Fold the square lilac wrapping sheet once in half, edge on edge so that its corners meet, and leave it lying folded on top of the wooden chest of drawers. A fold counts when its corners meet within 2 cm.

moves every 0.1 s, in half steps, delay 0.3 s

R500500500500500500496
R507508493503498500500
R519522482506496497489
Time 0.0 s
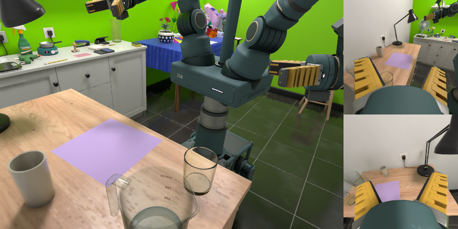C530 R443514443444529422419501558087e496444538 L556533361404512525527514595087e610462401

R531542466511494494500
R543560453517492491482
R548572444519492491500
R548576444521492489491
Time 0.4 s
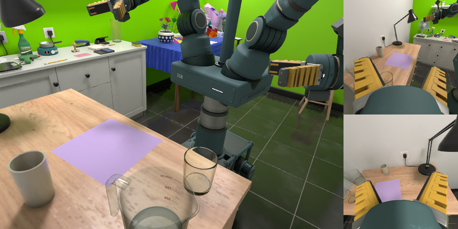C530 R445517440446532422418500557082e495444536 L556533361404512525527514595087e610462401

R545576444519490491500
R541576446519490491491
R538578446518490489500
R534580444519490488495
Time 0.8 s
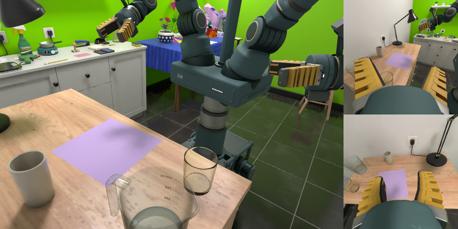C530 R455532429454546424414499552063e487447524 L556534361404512525527514595087e610462401

R530582446521490489500
R526586445521490489500
R519588447519492491500
R512588448519492491500e487548413
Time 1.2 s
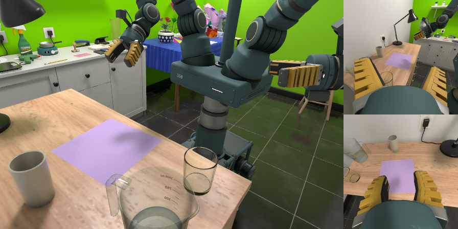C530 R462549417463560429411499545052e479452506 L556533361404512525527514595087e610462401

R506590452518490489500e490554416
R499590453517492491500e489558423
R494580462511494494500e486558438
R493560469e484550456
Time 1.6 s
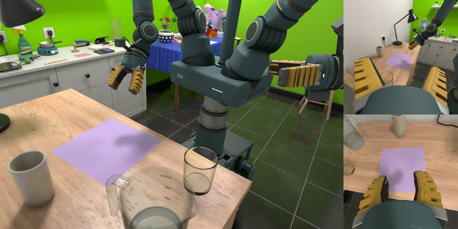C530 R466568406472572436408499539052e475462487 L556533361404512525527514595087e610462401

R492538482e485534475
Re494514492
hold
hold
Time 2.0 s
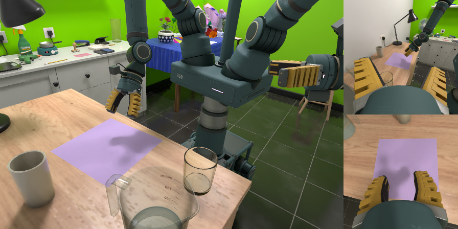C530 R465583398477577440406500535052e472474474 L556533361404512525527514595087e610462401

R500500500
hold
R500504500
R500518503
R500536503
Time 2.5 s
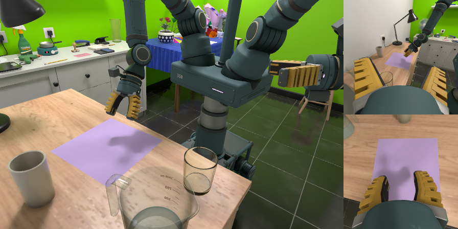C530 R465584398477577440407500535052e471475473 L556533361404512525527514595087e610462401

R500558503
R500570503
R500562503
R500546500
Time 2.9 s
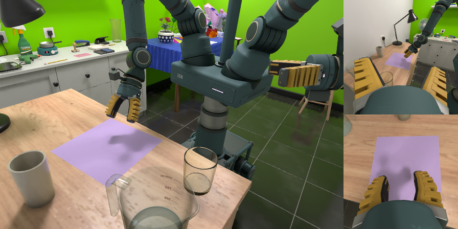C530 R464587398477577440407500536052e469478471 L556533361404512525527514595087e610462401

R500528500
R503516503500502500500
R512506511500506500500
R524506521501510499496
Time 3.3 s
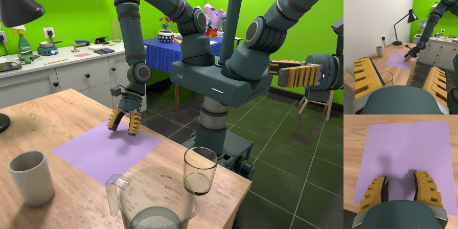C530 R464600398477577440407500536052e464489468 L556534361404512525527514595087e610462401

R539506535501514499500
R547506543501516499500
R546506547501512499500e514494491
R536504541
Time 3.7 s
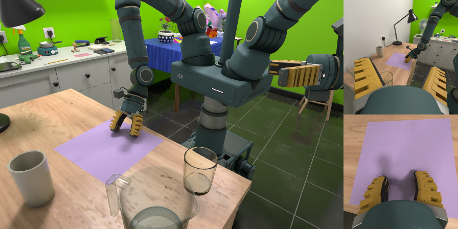C530 R466601400475576440408500539052e464490467 L556533361404512525527514595087e610462401

R520498526501500499490
R508490510501498501490
R503482503506490511508
R504476504512480522500
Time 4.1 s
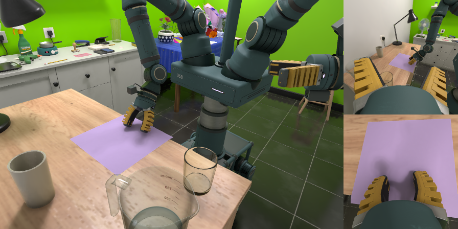C530 R475601409470576443411500546050e467488466 L556534361404512525527514595087e610462401

R506474505513474528500
R508476510513474528500
R509480514513474528500
R511482515513474528500
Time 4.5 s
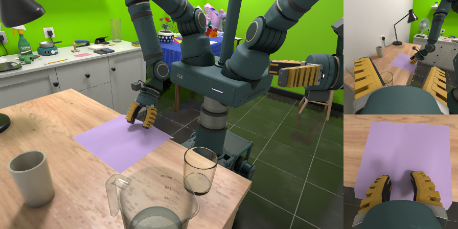C530 R476598410469577444408491539043e470484466 L556533361404512525527514595087e610462401

R512486516514474526500
R512490516514476526500
R514492518513476528500
R516494518513474528504e546490479
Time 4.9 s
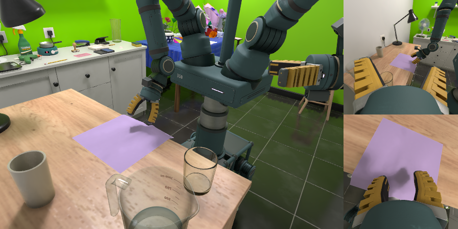C530 R478594413464575444407470519052e478478464 L556533361404512525527514595087e610462401

R515498519513474528500
R514502518513474528508
R512506516514476526500
R513510515514476526500
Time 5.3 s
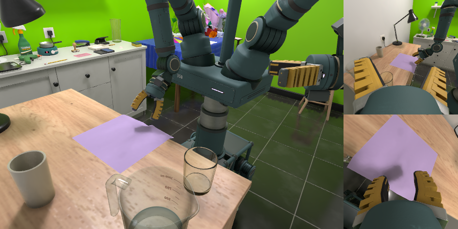C530 R481592417460573444413451499052e487475460 L556533361404512525527514595087e610462401

R511514515513474528500
R511518512513474528506
R506520508513476528500
R505524507513474528500
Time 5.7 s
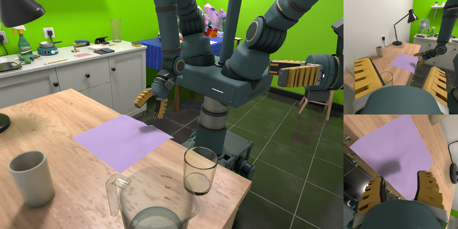C530 R484593420456570444426436478062e494475456 L556534361404512525527514595087e610462401

R501528501514474526500
R500530500513476525500e536536466
R499520499508486515500
R500508500
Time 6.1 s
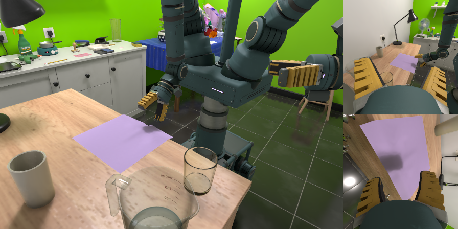C530 R485597422453566441446426459069e501480449 L556534361404512525527514595087e610462401

hold
hold
R497508497
R495518493
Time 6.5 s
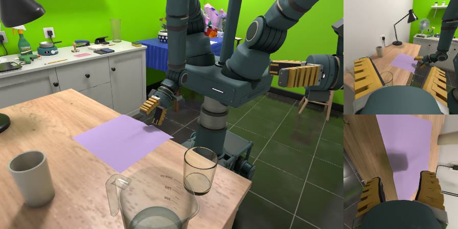C530 R485601422452564440460423449069e506485445 L556534361404512525527514595087e610461401

R488524486
R480522477
R474510472
R476494473
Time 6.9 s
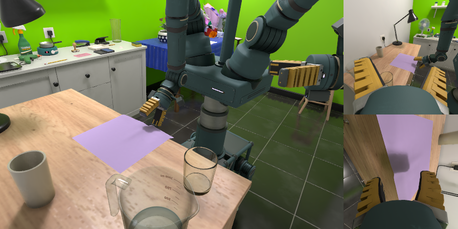C530 R485603421452565440460424449069e506487444 L556534361404512525527514595087e610461401

R482476481
R491464489e505466518
R497464494e511466518
R500474497
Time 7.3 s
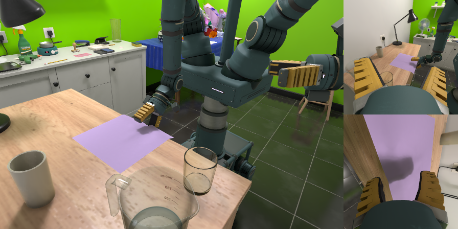C530 R480605416452564440460424449069e503489444 L556534361404512525527514595087e610461401

R500488500
hold
R500500500
R500500500500500500460
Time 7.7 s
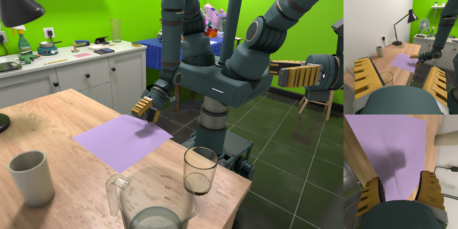C530 R479598415452565440460424449069e504482447 L556534361404512525527514595087e610462401

R500500500500500500460
R500500500500500500460
hold
R500500500500500500460
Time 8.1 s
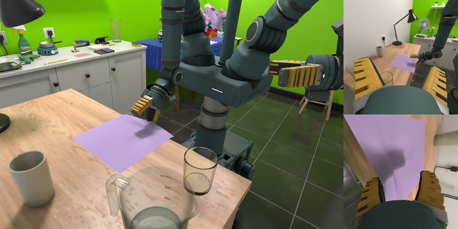C530 R479598415452565440460424449069e504482447 L556533361404512525527514595087e610462401

R500500500500500500467
hold
hold
hold
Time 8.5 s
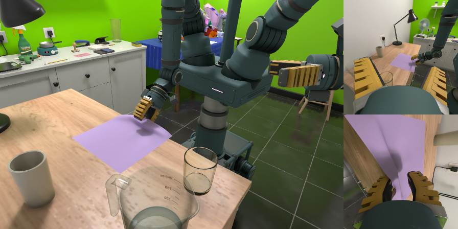C530 R479598415452565440460424449031e504482447 L556533361404512525527514595087e610462401

hold
R496494496499500501500
R489486488496500502500
R482474478494500503500
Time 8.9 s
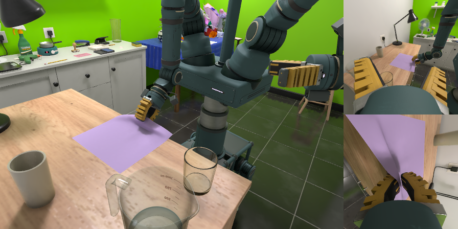C530 R479598415452565440460424449004e504482447 L556533361404512525527514595087e610462401

R476464470495500506500
R479466473496500504497
hold
R498496496
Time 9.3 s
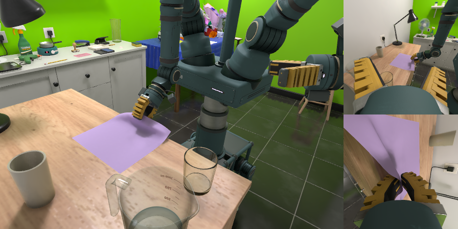C530 R476594412451562438461422451004e504480449 L556533361404512525527514595087e610462401

R500500500500500500505
hold
hold
hold
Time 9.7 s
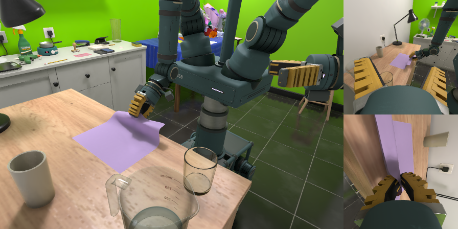C530 R474591409450561438462420453001e504478450 L556534361404512525527514595087e610462401

hold
hold
R500500500500500500497
hold
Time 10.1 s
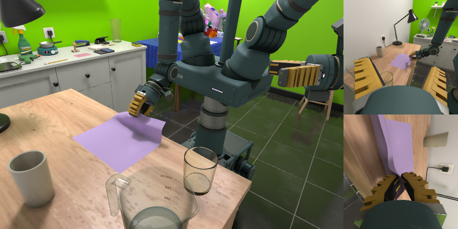C530 R474591409450560438462420453004e503477451 L556533361404512525527514595087e610462401

hold
R500500500500500500506
hold
hold
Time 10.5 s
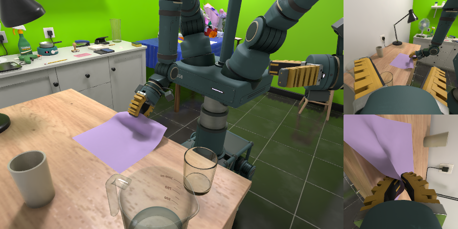C530 R474591409450560438462420453004e503477451 L556533361404512525527514595087e610462401

hold
R500500500500500500503
hold
R500500500
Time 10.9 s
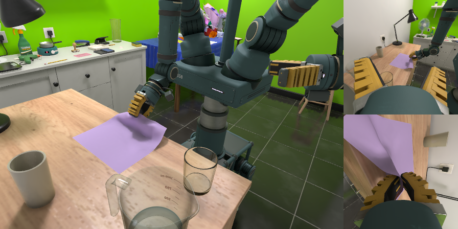C530 R474591409450560438462420453003e503477451 L556533361404512525527514595087e610462401

hold
hold
hold
hold
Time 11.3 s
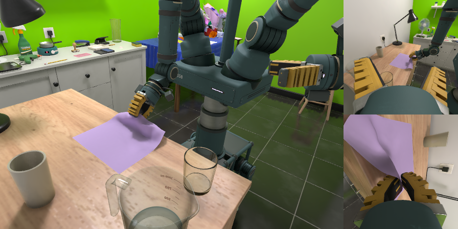C530 R474591409450561438462420453004e503477451 L556533361404512525527514595087e610462401

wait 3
R495486493499500501500
R489472485
R480458474494500503500
R471456466493500505500e504478517
R464468457493500505497e500492506
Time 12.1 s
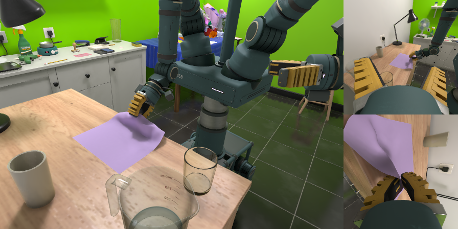C530 R474590408450560438463420453004e504477451 L556534361404512525527514595087e610462401

R461484448496500504500
R458504448499500501500
R461520451503500497506
R465528455510500492500
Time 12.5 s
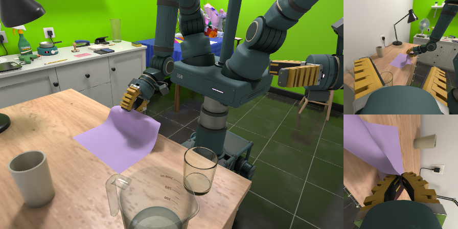C530 R469582402449556435465417456004e504473454 L556533361404512525527514595087e610462401

R468534461516500488500
R474536469522498482503
R479536476527500479500
R486528482530500476500
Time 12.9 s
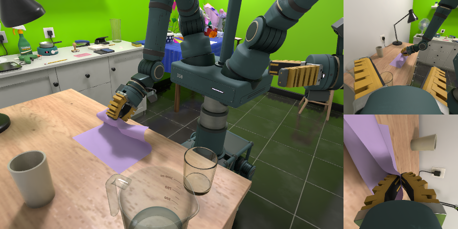C530 R460585391450559437463419454003e500478451 L556533361404512525527514595087e610462401

R494522486530500476500
R494516492530500476500
R495514493530500476500
R494512495530500476500
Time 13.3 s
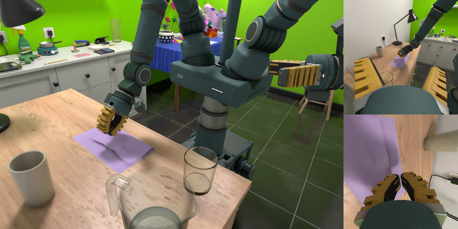C530 R456592385459576449453435441003e499483448 L556533361404512525527514595087e610461401

R497512494530500476500
R497512494530500476500
R497512494530500476500
R496510496530500476500
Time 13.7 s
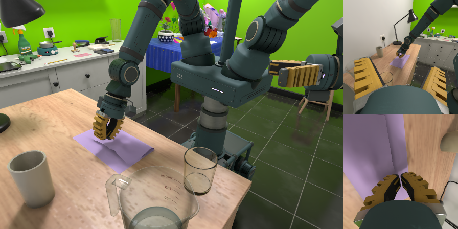C530 R455595384474590466444457429003e502488445 L556533361404512525527514595087e610461401

R494508497530500476500
R497508497530500476500
R499508499529500477500
R499508499529500477500
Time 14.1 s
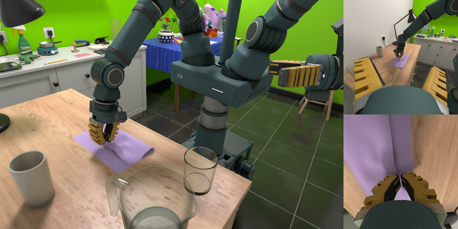C530 R454597382490599487439483423003e500497441 L556534361404512525527514595087e610461401

R497508497529498477500
R499506499519498485500
hold
hold
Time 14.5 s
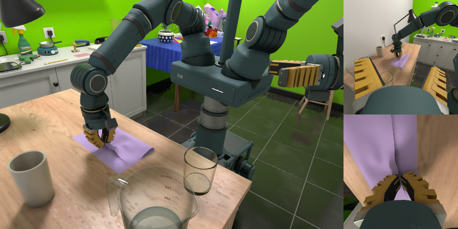C530 R453598382506599508438510422003e493511439 L556533361404512525527514595087e610461401

hold
R499498499496508502504
R499494499492516500508
R500488500487526502500
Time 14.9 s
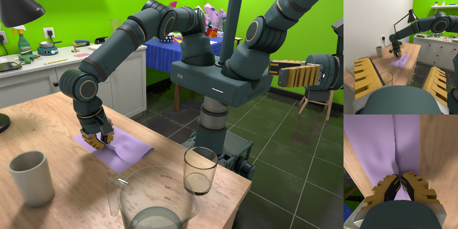C530 R453599382513598516440521423003e490519439 L556533361404512525527514595087e610461401

R501488499485532502514
R501488499482536502500
R499486499480536504505
R499486499482536505500
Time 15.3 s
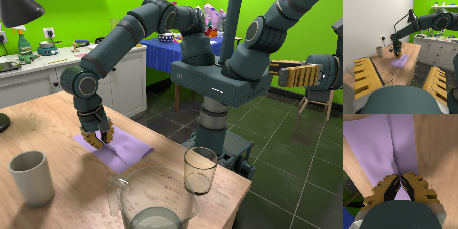C530 R453598382514599510432516429011e490514440 L556533361404512525527514595087e610462401

R500486497483536504504
R499488499482536502500
R497488497482534502505
R497488497482534502500
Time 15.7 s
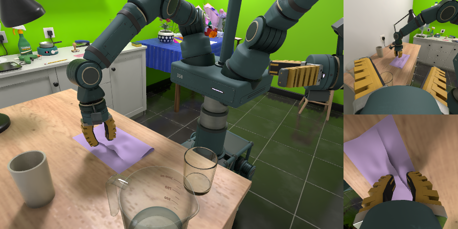C530 R453595381511599493415506447027e492503441 L556533361404512525527514595087e610462401

R497488494482536502504
R496488496483536504500
R495490493482536505505
R494494492480536504500
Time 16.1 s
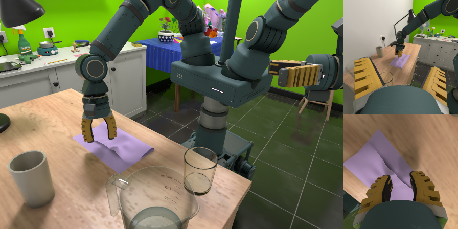C530 R452593381506597478404499471039e493495444 L556533361404512525527514595087e610462401

R492496490482536502500
R491502492482536502500
R494506492483536504500
R494508495483536504500
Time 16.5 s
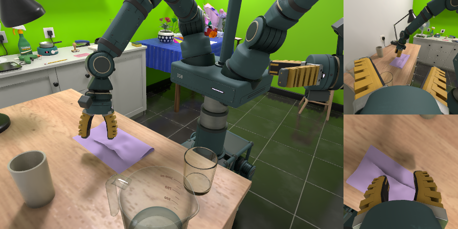C530 R451591379496593465400494497052e495490446 L556533361404512525527514595087e610462401

R496510496482534502500
R496512499482536502500
R497514497480536504500
R500514497482536505500
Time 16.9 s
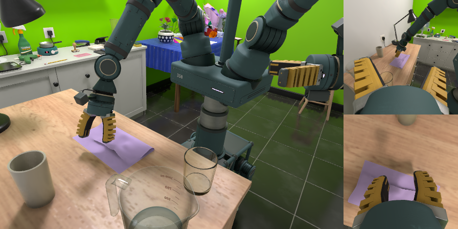C530 R450592378483588456403494524052e495489447 L556534361404512525527514595087e610462401

R497510497483534504500e449514521
R499508499485528502500e464514513
R500506500487520502500e476512508
R500504500494510500500
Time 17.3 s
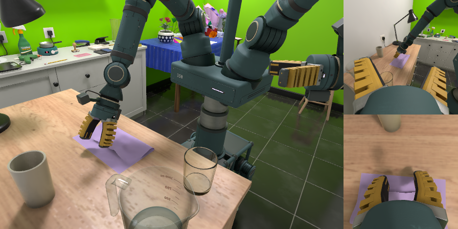C530 R449594377469581451413496549052e485489451 L556534361404512525527514595087e610462401

hold
hold
hold
R500514500
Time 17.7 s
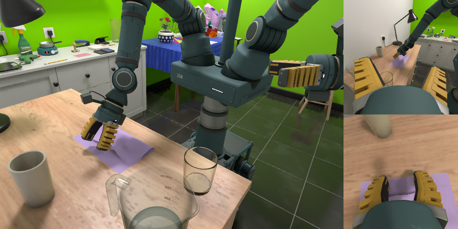C530 R449596377460577449422500562052e480492452 L556534361404512525527514595087e610462401

R500526497
R499526499
R500518497
R500514500
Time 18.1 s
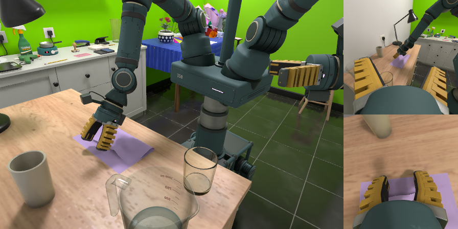C530 R449597377460577450422500562052e480492452 L556533361404512525527514595087e610462401

R501510501
R508506512
R518506525500500500496
R532506542
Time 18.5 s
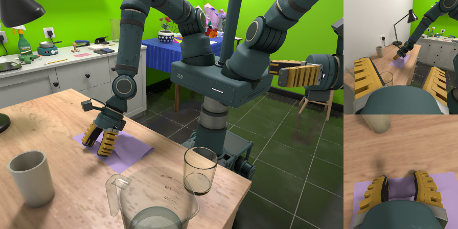C530 R449601377460577450421500562052e479496451 L556533361404512525527514595087e610462401

R541506553
R547506559
R548506560
R548506560501500499490
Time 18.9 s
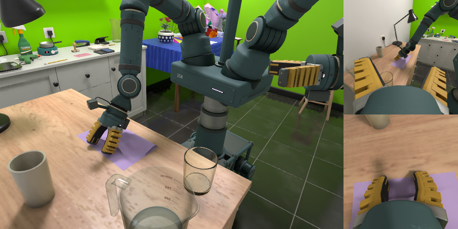C530 R452601381460576449422500562052e476495454 L556533361404512525527514595087e610462401

R548506560501500499490
R547508561501502499508e498488509
R545508557e500490506
R544506553501500499500e497496506
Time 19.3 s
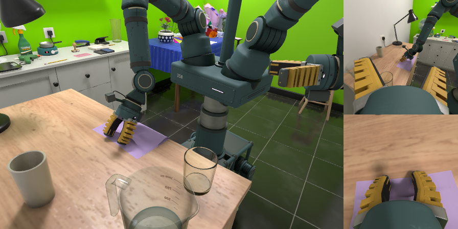C530 R462601393460576449421500562042e473491459 L556533361404512525527514595087e610462401

R535506545e497496506
R524506536
R517506523501500499497
R503506503
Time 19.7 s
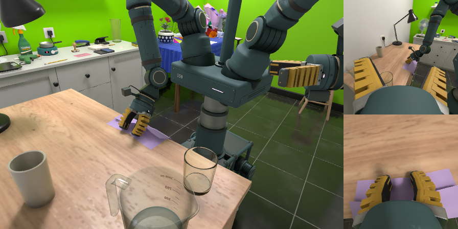C530 R471601404459576449422500562042e472488461 L556534361404512525527514595087e610462401

R488506484501500499496
R473506465
R462506452
R456506447500500500490
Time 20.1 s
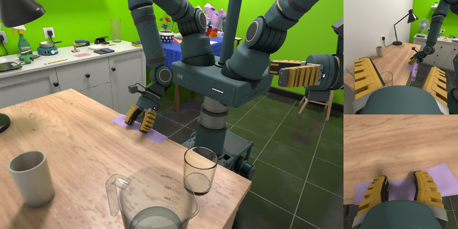C530 R474601409460576449422500562052e472487461 L556533361404512525527514595087e610462401

R455506446500500500490
R456506447500500500507e508516483
R456506447e509518481
R458506445e509520481
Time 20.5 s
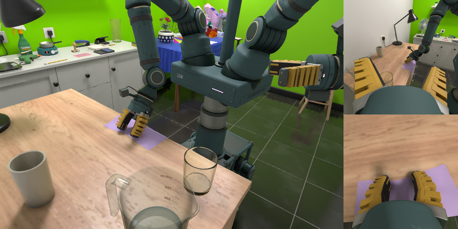C530 R468601400460577450422500562042e472489460 L556533361404512525527514595087e610462401

R458506445e510522480
R458506448e513524477
R459506450500500500497e514524478
R464506457e513522480
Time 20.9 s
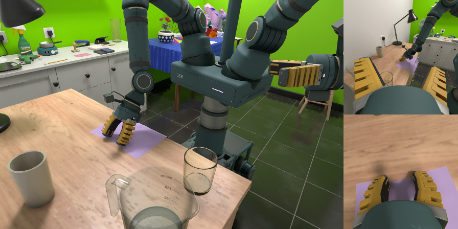C530 R459601389460577450422500562051e474492457 L556533361404512525527514595087e610462401

R474504469e512516484
R486500482e508506491
R495492493501498501500e507496498
R501480501505488510500e514482499
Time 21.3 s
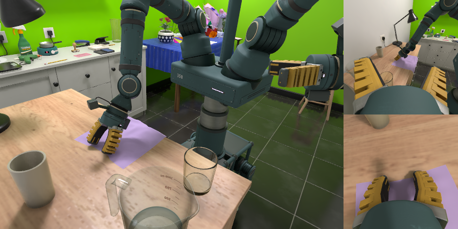C530 R451601379460577450422500562050e477495453 L556533361404512525527514595087e610462401

R508472510511478518500e523470502
R515470519514472523500e524464503
R521474527515472525500e522464506
R526476534515472525500e520462510
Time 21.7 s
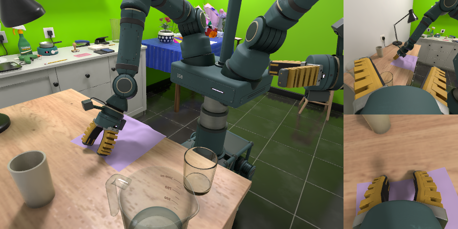C530 R449600377459576450420497560050e479495452 L556534361404512525527514595087e610462401

R533480541514472523500e519462512
R538484545514474523500e519464512
R541486550515474525500e522464512
R542490555514472523500e523468510
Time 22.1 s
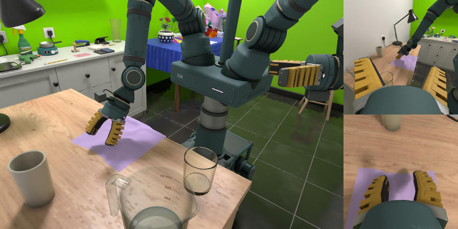C530 R453594383457574449412477541050e484487453 L556534361404512525527514595087e610462401

R544492559514472523503e527470509
R547494559514474523500e529474504
R548498560517474523507
R547502559515472525500
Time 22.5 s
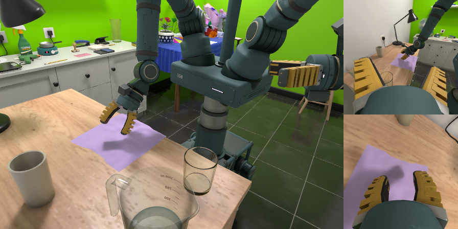C530 R462591393454572448411458520050e488480456 L556534361404512525527514595087e610462401

R545506557515472525500
R542510555514472523500
R541512550514474523506
R538518548515474525500e540510477
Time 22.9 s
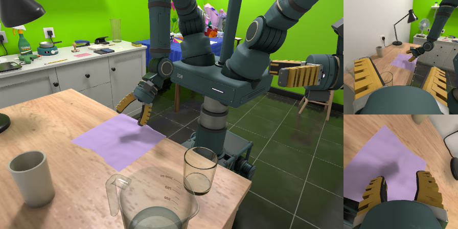C530 R472590406453569446418442497059e494475456 L556533361404512525527514595087e610461401

R533520541515474525500e544518472
R527524533515472522500e540524471
R520528526515472522504
R512534516514472523500
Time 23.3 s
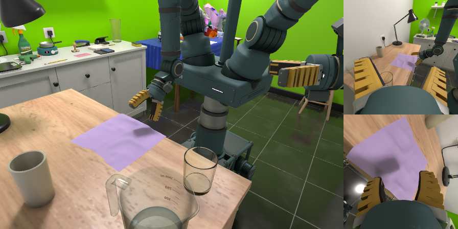C530 R480592417452567444432430475066e501476453 L556534361404512525527514595087e610462401

R506534508514474523500
R503522503509484514500
R501508501503494506500
hold
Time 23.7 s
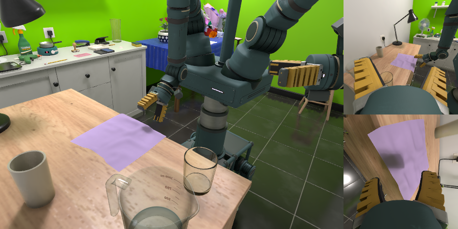C530 R485598422452565441452424456071e508482446 L556533361404512525527514595087e610462401

R500500500
R499502499
R496508499
R490514499500498500500
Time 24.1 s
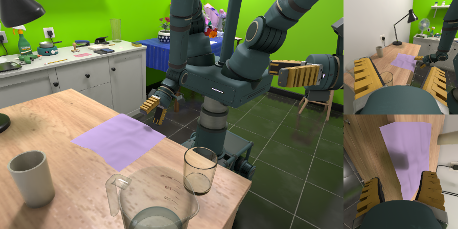C530 R485601423453564440460423449071e511485444 L556533361404512525527514595087e610462401

R481520497500494500500
R474524493500490500500
R471520484500490500500
R469510480500492500500
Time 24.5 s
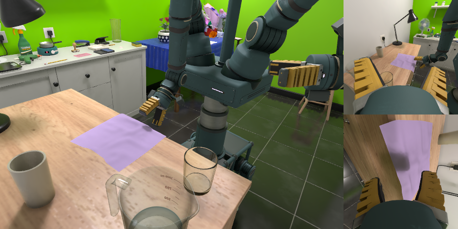C530 R484602422453564440461423449071e510487443 L556533361404512525527514595087e610462401

R473496479e486494506
R480482477e499482510
R489470482e504470514
R495464490e504464520
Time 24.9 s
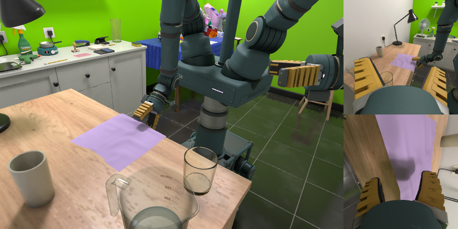C530 R479606420457564437464423447071e503491443 L556534361404512525527514595087e610462401

R499468499e504468517
R500476500500500500460e504476514
R498486496500500500460e502486507
R497496494500500500460e500496503
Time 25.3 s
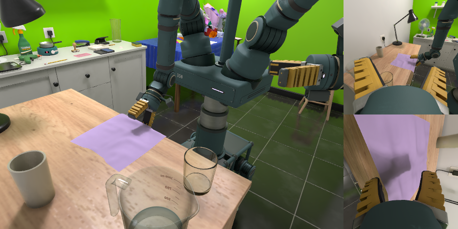C530 R476601416457564437464423447071e503485445 L556534361404512525527514595087e610462401

Re499498501
R499498499500500500460
R489480485494500503465
R485472478493500505500
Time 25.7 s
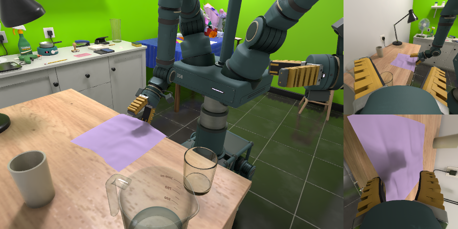C530 R475598415457564437464423447059e504482447 L556533361404512525527514595087e610462401

R485464478485500511500
R483456474474500517500
R479454467471500520500e510506492
R476460464473500518500e509510490
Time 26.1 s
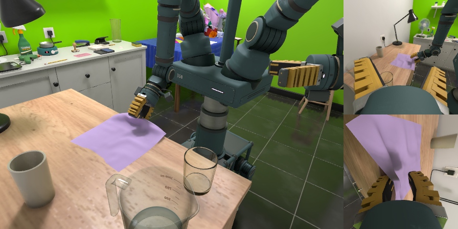C530 R474595414456563436465422448033e504480449 L556534361404512525527514595087e610462401

R479470467479500514497e505510491
R482482475486500509500e500508494
R488488484493500505506
hold
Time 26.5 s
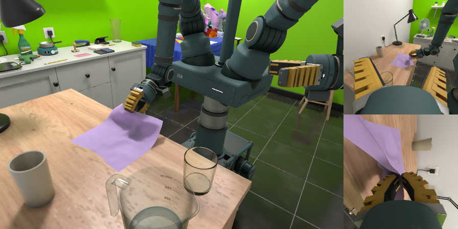C530 R470586407450544426475410463004e505480448 L556533361404512525527514595087e610461401

hold
hold
hold
hold
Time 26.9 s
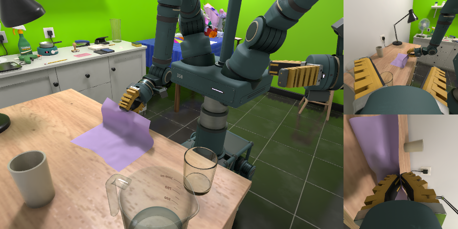C530 R467583404448538423479407469001e505481447 L556534361404512525527514595087e610462401

hold
hold
hold
hold
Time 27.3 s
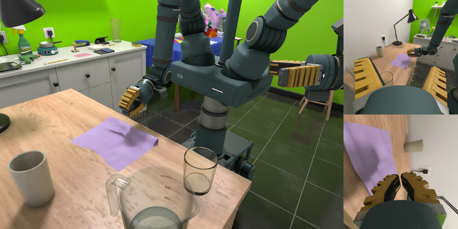C530 R467583404448538423479407469004e505481447 L556534361404512525527514595087e610462401

R498500496497504494503
R494502492495510488507
R491502486493516481500
R489502482492518474514
R488502481491522471500
R486502482491522471504
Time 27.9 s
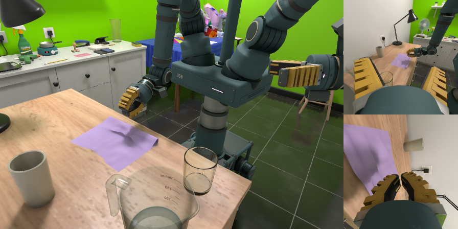C530 R467583403447538424474408471004e504481448 L556533361404512525527514595087e610462401

R489504482490522469500
R488504484490522472505
R486504482490522472500e483498509
R489504482491522471504e485498508
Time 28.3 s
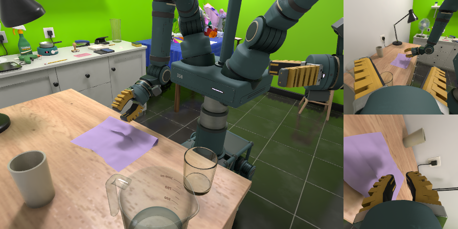C530 R464584399445545430453414482026e499479451 L556533361404512525527514595087e610462401

R489506482490522469500e481500509
R489506482490522469505
R488510484491522471500
R486508482490522472504
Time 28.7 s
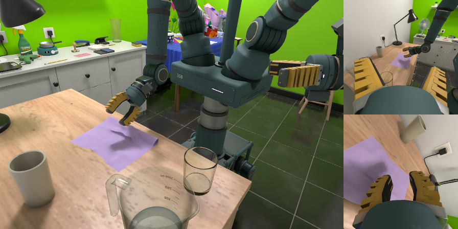C530 R462585396444552435434425497039e495479453 L556534361404512525527514595087e610462401

R488510484490522472500
R489512485490522469500
R491512486491520471500
R491514486490522472500
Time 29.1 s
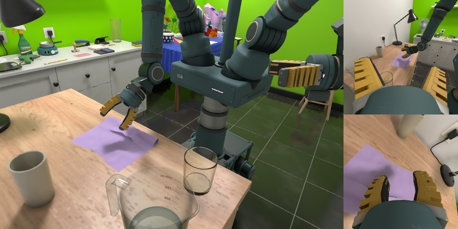C530 R459586392445559440421441514051e490480454 L556533361404512525527514595087e610462401

R492516488490522472500
R494518489491522471500
R492520490490522469500
R495520493489522471500
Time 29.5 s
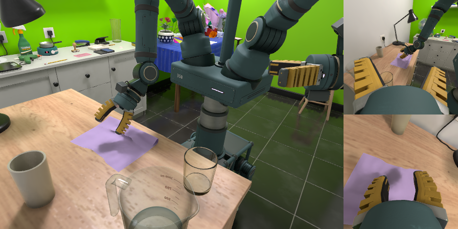C530 R457589389449566444414460531051e485482455 L556533361404512525527514595087e610462401

R496520496490522472500
R497520494490520472500
R500518497492516476500
R499514499495512482500
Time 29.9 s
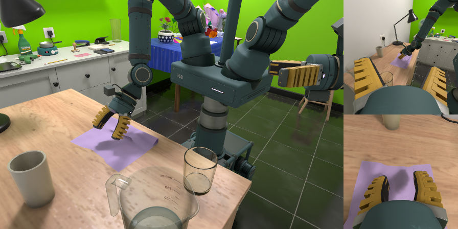C530 R456593387455572447414482547051e480486457 L556534361404512525527514595087e610462401

R500506500498506490500
hold
hold
hold
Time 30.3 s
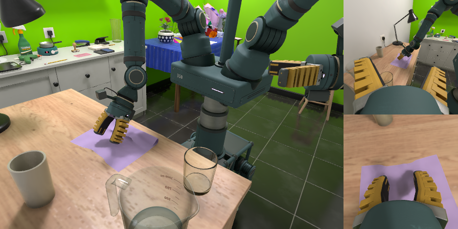C530 R456597386462576448419499558051e475489458 L556533361404512525527514595087e610462401

R500512500e501508493
R500524500e498518490
R500526500
R499520501
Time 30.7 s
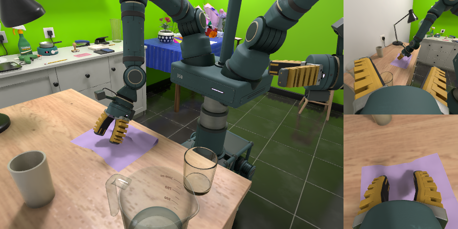C530 R456597386462577448419500559051e474489458 L556533361404512525527514595087e610462401

R508510510
R518506522500500500497
R529506537
R536506549
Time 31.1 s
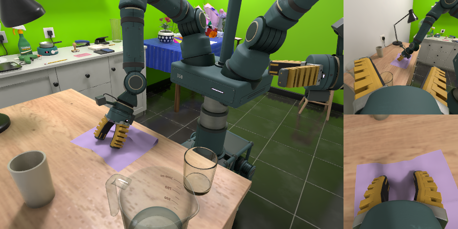C530 R456601387462577448419500559051e473492457 L556533361404512525527514595087e610462401

R541506553
R542506555
R544506553e498490509
R539506552e500492506
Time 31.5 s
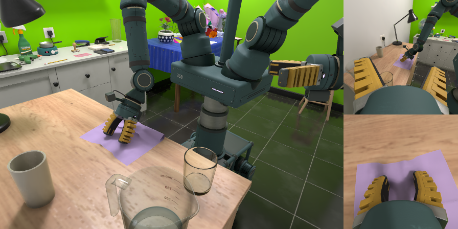C530 R462601394462576448419500559050e471491460 L556533361404512525527514595087e610462401

R533506544
R524506533
R514506518
hold
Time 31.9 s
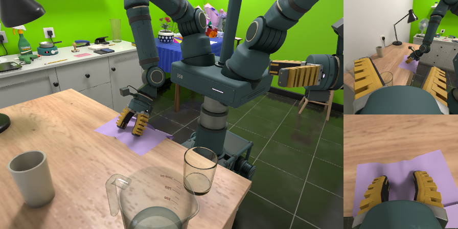C530 R470601404462576448419500559050e471488462 L556534361404512525527514595087e610462401

R494506492
R482506478
R467506459
R458506445
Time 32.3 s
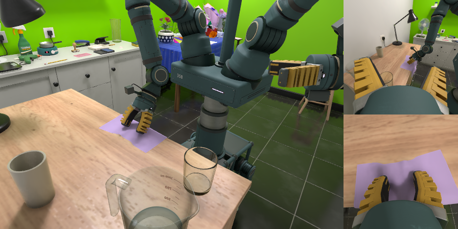C530 R472601407462576448419500559050e470488463 L556533361404512525527514595087e610462401

R453506441
R453506441
R461506454e510514482
R473504465
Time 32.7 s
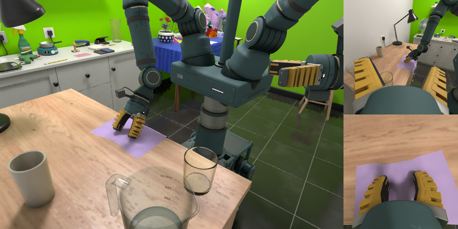C530 R465601398462577448419500559050e471489461 L556533361404512525527514595087e610462401

R485498481
R493492493501498501500
R499480501505488510500
R505472507509478519500
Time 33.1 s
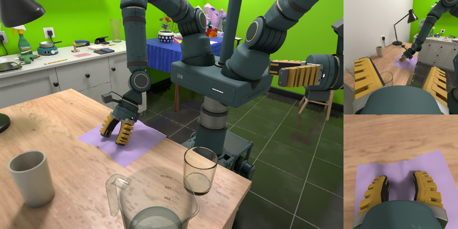C530 R458601390462577448419500559050e473491458 L556533361404512525527514595087e610462401

R512470514513472525500
R514474521513472525500
R517476526513472525500
R521480533513472525500
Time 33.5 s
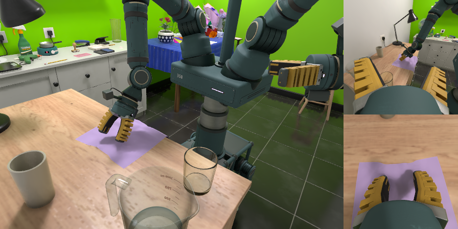C530 R459597391461576448414490550050e475488458 L556533361404512525527514595087e610462401

R526482537513472525500
R528486541513472525500
R531488544514472526500
R531492547515472525503e532476497
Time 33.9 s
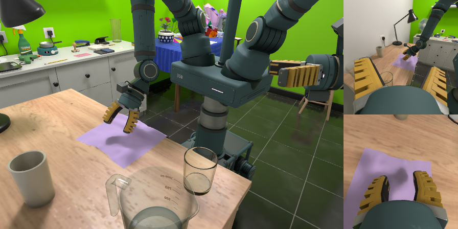C530 R463592397458573446409470529050e480481459 L556533361404512525527514595087e610462401

R532494548514472523500e531480496
R532498548513470525507
R531504547513472525500
R529506545513472525503
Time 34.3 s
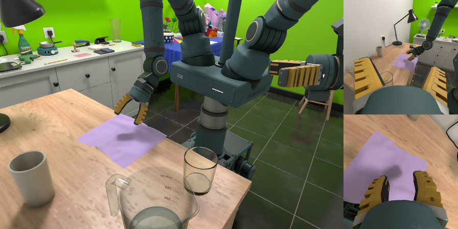C530 R469590406456571445413452507050e486476460 L556533361404512525527514595087e610462401

R529510542514472523500
R528512541515472525500
R524516536513472525500
R521520533513472525506
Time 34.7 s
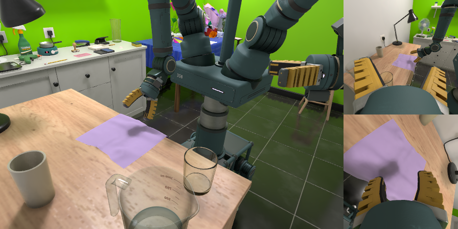C530 R476590416456568442424437484063e491474459 L556534361404512525527514595087e610461401

R515524525513472525500e532528467
R512528519514472526500
R509534511514470526500
R503534506512474522500
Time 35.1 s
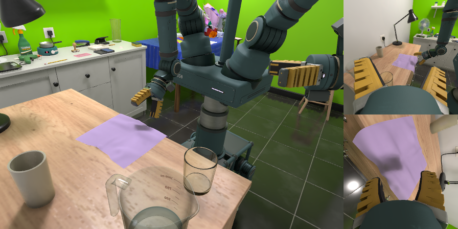C530 R480594423456566439441428464070e496477454 L556534361404512525527514595087e610461401

R500524503508484515500
R500508500503494506500
hold
hold
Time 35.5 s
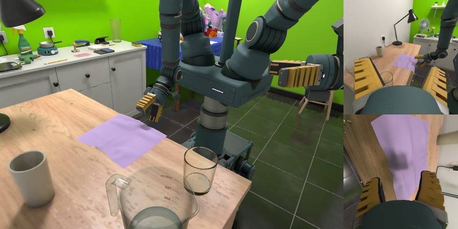C530 R482601425457564437463424447070e502484447 L556534361404512525527514595087e610462401

R499508499
R498518496
R494528489
R489530479
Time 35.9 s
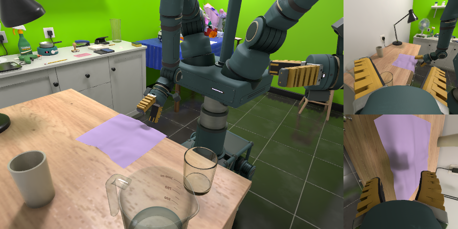C530 R482601425457564437464423447070e502486446 L556533361404512525527514595087e610462401

R483522471e498520490
R480510468e500506497
R483492471
R486476477
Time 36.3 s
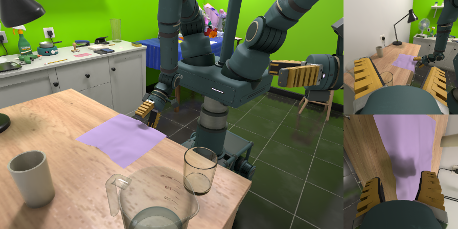C530 R480606422457564437464423447070e501490443 L556534361404512525527514595087e610462401

R489462485
R496460496
R499466499
R500476500
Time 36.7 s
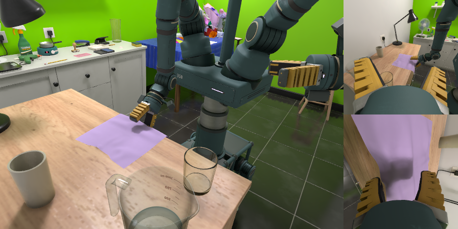C530 R477604416457564437464423447070e501489444 L556533361404512525527514595087e610462401

R500488500
hold
hold
R500500500500500500460
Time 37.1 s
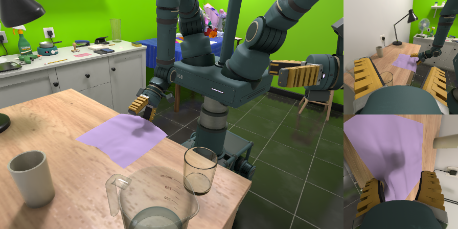C530 R476597416457564437464424447070e501482448 L556533361404512525527514595087e610462401

R500500500500500500460
R500500500500500500460
hold
R500500500500500500460
R500500500500500500460
R500500500500500500476
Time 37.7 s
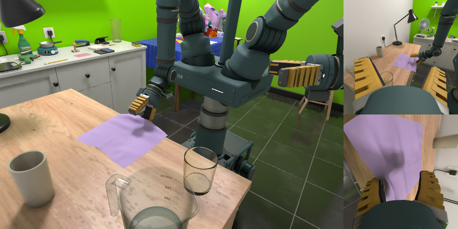C530 R476597416457564437464424447059e501481449 L556533361404512525527514595087e610462401

hold
hold
hold
R500498500499500501500
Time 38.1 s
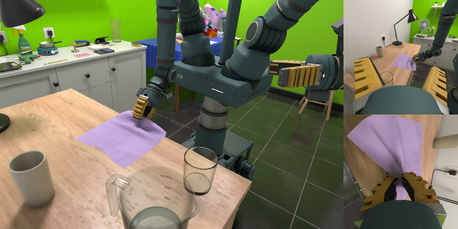C530 R476597416457564437464424447004e501481449 L556533361404512525527514595087e610462401

R499492499488500508500
R497488497478500515500e513526480
R498488496471500520500
R498490496470500521500
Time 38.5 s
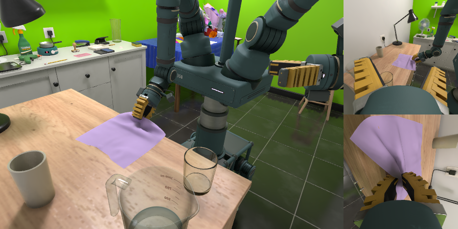C530 R476597416456563436465423448004e501481449 L556533361404512525527514595087e610462401

R498492496468500520500
R496490496468500520500
R495488493470500521500
R495486493471500520500e512550478
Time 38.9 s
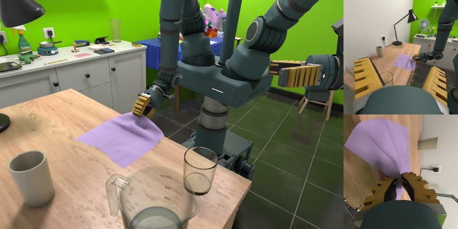C530 R476594415449543425476410464004e503488444 L556534361404512525527514595087e610462401

R497492494481500512500e508532485
R499496499
hold
hold
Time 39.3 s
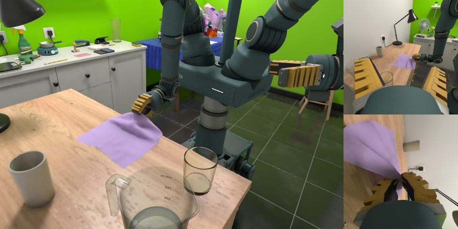C530 R475592414445519419489402484004e505499439 L556534361404512525527514595087e610462401

hold
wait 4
R497484494494500503500
R492466488490500508500
R488460481489500509500
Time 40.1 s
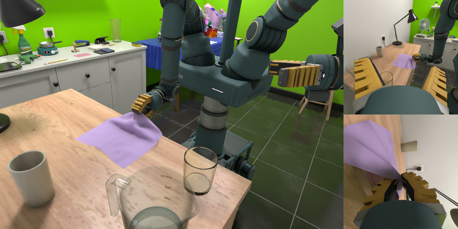C530 R475592414445518418490402485004e505500438 L556534361404512525527514595087e610462401

R485464478489500506500
R485474478492500503500
R486484482
R494494489499500501500
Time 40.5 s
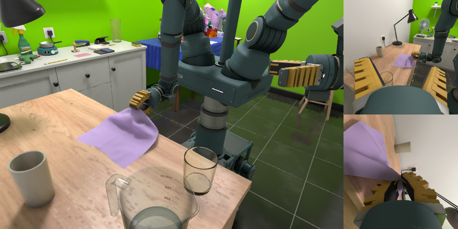C530 R473585411444510418495401491004e505498439 L556533361404512525527514595087e610462401

hold
hold
hold
hold
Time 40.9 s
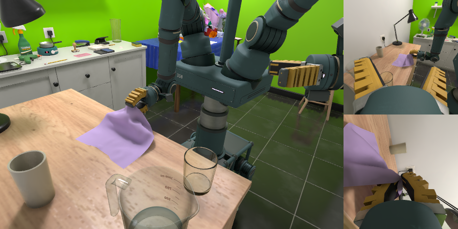C530 R471582408444507417496400494004e504495440 L556533361404512525527514595087e610462401

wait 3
R486494482506500497500e505484507
R474492463511500494500
R471494455518500489497
R474502460523500483500
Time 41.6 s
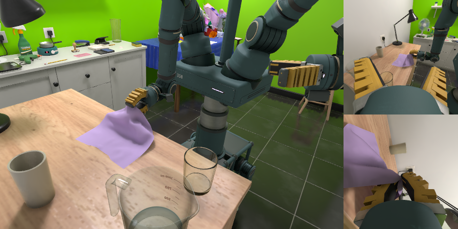C530 R471583408444507417496400494004e504495440 L556533361404512525527514595087e610462401

R477506466529500480500
R479510470530500479505
R479514470529500480500e494472519
R479518470527500482500
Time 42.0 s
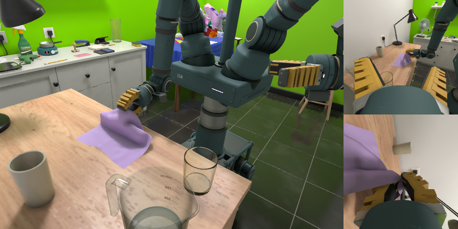C530 R465582400445521419489402483001e503488444 L556533361404512525527514595087e610462401

R485518475525498485500
R489514482519500488500
hold
R499502499503500497500
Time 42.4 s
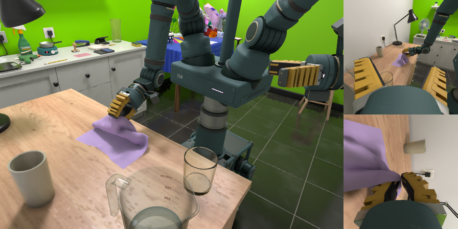C530 R461585393450544426475410464006e501482448 L556534361404512525527514595087e610462401

R500500500
hold
hold
hold
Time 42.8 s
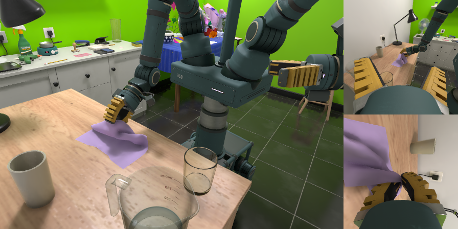C530 R459587391452553430471415456005e500482449 L556534361404512525527514595087e610462401

hold
hold
hold
hold
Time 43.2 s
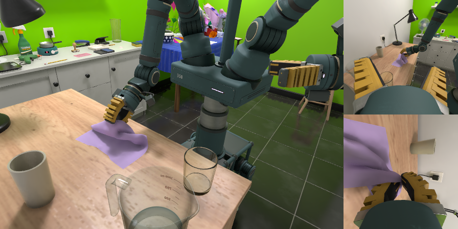C530 R459587391453553430470415456005e500482449 L556534361404512525527514595087e610462401

R511484515496500504500
R521470533489500509500
R528468541479500514500
R529476542473500518500e519508488
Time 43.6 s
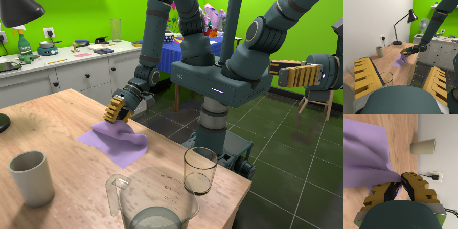C530 R460586391453553429471415456005e500482449 L556534361404512525527514595087e610462401

R528486541468500520500e520528475
R527494538467500521500
R528500541466500523500
R529506542469500523500
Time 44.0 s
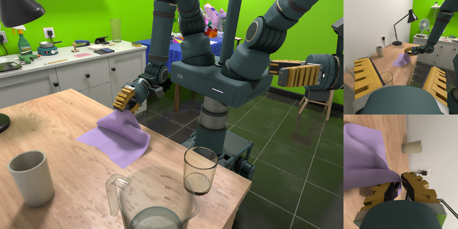C530 R465580400448536423480407470005e503479449 L556533361404512525527514595087e610462401

R529514545479500514500
R531524544
R524536536503500497500e508536483
R518548527511500494500
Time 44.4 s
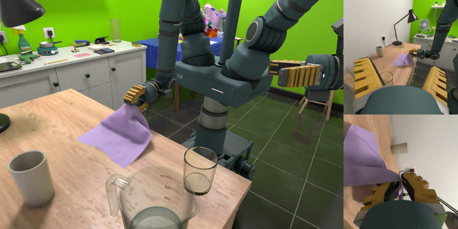C530 R471580408445510417495401491005e505490443 L556534361404512525527514595087e610462401

R512546516514500491500
R505534507514500491500
R501518501510500492497
hold
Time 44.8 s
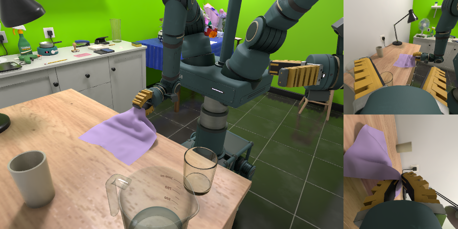C530 R476588415445514418492401488005e506498439 L556533361404512525527514595087e610462401

hold
hold
R500500500500500500506
hold
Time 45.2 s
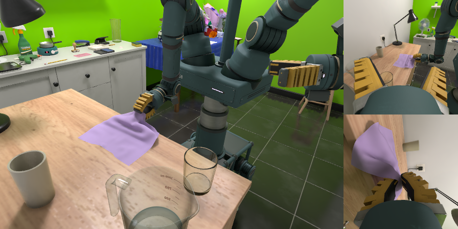C530 R476592416446521419488402483001e505499439 L556533361404512525527514595087e610462401

R500500500
hold
hold
hold
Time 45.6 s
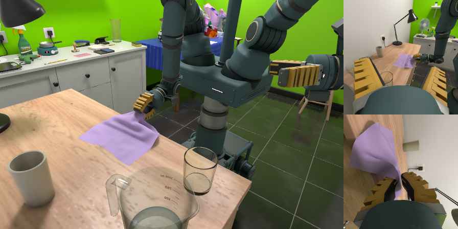C530 R476592416446521419488402483005e505499439 L556533361404512525527514595087e610462401

hold
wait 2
R506512511507500495500
R512522519517500491500
R512526522523500486500
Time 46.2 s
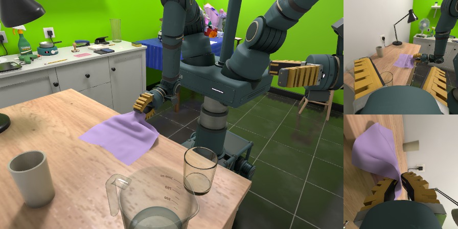C530 R476592416446521419488402483004e505499439 L556534361404512525527514595087e610462401

R512522519526500483500
R512526519527500482500e498472511
R514528521525500482526e500478508
R509518511522500485500
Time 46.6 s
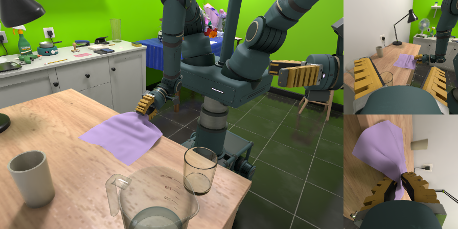C530 R478596419448534422481406471004e504497440 L556533361404512525527514595087e610462401

R501506501519500488540
R497502497515500489540
R501504501512500492540
R505504507512500492539
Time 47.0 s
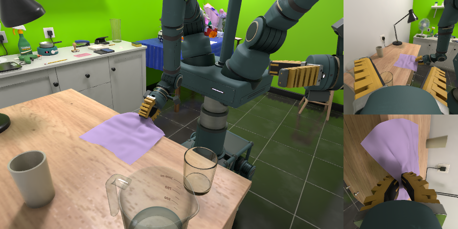C530 R480600422453553430471415456004e504492442 L556534361404512525527514595087e610462401

R509502511512500492500
R511498518
R515494522
R511494515
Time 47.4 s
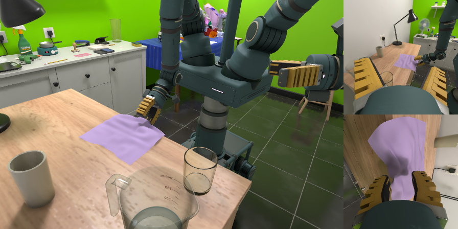C530 R481601423456562435466422448046e503487445 L556534361404512525527514595087e610462401

hold
hold
hold
hold
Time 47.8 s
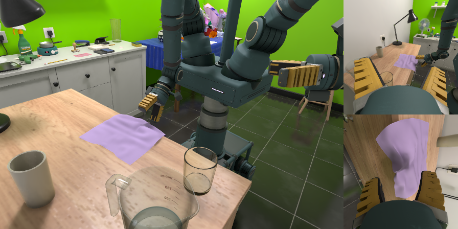C530 R483600426457564436465423447071e503485446 L556533361404512525527514595087e610462401

R501500501
hold
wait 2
R496500502499498499500 L493506505500500492500
R492502503497496497503 L484512512498500482500
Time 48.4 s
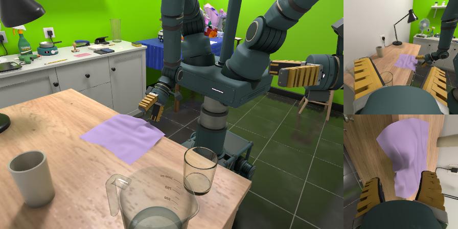C530 R483600427457564436465423447071e503485446 L556533361404512525527514595087e610462401

R486502506496492496500 L471518520494502473500
R482500508494490495506 L464522524493502466500
R482500508494490495500 L460526526490502461500
R481500509494490495500 L460528529487502461500
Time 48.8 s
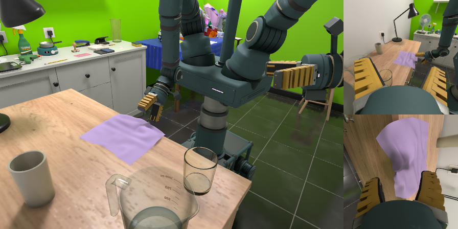C530 R482600427459564435465423447071e501485446 L554535362405520525528513595087e609460402

R481500509494488495500e465506512 L460530529485502463500
R481502509493486493505 L459530530484502464500
R481502509493488493500 L459532530481502464500
R479502511493488493500 L456534533478504464500
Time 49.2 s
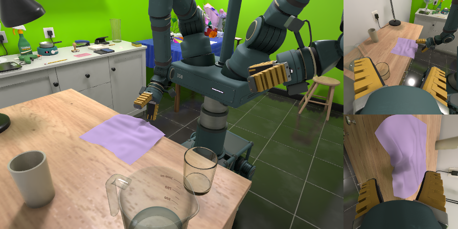C530 R478600429467562429466422448078e493487448 L546541368415546524533512594087e606455408

R478500510494486495500 L456534533476504467500
R478500510493486493500 L455536532473504470500
R476500511493486493500 L454540533472504472500
R477500514493486493500 L454542536469504475500
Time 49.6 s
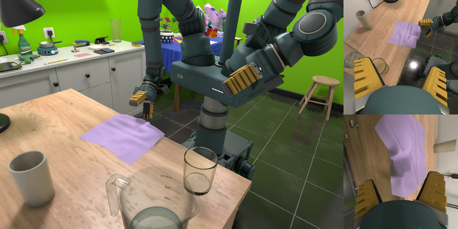C530 R474601431476560424467421448083e485488452 L537548375430569517538516591087e603451413

R475500513491484492500 L451544539466506478500
R475502513491484492500e463512520 L451546539465508482500
R481502509494488495500 L451548539464508486500
R489500506498494496500 L450554541463508488500
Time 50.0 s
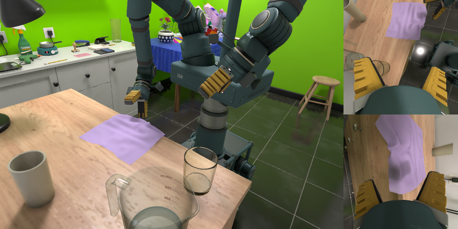C530 R469601433487557419469420449083e476490456 L527556382445583503545527585087e598450413

L448560545460510494500e413528465
L449562548462510501500
L449568551465510506500
L447576552467510513500
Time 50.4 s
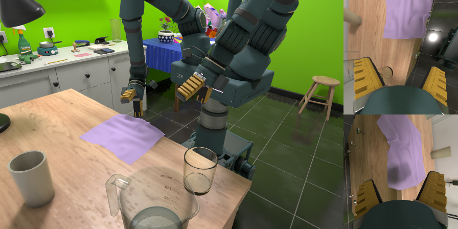C530 R466601435495554416469419450083e470491460 L516567391453587484554543572087e585452408

L449582554473506521500
R500502500 L456582552479504529500
L464584549486500533500
L470582545492496536500
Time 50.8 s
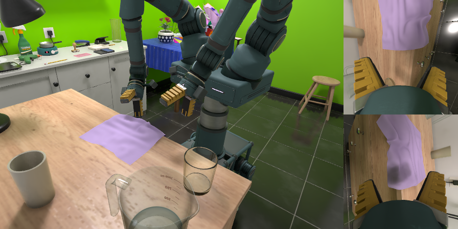C530 R466601435495554416469419450083e470491460 L505582402446577467556562555087e564465397

L482564535496494531500
L493544523498494526500
L498522511
hold
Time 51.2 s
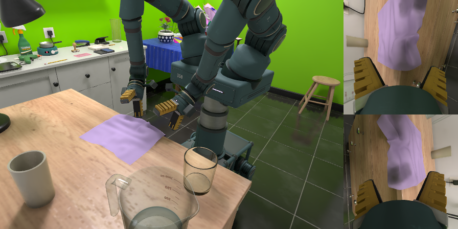C530 R466601435495554416469419450083e470491460 L498599412431560460539578550087e543496386

L499502499
hold
R500500500499498501500
R500506500496498502500 L500508500497500503500
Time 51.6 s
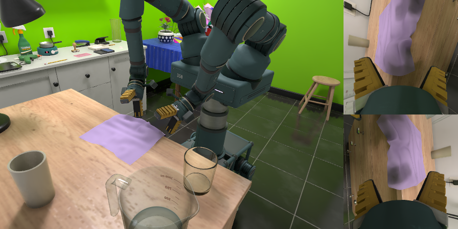C530 R466601435495554416469419450083e470491460 L497603414427554459531581550087e538509383

R501514499496500502500 L497516500493500505500
R502524491494500503500 L493526496490500505500
R499528486493500505500 L487530491490500505500
R493524481 L482524481493500505500
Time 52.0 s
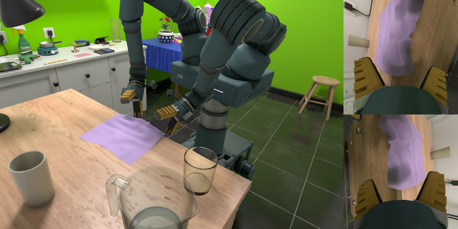C530 R466602435495553415470418451083e470492460 L497604414426552458530582549087e538511383

R487516475e505516488 L476512473e499500501
R487502472501500499500 L477496469501500499500e508476500
R487490475 L483482471506500497495e515458498
R488476486504500498500 L491470481508500497500
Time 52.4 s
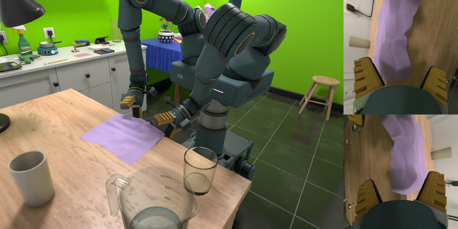C530 R465607432494550413471416454083e468499458 L494609411424547455527586544087e535518384

R491468495504500498492 L500464492507500495488
R497468503504500498500 L506462500507500495500
R499468507503500497487 L509460502506500497494
R500474508503500497500 L509468505
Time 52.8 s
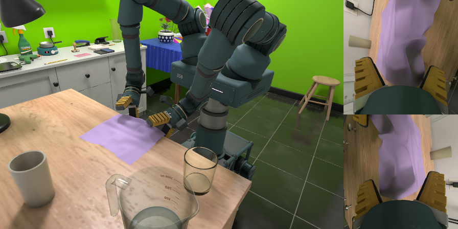C530 R463604428495552415471417452083e470496458 L491605406425550457529583547079e538511383

R499482507 L507478507501500499500
R502492504 L504488504
L501496501
hold
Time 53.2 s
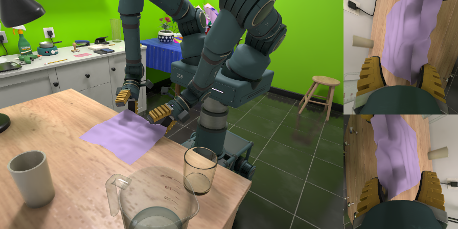C530 R463598429496553416469419450071e471489461 L492598407426553458531581550071e542501384

R499500499500500500460 L499500499500500500460
R500500500500500500460 L499500499500500500460
R500500500500500500460 L500500500500500500460
hold
hold
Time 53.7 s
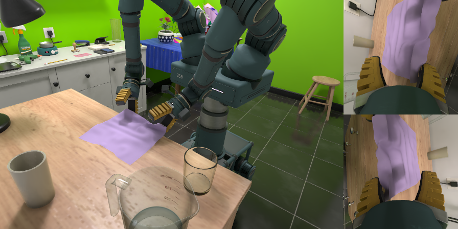C530 R463597429496554416469419450071e471487462 L493597407426554459531581550071e542500384

R500500500500500500460 L500500500500500500460
R500500500500500500472 L500500500500500500471
hold
hold
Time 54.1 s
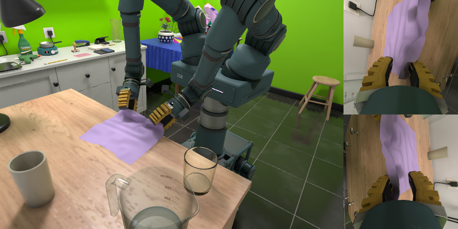C530 R463597429496554416469419450033e471487462 L493597407426554459531581550033e542500384

hold
hold
hold
hold
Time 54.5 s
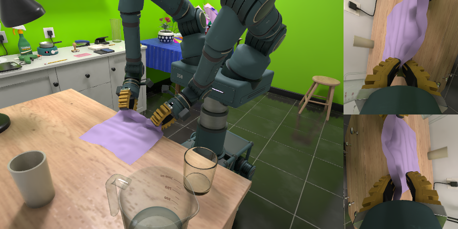C530 R463597429496554416469419450013e471487462 L493597407426554459531581550003e542500384

R500500500500500500497 L501500501
R499500499e505500494 L503500506
R499500499500500500506 L505500507
R499498499499500501500 L503500506499500501500
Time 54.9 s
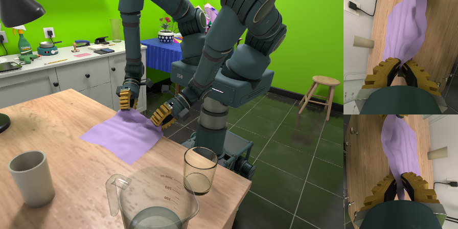C530 R463597429496554416469419450001e471487462 L493597407426554459531581550003e542500384

R494494497492500506500 L503494503489500506500
R493490496482500511500 L500488500478500512500
R491488495477500514500 L499486499475500515500
R491488495475500515500 L498488496474500517500
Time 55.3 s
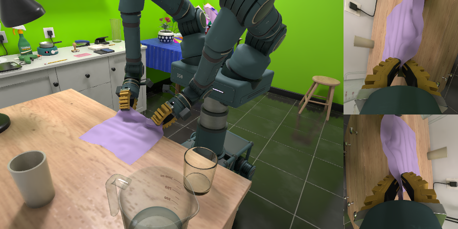C530 R462597429495553415470418451005e472487461 L493597408426553458530582549003e542500384

R491486495474500517500e486532495 L500488494474500517500
R491486495471500517497e484534494 L498486493474500517500
R493486496472500516500e484536497 L498486490475500515500
R493488496475500515500 L498490490477500514500
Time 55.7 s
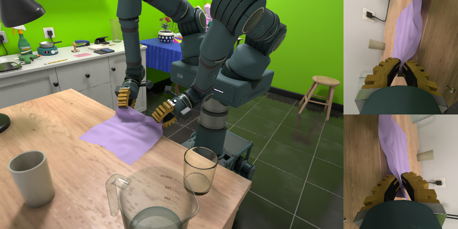C530 R461594428491538408479409465004e469492461 L493594408421536450521592533003e538506385

R497492497483500509506 L500494494486500509500
R500496497493500505510 L500498500494500503500
R500500500499500501506
L500500500
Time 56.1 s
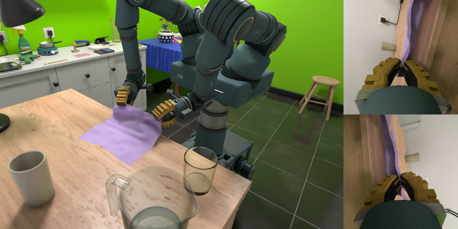C530 R459592427488519403490402482001e466498461 L493592406418519446511598517003e534511386

hold
hold
hold
hold
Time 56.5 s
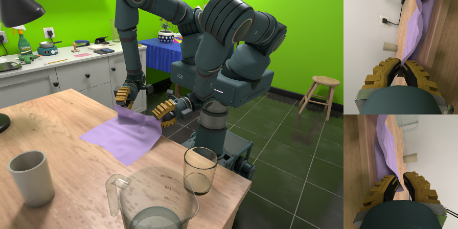C530 R459591427488517402491402484013e465500461 L493591406418518446510598516003e533512386

R500500500501500499497
hold
R500500500500500500506
hold
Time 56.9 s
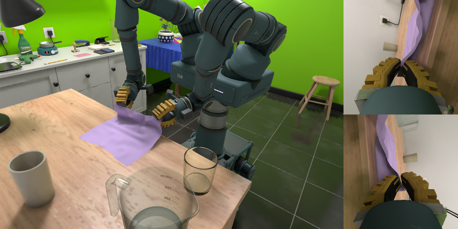C530 R459591427488517402490402484001e465500461 L493591406418518445510598516003e533512386

R500500500
hold
R500496500 L501498499
R494482497496500502500 L500488492497500503500
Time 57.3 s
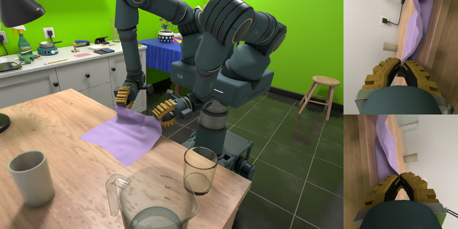C530 R459591427488518402490402483000e465500461 L493591406418518445510598516003e533512386

R488468495493500505500 L496476483493500505500
R485458492492500506500 L493470478492500506500
R484458491493500505500e508470510 L493472478493500505500
R485468489 L495480479494500503500
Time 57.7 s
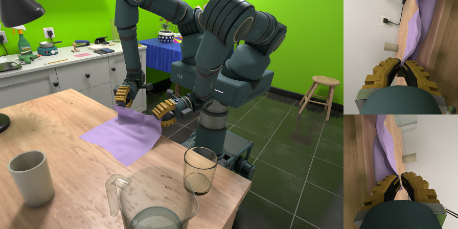C530 R458589427487516402491402485004e465498461 L493590405418516445509598515003e533511386

R489478488497500500500 L493486483
R494488495
hold
hold
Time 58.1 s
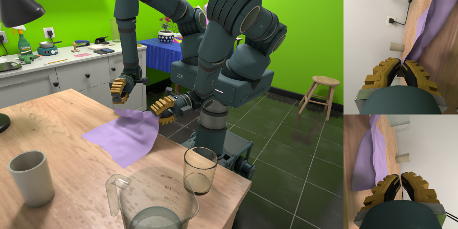C530 R455582425487512402494401489004e466492463 L492585400417511445506599510003e536506386

hold
hold
L500500500
R500500500503500500507
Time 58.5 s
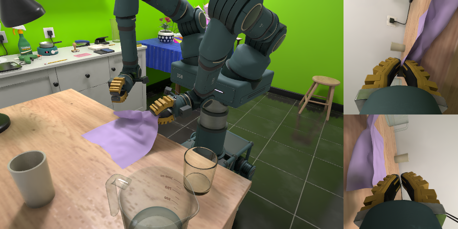C530 R455580424487511401493401489004e466491464 L491584400417511445506599510003e536505386

R501498499514502494500
R501496499525506487516
R503498503530508484500
R504502504533506481507e536446511
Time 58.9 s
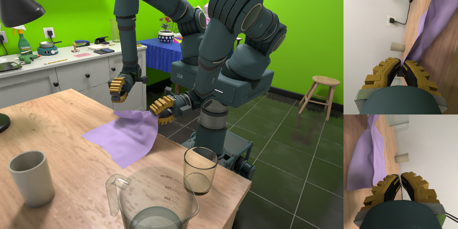C530 R455581424487513402493401488007e466491464 L491584400417511445506599510003e536505386

R503504503533506481500
R504504501535506483508
R506506503535508483500
R506506503535508483507
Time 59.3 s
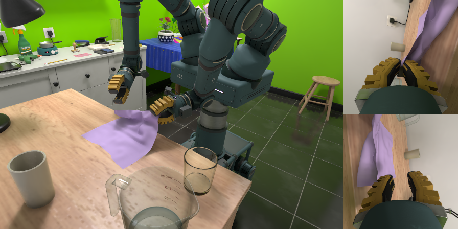C530 R455581425486536408480408467031e472481466 L491584400417511445506599510003e536505386

R503506503533506481500e526466513
R503506503533506481500
R503508503535506483500
R503506503533506484500
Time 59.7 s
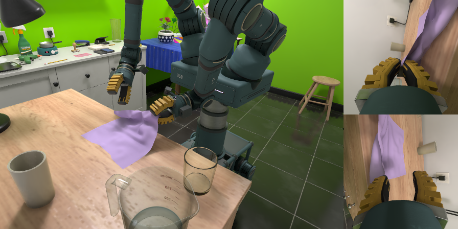C530 R456582425487559420467421448050e478472470 L491584400417511445506599510003e536505386

R503506503533506484500
R503506503532506483503
R503504503525504487500
R503504503517504491500
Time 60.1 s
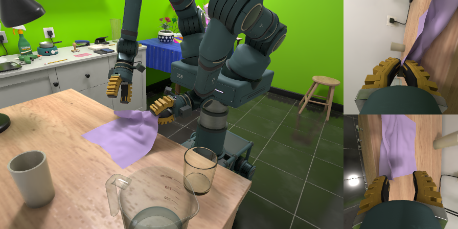C530 R457583426493577437455441433050e481466473 L491584400417511445506599510003e536505386

R501502501511504494500
R507514504512502492500e456516533
R511518502514500491500e425530559
R501506501511500494500e408540584
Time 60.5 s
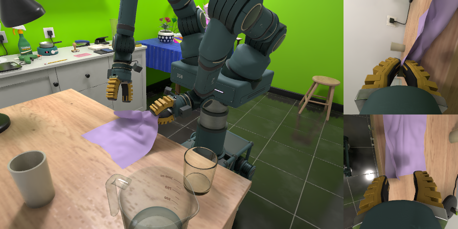C530 R458584426498587450448456427054e477465480 L491584400417511445506599510003e536505386

R489490498507504498500e414544589
R493498499512504495500e432548563
R500514494515502492500
R502530491
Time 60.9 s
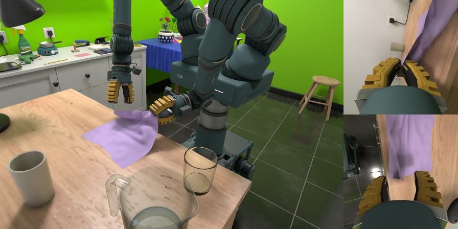C530 R458586426501591458446465424054e464470491 L491584400417511445507599510003e536505386

R501538490
R501540490
R501536490
R500528492
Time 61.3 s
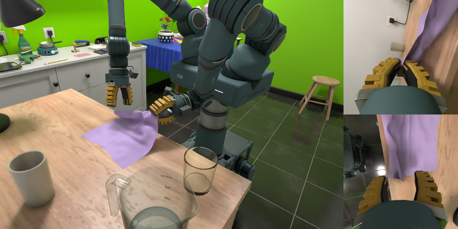C530 R457590425504593465443473422054e453479498 L491584400417511445507599510003e536505386

R498518496
R501508499
R500502500
hold
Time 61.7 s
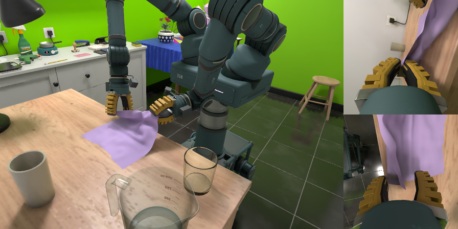C530 R457596423504593464444473422054e453483492 L491584400417511445506599510003e536505386

hold
hold
hold
hold
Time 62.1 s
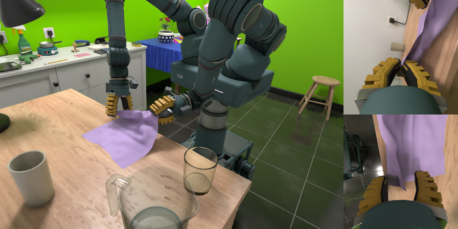C530 R457597423504593464444472422054e453483490 L491584400417511445506599510003e536505386

hold
hold
R503506506500502500480
R509510511500502500462
R511510512
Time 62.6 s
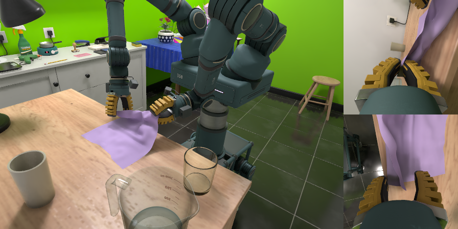C530 R457597423504593464444472422054e453483491 L491584400417511445506599510003e536505386

R508506510
hold
hold
hold
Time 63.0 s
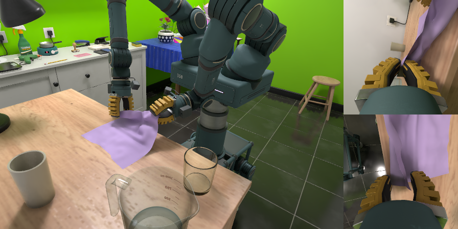C530 R459598425503593464443472423029e456481487 L491584400417511445506599510003e536505386

R501500501500500500490
R500502500
R500502500
hold
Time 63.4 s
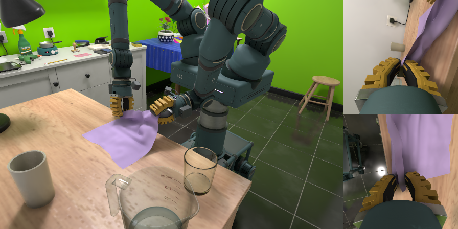C530 R459599426503593464443472423018e457481486 L491584400417511445506599510003e536505386

hold
R500500500500500500497
hold
hold
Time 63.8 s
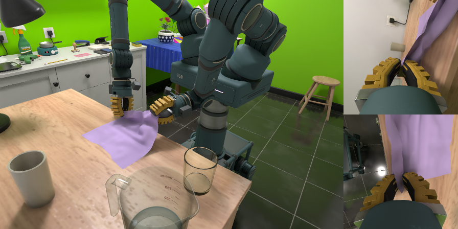C530 R459599426503593464443472423009e457480486 L491584400417511445506599510003e536505386

R503502500500500500497
R503504500499500501500e543480453
R506504503496498502506e585466415
R503496500489498506500e606468404
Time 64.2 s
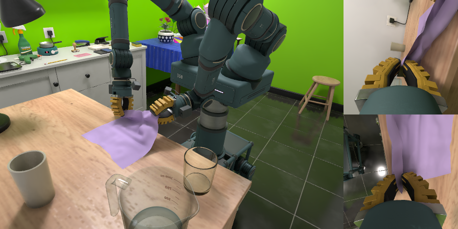C530 R459599426503593464443472423002e457480486 L491584400417511445506599510003e536505386

R500494500485500511500 L501500499
R496496502480502517500
R497498503473500521500
R499496501469500523500 L500500500
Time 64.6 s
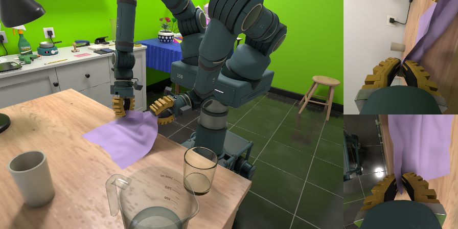C530 R460599426501591459445467424006e472475472 L491584400417511445506599510003e536505386

R499496501466500523500e539530451
R499498501466500523500
R500496500466498523500
R500496500466498523500
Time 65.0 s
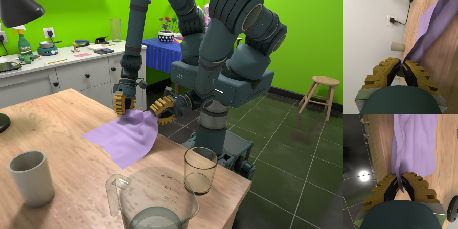C530 R460598426489581442451445433005e486477459 L491584400417511445506599510003e536505386

R500496503466498523500e492550474
R500496503466498520500
R500494500466496520500
R500492497464496522500e477556484
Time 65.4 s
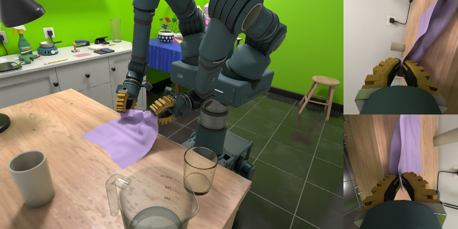C530 R460597427478562424463423448005e488484452 L491584400417511445506599510003e536505386

R500490497466496523500e482558484
R498486496467496521500e485554487
R497482497467494521500
R499488499477496514500
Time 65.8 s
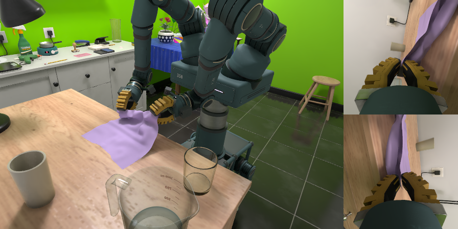C530 R460596427472538412477408468005e484495448 L491584400417511445506599510003e536505386

hold
hold
R500500500499500501500
hold
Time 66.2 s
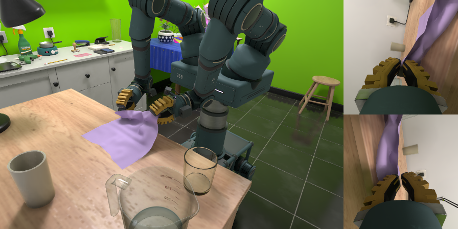C530 R459593426471517406489402485005e481505446 L491584400417511445506599510003e536505386

hold
hold
hold
R501496501514500491505
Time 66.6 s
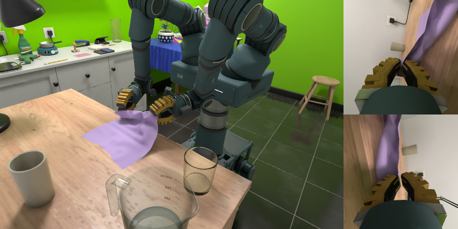C530 R459593426471516406490401486005e481505446 L491584400417511445506599510003e536505386

R503492503526502483500
R504486504532504480500e529422516
R503488506533502479500e532426518
R502488504533502479500 Le496498504
R502490504532502480510
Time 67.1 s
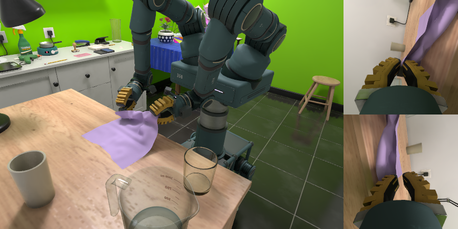C530 R460592427472529408483405475012e482499448 L491584400417511445506599510003e536505386

R502488504532502480500
R499488504533502479510
R497488503533504479500e517440537
R496488502532504480510e512448538
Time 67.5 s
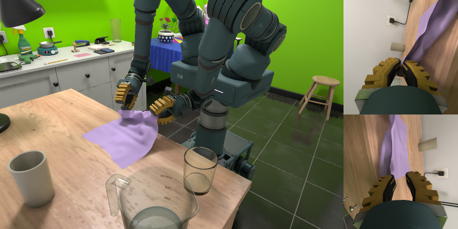C530 R460590428477553418468416455024e489484452 L491584400417511445506599510003e536505387

R497488500532502480500e499454543
R494490500530502481500e484460548
R493494502521502489500e469474550
Re457486547
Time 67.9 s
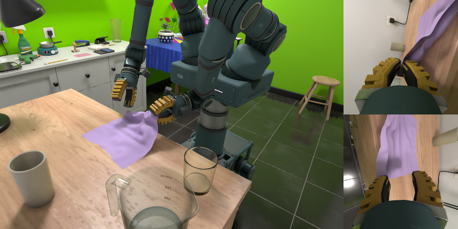C530 R460587428485573433456434439048e492472460 L491584400417511445506599510003e536505387

Re453494543
Re455496540
Re458500538
R499498499505500494504e460500542
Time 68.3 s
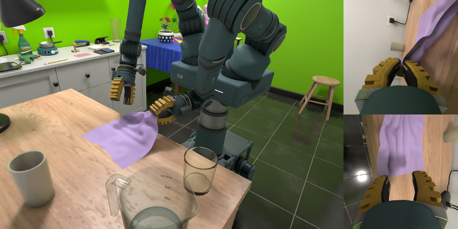C530 R459586428489581443451445432048e486466470 L491584400417511445506599510003e536505387

R497496497518500486500e455498553
R494496497526502483500
R490502496525502485500
R490512496518502489500
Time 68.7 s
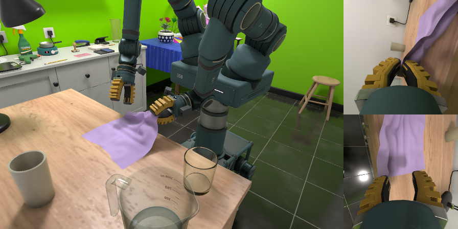C530 R459586428492583445450449430048e477466478 L491584400417511445506599510003e536505387

R493526493
R500536492
R501540490
R500538492
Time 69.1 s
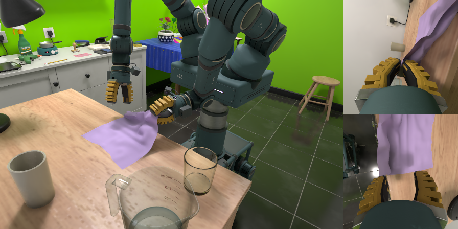C530 R457588427499591459444465425053e466469488 L491584400417511445507599510003e536505386

R498530493
R498518496
R501506499
R500502500
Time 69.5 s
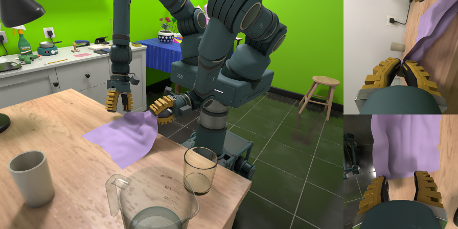C530 R457595425499591459444465424053e465474482 L491584400417511445506599510003e536505387

hold
R500500500501500499500
hold
hold
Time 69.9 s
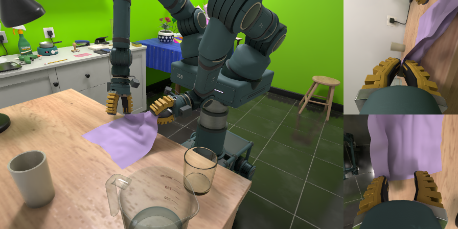C530 R457597425499591459444465424053e465476480 L491584400417511445506599510003e536505387

hold
R503490503494500503500
R506476508488498508508
R516464518481498512500
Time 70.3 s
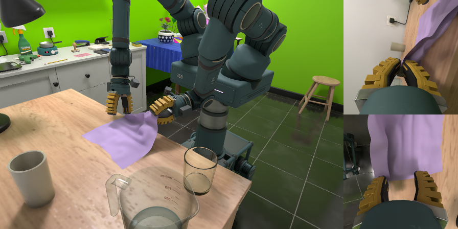C530 R457597425500591459444466424053e464476480 L491584400417511445506599510003e536505387

R525462526477498514515
R533472535474498514500
R536486541472498516509
R536508541472498516500
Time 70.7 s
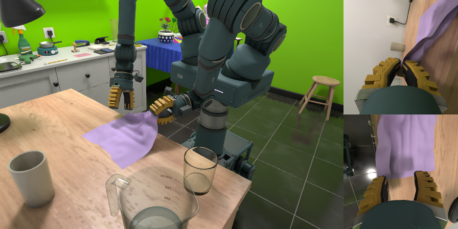C530 R459592428495587450447455428055e471471478 L491584400417511445506599510003e536505387

R533526535474498517500e499548445
R524544524474498517500e484578434
R515552513475498515500e471594439
R506548505478498512500e468590455
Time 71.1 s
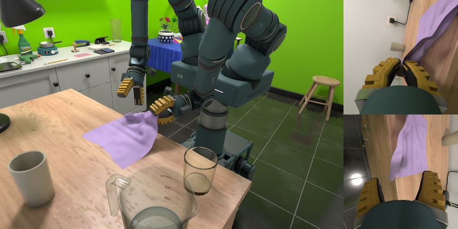C530 R467590436487574434455437437074e479468472 L491584400417511445506599510003e536505386

R500534500482498508500e474568472
R500518497
R500506497
hold
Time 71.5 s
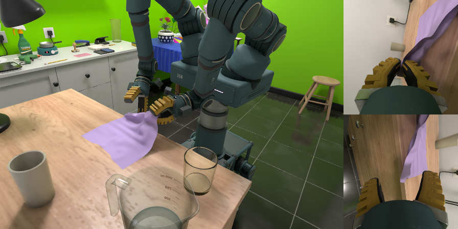C530 R469600438481561423463423448074e475485460 L491584400417511445506599510003e536505387

hold
R506504503497504503487
R510506504495506509478
R508508500488512516500
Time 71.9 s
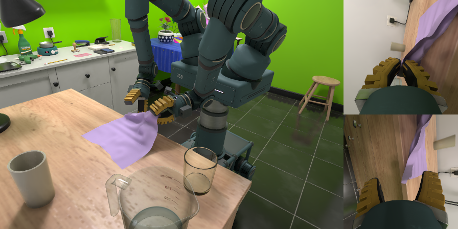C530 R469601438481559421464421450074e473490459 L491584400417511445506599510003e536505387

R504508493481516524473
R498508490477518528500
R495506488476518527493e501570472
R492504485476518527500e503568476
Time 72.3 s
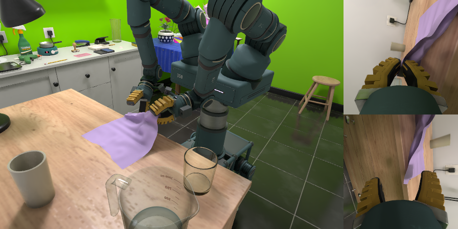C530 R470602438471552419467416458063e473495456 L491584400417511445506599510003e536505387

R491500483476518527500e500560482
R485494481483514519500e501532490
R485488478489508512497
R488478484
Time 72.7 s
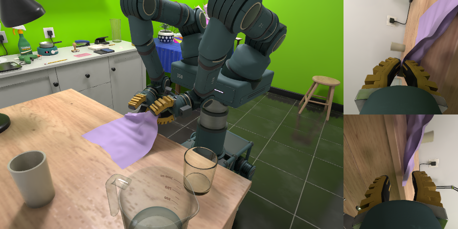C530 R469603435453530417481405476047e474509450 L491584400417511445506599510003e536505387

R495470490499500501495
R497470497
R499476499
R499480499499500501500
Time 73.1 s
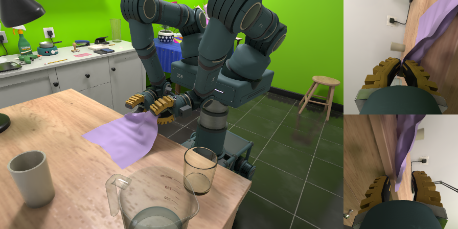C530 R467600432446521418487402483043e474512449 L491584400417511445506599510003e536505386

R500484500496500502500
R500490500
R500496500
hold
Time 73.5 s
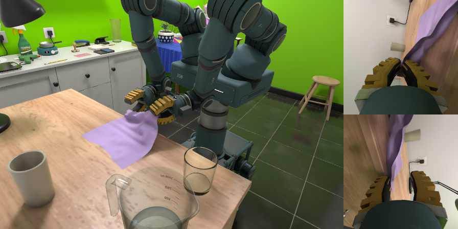C530 R466595431446520418488402484042e474506451 L491584400417511445506599510003e536505386

hold
R496498496499500501500
R492496490497500503488
R489498488
R491504489499500501464
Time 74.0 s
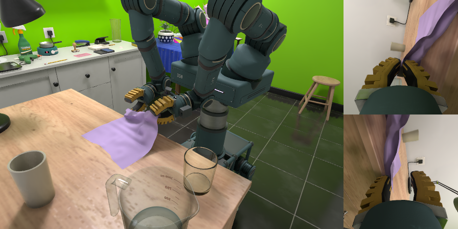C530 R466594431446519418488402485042e474505451 L491584400417511445506599510003e536505386

R495516493499500501500
R499524499497500503500
R499516499496498502500
R499504499496496502500e505512494
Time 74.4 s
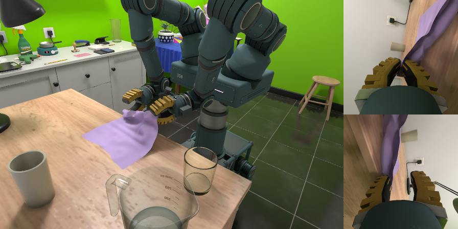C530 R464594429446517417490401487036e474505451 L491584400417511445506599510003e536505386

R499498499496494502497
R500496500496492502500
R497486500496488502506
R493476499494486503500
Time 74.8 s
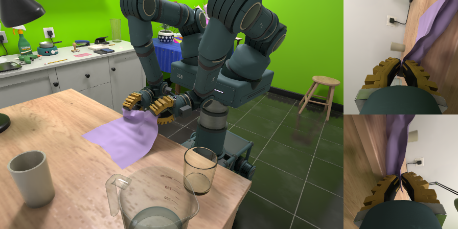C530 R464597429448514416491401489002e474510450 L491584400417511445506599510003e536505386

R493470496494486503500
R491470495496488502500
R494480495497492500500
hold
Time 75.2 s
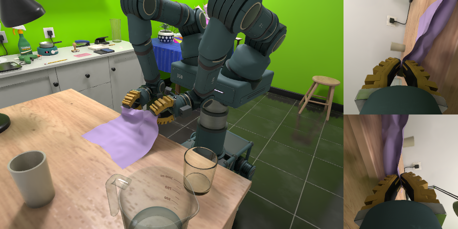C530 R463594428455510411494401492001e474508450 L491584400417511445506599510003e536505387

R500500500500498500497
hold
hold
R500500500500500500506
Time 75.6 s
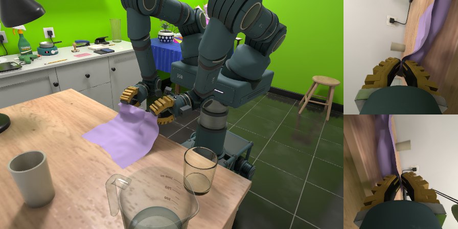C530 R462590428459508409494400493004e474505451 L491584400417511445506599510003e536505387

R500500500500500500509
hold
hold
hold
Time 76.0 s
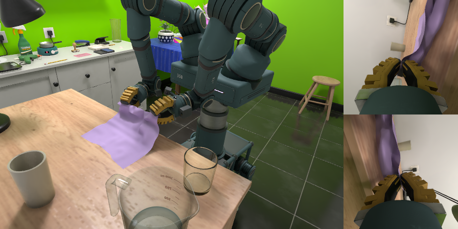C530 R462590428459509409494400493001e474505451 L491584400417511445506599510003e536505387

hold
hold
hold
hold
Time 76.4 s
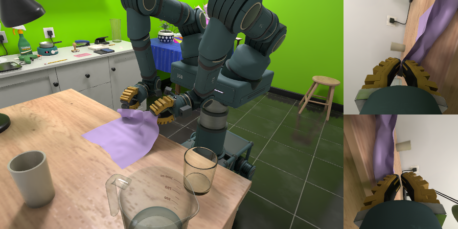C530 R462590428459508409494400493004e474505451 L491584400417511445506599510003e536505387

R506494505500502500511
R513488515501502499531
R523484526506506497500e508484500
R527486533508512497534e510482498
R529500534511516494500e508494497
R526518531512516492500e500510497
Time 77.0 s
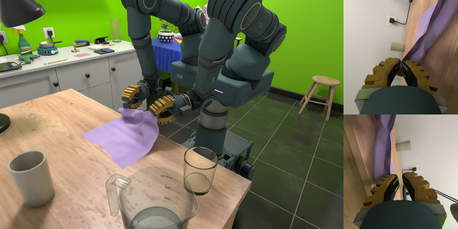C530 R464589430458510410494400492020e474504452 L491584400417511445506599510003e536505387

R521534524510512495500
R515542519507510498500
R511538512
R507528507
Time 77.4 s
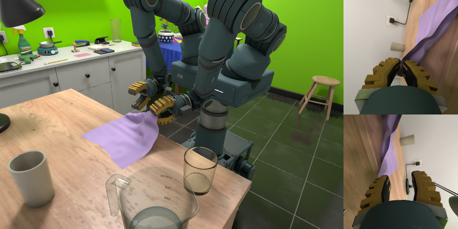C530 R470590437450519416488402485046e475502451 L491584400417511445506599510003e536505386

R502516504500502500500
hold
hold
hold
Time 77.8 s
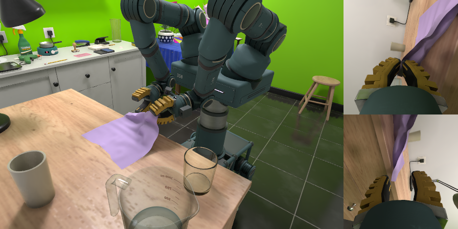C530 R472597439447521418487402484046e474511449 L491584400417511445506599510003e536505386

hold
R500508500
R500516497
R495524493
R491526489
R487524485e500514497
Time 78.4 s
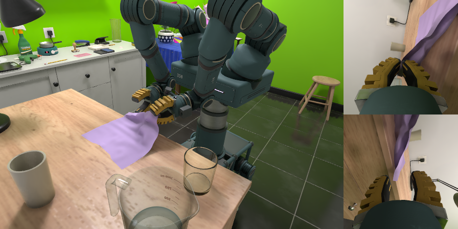C530 R472598439446521418487402484046e474513449 L491584400417511445506599510003e536505386

R482516478e506504497
R480502474
R480490474
R486480482
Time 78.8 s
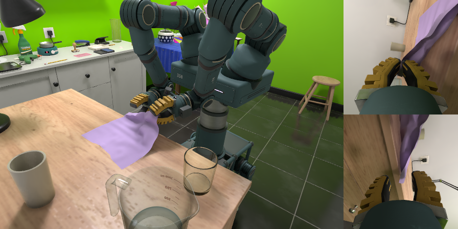C530 R470603436446520418487402484046e473517449 L491584400417511445506599510003e536505386

R492472490500500500492
R497466497
R497466497500500500474
R497482497
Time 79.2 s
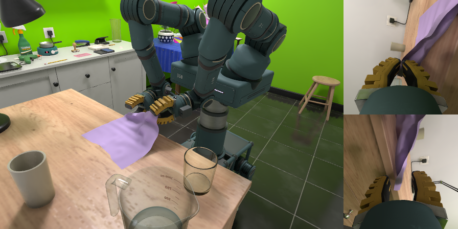C530 R466601432446520418487402484046e474512449 L491584400417511445506599510003e536505387

R496498496500500500468
R495510493
R495514493
R496510496
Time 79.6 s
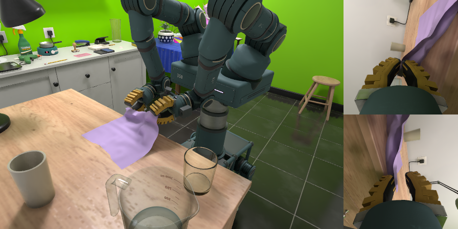C530 R466596431446520418487402484018e474506451 L491584400417511445506599510003e536505387

R497504497
R497498497500498500500
R497492497500496500500
R494480495500492497500e507472504
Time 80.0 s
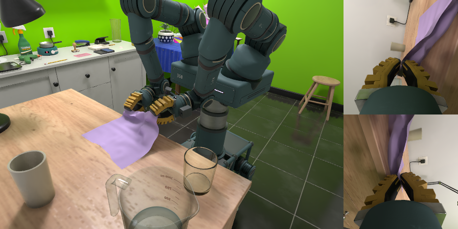C530 R465598430446520418487402484000e473507451 L491584400417511445506599510003e536505387

R491468492503488494500
R485456487504486493500
R482454484505486491500
R482458484505488491500
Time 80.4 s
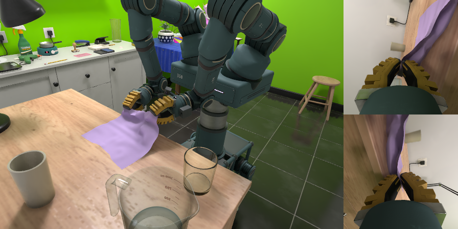C530 R464595429450521416487402483000e474505451 L491584400417511445506599510003e536505387

R484464485504490493500
R490478491504494496500e508466515
hold
hold
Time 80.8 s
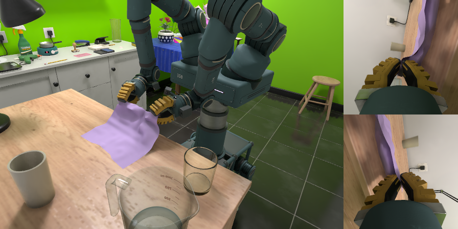C530 R460586426459527413483404478000e475491457 L491584400417511445506599510003e536505386

hold
hold
hold
hold
hold
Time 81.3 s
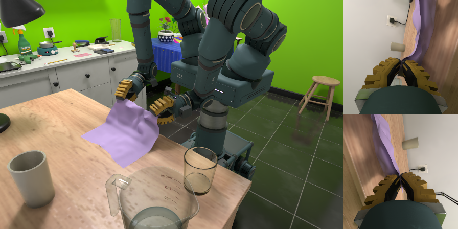C530 R459584425461529412482404477000e476486459 L491584400417511445506599510003e536505386

hold
hold
hold
hold
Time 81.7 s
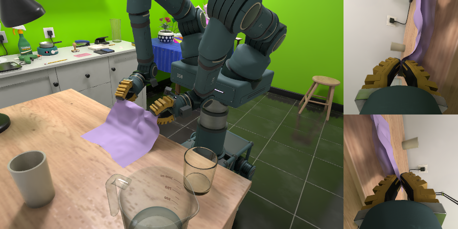C530 R459584425461529412482404477000e476486459 L491584400417511445506599510003e536505386

hold
hold
hold
hold
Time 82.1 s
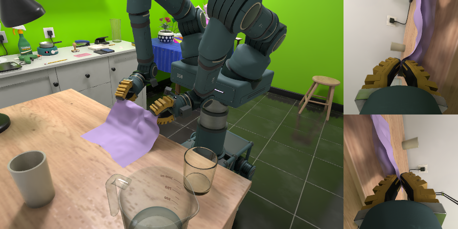C530 R459584425461529412482404477000e476486459 L491584400417511445506599510003e536505386

hold
hold
hold
hold
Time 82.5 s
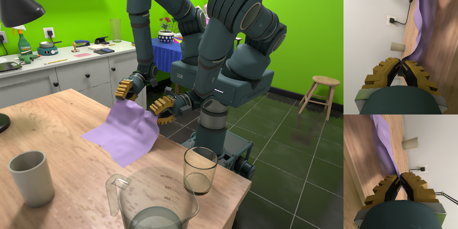C530 R459584425461529412482404477000e476486459 L491584400417511445506599510003e536505386

hold
hold
hold
hold
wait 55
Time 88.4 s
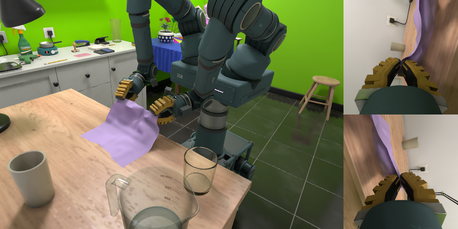C530 R459584425461529412482404477000e476486459 L491584400417511445506599510003e536505386

hold
hold
hold
hold
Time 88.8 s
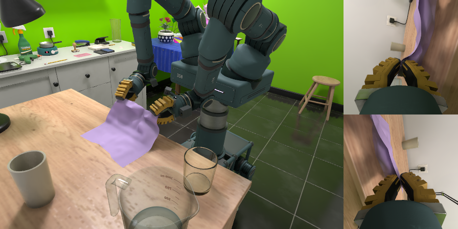C530 R459584425461529412482404477000e476486459 L491584400417511445506599510003e536505386

hold
hold
hold
hold
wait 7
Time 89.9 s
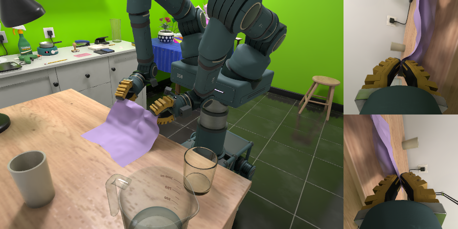C530 R459584425461529412482404477000e476486459 L491584400417511445506599510003e536505386

hold
hold
hold
hold
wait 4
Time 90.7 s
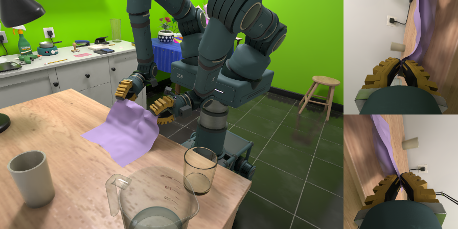C530 R459584425461529412482404477000e476486459 L491584400417511445506599510003e536505386

hold
hold
hold
hold
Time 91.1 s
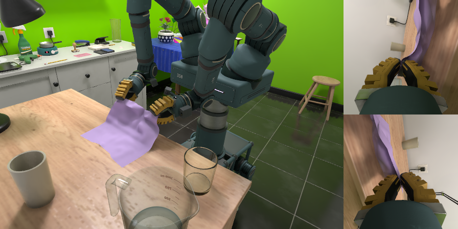C530 R459584425461529412482404477000e476486459 L491584400417511445506599510003e536505386

hold
hold
hold
hold
hold
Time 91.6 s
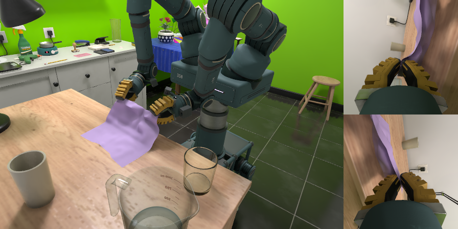C530 R459584425461529412482404477000e476486459 L491584400417511445506599510003e536505386

hold
hold
hold
hold
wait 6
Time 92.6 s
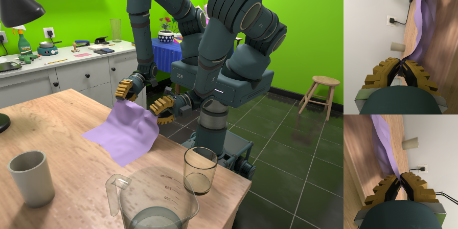C530 R459584425461529412482404477000e476486459 L491584400417511445506599510003e536505386

hold
hold
hold
hold
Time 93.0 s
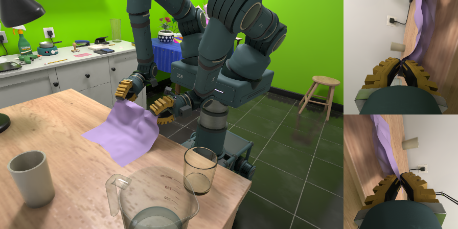C530 R459584425461529412482404477000e476486459 L491584400417511445506599510003e536505386

hold
hold
hold
hold
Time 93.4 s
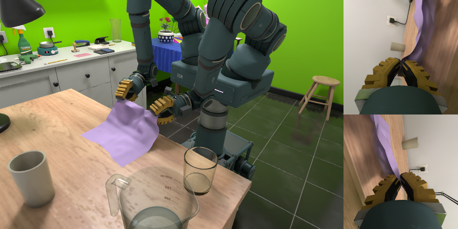C530 R459584425461529412482404477000e476486459 L491584400417511445506599510003e536505386

hold
hold
hold
hold
hold
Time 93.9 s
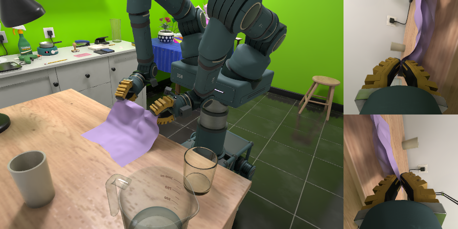C530 R459584425461529412482404477000e476486459 L491584400417511445506599510003e536505386

hold
hold
hold
hold
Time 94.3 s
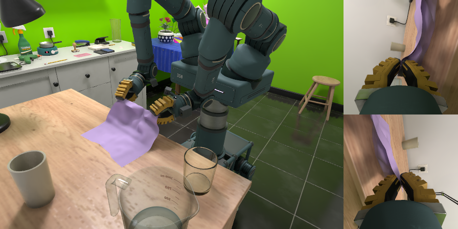C530 R459584425461529412482404477000e476486459 L491584400417511445506599510003e536505386

hold
hold
hold
hold
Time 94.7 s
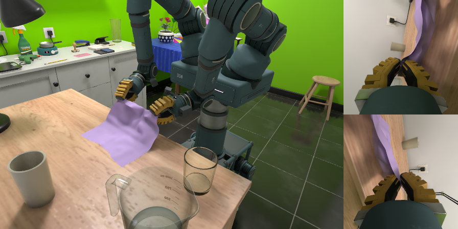C530 R459584425461529412482404477001e476486459 L491584400417511445506599510003e536505386

hold
hold
hold
hold
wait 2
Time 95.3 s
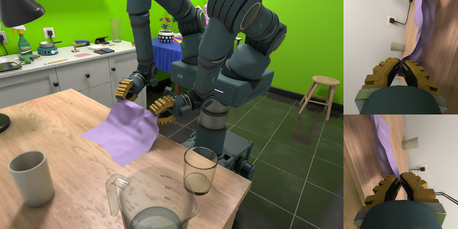C530 R459584425461529412482404477001e476486459 L491584400417511445506599510003e536505386

hold
hold
hold
hold
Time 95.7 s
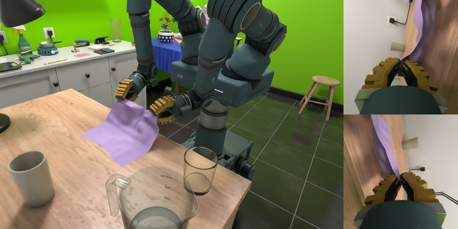C530 R459584425461529412482404477000e476486459 L491584400417511445506599510003e536505386

R499498499 L499498499
R492492490 L495492490501500499500
R488484481501500499500 L491486481503500497500
R479478467507500495500 L481480467510500492500
R472480459511500491500 L475482456516502488500
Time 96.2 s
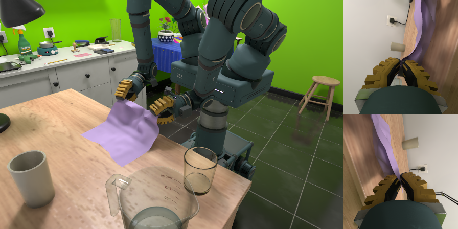C530 R459584425461529412482404477001e476486459 L491584400417511445506599510003e536504387

R469488456516500488500e517460520 L472488453523502480500
R471496460520500483500e516466518 L474498457527500476500
R474500466523500480500e512468519 L478502464530500476500
R477504471523500480500 L481504470530500476500
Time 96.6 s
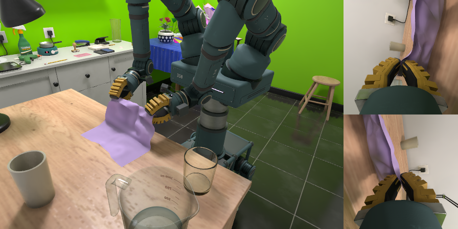C530 R455580419462533413479406473001e477480462 L488580393418519446511598516003e542495386

R480506477525500482500 L486506474531502474500
R482508478526500480500 L485506478531502474500
R485510478526500480500 L486510477530500476500
R483516477527500479500 L482516475530500476500
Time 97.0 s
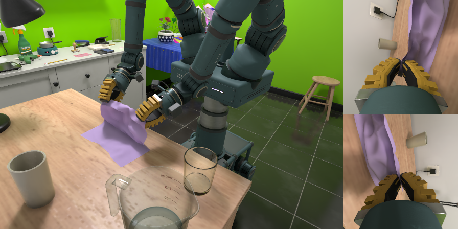C530 R450580412468550420468415459001e480474466 L483581385423542452527590535003e549483389

R482522473529500477500 L482522473530500476500
R479526473530500476500 L482526473531502474500
R480528477531498477500 L483526474531502474500
R482526481530500479500 L483526480530500476500
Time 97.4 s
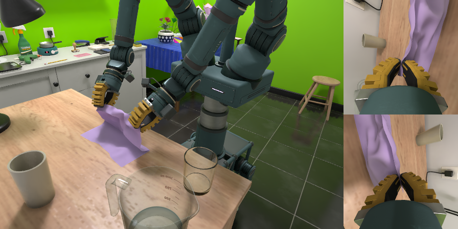C530 R446583407476568431456429445000e477473470 L479583380432564464541574553003e553478391

R484524482529500477500 L486526482530500476500
R485524484529500477500e427576533 L488524484530500476500
R487524488529500477500 L489524485530500476500
R491524489529500477500 L489524488529500477500
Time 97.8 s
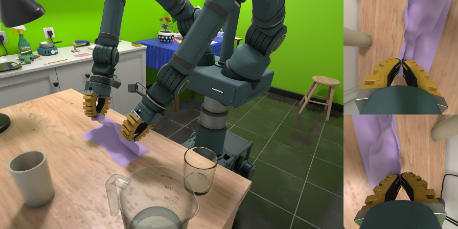C530 R442588401489584447446450432000e463480476 L476588375445581480553552567003e549478393

R494526489527500476500 L491524489530500476500
R495526490529500477500 L492524490530500476500
R495526493529500477500 L493524493530500476500
R497522492526500480500 L495524493529500477500
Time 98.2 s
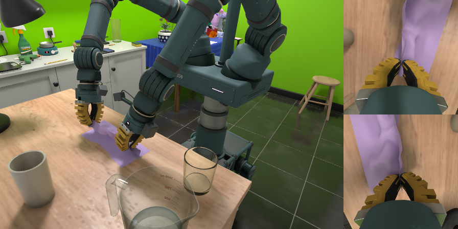C530 R439593398503594466440475424000e452495480 L473593371460591499560527575003e538482397

R498514496516498488500 L498514496518500486500
hold
R501500501501500499500 L501498501
L501500501500500500500
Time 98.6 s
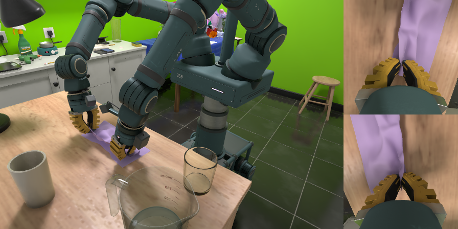C530 R438598397519597485438500422000e451508474 L472598370476595519562500578003e530492397

hold
hold
hold
hold
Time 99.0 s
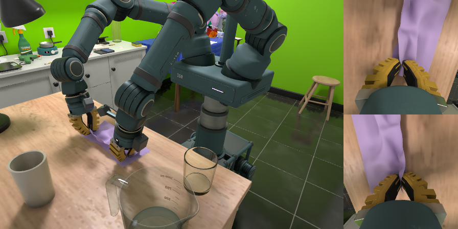C530 R438599396521597488438504421000e451511472 L472599370478595522562497578003e529493397

hold
hold
hold
hold
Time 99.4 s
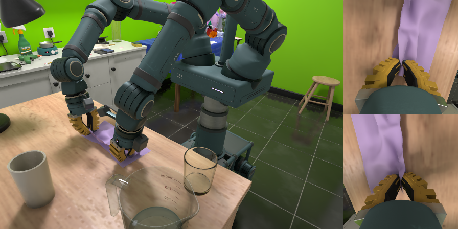C530 R438599396521597488438504421000e451511472 L472599370478595522562497578003e529493397

hold
hold
hold
hold
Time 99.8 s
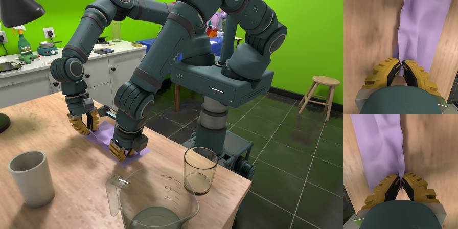C530 R438599396521597488438504421000e451510472 L472599369478595522562497578003e529493397

hold
hold
hold
hold
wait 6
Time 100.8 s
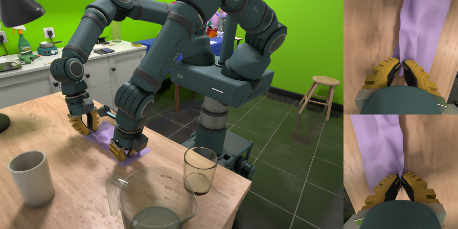C530 R438599396521597488438504421000e451510472 L472599370478595522562497578003e529493397

hold
hold
hold
hold
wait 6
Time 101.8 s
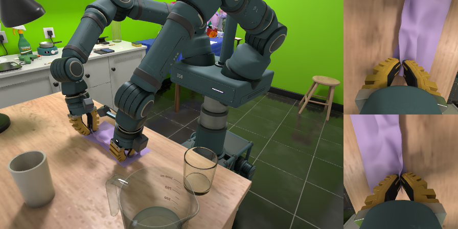C530 R438599396521597488438504421000e451511472 L472599370478595522562497578003e529493397

hold
hold
hold
hold
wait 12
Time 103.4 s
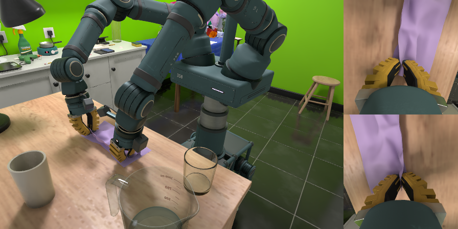C530 R438599396521597488438504421000e451511472 L472599370478595522562497578003e529493397

hold
hold
hold
hold
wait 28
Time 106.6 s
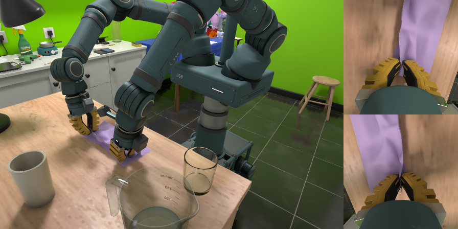C530 R438599396521597488438504421000e451511472 L472599370478595522562497578003e529493397

hold
hold
hold
hold
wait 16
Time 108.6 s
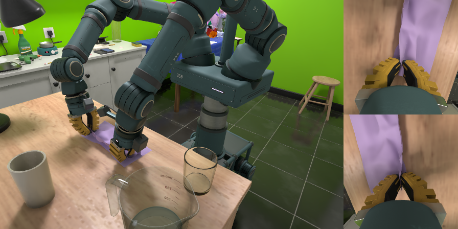C530 R438599396521597488438504421000e451511472 L472599370478595522562497578003e529493397

hold
hold
hold
hold
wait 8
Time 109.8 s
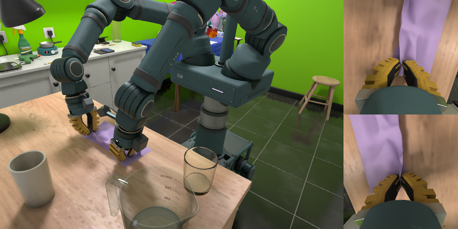C530 R438599396521597488438504421000e451511472 L472599370478595522562497578003e529493397

hold
hold
hold
hold
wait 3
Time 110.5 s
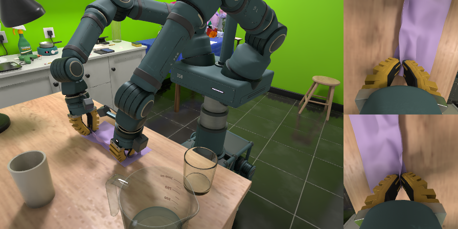C530 R438599396521597488438504421000e451511472 L472599370478595522562497578003e529493397

hold
hold
hold
hold
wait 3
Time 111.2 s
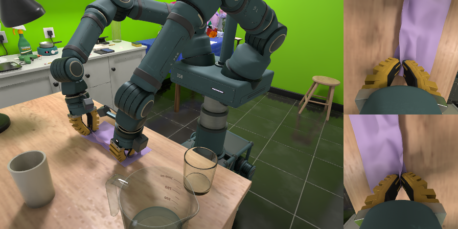C530 R438599396521597488438504421000e451511472 L472599370478595522562497578003e529493397

hold
hold
hold
hold
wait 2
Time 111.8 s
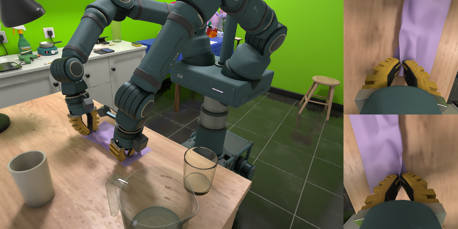C530 R438599396521597488438504421000e451511472 L472599369478595522562497578003e529493397

hold
hold
hold
hold
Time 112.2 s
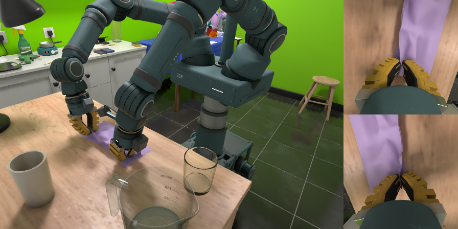C530 R438599396521597488438504421000e451511472 L472599369478595522562497578003e529493397

hold
hold
hold
hold
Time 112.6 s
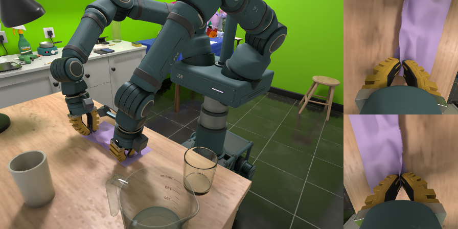C530 R438599396521597488438504421000e451511472 L472599370478595522562497578003e529493397

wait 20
R500500500500500500520 L500500500500500500516
hold
hold
hold
hold
hold
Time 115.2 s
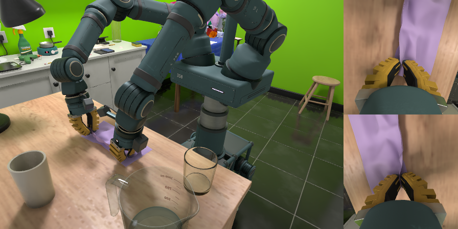C530 R438599396521597488438504421000e451511472 L472599370478595522562497578007e529493397

R499498499500500500518 L499500499500500500518
R496498496 L496498496
R494498492500500500510 L492498490500500500511
R491496486 L489496488
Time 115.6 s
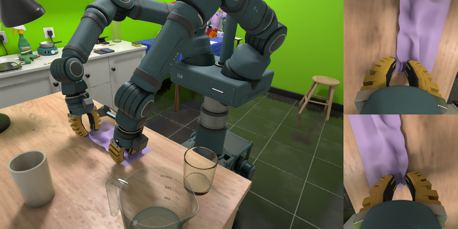C530 R438599396521597488438504421022e451511472 L472599370478595522562497578021e529493397

R488494484 L488494486
R486492482 L488490484
R488484484 L486484482
R489474485 L489476485
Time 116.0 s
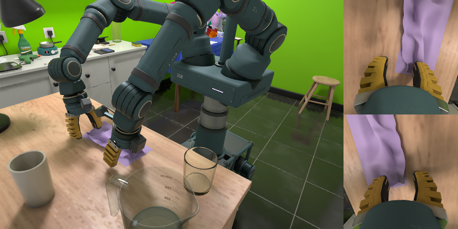C530 R437598395521597488438504421051e452512471 L470598368478595522562497578052e529495397

R494462492 L494462492
R499448499 L499446499
R500450503 L500448503
R503472503 L500472503
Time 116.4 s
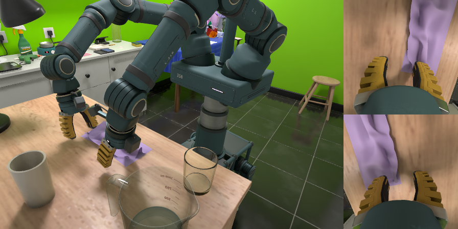C530 R434595391521597488438504421051e453513469 L468595365478595522562496578052e528495397

R500494500
hold
hold
L509504505497502494491
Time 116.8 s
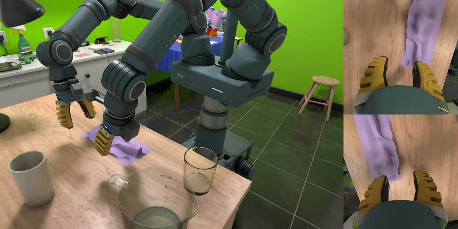C530 R434586391521597488438503421051e454508470 L468586365477595521562497579052e530490399

L516508509495502488477
L525516514491502481500
L529522516487502475476
L526530516484502472500
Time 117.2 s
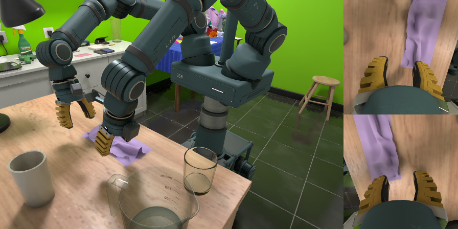C530 R434586391521597488438504421051e454508470 L468586365479595521562496578052e530490399

L518536510486502474500
L509534505491500483500
L504532501
L503528500499500499500
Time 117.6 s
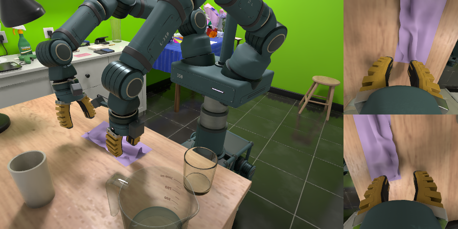C530 R434586391521597488438504421051e454508470 L474591368495599513562493578030e524489405

L500526500
L499522501
L500516500
L500508500
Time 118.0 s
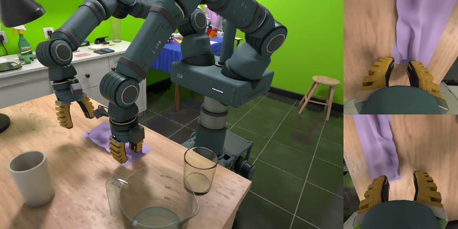C530 R434586391521597488438504421051e454508470 L475598368502600509562491578030e520494408

hold
hold
hold
hold
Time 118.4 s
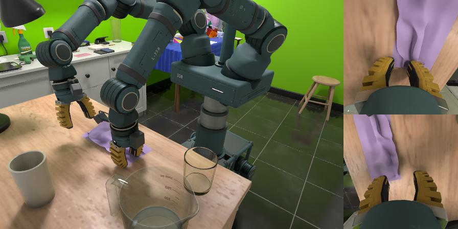C530 R434586391521597488438504421051e454508470 L475601368502600509562491578030e519496407

L501502501500500500484
L501502501500500500470
L501504501
hold
L501502501
hold
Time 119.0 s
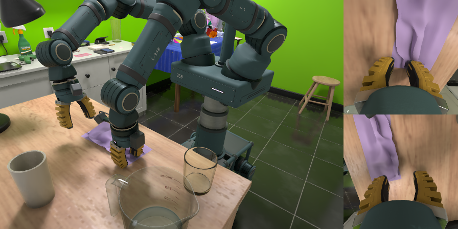C530 R434586391521597488438504421051e454508470 L475601369502600509562491578029e519496407

L500502503
hold
L500500500
L499496499
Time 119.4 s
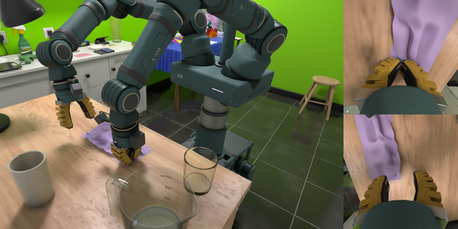C530 R434586391521597488438504421051e454508470 L475601369502600509562492578000e519496407

L495494490
L493494483
L493496478
L495500476
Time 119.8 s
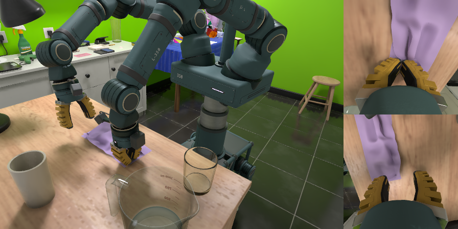C530 R434586391521597488438504421051e454508470 L475601369502600509562491578000e519496407

L495504479
L496504486
L495502493
hold
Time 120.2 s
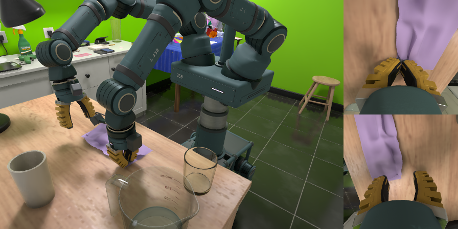C530 R434586391521597488438504421051e454508470 L474600365502600509562491578000e519498406

hold
hold
L501502501
hold
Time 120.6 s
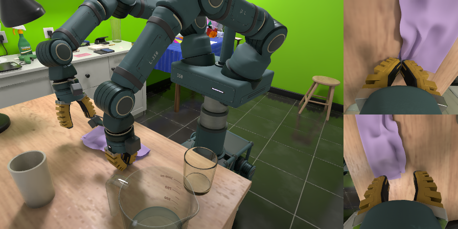C530 R434586391521597488438504421051e454508470 L473601363502600509562491578000e519500405

hold
hold
hold
hold
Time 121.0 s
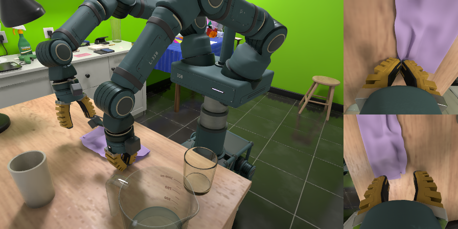C530 R434586391521597488438504421051e454508470 L473601363502600509562492578000e519500405

hold
hold
hold
hold
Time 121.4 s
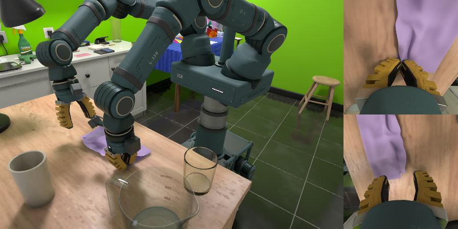C530 R434586391521597488438504421051e454508470 L473601363502600509562491578000e519500405

hold
hold
hold
hold
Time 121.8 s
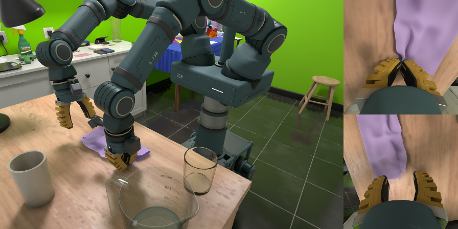C530 R434586391521597488438504421051e454508470 L473601363503600509562491578000e519500405

hold
hold
hold
hold
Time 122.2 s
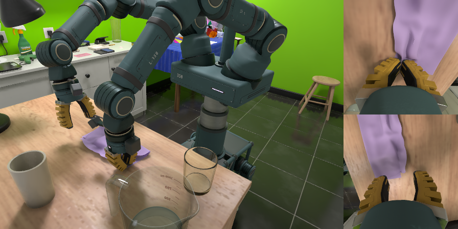C530 R434586391521597488438504421051e454508470 L473601363502600509562491578000e519500405

hold
hold
hold
hold
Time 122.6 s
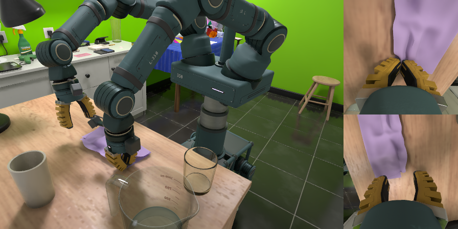C530 R434586391521597488438504421051e454508470 L473601363502600509562491578000e519500405

hold
hold
hold
hold
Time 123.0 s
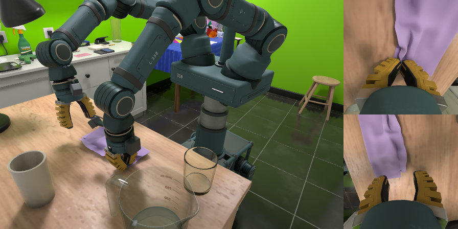C530 R434586391521597488438504421051e454508470 L473601363502600509562491578000e519500405

hold
hold
hold
hold
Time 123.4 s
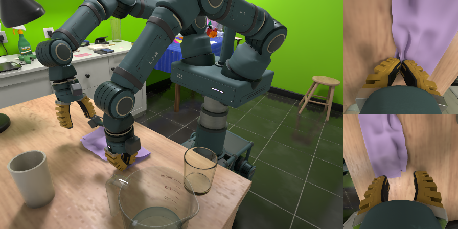C530 R434586391521597488438504421051e454508470 L473601363502600509562491578000e519500405

hold
hold
hold
hold
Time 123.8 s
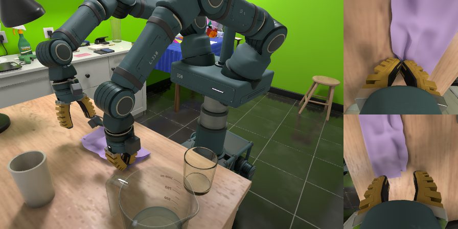C530 R434586391521597488438504421051e454508470 L473601362502600509562491578000e519500405

hold
hold
hold
hold
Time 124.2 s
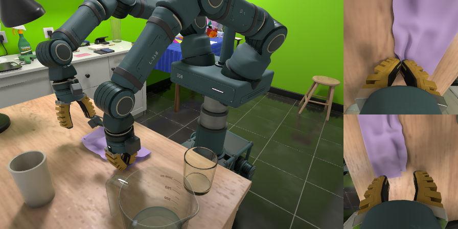C530 R434586391521597488438504421051e454508470 L473601363503600509562491578000e519500405

hold
hold
hold
hold
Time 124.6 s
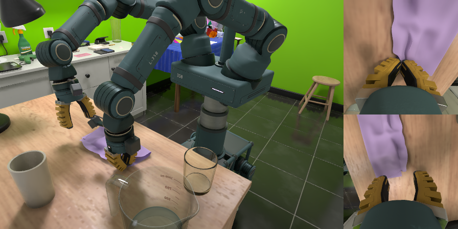C530 R434586391521597488438504421051e454508470 L473601362502600509562491578000e519500405

hold
hold
hold
hold
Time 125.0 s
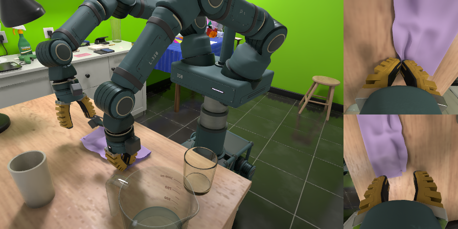C530 R434586391521597488438504421051e454508470 L473601363502600509562491578000e519500405

hold
hold
hold
hold
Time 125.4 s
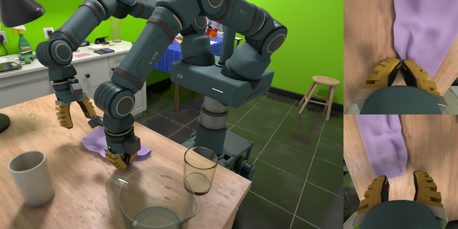C530 R434586391521597488438504421051e454508470 L473601362502600509562491578000e519500405

hold
hold
hold
hold
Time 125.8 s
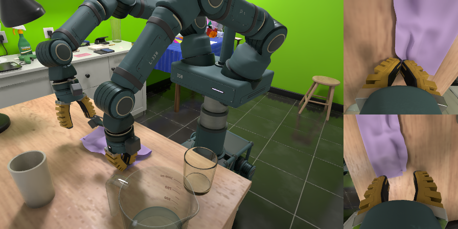C530 R434586391521597488438504421051e454508470 L473601363503600509562491578000e519500405

hold
hold
hold
hold
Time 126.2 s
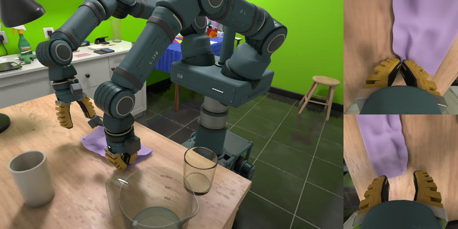C530 R434586391521597488438504421051e454508470 L473601363502600509562491578000e519500405

hold
hold
hold
hold
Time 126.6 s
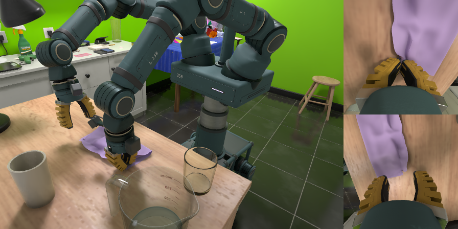C530 R434586391521597488438504421051e454508470 L473601363502600509562491578000e519500405

hold
hold
hold
hold
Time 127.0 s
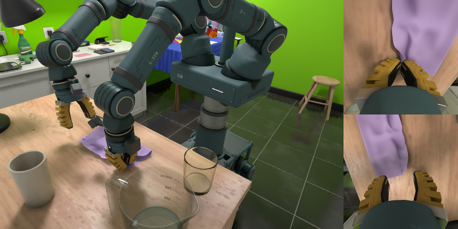C530 R434586391521597488438504421051e454508470 L473601362502600509562492578000e519500405

hold
hold
hold
hold
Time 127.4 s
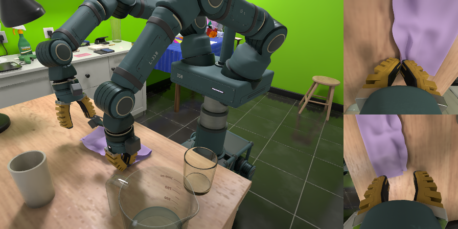C530 R434586391521597488438504421051e454508470 L473601363502600509562491578000e519500405

hold
hold
hold
hold
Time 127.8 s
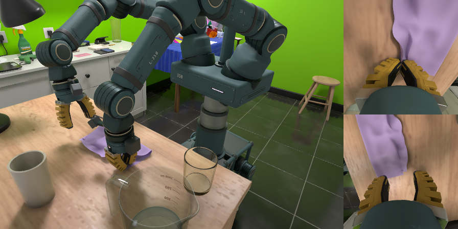C530 R434586391521597488438504421051e454508470 L473601362502600509562491578000e519500405

hold
hold
hold
hold
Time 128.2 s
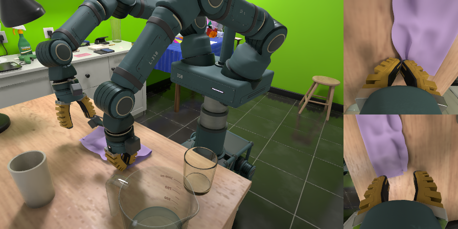C530 R434586391521597488438504421051e454508470 L473601363502600509562491578000e519500405

hold
hold
hold
hold
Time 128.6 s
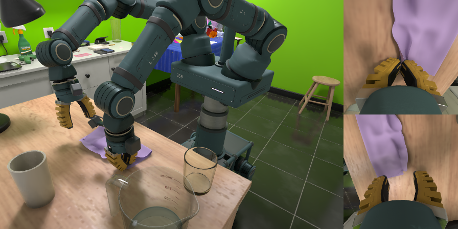C530 R434586391521597488438504421051e454508470 L473601363502600509562491578000e519500405

hold
hold
hold
hold
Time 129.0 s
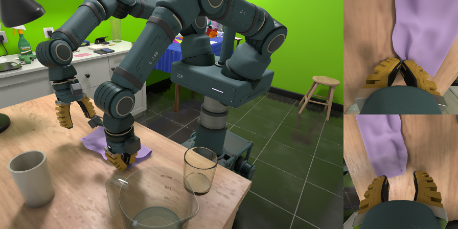C530 R434586391521597488438504421051e454508470 L473601363502600509562491578000e519500405

hold
hold
hold
hold
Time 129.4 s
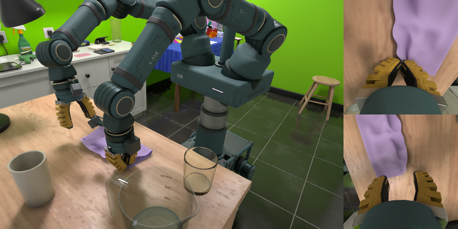C530 R434586391521597488438504421051e454508470 L473601363502600509562491578000e519500405

hold
hold
hold
hold
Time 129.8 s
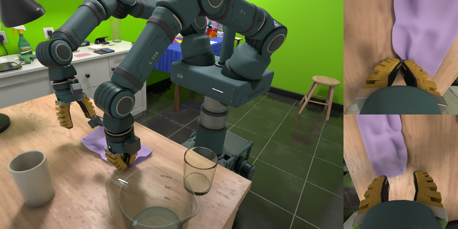C530 R434586391521597488438504421051e454508470 L473601363502600509562491578000e519500405

hold
hold
hold
hold
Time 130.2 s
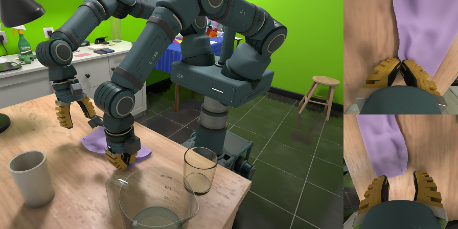C530 R434586391521597488438504421051e454508470 L473601363502600509562491578000e519500405

hold
hold
hold
hold
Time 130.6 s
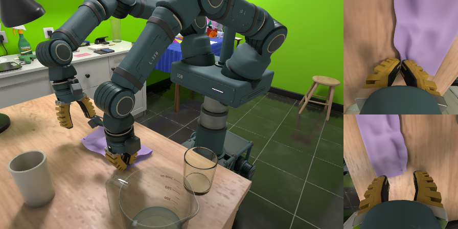C530 R434586391521597488438504421051e454508470 L473601362502600509562491578000e519500405

hold
hold
hold
hold
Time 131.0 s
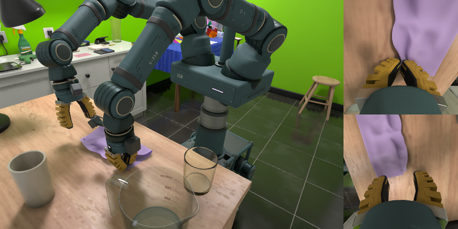C530 R434586391521597488438504421051e454508470 L473601363502600509562491578000e519500405

hold
hold
hold
hold
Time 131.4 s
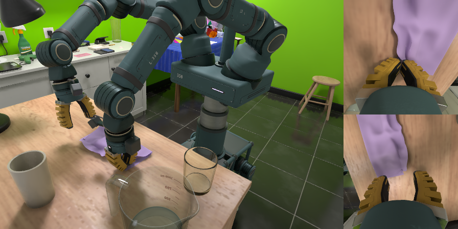C530 R434586391521597488438504421051e454508470 L473601363502600509562491578000e519500405

hold
hold
hold
hold
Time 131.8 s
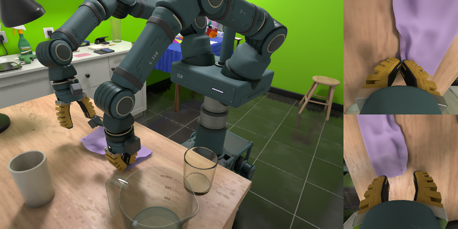C530 R434586391521597488438504421051e454508470 L473601363502600509562491578000e519500405

hold
hold
hold
hold
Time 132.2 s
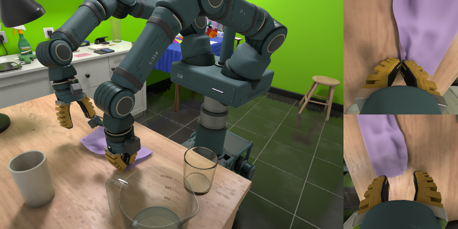C530 R434586391521597488438504421051e454508470 L473601363502600509562491578000e519500405

hold
hold
hold
hold
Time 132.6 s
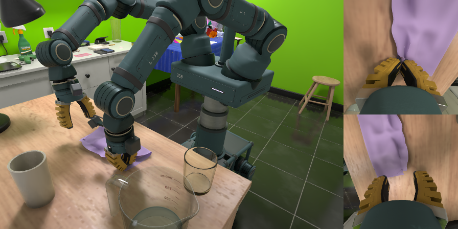C530 R434586391521597488438504421051e454508470 L473601363502600509562491578000e519500405

hold
hold
hold
hold
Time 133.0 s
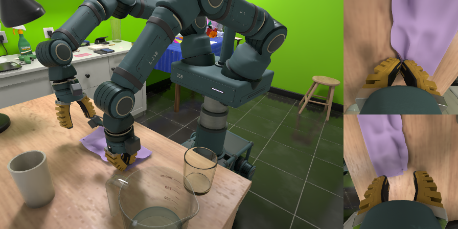C530 R434586391521597488438504421051e454508470 L473601363502600509562491578000e519500405

hold
hold
hold
hold
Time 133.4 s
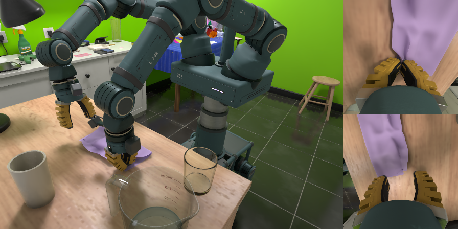C530 R434586391521597488438504421051e454508470 L473601363502600509562491578000e519500405

hold
hold
hold
hold
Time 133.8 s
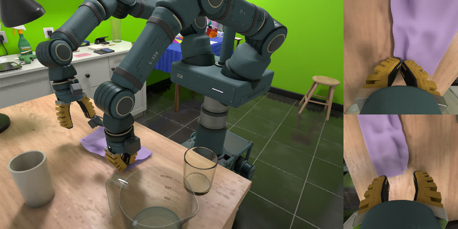C530 R434586391521597488438504421051e454508470 L473601363502600509562491578000e519500405

hold
hold
hold
hold
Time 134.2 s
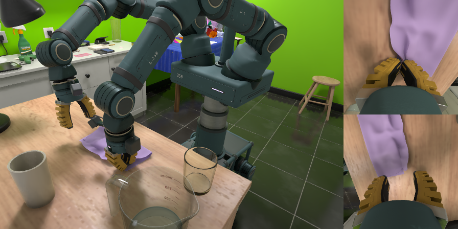C530 R434586391521597488438504421051e454508470 L473601363502600509562491578000e519500405

hold
hold
hold
hold
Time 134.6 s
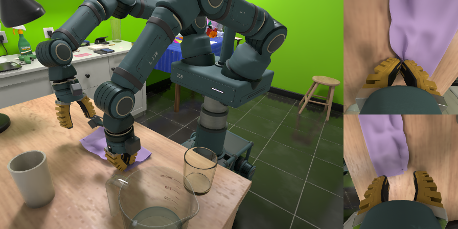C530 R434586391521597488438504421051e454508470 L473601363502600509562491578000e519500405

hold
hold
hold
hold
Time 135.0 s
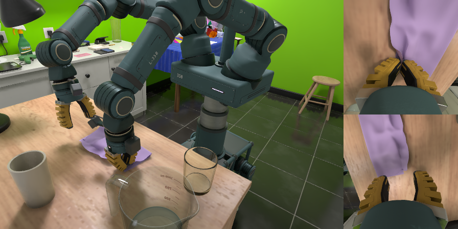C530 R434586391521597488438504421051e454508470 L473601363502600509562491578000e519500405

hold
hold
hold
hold
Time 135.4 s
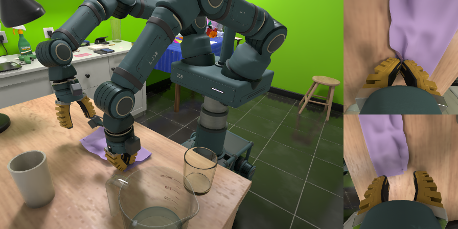C530 R434586391521597488438504421051e454508470 L473601363502600509562491578000e519500405

hold
hold
hold
hold
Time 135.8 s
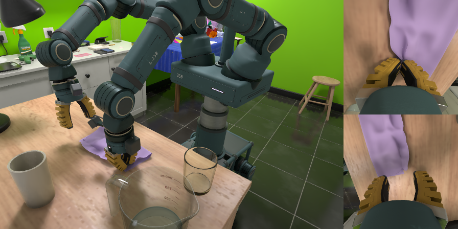C530 R434586391521597488438504421051e454508470 L473601363502600509562491578000e519500405

hold
hold
hold
hold
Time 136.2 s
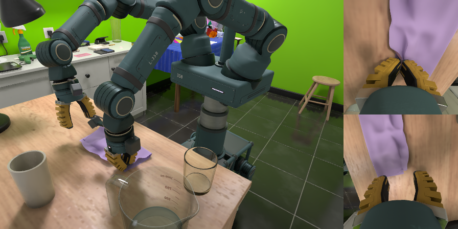C530 R434586391521597488438504421051e454508470 L473601363502600509562491578000e519500405

hold
hold
hold
hold
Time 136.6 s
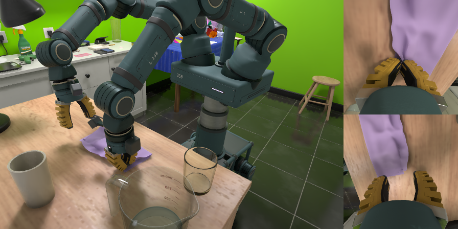C530 R434586391521597488438504421051e454508470 L473601363502600509562491578000e519500405

hold
hold
hold
hold
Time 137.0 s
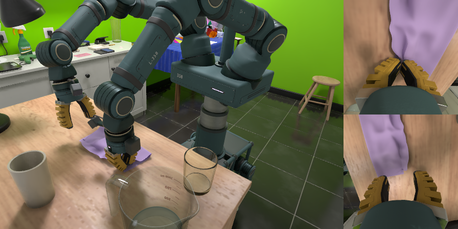C530 R434586391521597488438504421051e454508470 L473601363502600509562491578000e519500405

hold
hold
hold
hold
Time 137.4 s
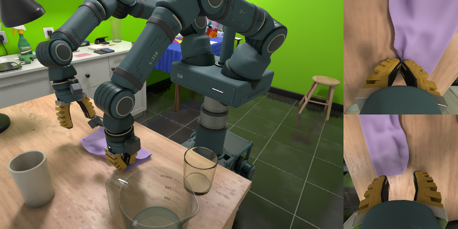C530 R434586391521597488438504421051e454508470 L473601363502600509562491578000e519500405

hold
hold
hold
hold
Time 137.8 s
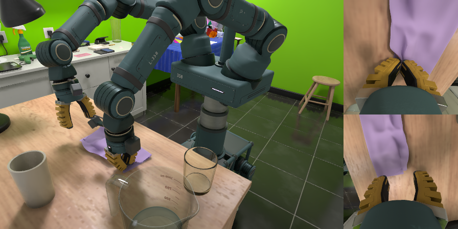C530 R434586391521597488438504421051e454508470 L473601363502600509562491578000e519500405

hold
hold
hold
hold
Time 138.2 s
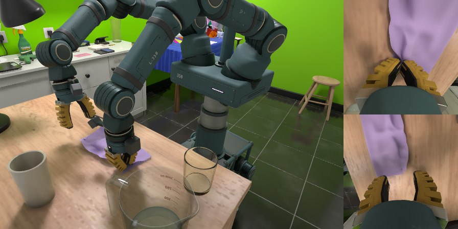C530 R434586391521597488438504421051e454508470 L473601363502600509562491578000e519500405

hold
hold
hold
hold
hold
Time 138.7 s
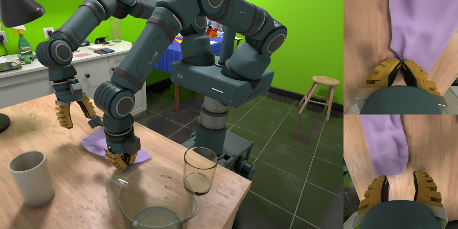C530 R434586391521597488438504421051e454508470 L473601362502600509562491578000e519500405

hold
hold
hold
hold
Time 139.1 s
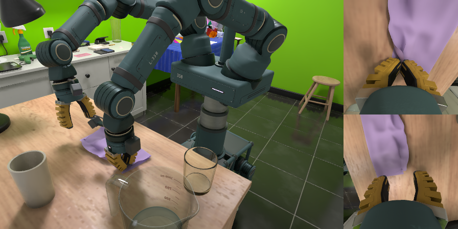C530 R434586391521597488438504421051e454508470 L473601363502600509562491578000e519500405

hold
hold
hold
hold
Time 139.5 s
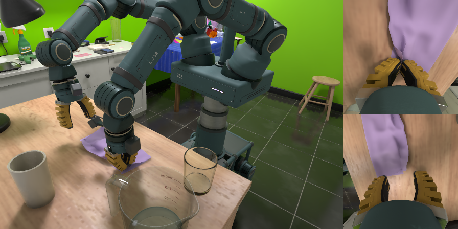C530 R434586391521597488438504421051e454508470 L473601363502600509562491578000e519500405

hold
hold
hold
hold
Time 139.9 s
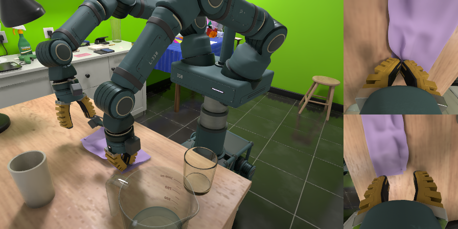C530 R434586391521597488438504421051e454508470 L473601363502600509562491578000e519500405

hold
hold
hold
hold
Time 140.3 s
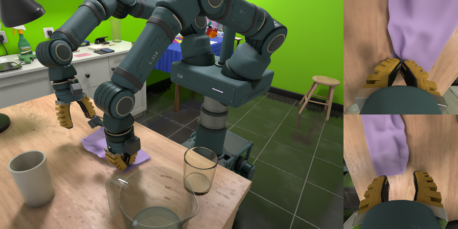C530 R434586391521597488438504421051e454508470 L473601363502600509562491578000e519500405

hold
hold
hold
hold
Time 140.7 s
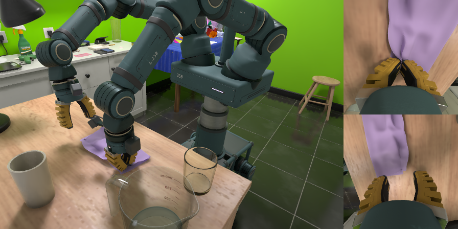C530 R434586391521597488438504421051e454508470 L473601363502600509562491578000e519500405

hold
hold
hold
hold
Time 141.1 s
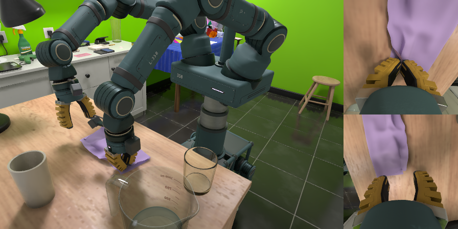C530 R434586391521597488438504421051e454508470 L473601363502600509562491578000e519500405

hold
hold
hold
hold
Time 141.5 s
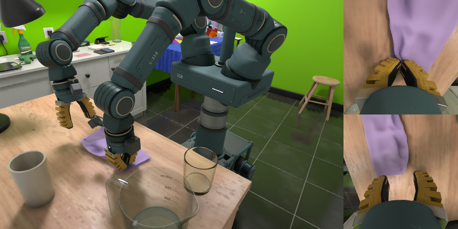C530 R434586391521597488438504421051e454508470 L473601363502600509562491578000e519500405

hold
hold
hold
hold
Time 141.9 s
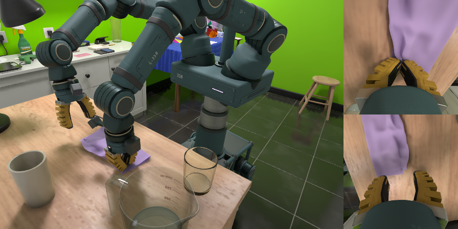C530 R434586391521597488438504421051e454508470 L473601363502600509562491578000e519500405

hold
hold
hold
hold
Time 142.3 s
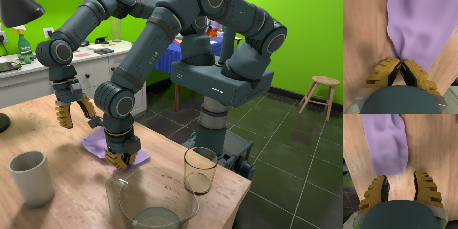C530 R434586391521597488438504421051e454508470 L473601363502600509562491578000e519500405

hold
hold
hold
hold
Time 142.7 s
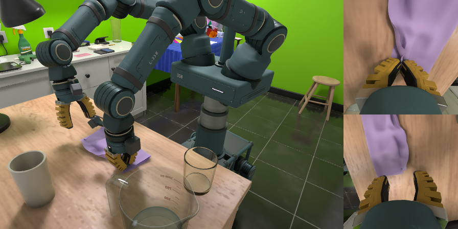C530 R434586391521597488438504421051e454508470 L473601363502600509562491578000e519500405

hold
hold
hold
hold
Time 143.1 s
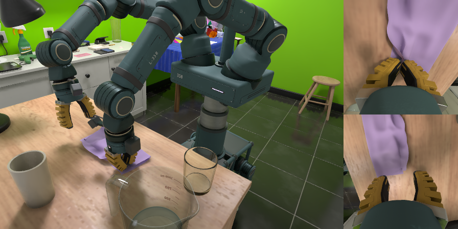C530 R434586391521597488438504421051e454508470 L473601363502600509562491578000e519500405

hold
hold
hold
hold
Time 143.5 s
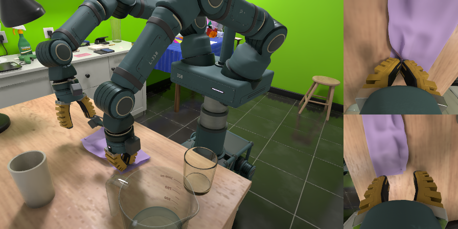C530 R434586391521597488438504421051e454508470 L473601363502600509562491578000e519500405

hold
hold
hold
hold
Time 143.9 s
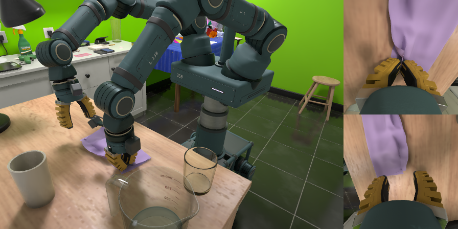C530 R434586391521597488438504421051e454508470 L473601363502600509562491578000e519500405

hold
hold
hold
hold
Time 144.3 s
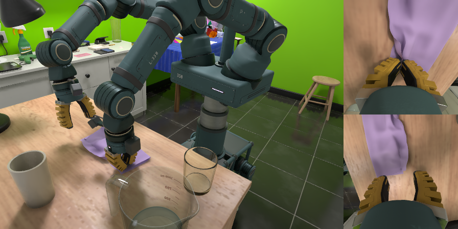C530 R434586391521597488438504421051e454508470 L473601362502600509562491578000e519500405

hold
hold
hold
hold
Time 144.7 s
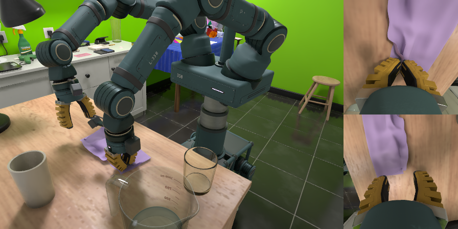C530 R434586391521597488438504421051e454508470 L473601363502600509562491578000e519500405

hold
hold
hold
hold
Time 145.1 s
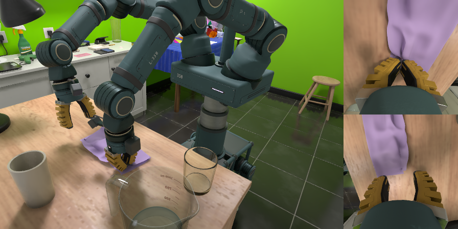C530 R434586391521597488438504421051e454508470 L473601363502600509562491578000e519500405

hold
hold
hold
hold
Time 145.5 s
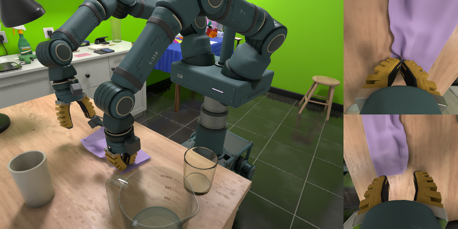C530 R434586391521597488438504421051e454508470 L473601363502600509562491578000e519500405

hold
hold
hold
hold
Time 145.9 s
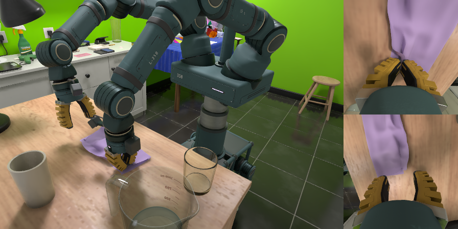C530 R434586391521597488438504421051e454508470 L473601363502600509562491578000e519500405

hold
hold
hold
hold
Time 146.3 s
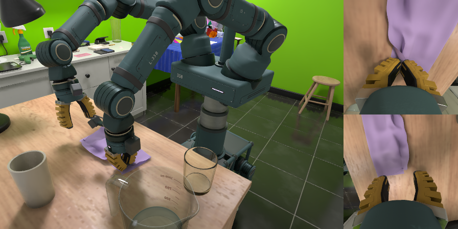C530 R434586391521597488438504421051e454508470 L473601363503600509562491578000e519500405

hold
hold
hold
hold
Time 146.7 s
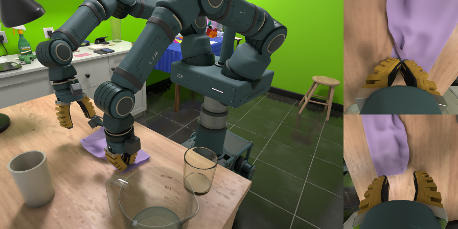C530 R434586391521597488438504421051e454508470 L473601363502600509562491578000e519500405

hold
hold
hold
hold
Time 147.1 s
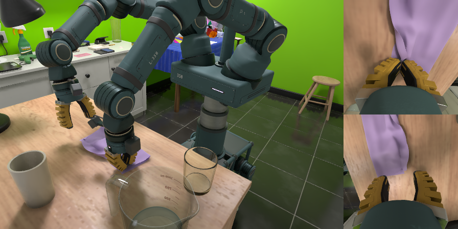C530 R434586391521597488438504421051e454508470 L473601362502600509562491578000e519500405

hold
hold
hold
hold
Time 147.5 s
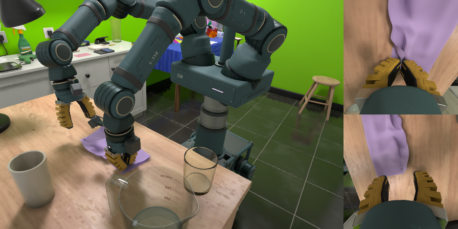C530 R434586391521597488438504421051e454508470 L473601363502600509562491578000e519500405

hold
hold
hold
R506508503503500503500e499504499
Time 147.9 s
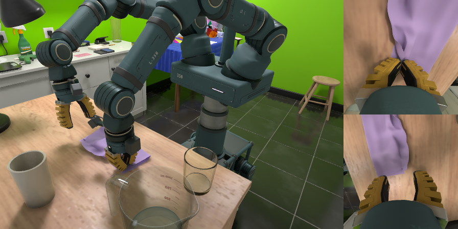C530 R434586391521597488438504421051e454508470 L473601363502600509562491578000e519500405

R511518502509500505507
R519528503516498506500
R521536503522498509509
R520542505523498510500
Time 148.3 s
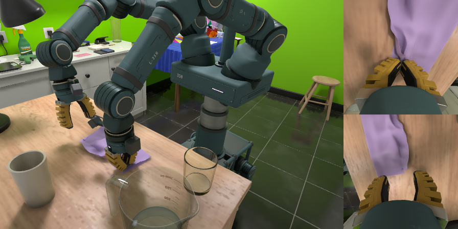C530 R434587391520597489438504421051e454508470 L473601363502600509562491578000e519500405

R517544505522498512500
R510534504518498510500
R506528500513498506500
R503526500507500504500
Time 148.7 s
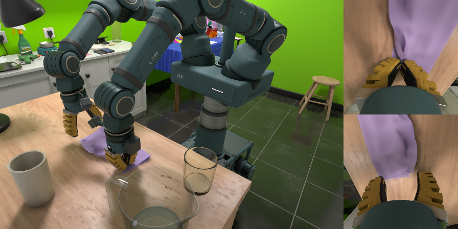C530 R438594392515599502439511422062e458511463 L473601363502600509562491578000e519500405

R501530501
R499526507
R499522510510500504500
R496516513
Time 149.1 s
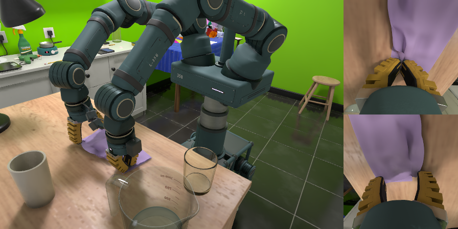C530 R439599392511599509439514422062e461515459 L474602362504599509561490579000e519501405

R494512513
R492510515
R494506513
R496498510
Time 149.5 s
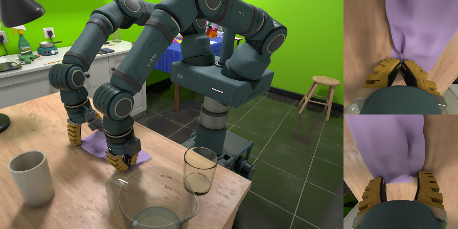C530 R438601393512599508439514422062e460515460 L474602362505599508561490579000e518501405

R499486504
R499468499
R498454496
R498450493
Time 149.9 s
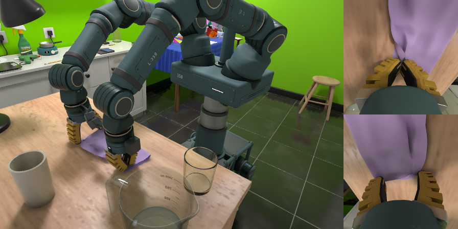C530 R437601396511599510439515422062e459515461 L473601363504600509561491578000e518501405

R496456496
R497474497
hold
R500500500
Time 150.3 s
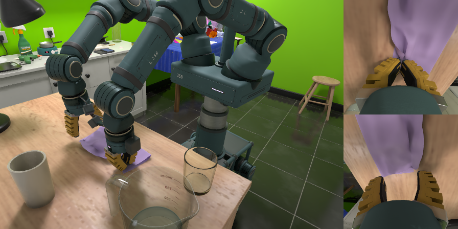C530 R437593395509599512439515422062e461510461 L473601363502600509562491578000e519500405

hold
hold
hold
hold
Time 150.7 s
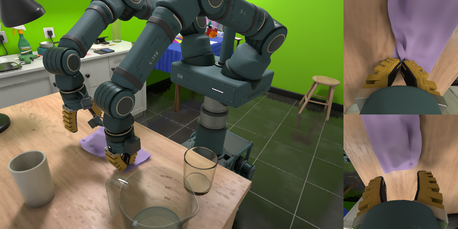C530 R436590395509599512439516423062e461509461 L473601362502600509562491578000e519500405

hold
hold
hold
hold
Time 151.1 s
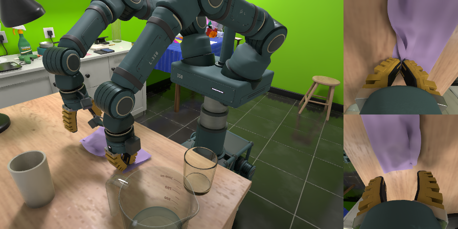C530 R436590395509599512439516423062e461509461 L473601363502600509562491578000e519500405

hold
hold
hold
hold
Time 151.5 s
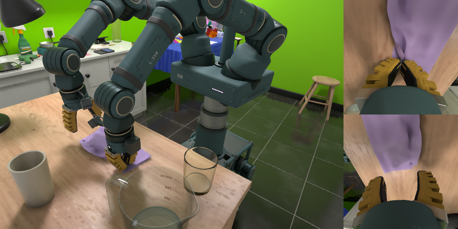C530 R436590395509599512439516423062e461509461 L473601363502600509562491578000e519500405

hold
hold
hold
hold
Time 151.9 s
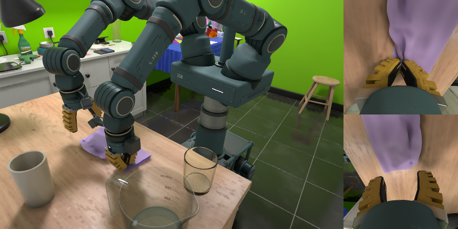C530 R436590395509599512439516423062e461509461 L473601363502600509562491578000e519500405

hold
hold
hold
hold
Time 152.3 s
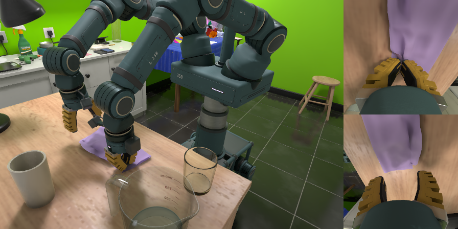C530 R436590395509599512439516423062e461509461 L473601363502600509562491578000e519500405

hold
hold
hold
hold
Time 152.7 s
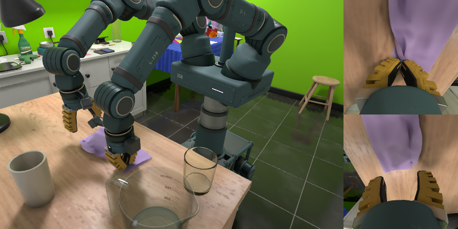C530 R436590395509599512439516423062e461509461 L473601363502600509562491578000e519500405

hold
hold
hold
hold
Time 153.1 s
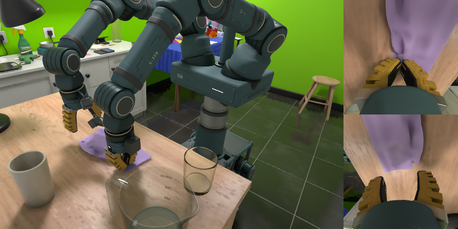C530 R436590395509599512439516423062e461509461 L473601363502600509562491578000e519500405

hold
hold
hold
hold
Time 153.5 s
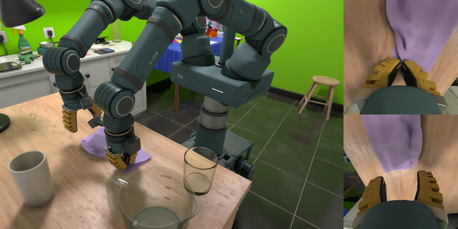C530 R436590395509599512439516423062e461509461 L473601363502600509562491578000e519500405

hold
hold
hold
hold
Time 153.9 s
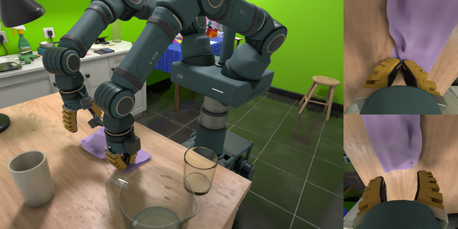C530 R436590395509599512439516423062e461509461 L473601363502600509562491578000e519500405

hold
hold
hold
hold
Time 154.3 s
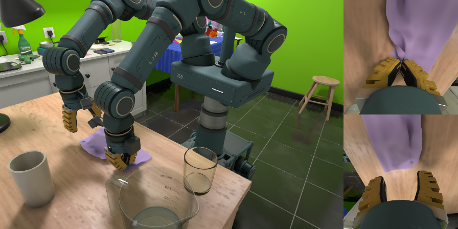C530 R436590395509599512439516423062e461509461 L473601363502600509562492578000e519500405

hold
hold
hold
hold
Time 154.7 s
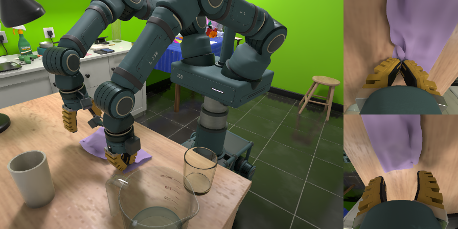C530 R436590395509599512439516423062e461509461 L473601363502600509562491578000e519500405

hold
hold
hold
hold
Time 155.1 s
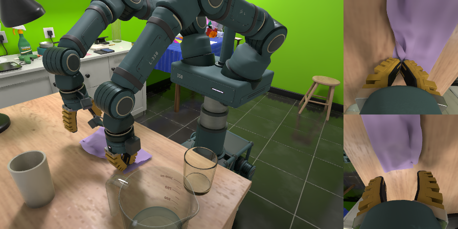C530 R436590395509599512439516423062e461509461 L473601363502600509562491578000e519500405

hold
hold
hold
hold
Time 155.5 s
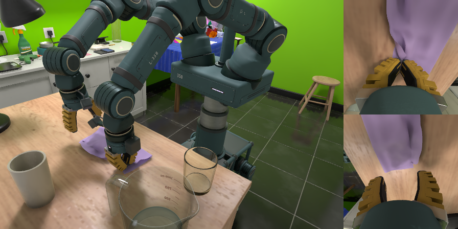C530 R436590395509599512439516423062e461509461 L473601362502600509562491578000e519500405

hold
hold
hold
hold
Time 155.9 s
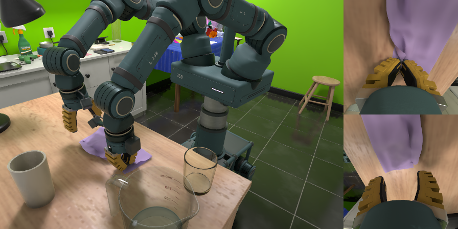C530 R436590395509599512439516423062e461509461 L473601363502600509562491578000e519500405

hold
hold
hold
hold
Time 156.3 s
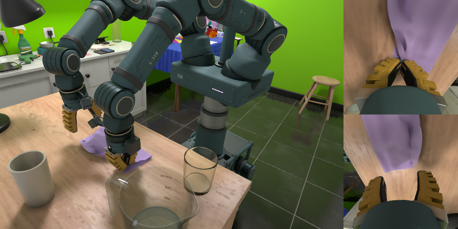C530 R436590395509599512439516423062e461509461 L473601363502600509562491578000e519500405

hold
hold
hold
hold
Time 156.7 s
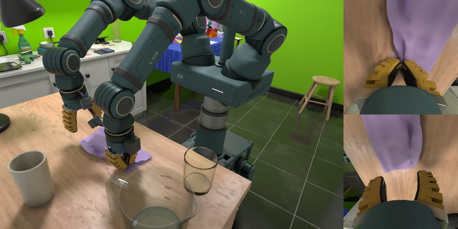C530 R436590395509599512439516423062e461509461 L473601363502600509562491578000e519500405

hold
hold
hold
hold
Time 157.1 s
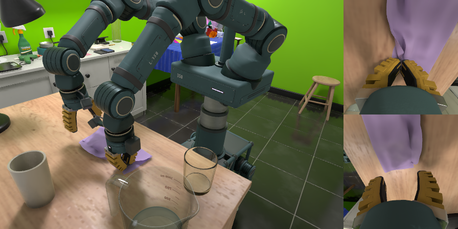C530 R436590395509599512439516423062e461509461 L473601363502600509562491578000e519500405

hold
hold
hold
hold
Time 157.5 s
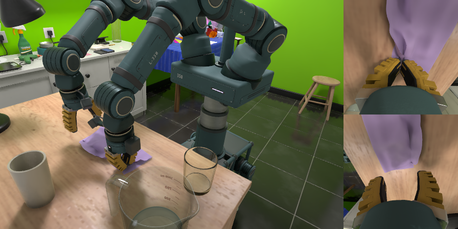C530 R436590395509599512439516423062e461509461 L473601363502600509562491578000e519500405

hold
hold
hold
hold
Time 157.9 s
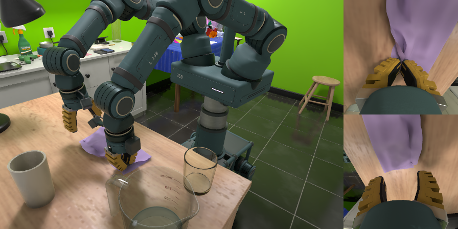C530 R436590395509599512439516423062e461509461 L473601363502600509562491578000e519500405

hold
hold
hold
hold
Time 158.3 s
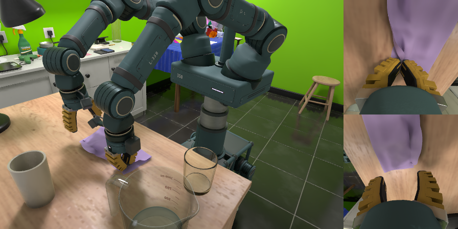C530 R436590395509599512439516423062e461509461 L473601363502600509562491578000e519500405

hold
hold
hold
hold
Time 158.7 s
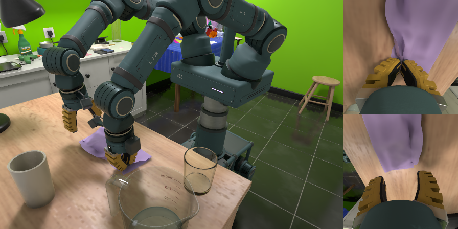C530 R436590395509599512439516423062e461509461 L473601363502600509562491578000e519500405

hold
hold
hold
hold
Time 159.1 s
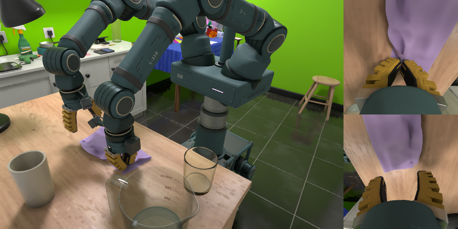C530 R436590395509599512439516423062e461509461 L473601363502600509562491578000e519500405

hold
hold
hold
hold
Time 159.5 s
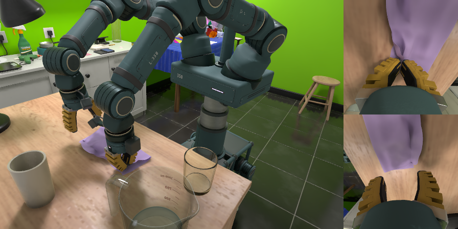C530 R436590395509599512439516423062e461509461 L473601363502600509562491578000e519500405

hold
hold
hold
hold
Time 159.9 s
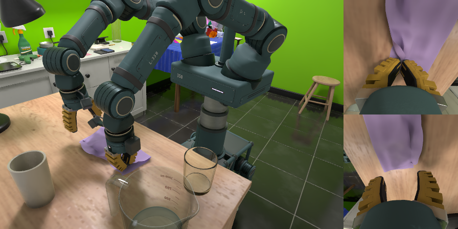C530 R436590395509599512439516423062e461509461 L473601363502600509562491578000e519500405

hold
hold
hold
hold
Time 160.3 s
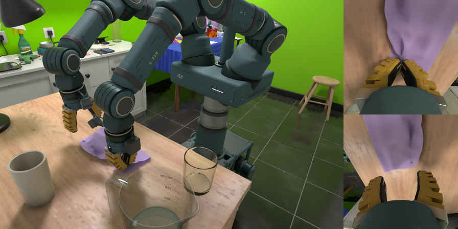C530 R436590395509599512439516423062e461509461 L473601363502600509562491578000e519500405

hold
hold
hold
hold
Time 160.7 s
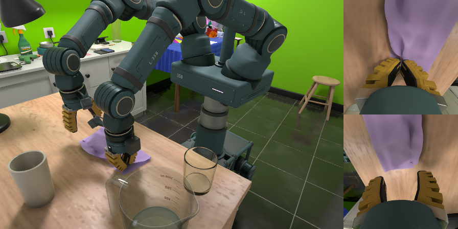C530 R436590395509599512439516423062e461509461 L473601363502600509562491578000e519500405

hold
hold
L499500499500500500524
L498500496500500500540
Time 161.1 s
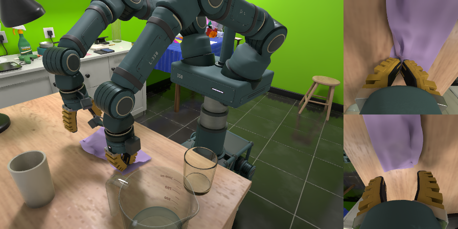C530 R436590395509599512439516423062e461509461 L473601363502600509562491578000e519500405

L495498490
L494498486500500500540
L491498483500500500540
L489496482500500500528
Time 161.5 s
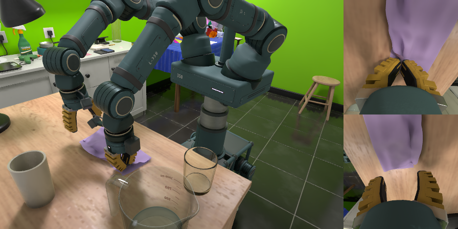C530 R436590395509599512439516423062e461509461 L473601362502600509562491578000e519500405

L489496485
L491498489
hold
hold
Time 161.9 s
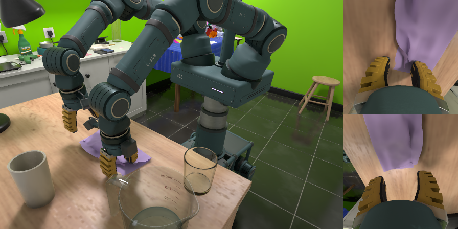C530 R436590395509599512439516423062e461509461 L471600359503600509562491578046e519503403

hold
L501500501486500506494
L503500503474500511490
L503500500478500510500
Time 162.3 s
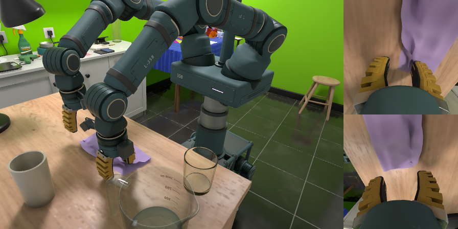C530 R436590395509599512439516423062e461509461 L470600358503600509562491578046e519505403

L501502493
L500506482
L499506477
L499502477
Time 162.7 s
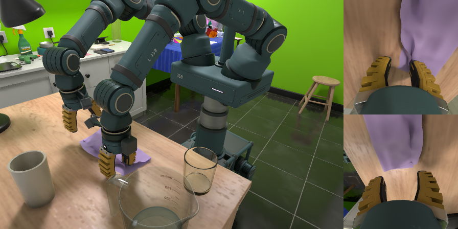C530 R436590395509599512439516423062e461509461 L470600358497600497562504578038e518499407

L498500479
L499500477
L499500480
L498490487
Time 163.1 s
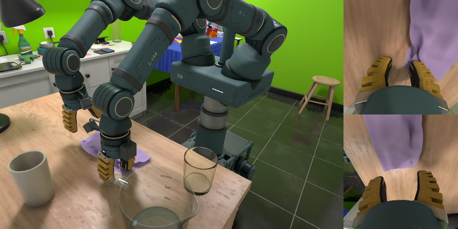C530 R436590395509599512439516423062e461509461 L470601354497600496562505578038e518502405

L498480493499500501506
L500464503
L503452511500500500512
L502450518
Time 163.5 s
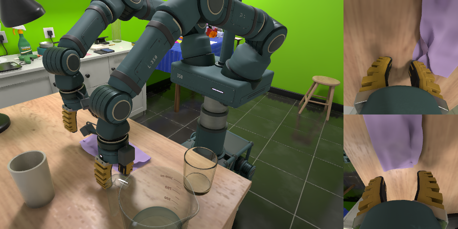C530 R436590395509599512439516423062e461509461 L470600350497600496562505578038e519504403

L504458520
L504476514
hold
hold
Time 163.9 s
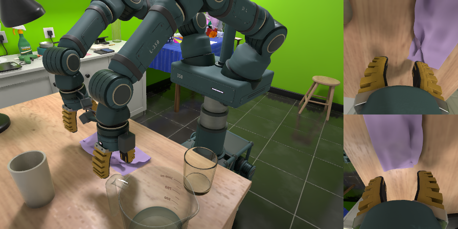C530 R436590395509599512439516423062e461509461 L470591352496600496562505578051e520496405

hold
R504496504496506499497e489490515
R510494509492514500494
R515492516486524501500
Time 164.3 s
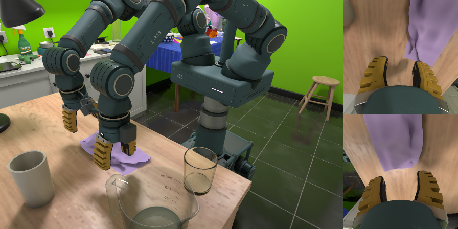C530 R436590395509599512439516423062e461509461 L471588354496600496562505578052e521493406

R524490519483532501491
R528488517482534500500
R530488511482534500495
R533490505482534500500
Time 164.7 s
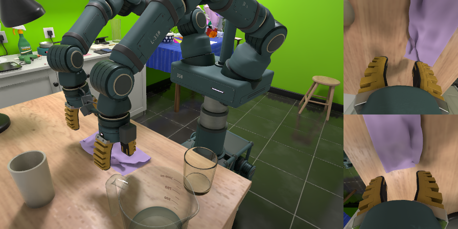C530 R438589397510599506432511428057e459504465 L471589354497600496562505578052e521493406

R534490501482534500496
R534492498480536501500
R532492494480536501495
R532494488482534500500
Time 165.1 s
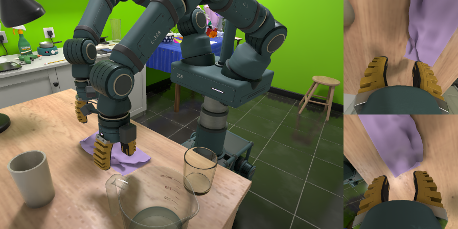C530 R444587399509599490416502446051e458493473 L471589354497600496562505578052e521493406

R532496486482534500495
R530500484482532500500e544468478
R530500481480534501495e558466469
R529502480482534502500e565472461
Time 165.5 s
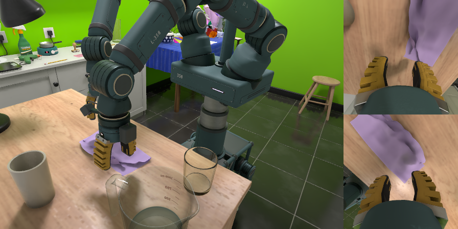C530 R451585398504597474405496470046e462484474 L471588354497600496562505578052e521493406

R527504479480534501497e567478458 L500500500500500500494
R524508479482534500500e566486457 L500502506501500499500
R523510478482534500500 L501506514506500497484
R520512475482534502500 L502514521507500495500
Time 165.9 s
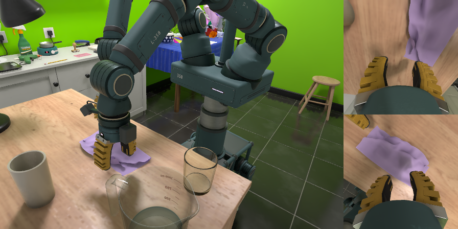C530 R458585394496592461400493494039e473478468 L471589354497600496562505578052e521493406

R518514474482534502500 L504520525510500495476
R517518475482534500500e542516462 L504528525511500494500
R513522474482534500500e527522468 L504532520511500494500
R507528474483532501500e517530469 L502536515511500494500
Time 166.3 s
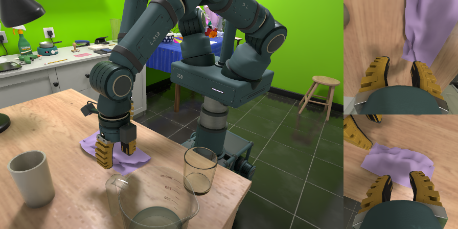C530 R462587389485586451402494520038e485476460 L471590356498600499562502579038e521494407

R504534474485528502500e510536471 L502534510511500497500
R502536477490518502500e496540478 L502530504508500497500
R496534480e484538485 L499520501506500497500
R494520489 L499512501504500498500
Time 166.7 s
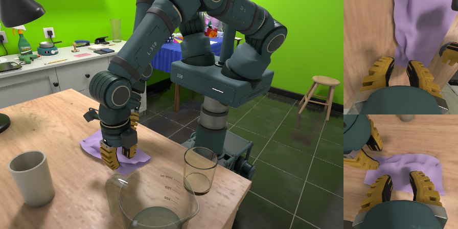C530 R465591384472579445410498543038e492481453 L472596360503600507562493578029e519498406

hold
R503500500
hold
hold
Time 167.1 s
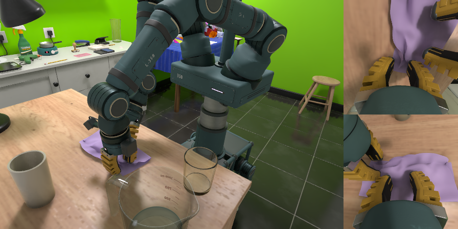C530 R464598380467576445414500551038e490488449 L472601361505599512562488578029e519503404

R500510500 L500500500500500500470
R500518500
R500520500e482516500
R499514499500500500497e479512502
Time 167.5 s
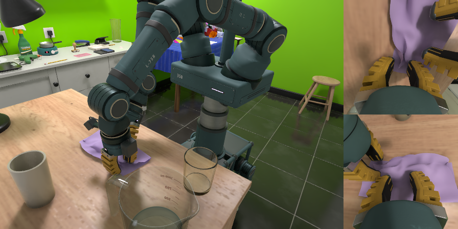C530 R465598380467576444414500550038e490488449 L472601361505599512562488578029e519504404

R500506500500500500497e487506502
R500504500500500500506e496504502
Re500504500
R499506501501500499509
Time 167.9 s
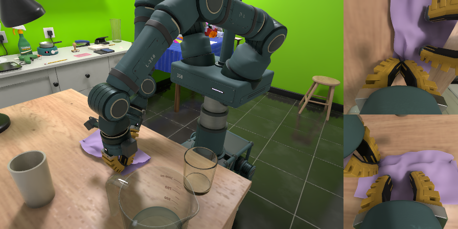C530 R465601380467576444414500550038e487491449 L472601361504599512562488578000e519503404

L500496494497500500500
L504494487496500502500
L503494481497500503500
L506496478497500503500
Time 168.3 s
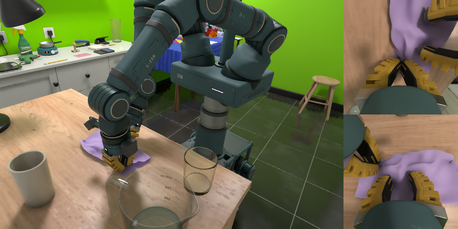C530 R465601380467576444414500550036e487491449 L472601361504599512562488578000e519503404

R500504500500500500507 L503500479497500503500
L503504479496500502500
L502506483494500503500
L502506489496500504524
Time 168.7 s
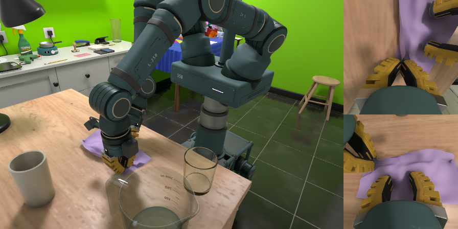C530 R465601380468577444414500550037e487491449 L473600358503600510562491578000e520503403

L501504493
R500506500500500500509
hold
hold
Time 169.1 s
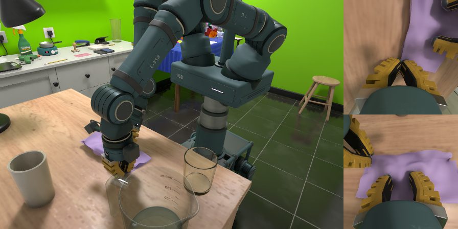C530 R465601380468576444414500550036e487491449 L473601355501600507562495578000e520503401

L500500500
L500500500500500500504
R499504501501500499507 L497500497497500500500
L495500493496500502500
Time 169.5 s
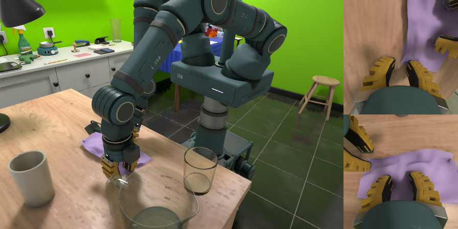C530 R465601380467576444414500550036e487491449 L473601354500600507562495578026e521504401

L491498489494500503500
R500504500 L491498486495500506500
R500496500 L491498489
R499486501 L494494492499500501510
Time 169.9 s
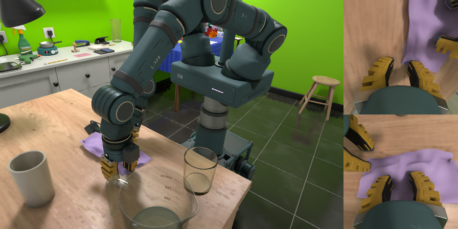C530 R465601380468577444414500550037e487491449 L473601354500600505562496578032e520503401

R499466510500500500509 L496476499
R498450523 L499458504500500500518
R496442537 L502448513496500502500
R494448543 L504452517494500503500
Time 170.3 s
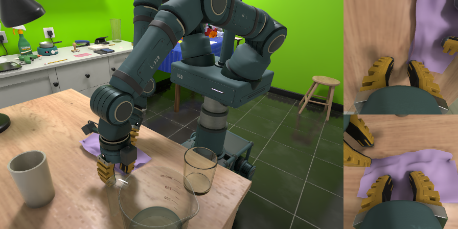C530 R465600380468577444414500550036e487490450 L471600351497600503562500578032e520504401

R494468530 L501468514496500504500e512458511
R498488511 Le510482501
L501502499500500500500
hold
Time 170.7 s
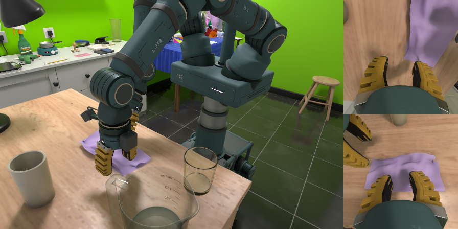C530 R464589387468577444414500550037e486479457 L471591353496600500562502578051e522495404

hold
hold
L500500500
hold
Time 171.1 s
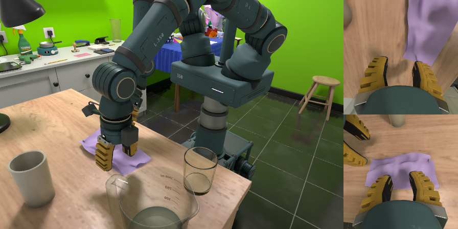C530 R464588388468577445414500550037e486478458 L471589354495600500562503578051e523493404

hold
R496498504503494500500
R492496506507486501500
R483492509513476501500
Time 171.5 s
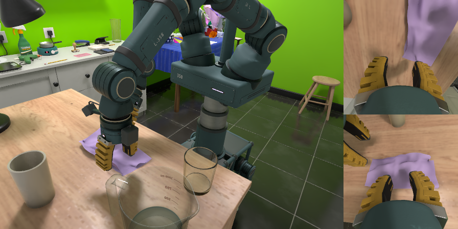C530 R464588388468577445414500550037e486478458 L471589354495600500562503578051e523493404

R481490509517468499500
R476490508518464500500
R475492507518464500506
R475492504518466500500
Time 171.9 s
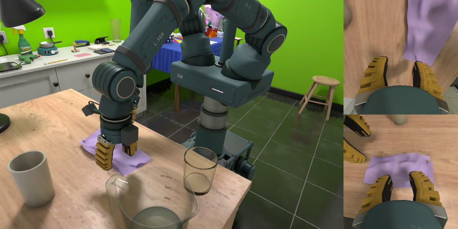C530 R462587389473579446409497542037e485477460 L471589354495600500562503578051e523493404

R475492501517466499500
R473496500518466500500
R472498499518466500500
R476500497517466499500e477520501
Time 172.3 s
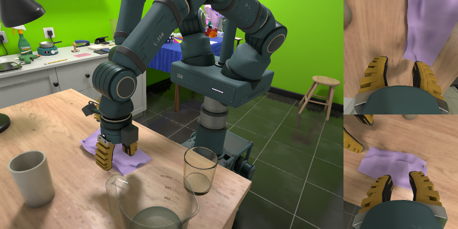C530 R457585391486586451402493517035e482476463 L471589354495600500562503578051e523493404

R474500496517466499506e474524498
R473502494518466500500e480528493
R474502493518464500500
R477506493518464500500
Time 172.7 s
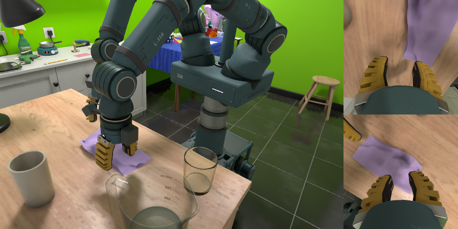C530 R452584390497592461401493491035e478479463 L471589354495600500562503578051e523493404

R475506491517466499500 L500500500500500500495
R475510491518466500500 L503500508
R477512490518466500500 L505500518500500497489
R480514490518466500500 L509500529
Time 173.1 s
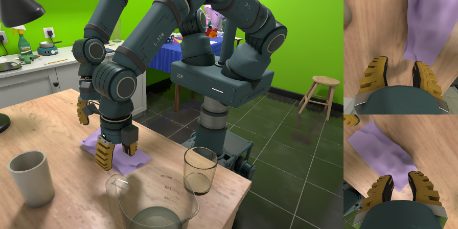C530 R446585389505596474406495466033e475485461 L471589354495600500562503578051e523493404

R480514493517466499500 L510500539500500497482
R483516492517466499500 L513504542
R483518492516466501500 L513508542500500497495
R482526490516470501500 L513516539
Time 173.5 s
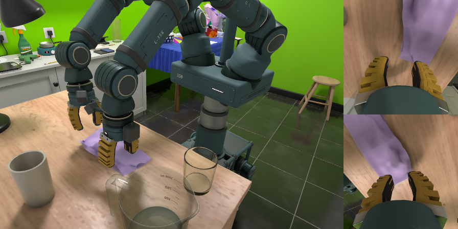C530 R441587387510599489418502443033e473496456 L472589358496600500562503578043e523491406

R482534490513476501500 L510520536501500496500
R485542492507486501500 L509530529
R488546495 L507534522
R493536496 L504532514501500499500
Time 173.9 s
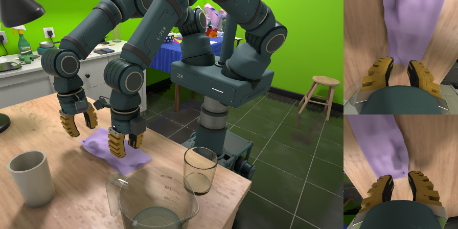C530 R437591385511599503434510426033e472510451 L475591366497600499562502578032e522486410

R497524497500500500500 L502526507
L501514501
R500504500
hold
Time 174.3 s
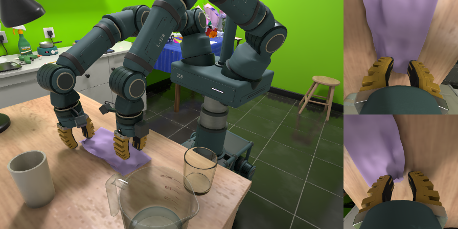C530 R435600384510599507438512422033e472523448 L477597371499600500562500578032e520488412

hold
R500500500500500500490 L500510500
R501500501 L500518500
L500518500
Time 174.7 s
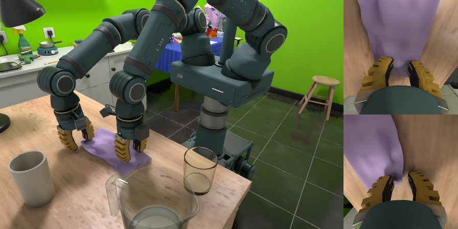C530 R435601384510599507438512422033e472525448 L477599371500600500562500578032e520489411

R501500501 L499512499
R501500501500500500474 L499506499500500500496
L500504500
hold
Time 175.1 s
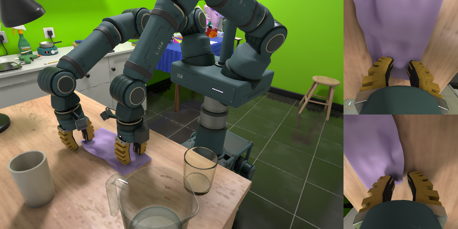C530 R435601384510599507439512422026e472524448 L477602372500600500562500578032e519491411

hold
R499498501499500501500
R493492505497500503500
R492492509497500503500
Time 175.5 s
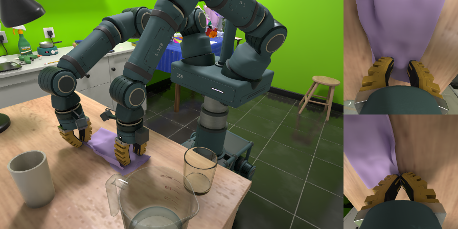C530 R435601385510599507438512422000e472524448 L477602371500600500562500578030e519492411

R492498509496500502500 L500504500500500500496
R495508512496500502500 L500504500500500500509
R488508508494500503524
R492504503494500503500
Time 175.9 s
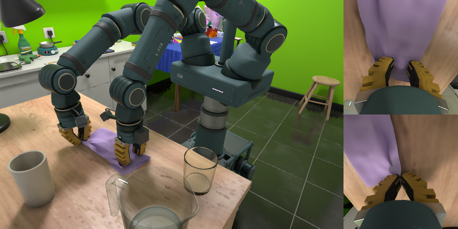C530 R434599385508600506438509422007e472520449 L477602371500600500562500578030e519492411

R499502501497500503530
R497498497497500503500
R494500495496500504500
R491498489493500505500
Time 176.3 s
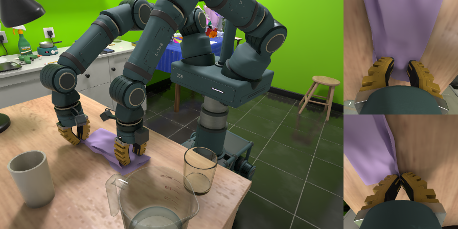C530 R432601387507600503438506422000e470517450 L476602371500600500562500578030e519492411

R491498486493500505500 L503502500500500500497
R491496489 L501496499
R493494493499500501510 L501484499
R496476499 L504464501
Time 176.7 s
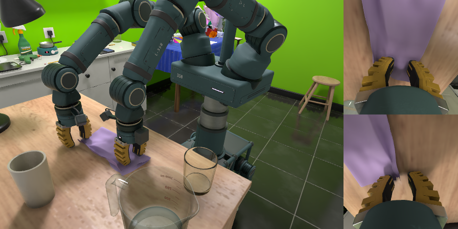C530 R432601386504600500438502422032e470515451 L476602371500600500562500578030e519492411

R499458504500500500518 L511450502
R502448510497500503500 L517444505
R502452515495500506500 L520448505
R502470513 L513468504
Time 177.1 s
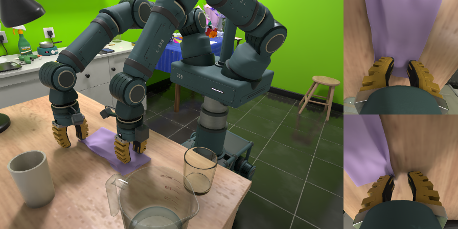C530 R430599385503600498438500422032e470515451 L477599371500600500562500578030e520489412

hold
L500500500
hold
hold
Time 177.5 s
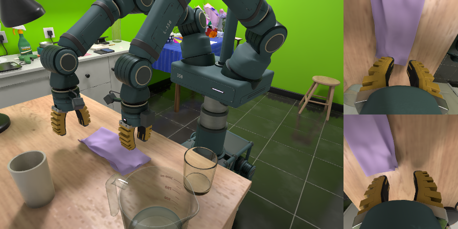C530 R430589387500600495438496422051e471504454 L480589372499600500562500578030e524480414

hold
hold
hold
R502478504496500502500 L501484501496500504503
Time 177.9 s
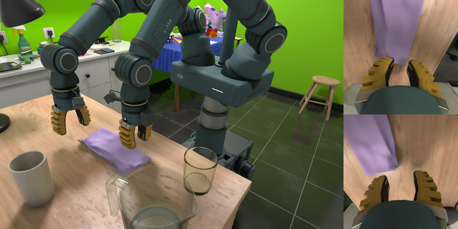C530 R430589387500600495438496422051e471504454 L481589372500600500562500578030e524480414

R503456511489498503503 L506466503492500509511
R512436532482498508500 L516444512488502516500
R523432556476498511505 L527436521484502521514
R531438574475498513500 L540440528484502523500
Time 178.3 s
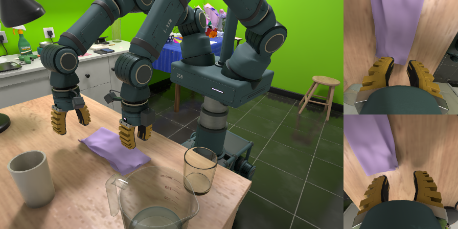C530 R430588387500600495438496422051e471502454 L480588372499600499562501578030e524479414

R533452583476498511500 L549450536484502523507
R534468590478498510500 L557460538483502522500
R537476590478498510500 L557470541483504522500
R536480594476498511500 L560476544483504522500
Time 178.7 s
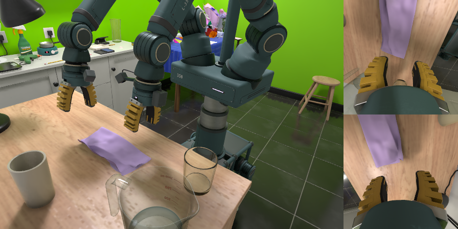C530 R434575397493597479440479423058e473479467 L486576376485598489562518577051e535465419

R537484596476498511503 L565482545484502523500
R537488596476498511500 L565486548484502523500
R536490592478498510500 L562490545483502522500
R529494575481498507500 L550492534487502518500e540486504
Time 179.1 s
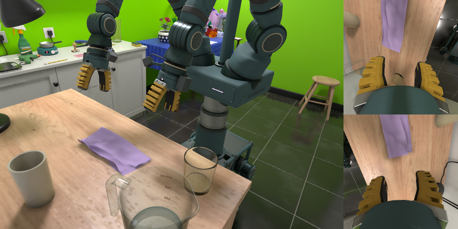C530 R441569416485591462444461427058e476462485 L498569385468592478559538572060e550453424

R520498553486498506500 L535496524491502513500e526492502
R510500528492498503500 L518500513e514498499
Le504500498
R500500500500500500497 L500500500500500500500
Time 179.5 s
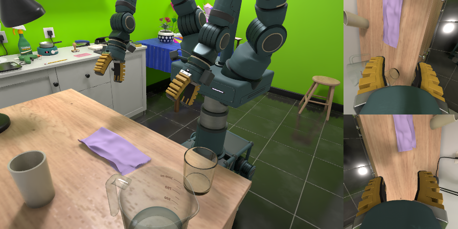C530 R449566435480583448448446434063e477455502 L510566394454583468553554566060e562448424

hold
hold
hold
hold
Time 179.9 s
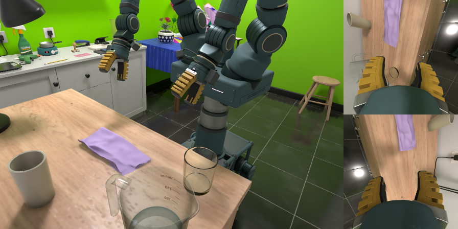C530 R450566438479580444450442436063e476454506 L513566395451581467551557564060e564448424

hold
hold
hold
hold
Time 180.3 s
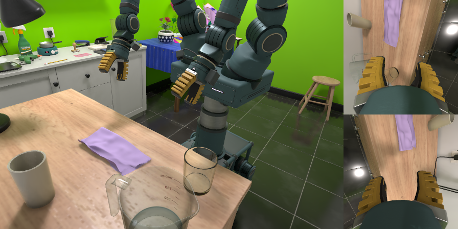C530 R450566438478580445450442436061e476454506 L513566395451581467551557564060e564448424

hold
hold
hold
hold
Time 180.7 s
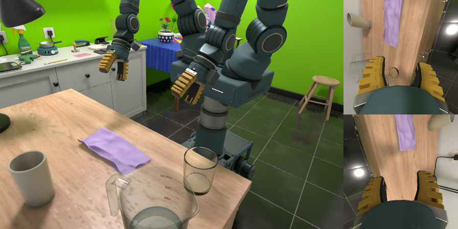C530 R450566438478580445450442436061e476454506 L513566395451581467551557564060e564448424

hold
hold
hold
hold
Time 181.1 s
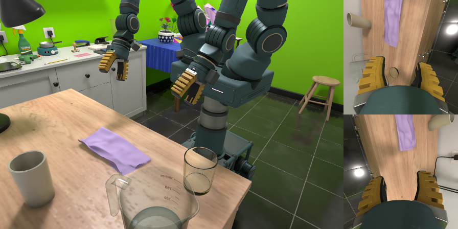C530 R450566438478580445450442436061e476454506 L513566395451581467551557564060e564448424

done
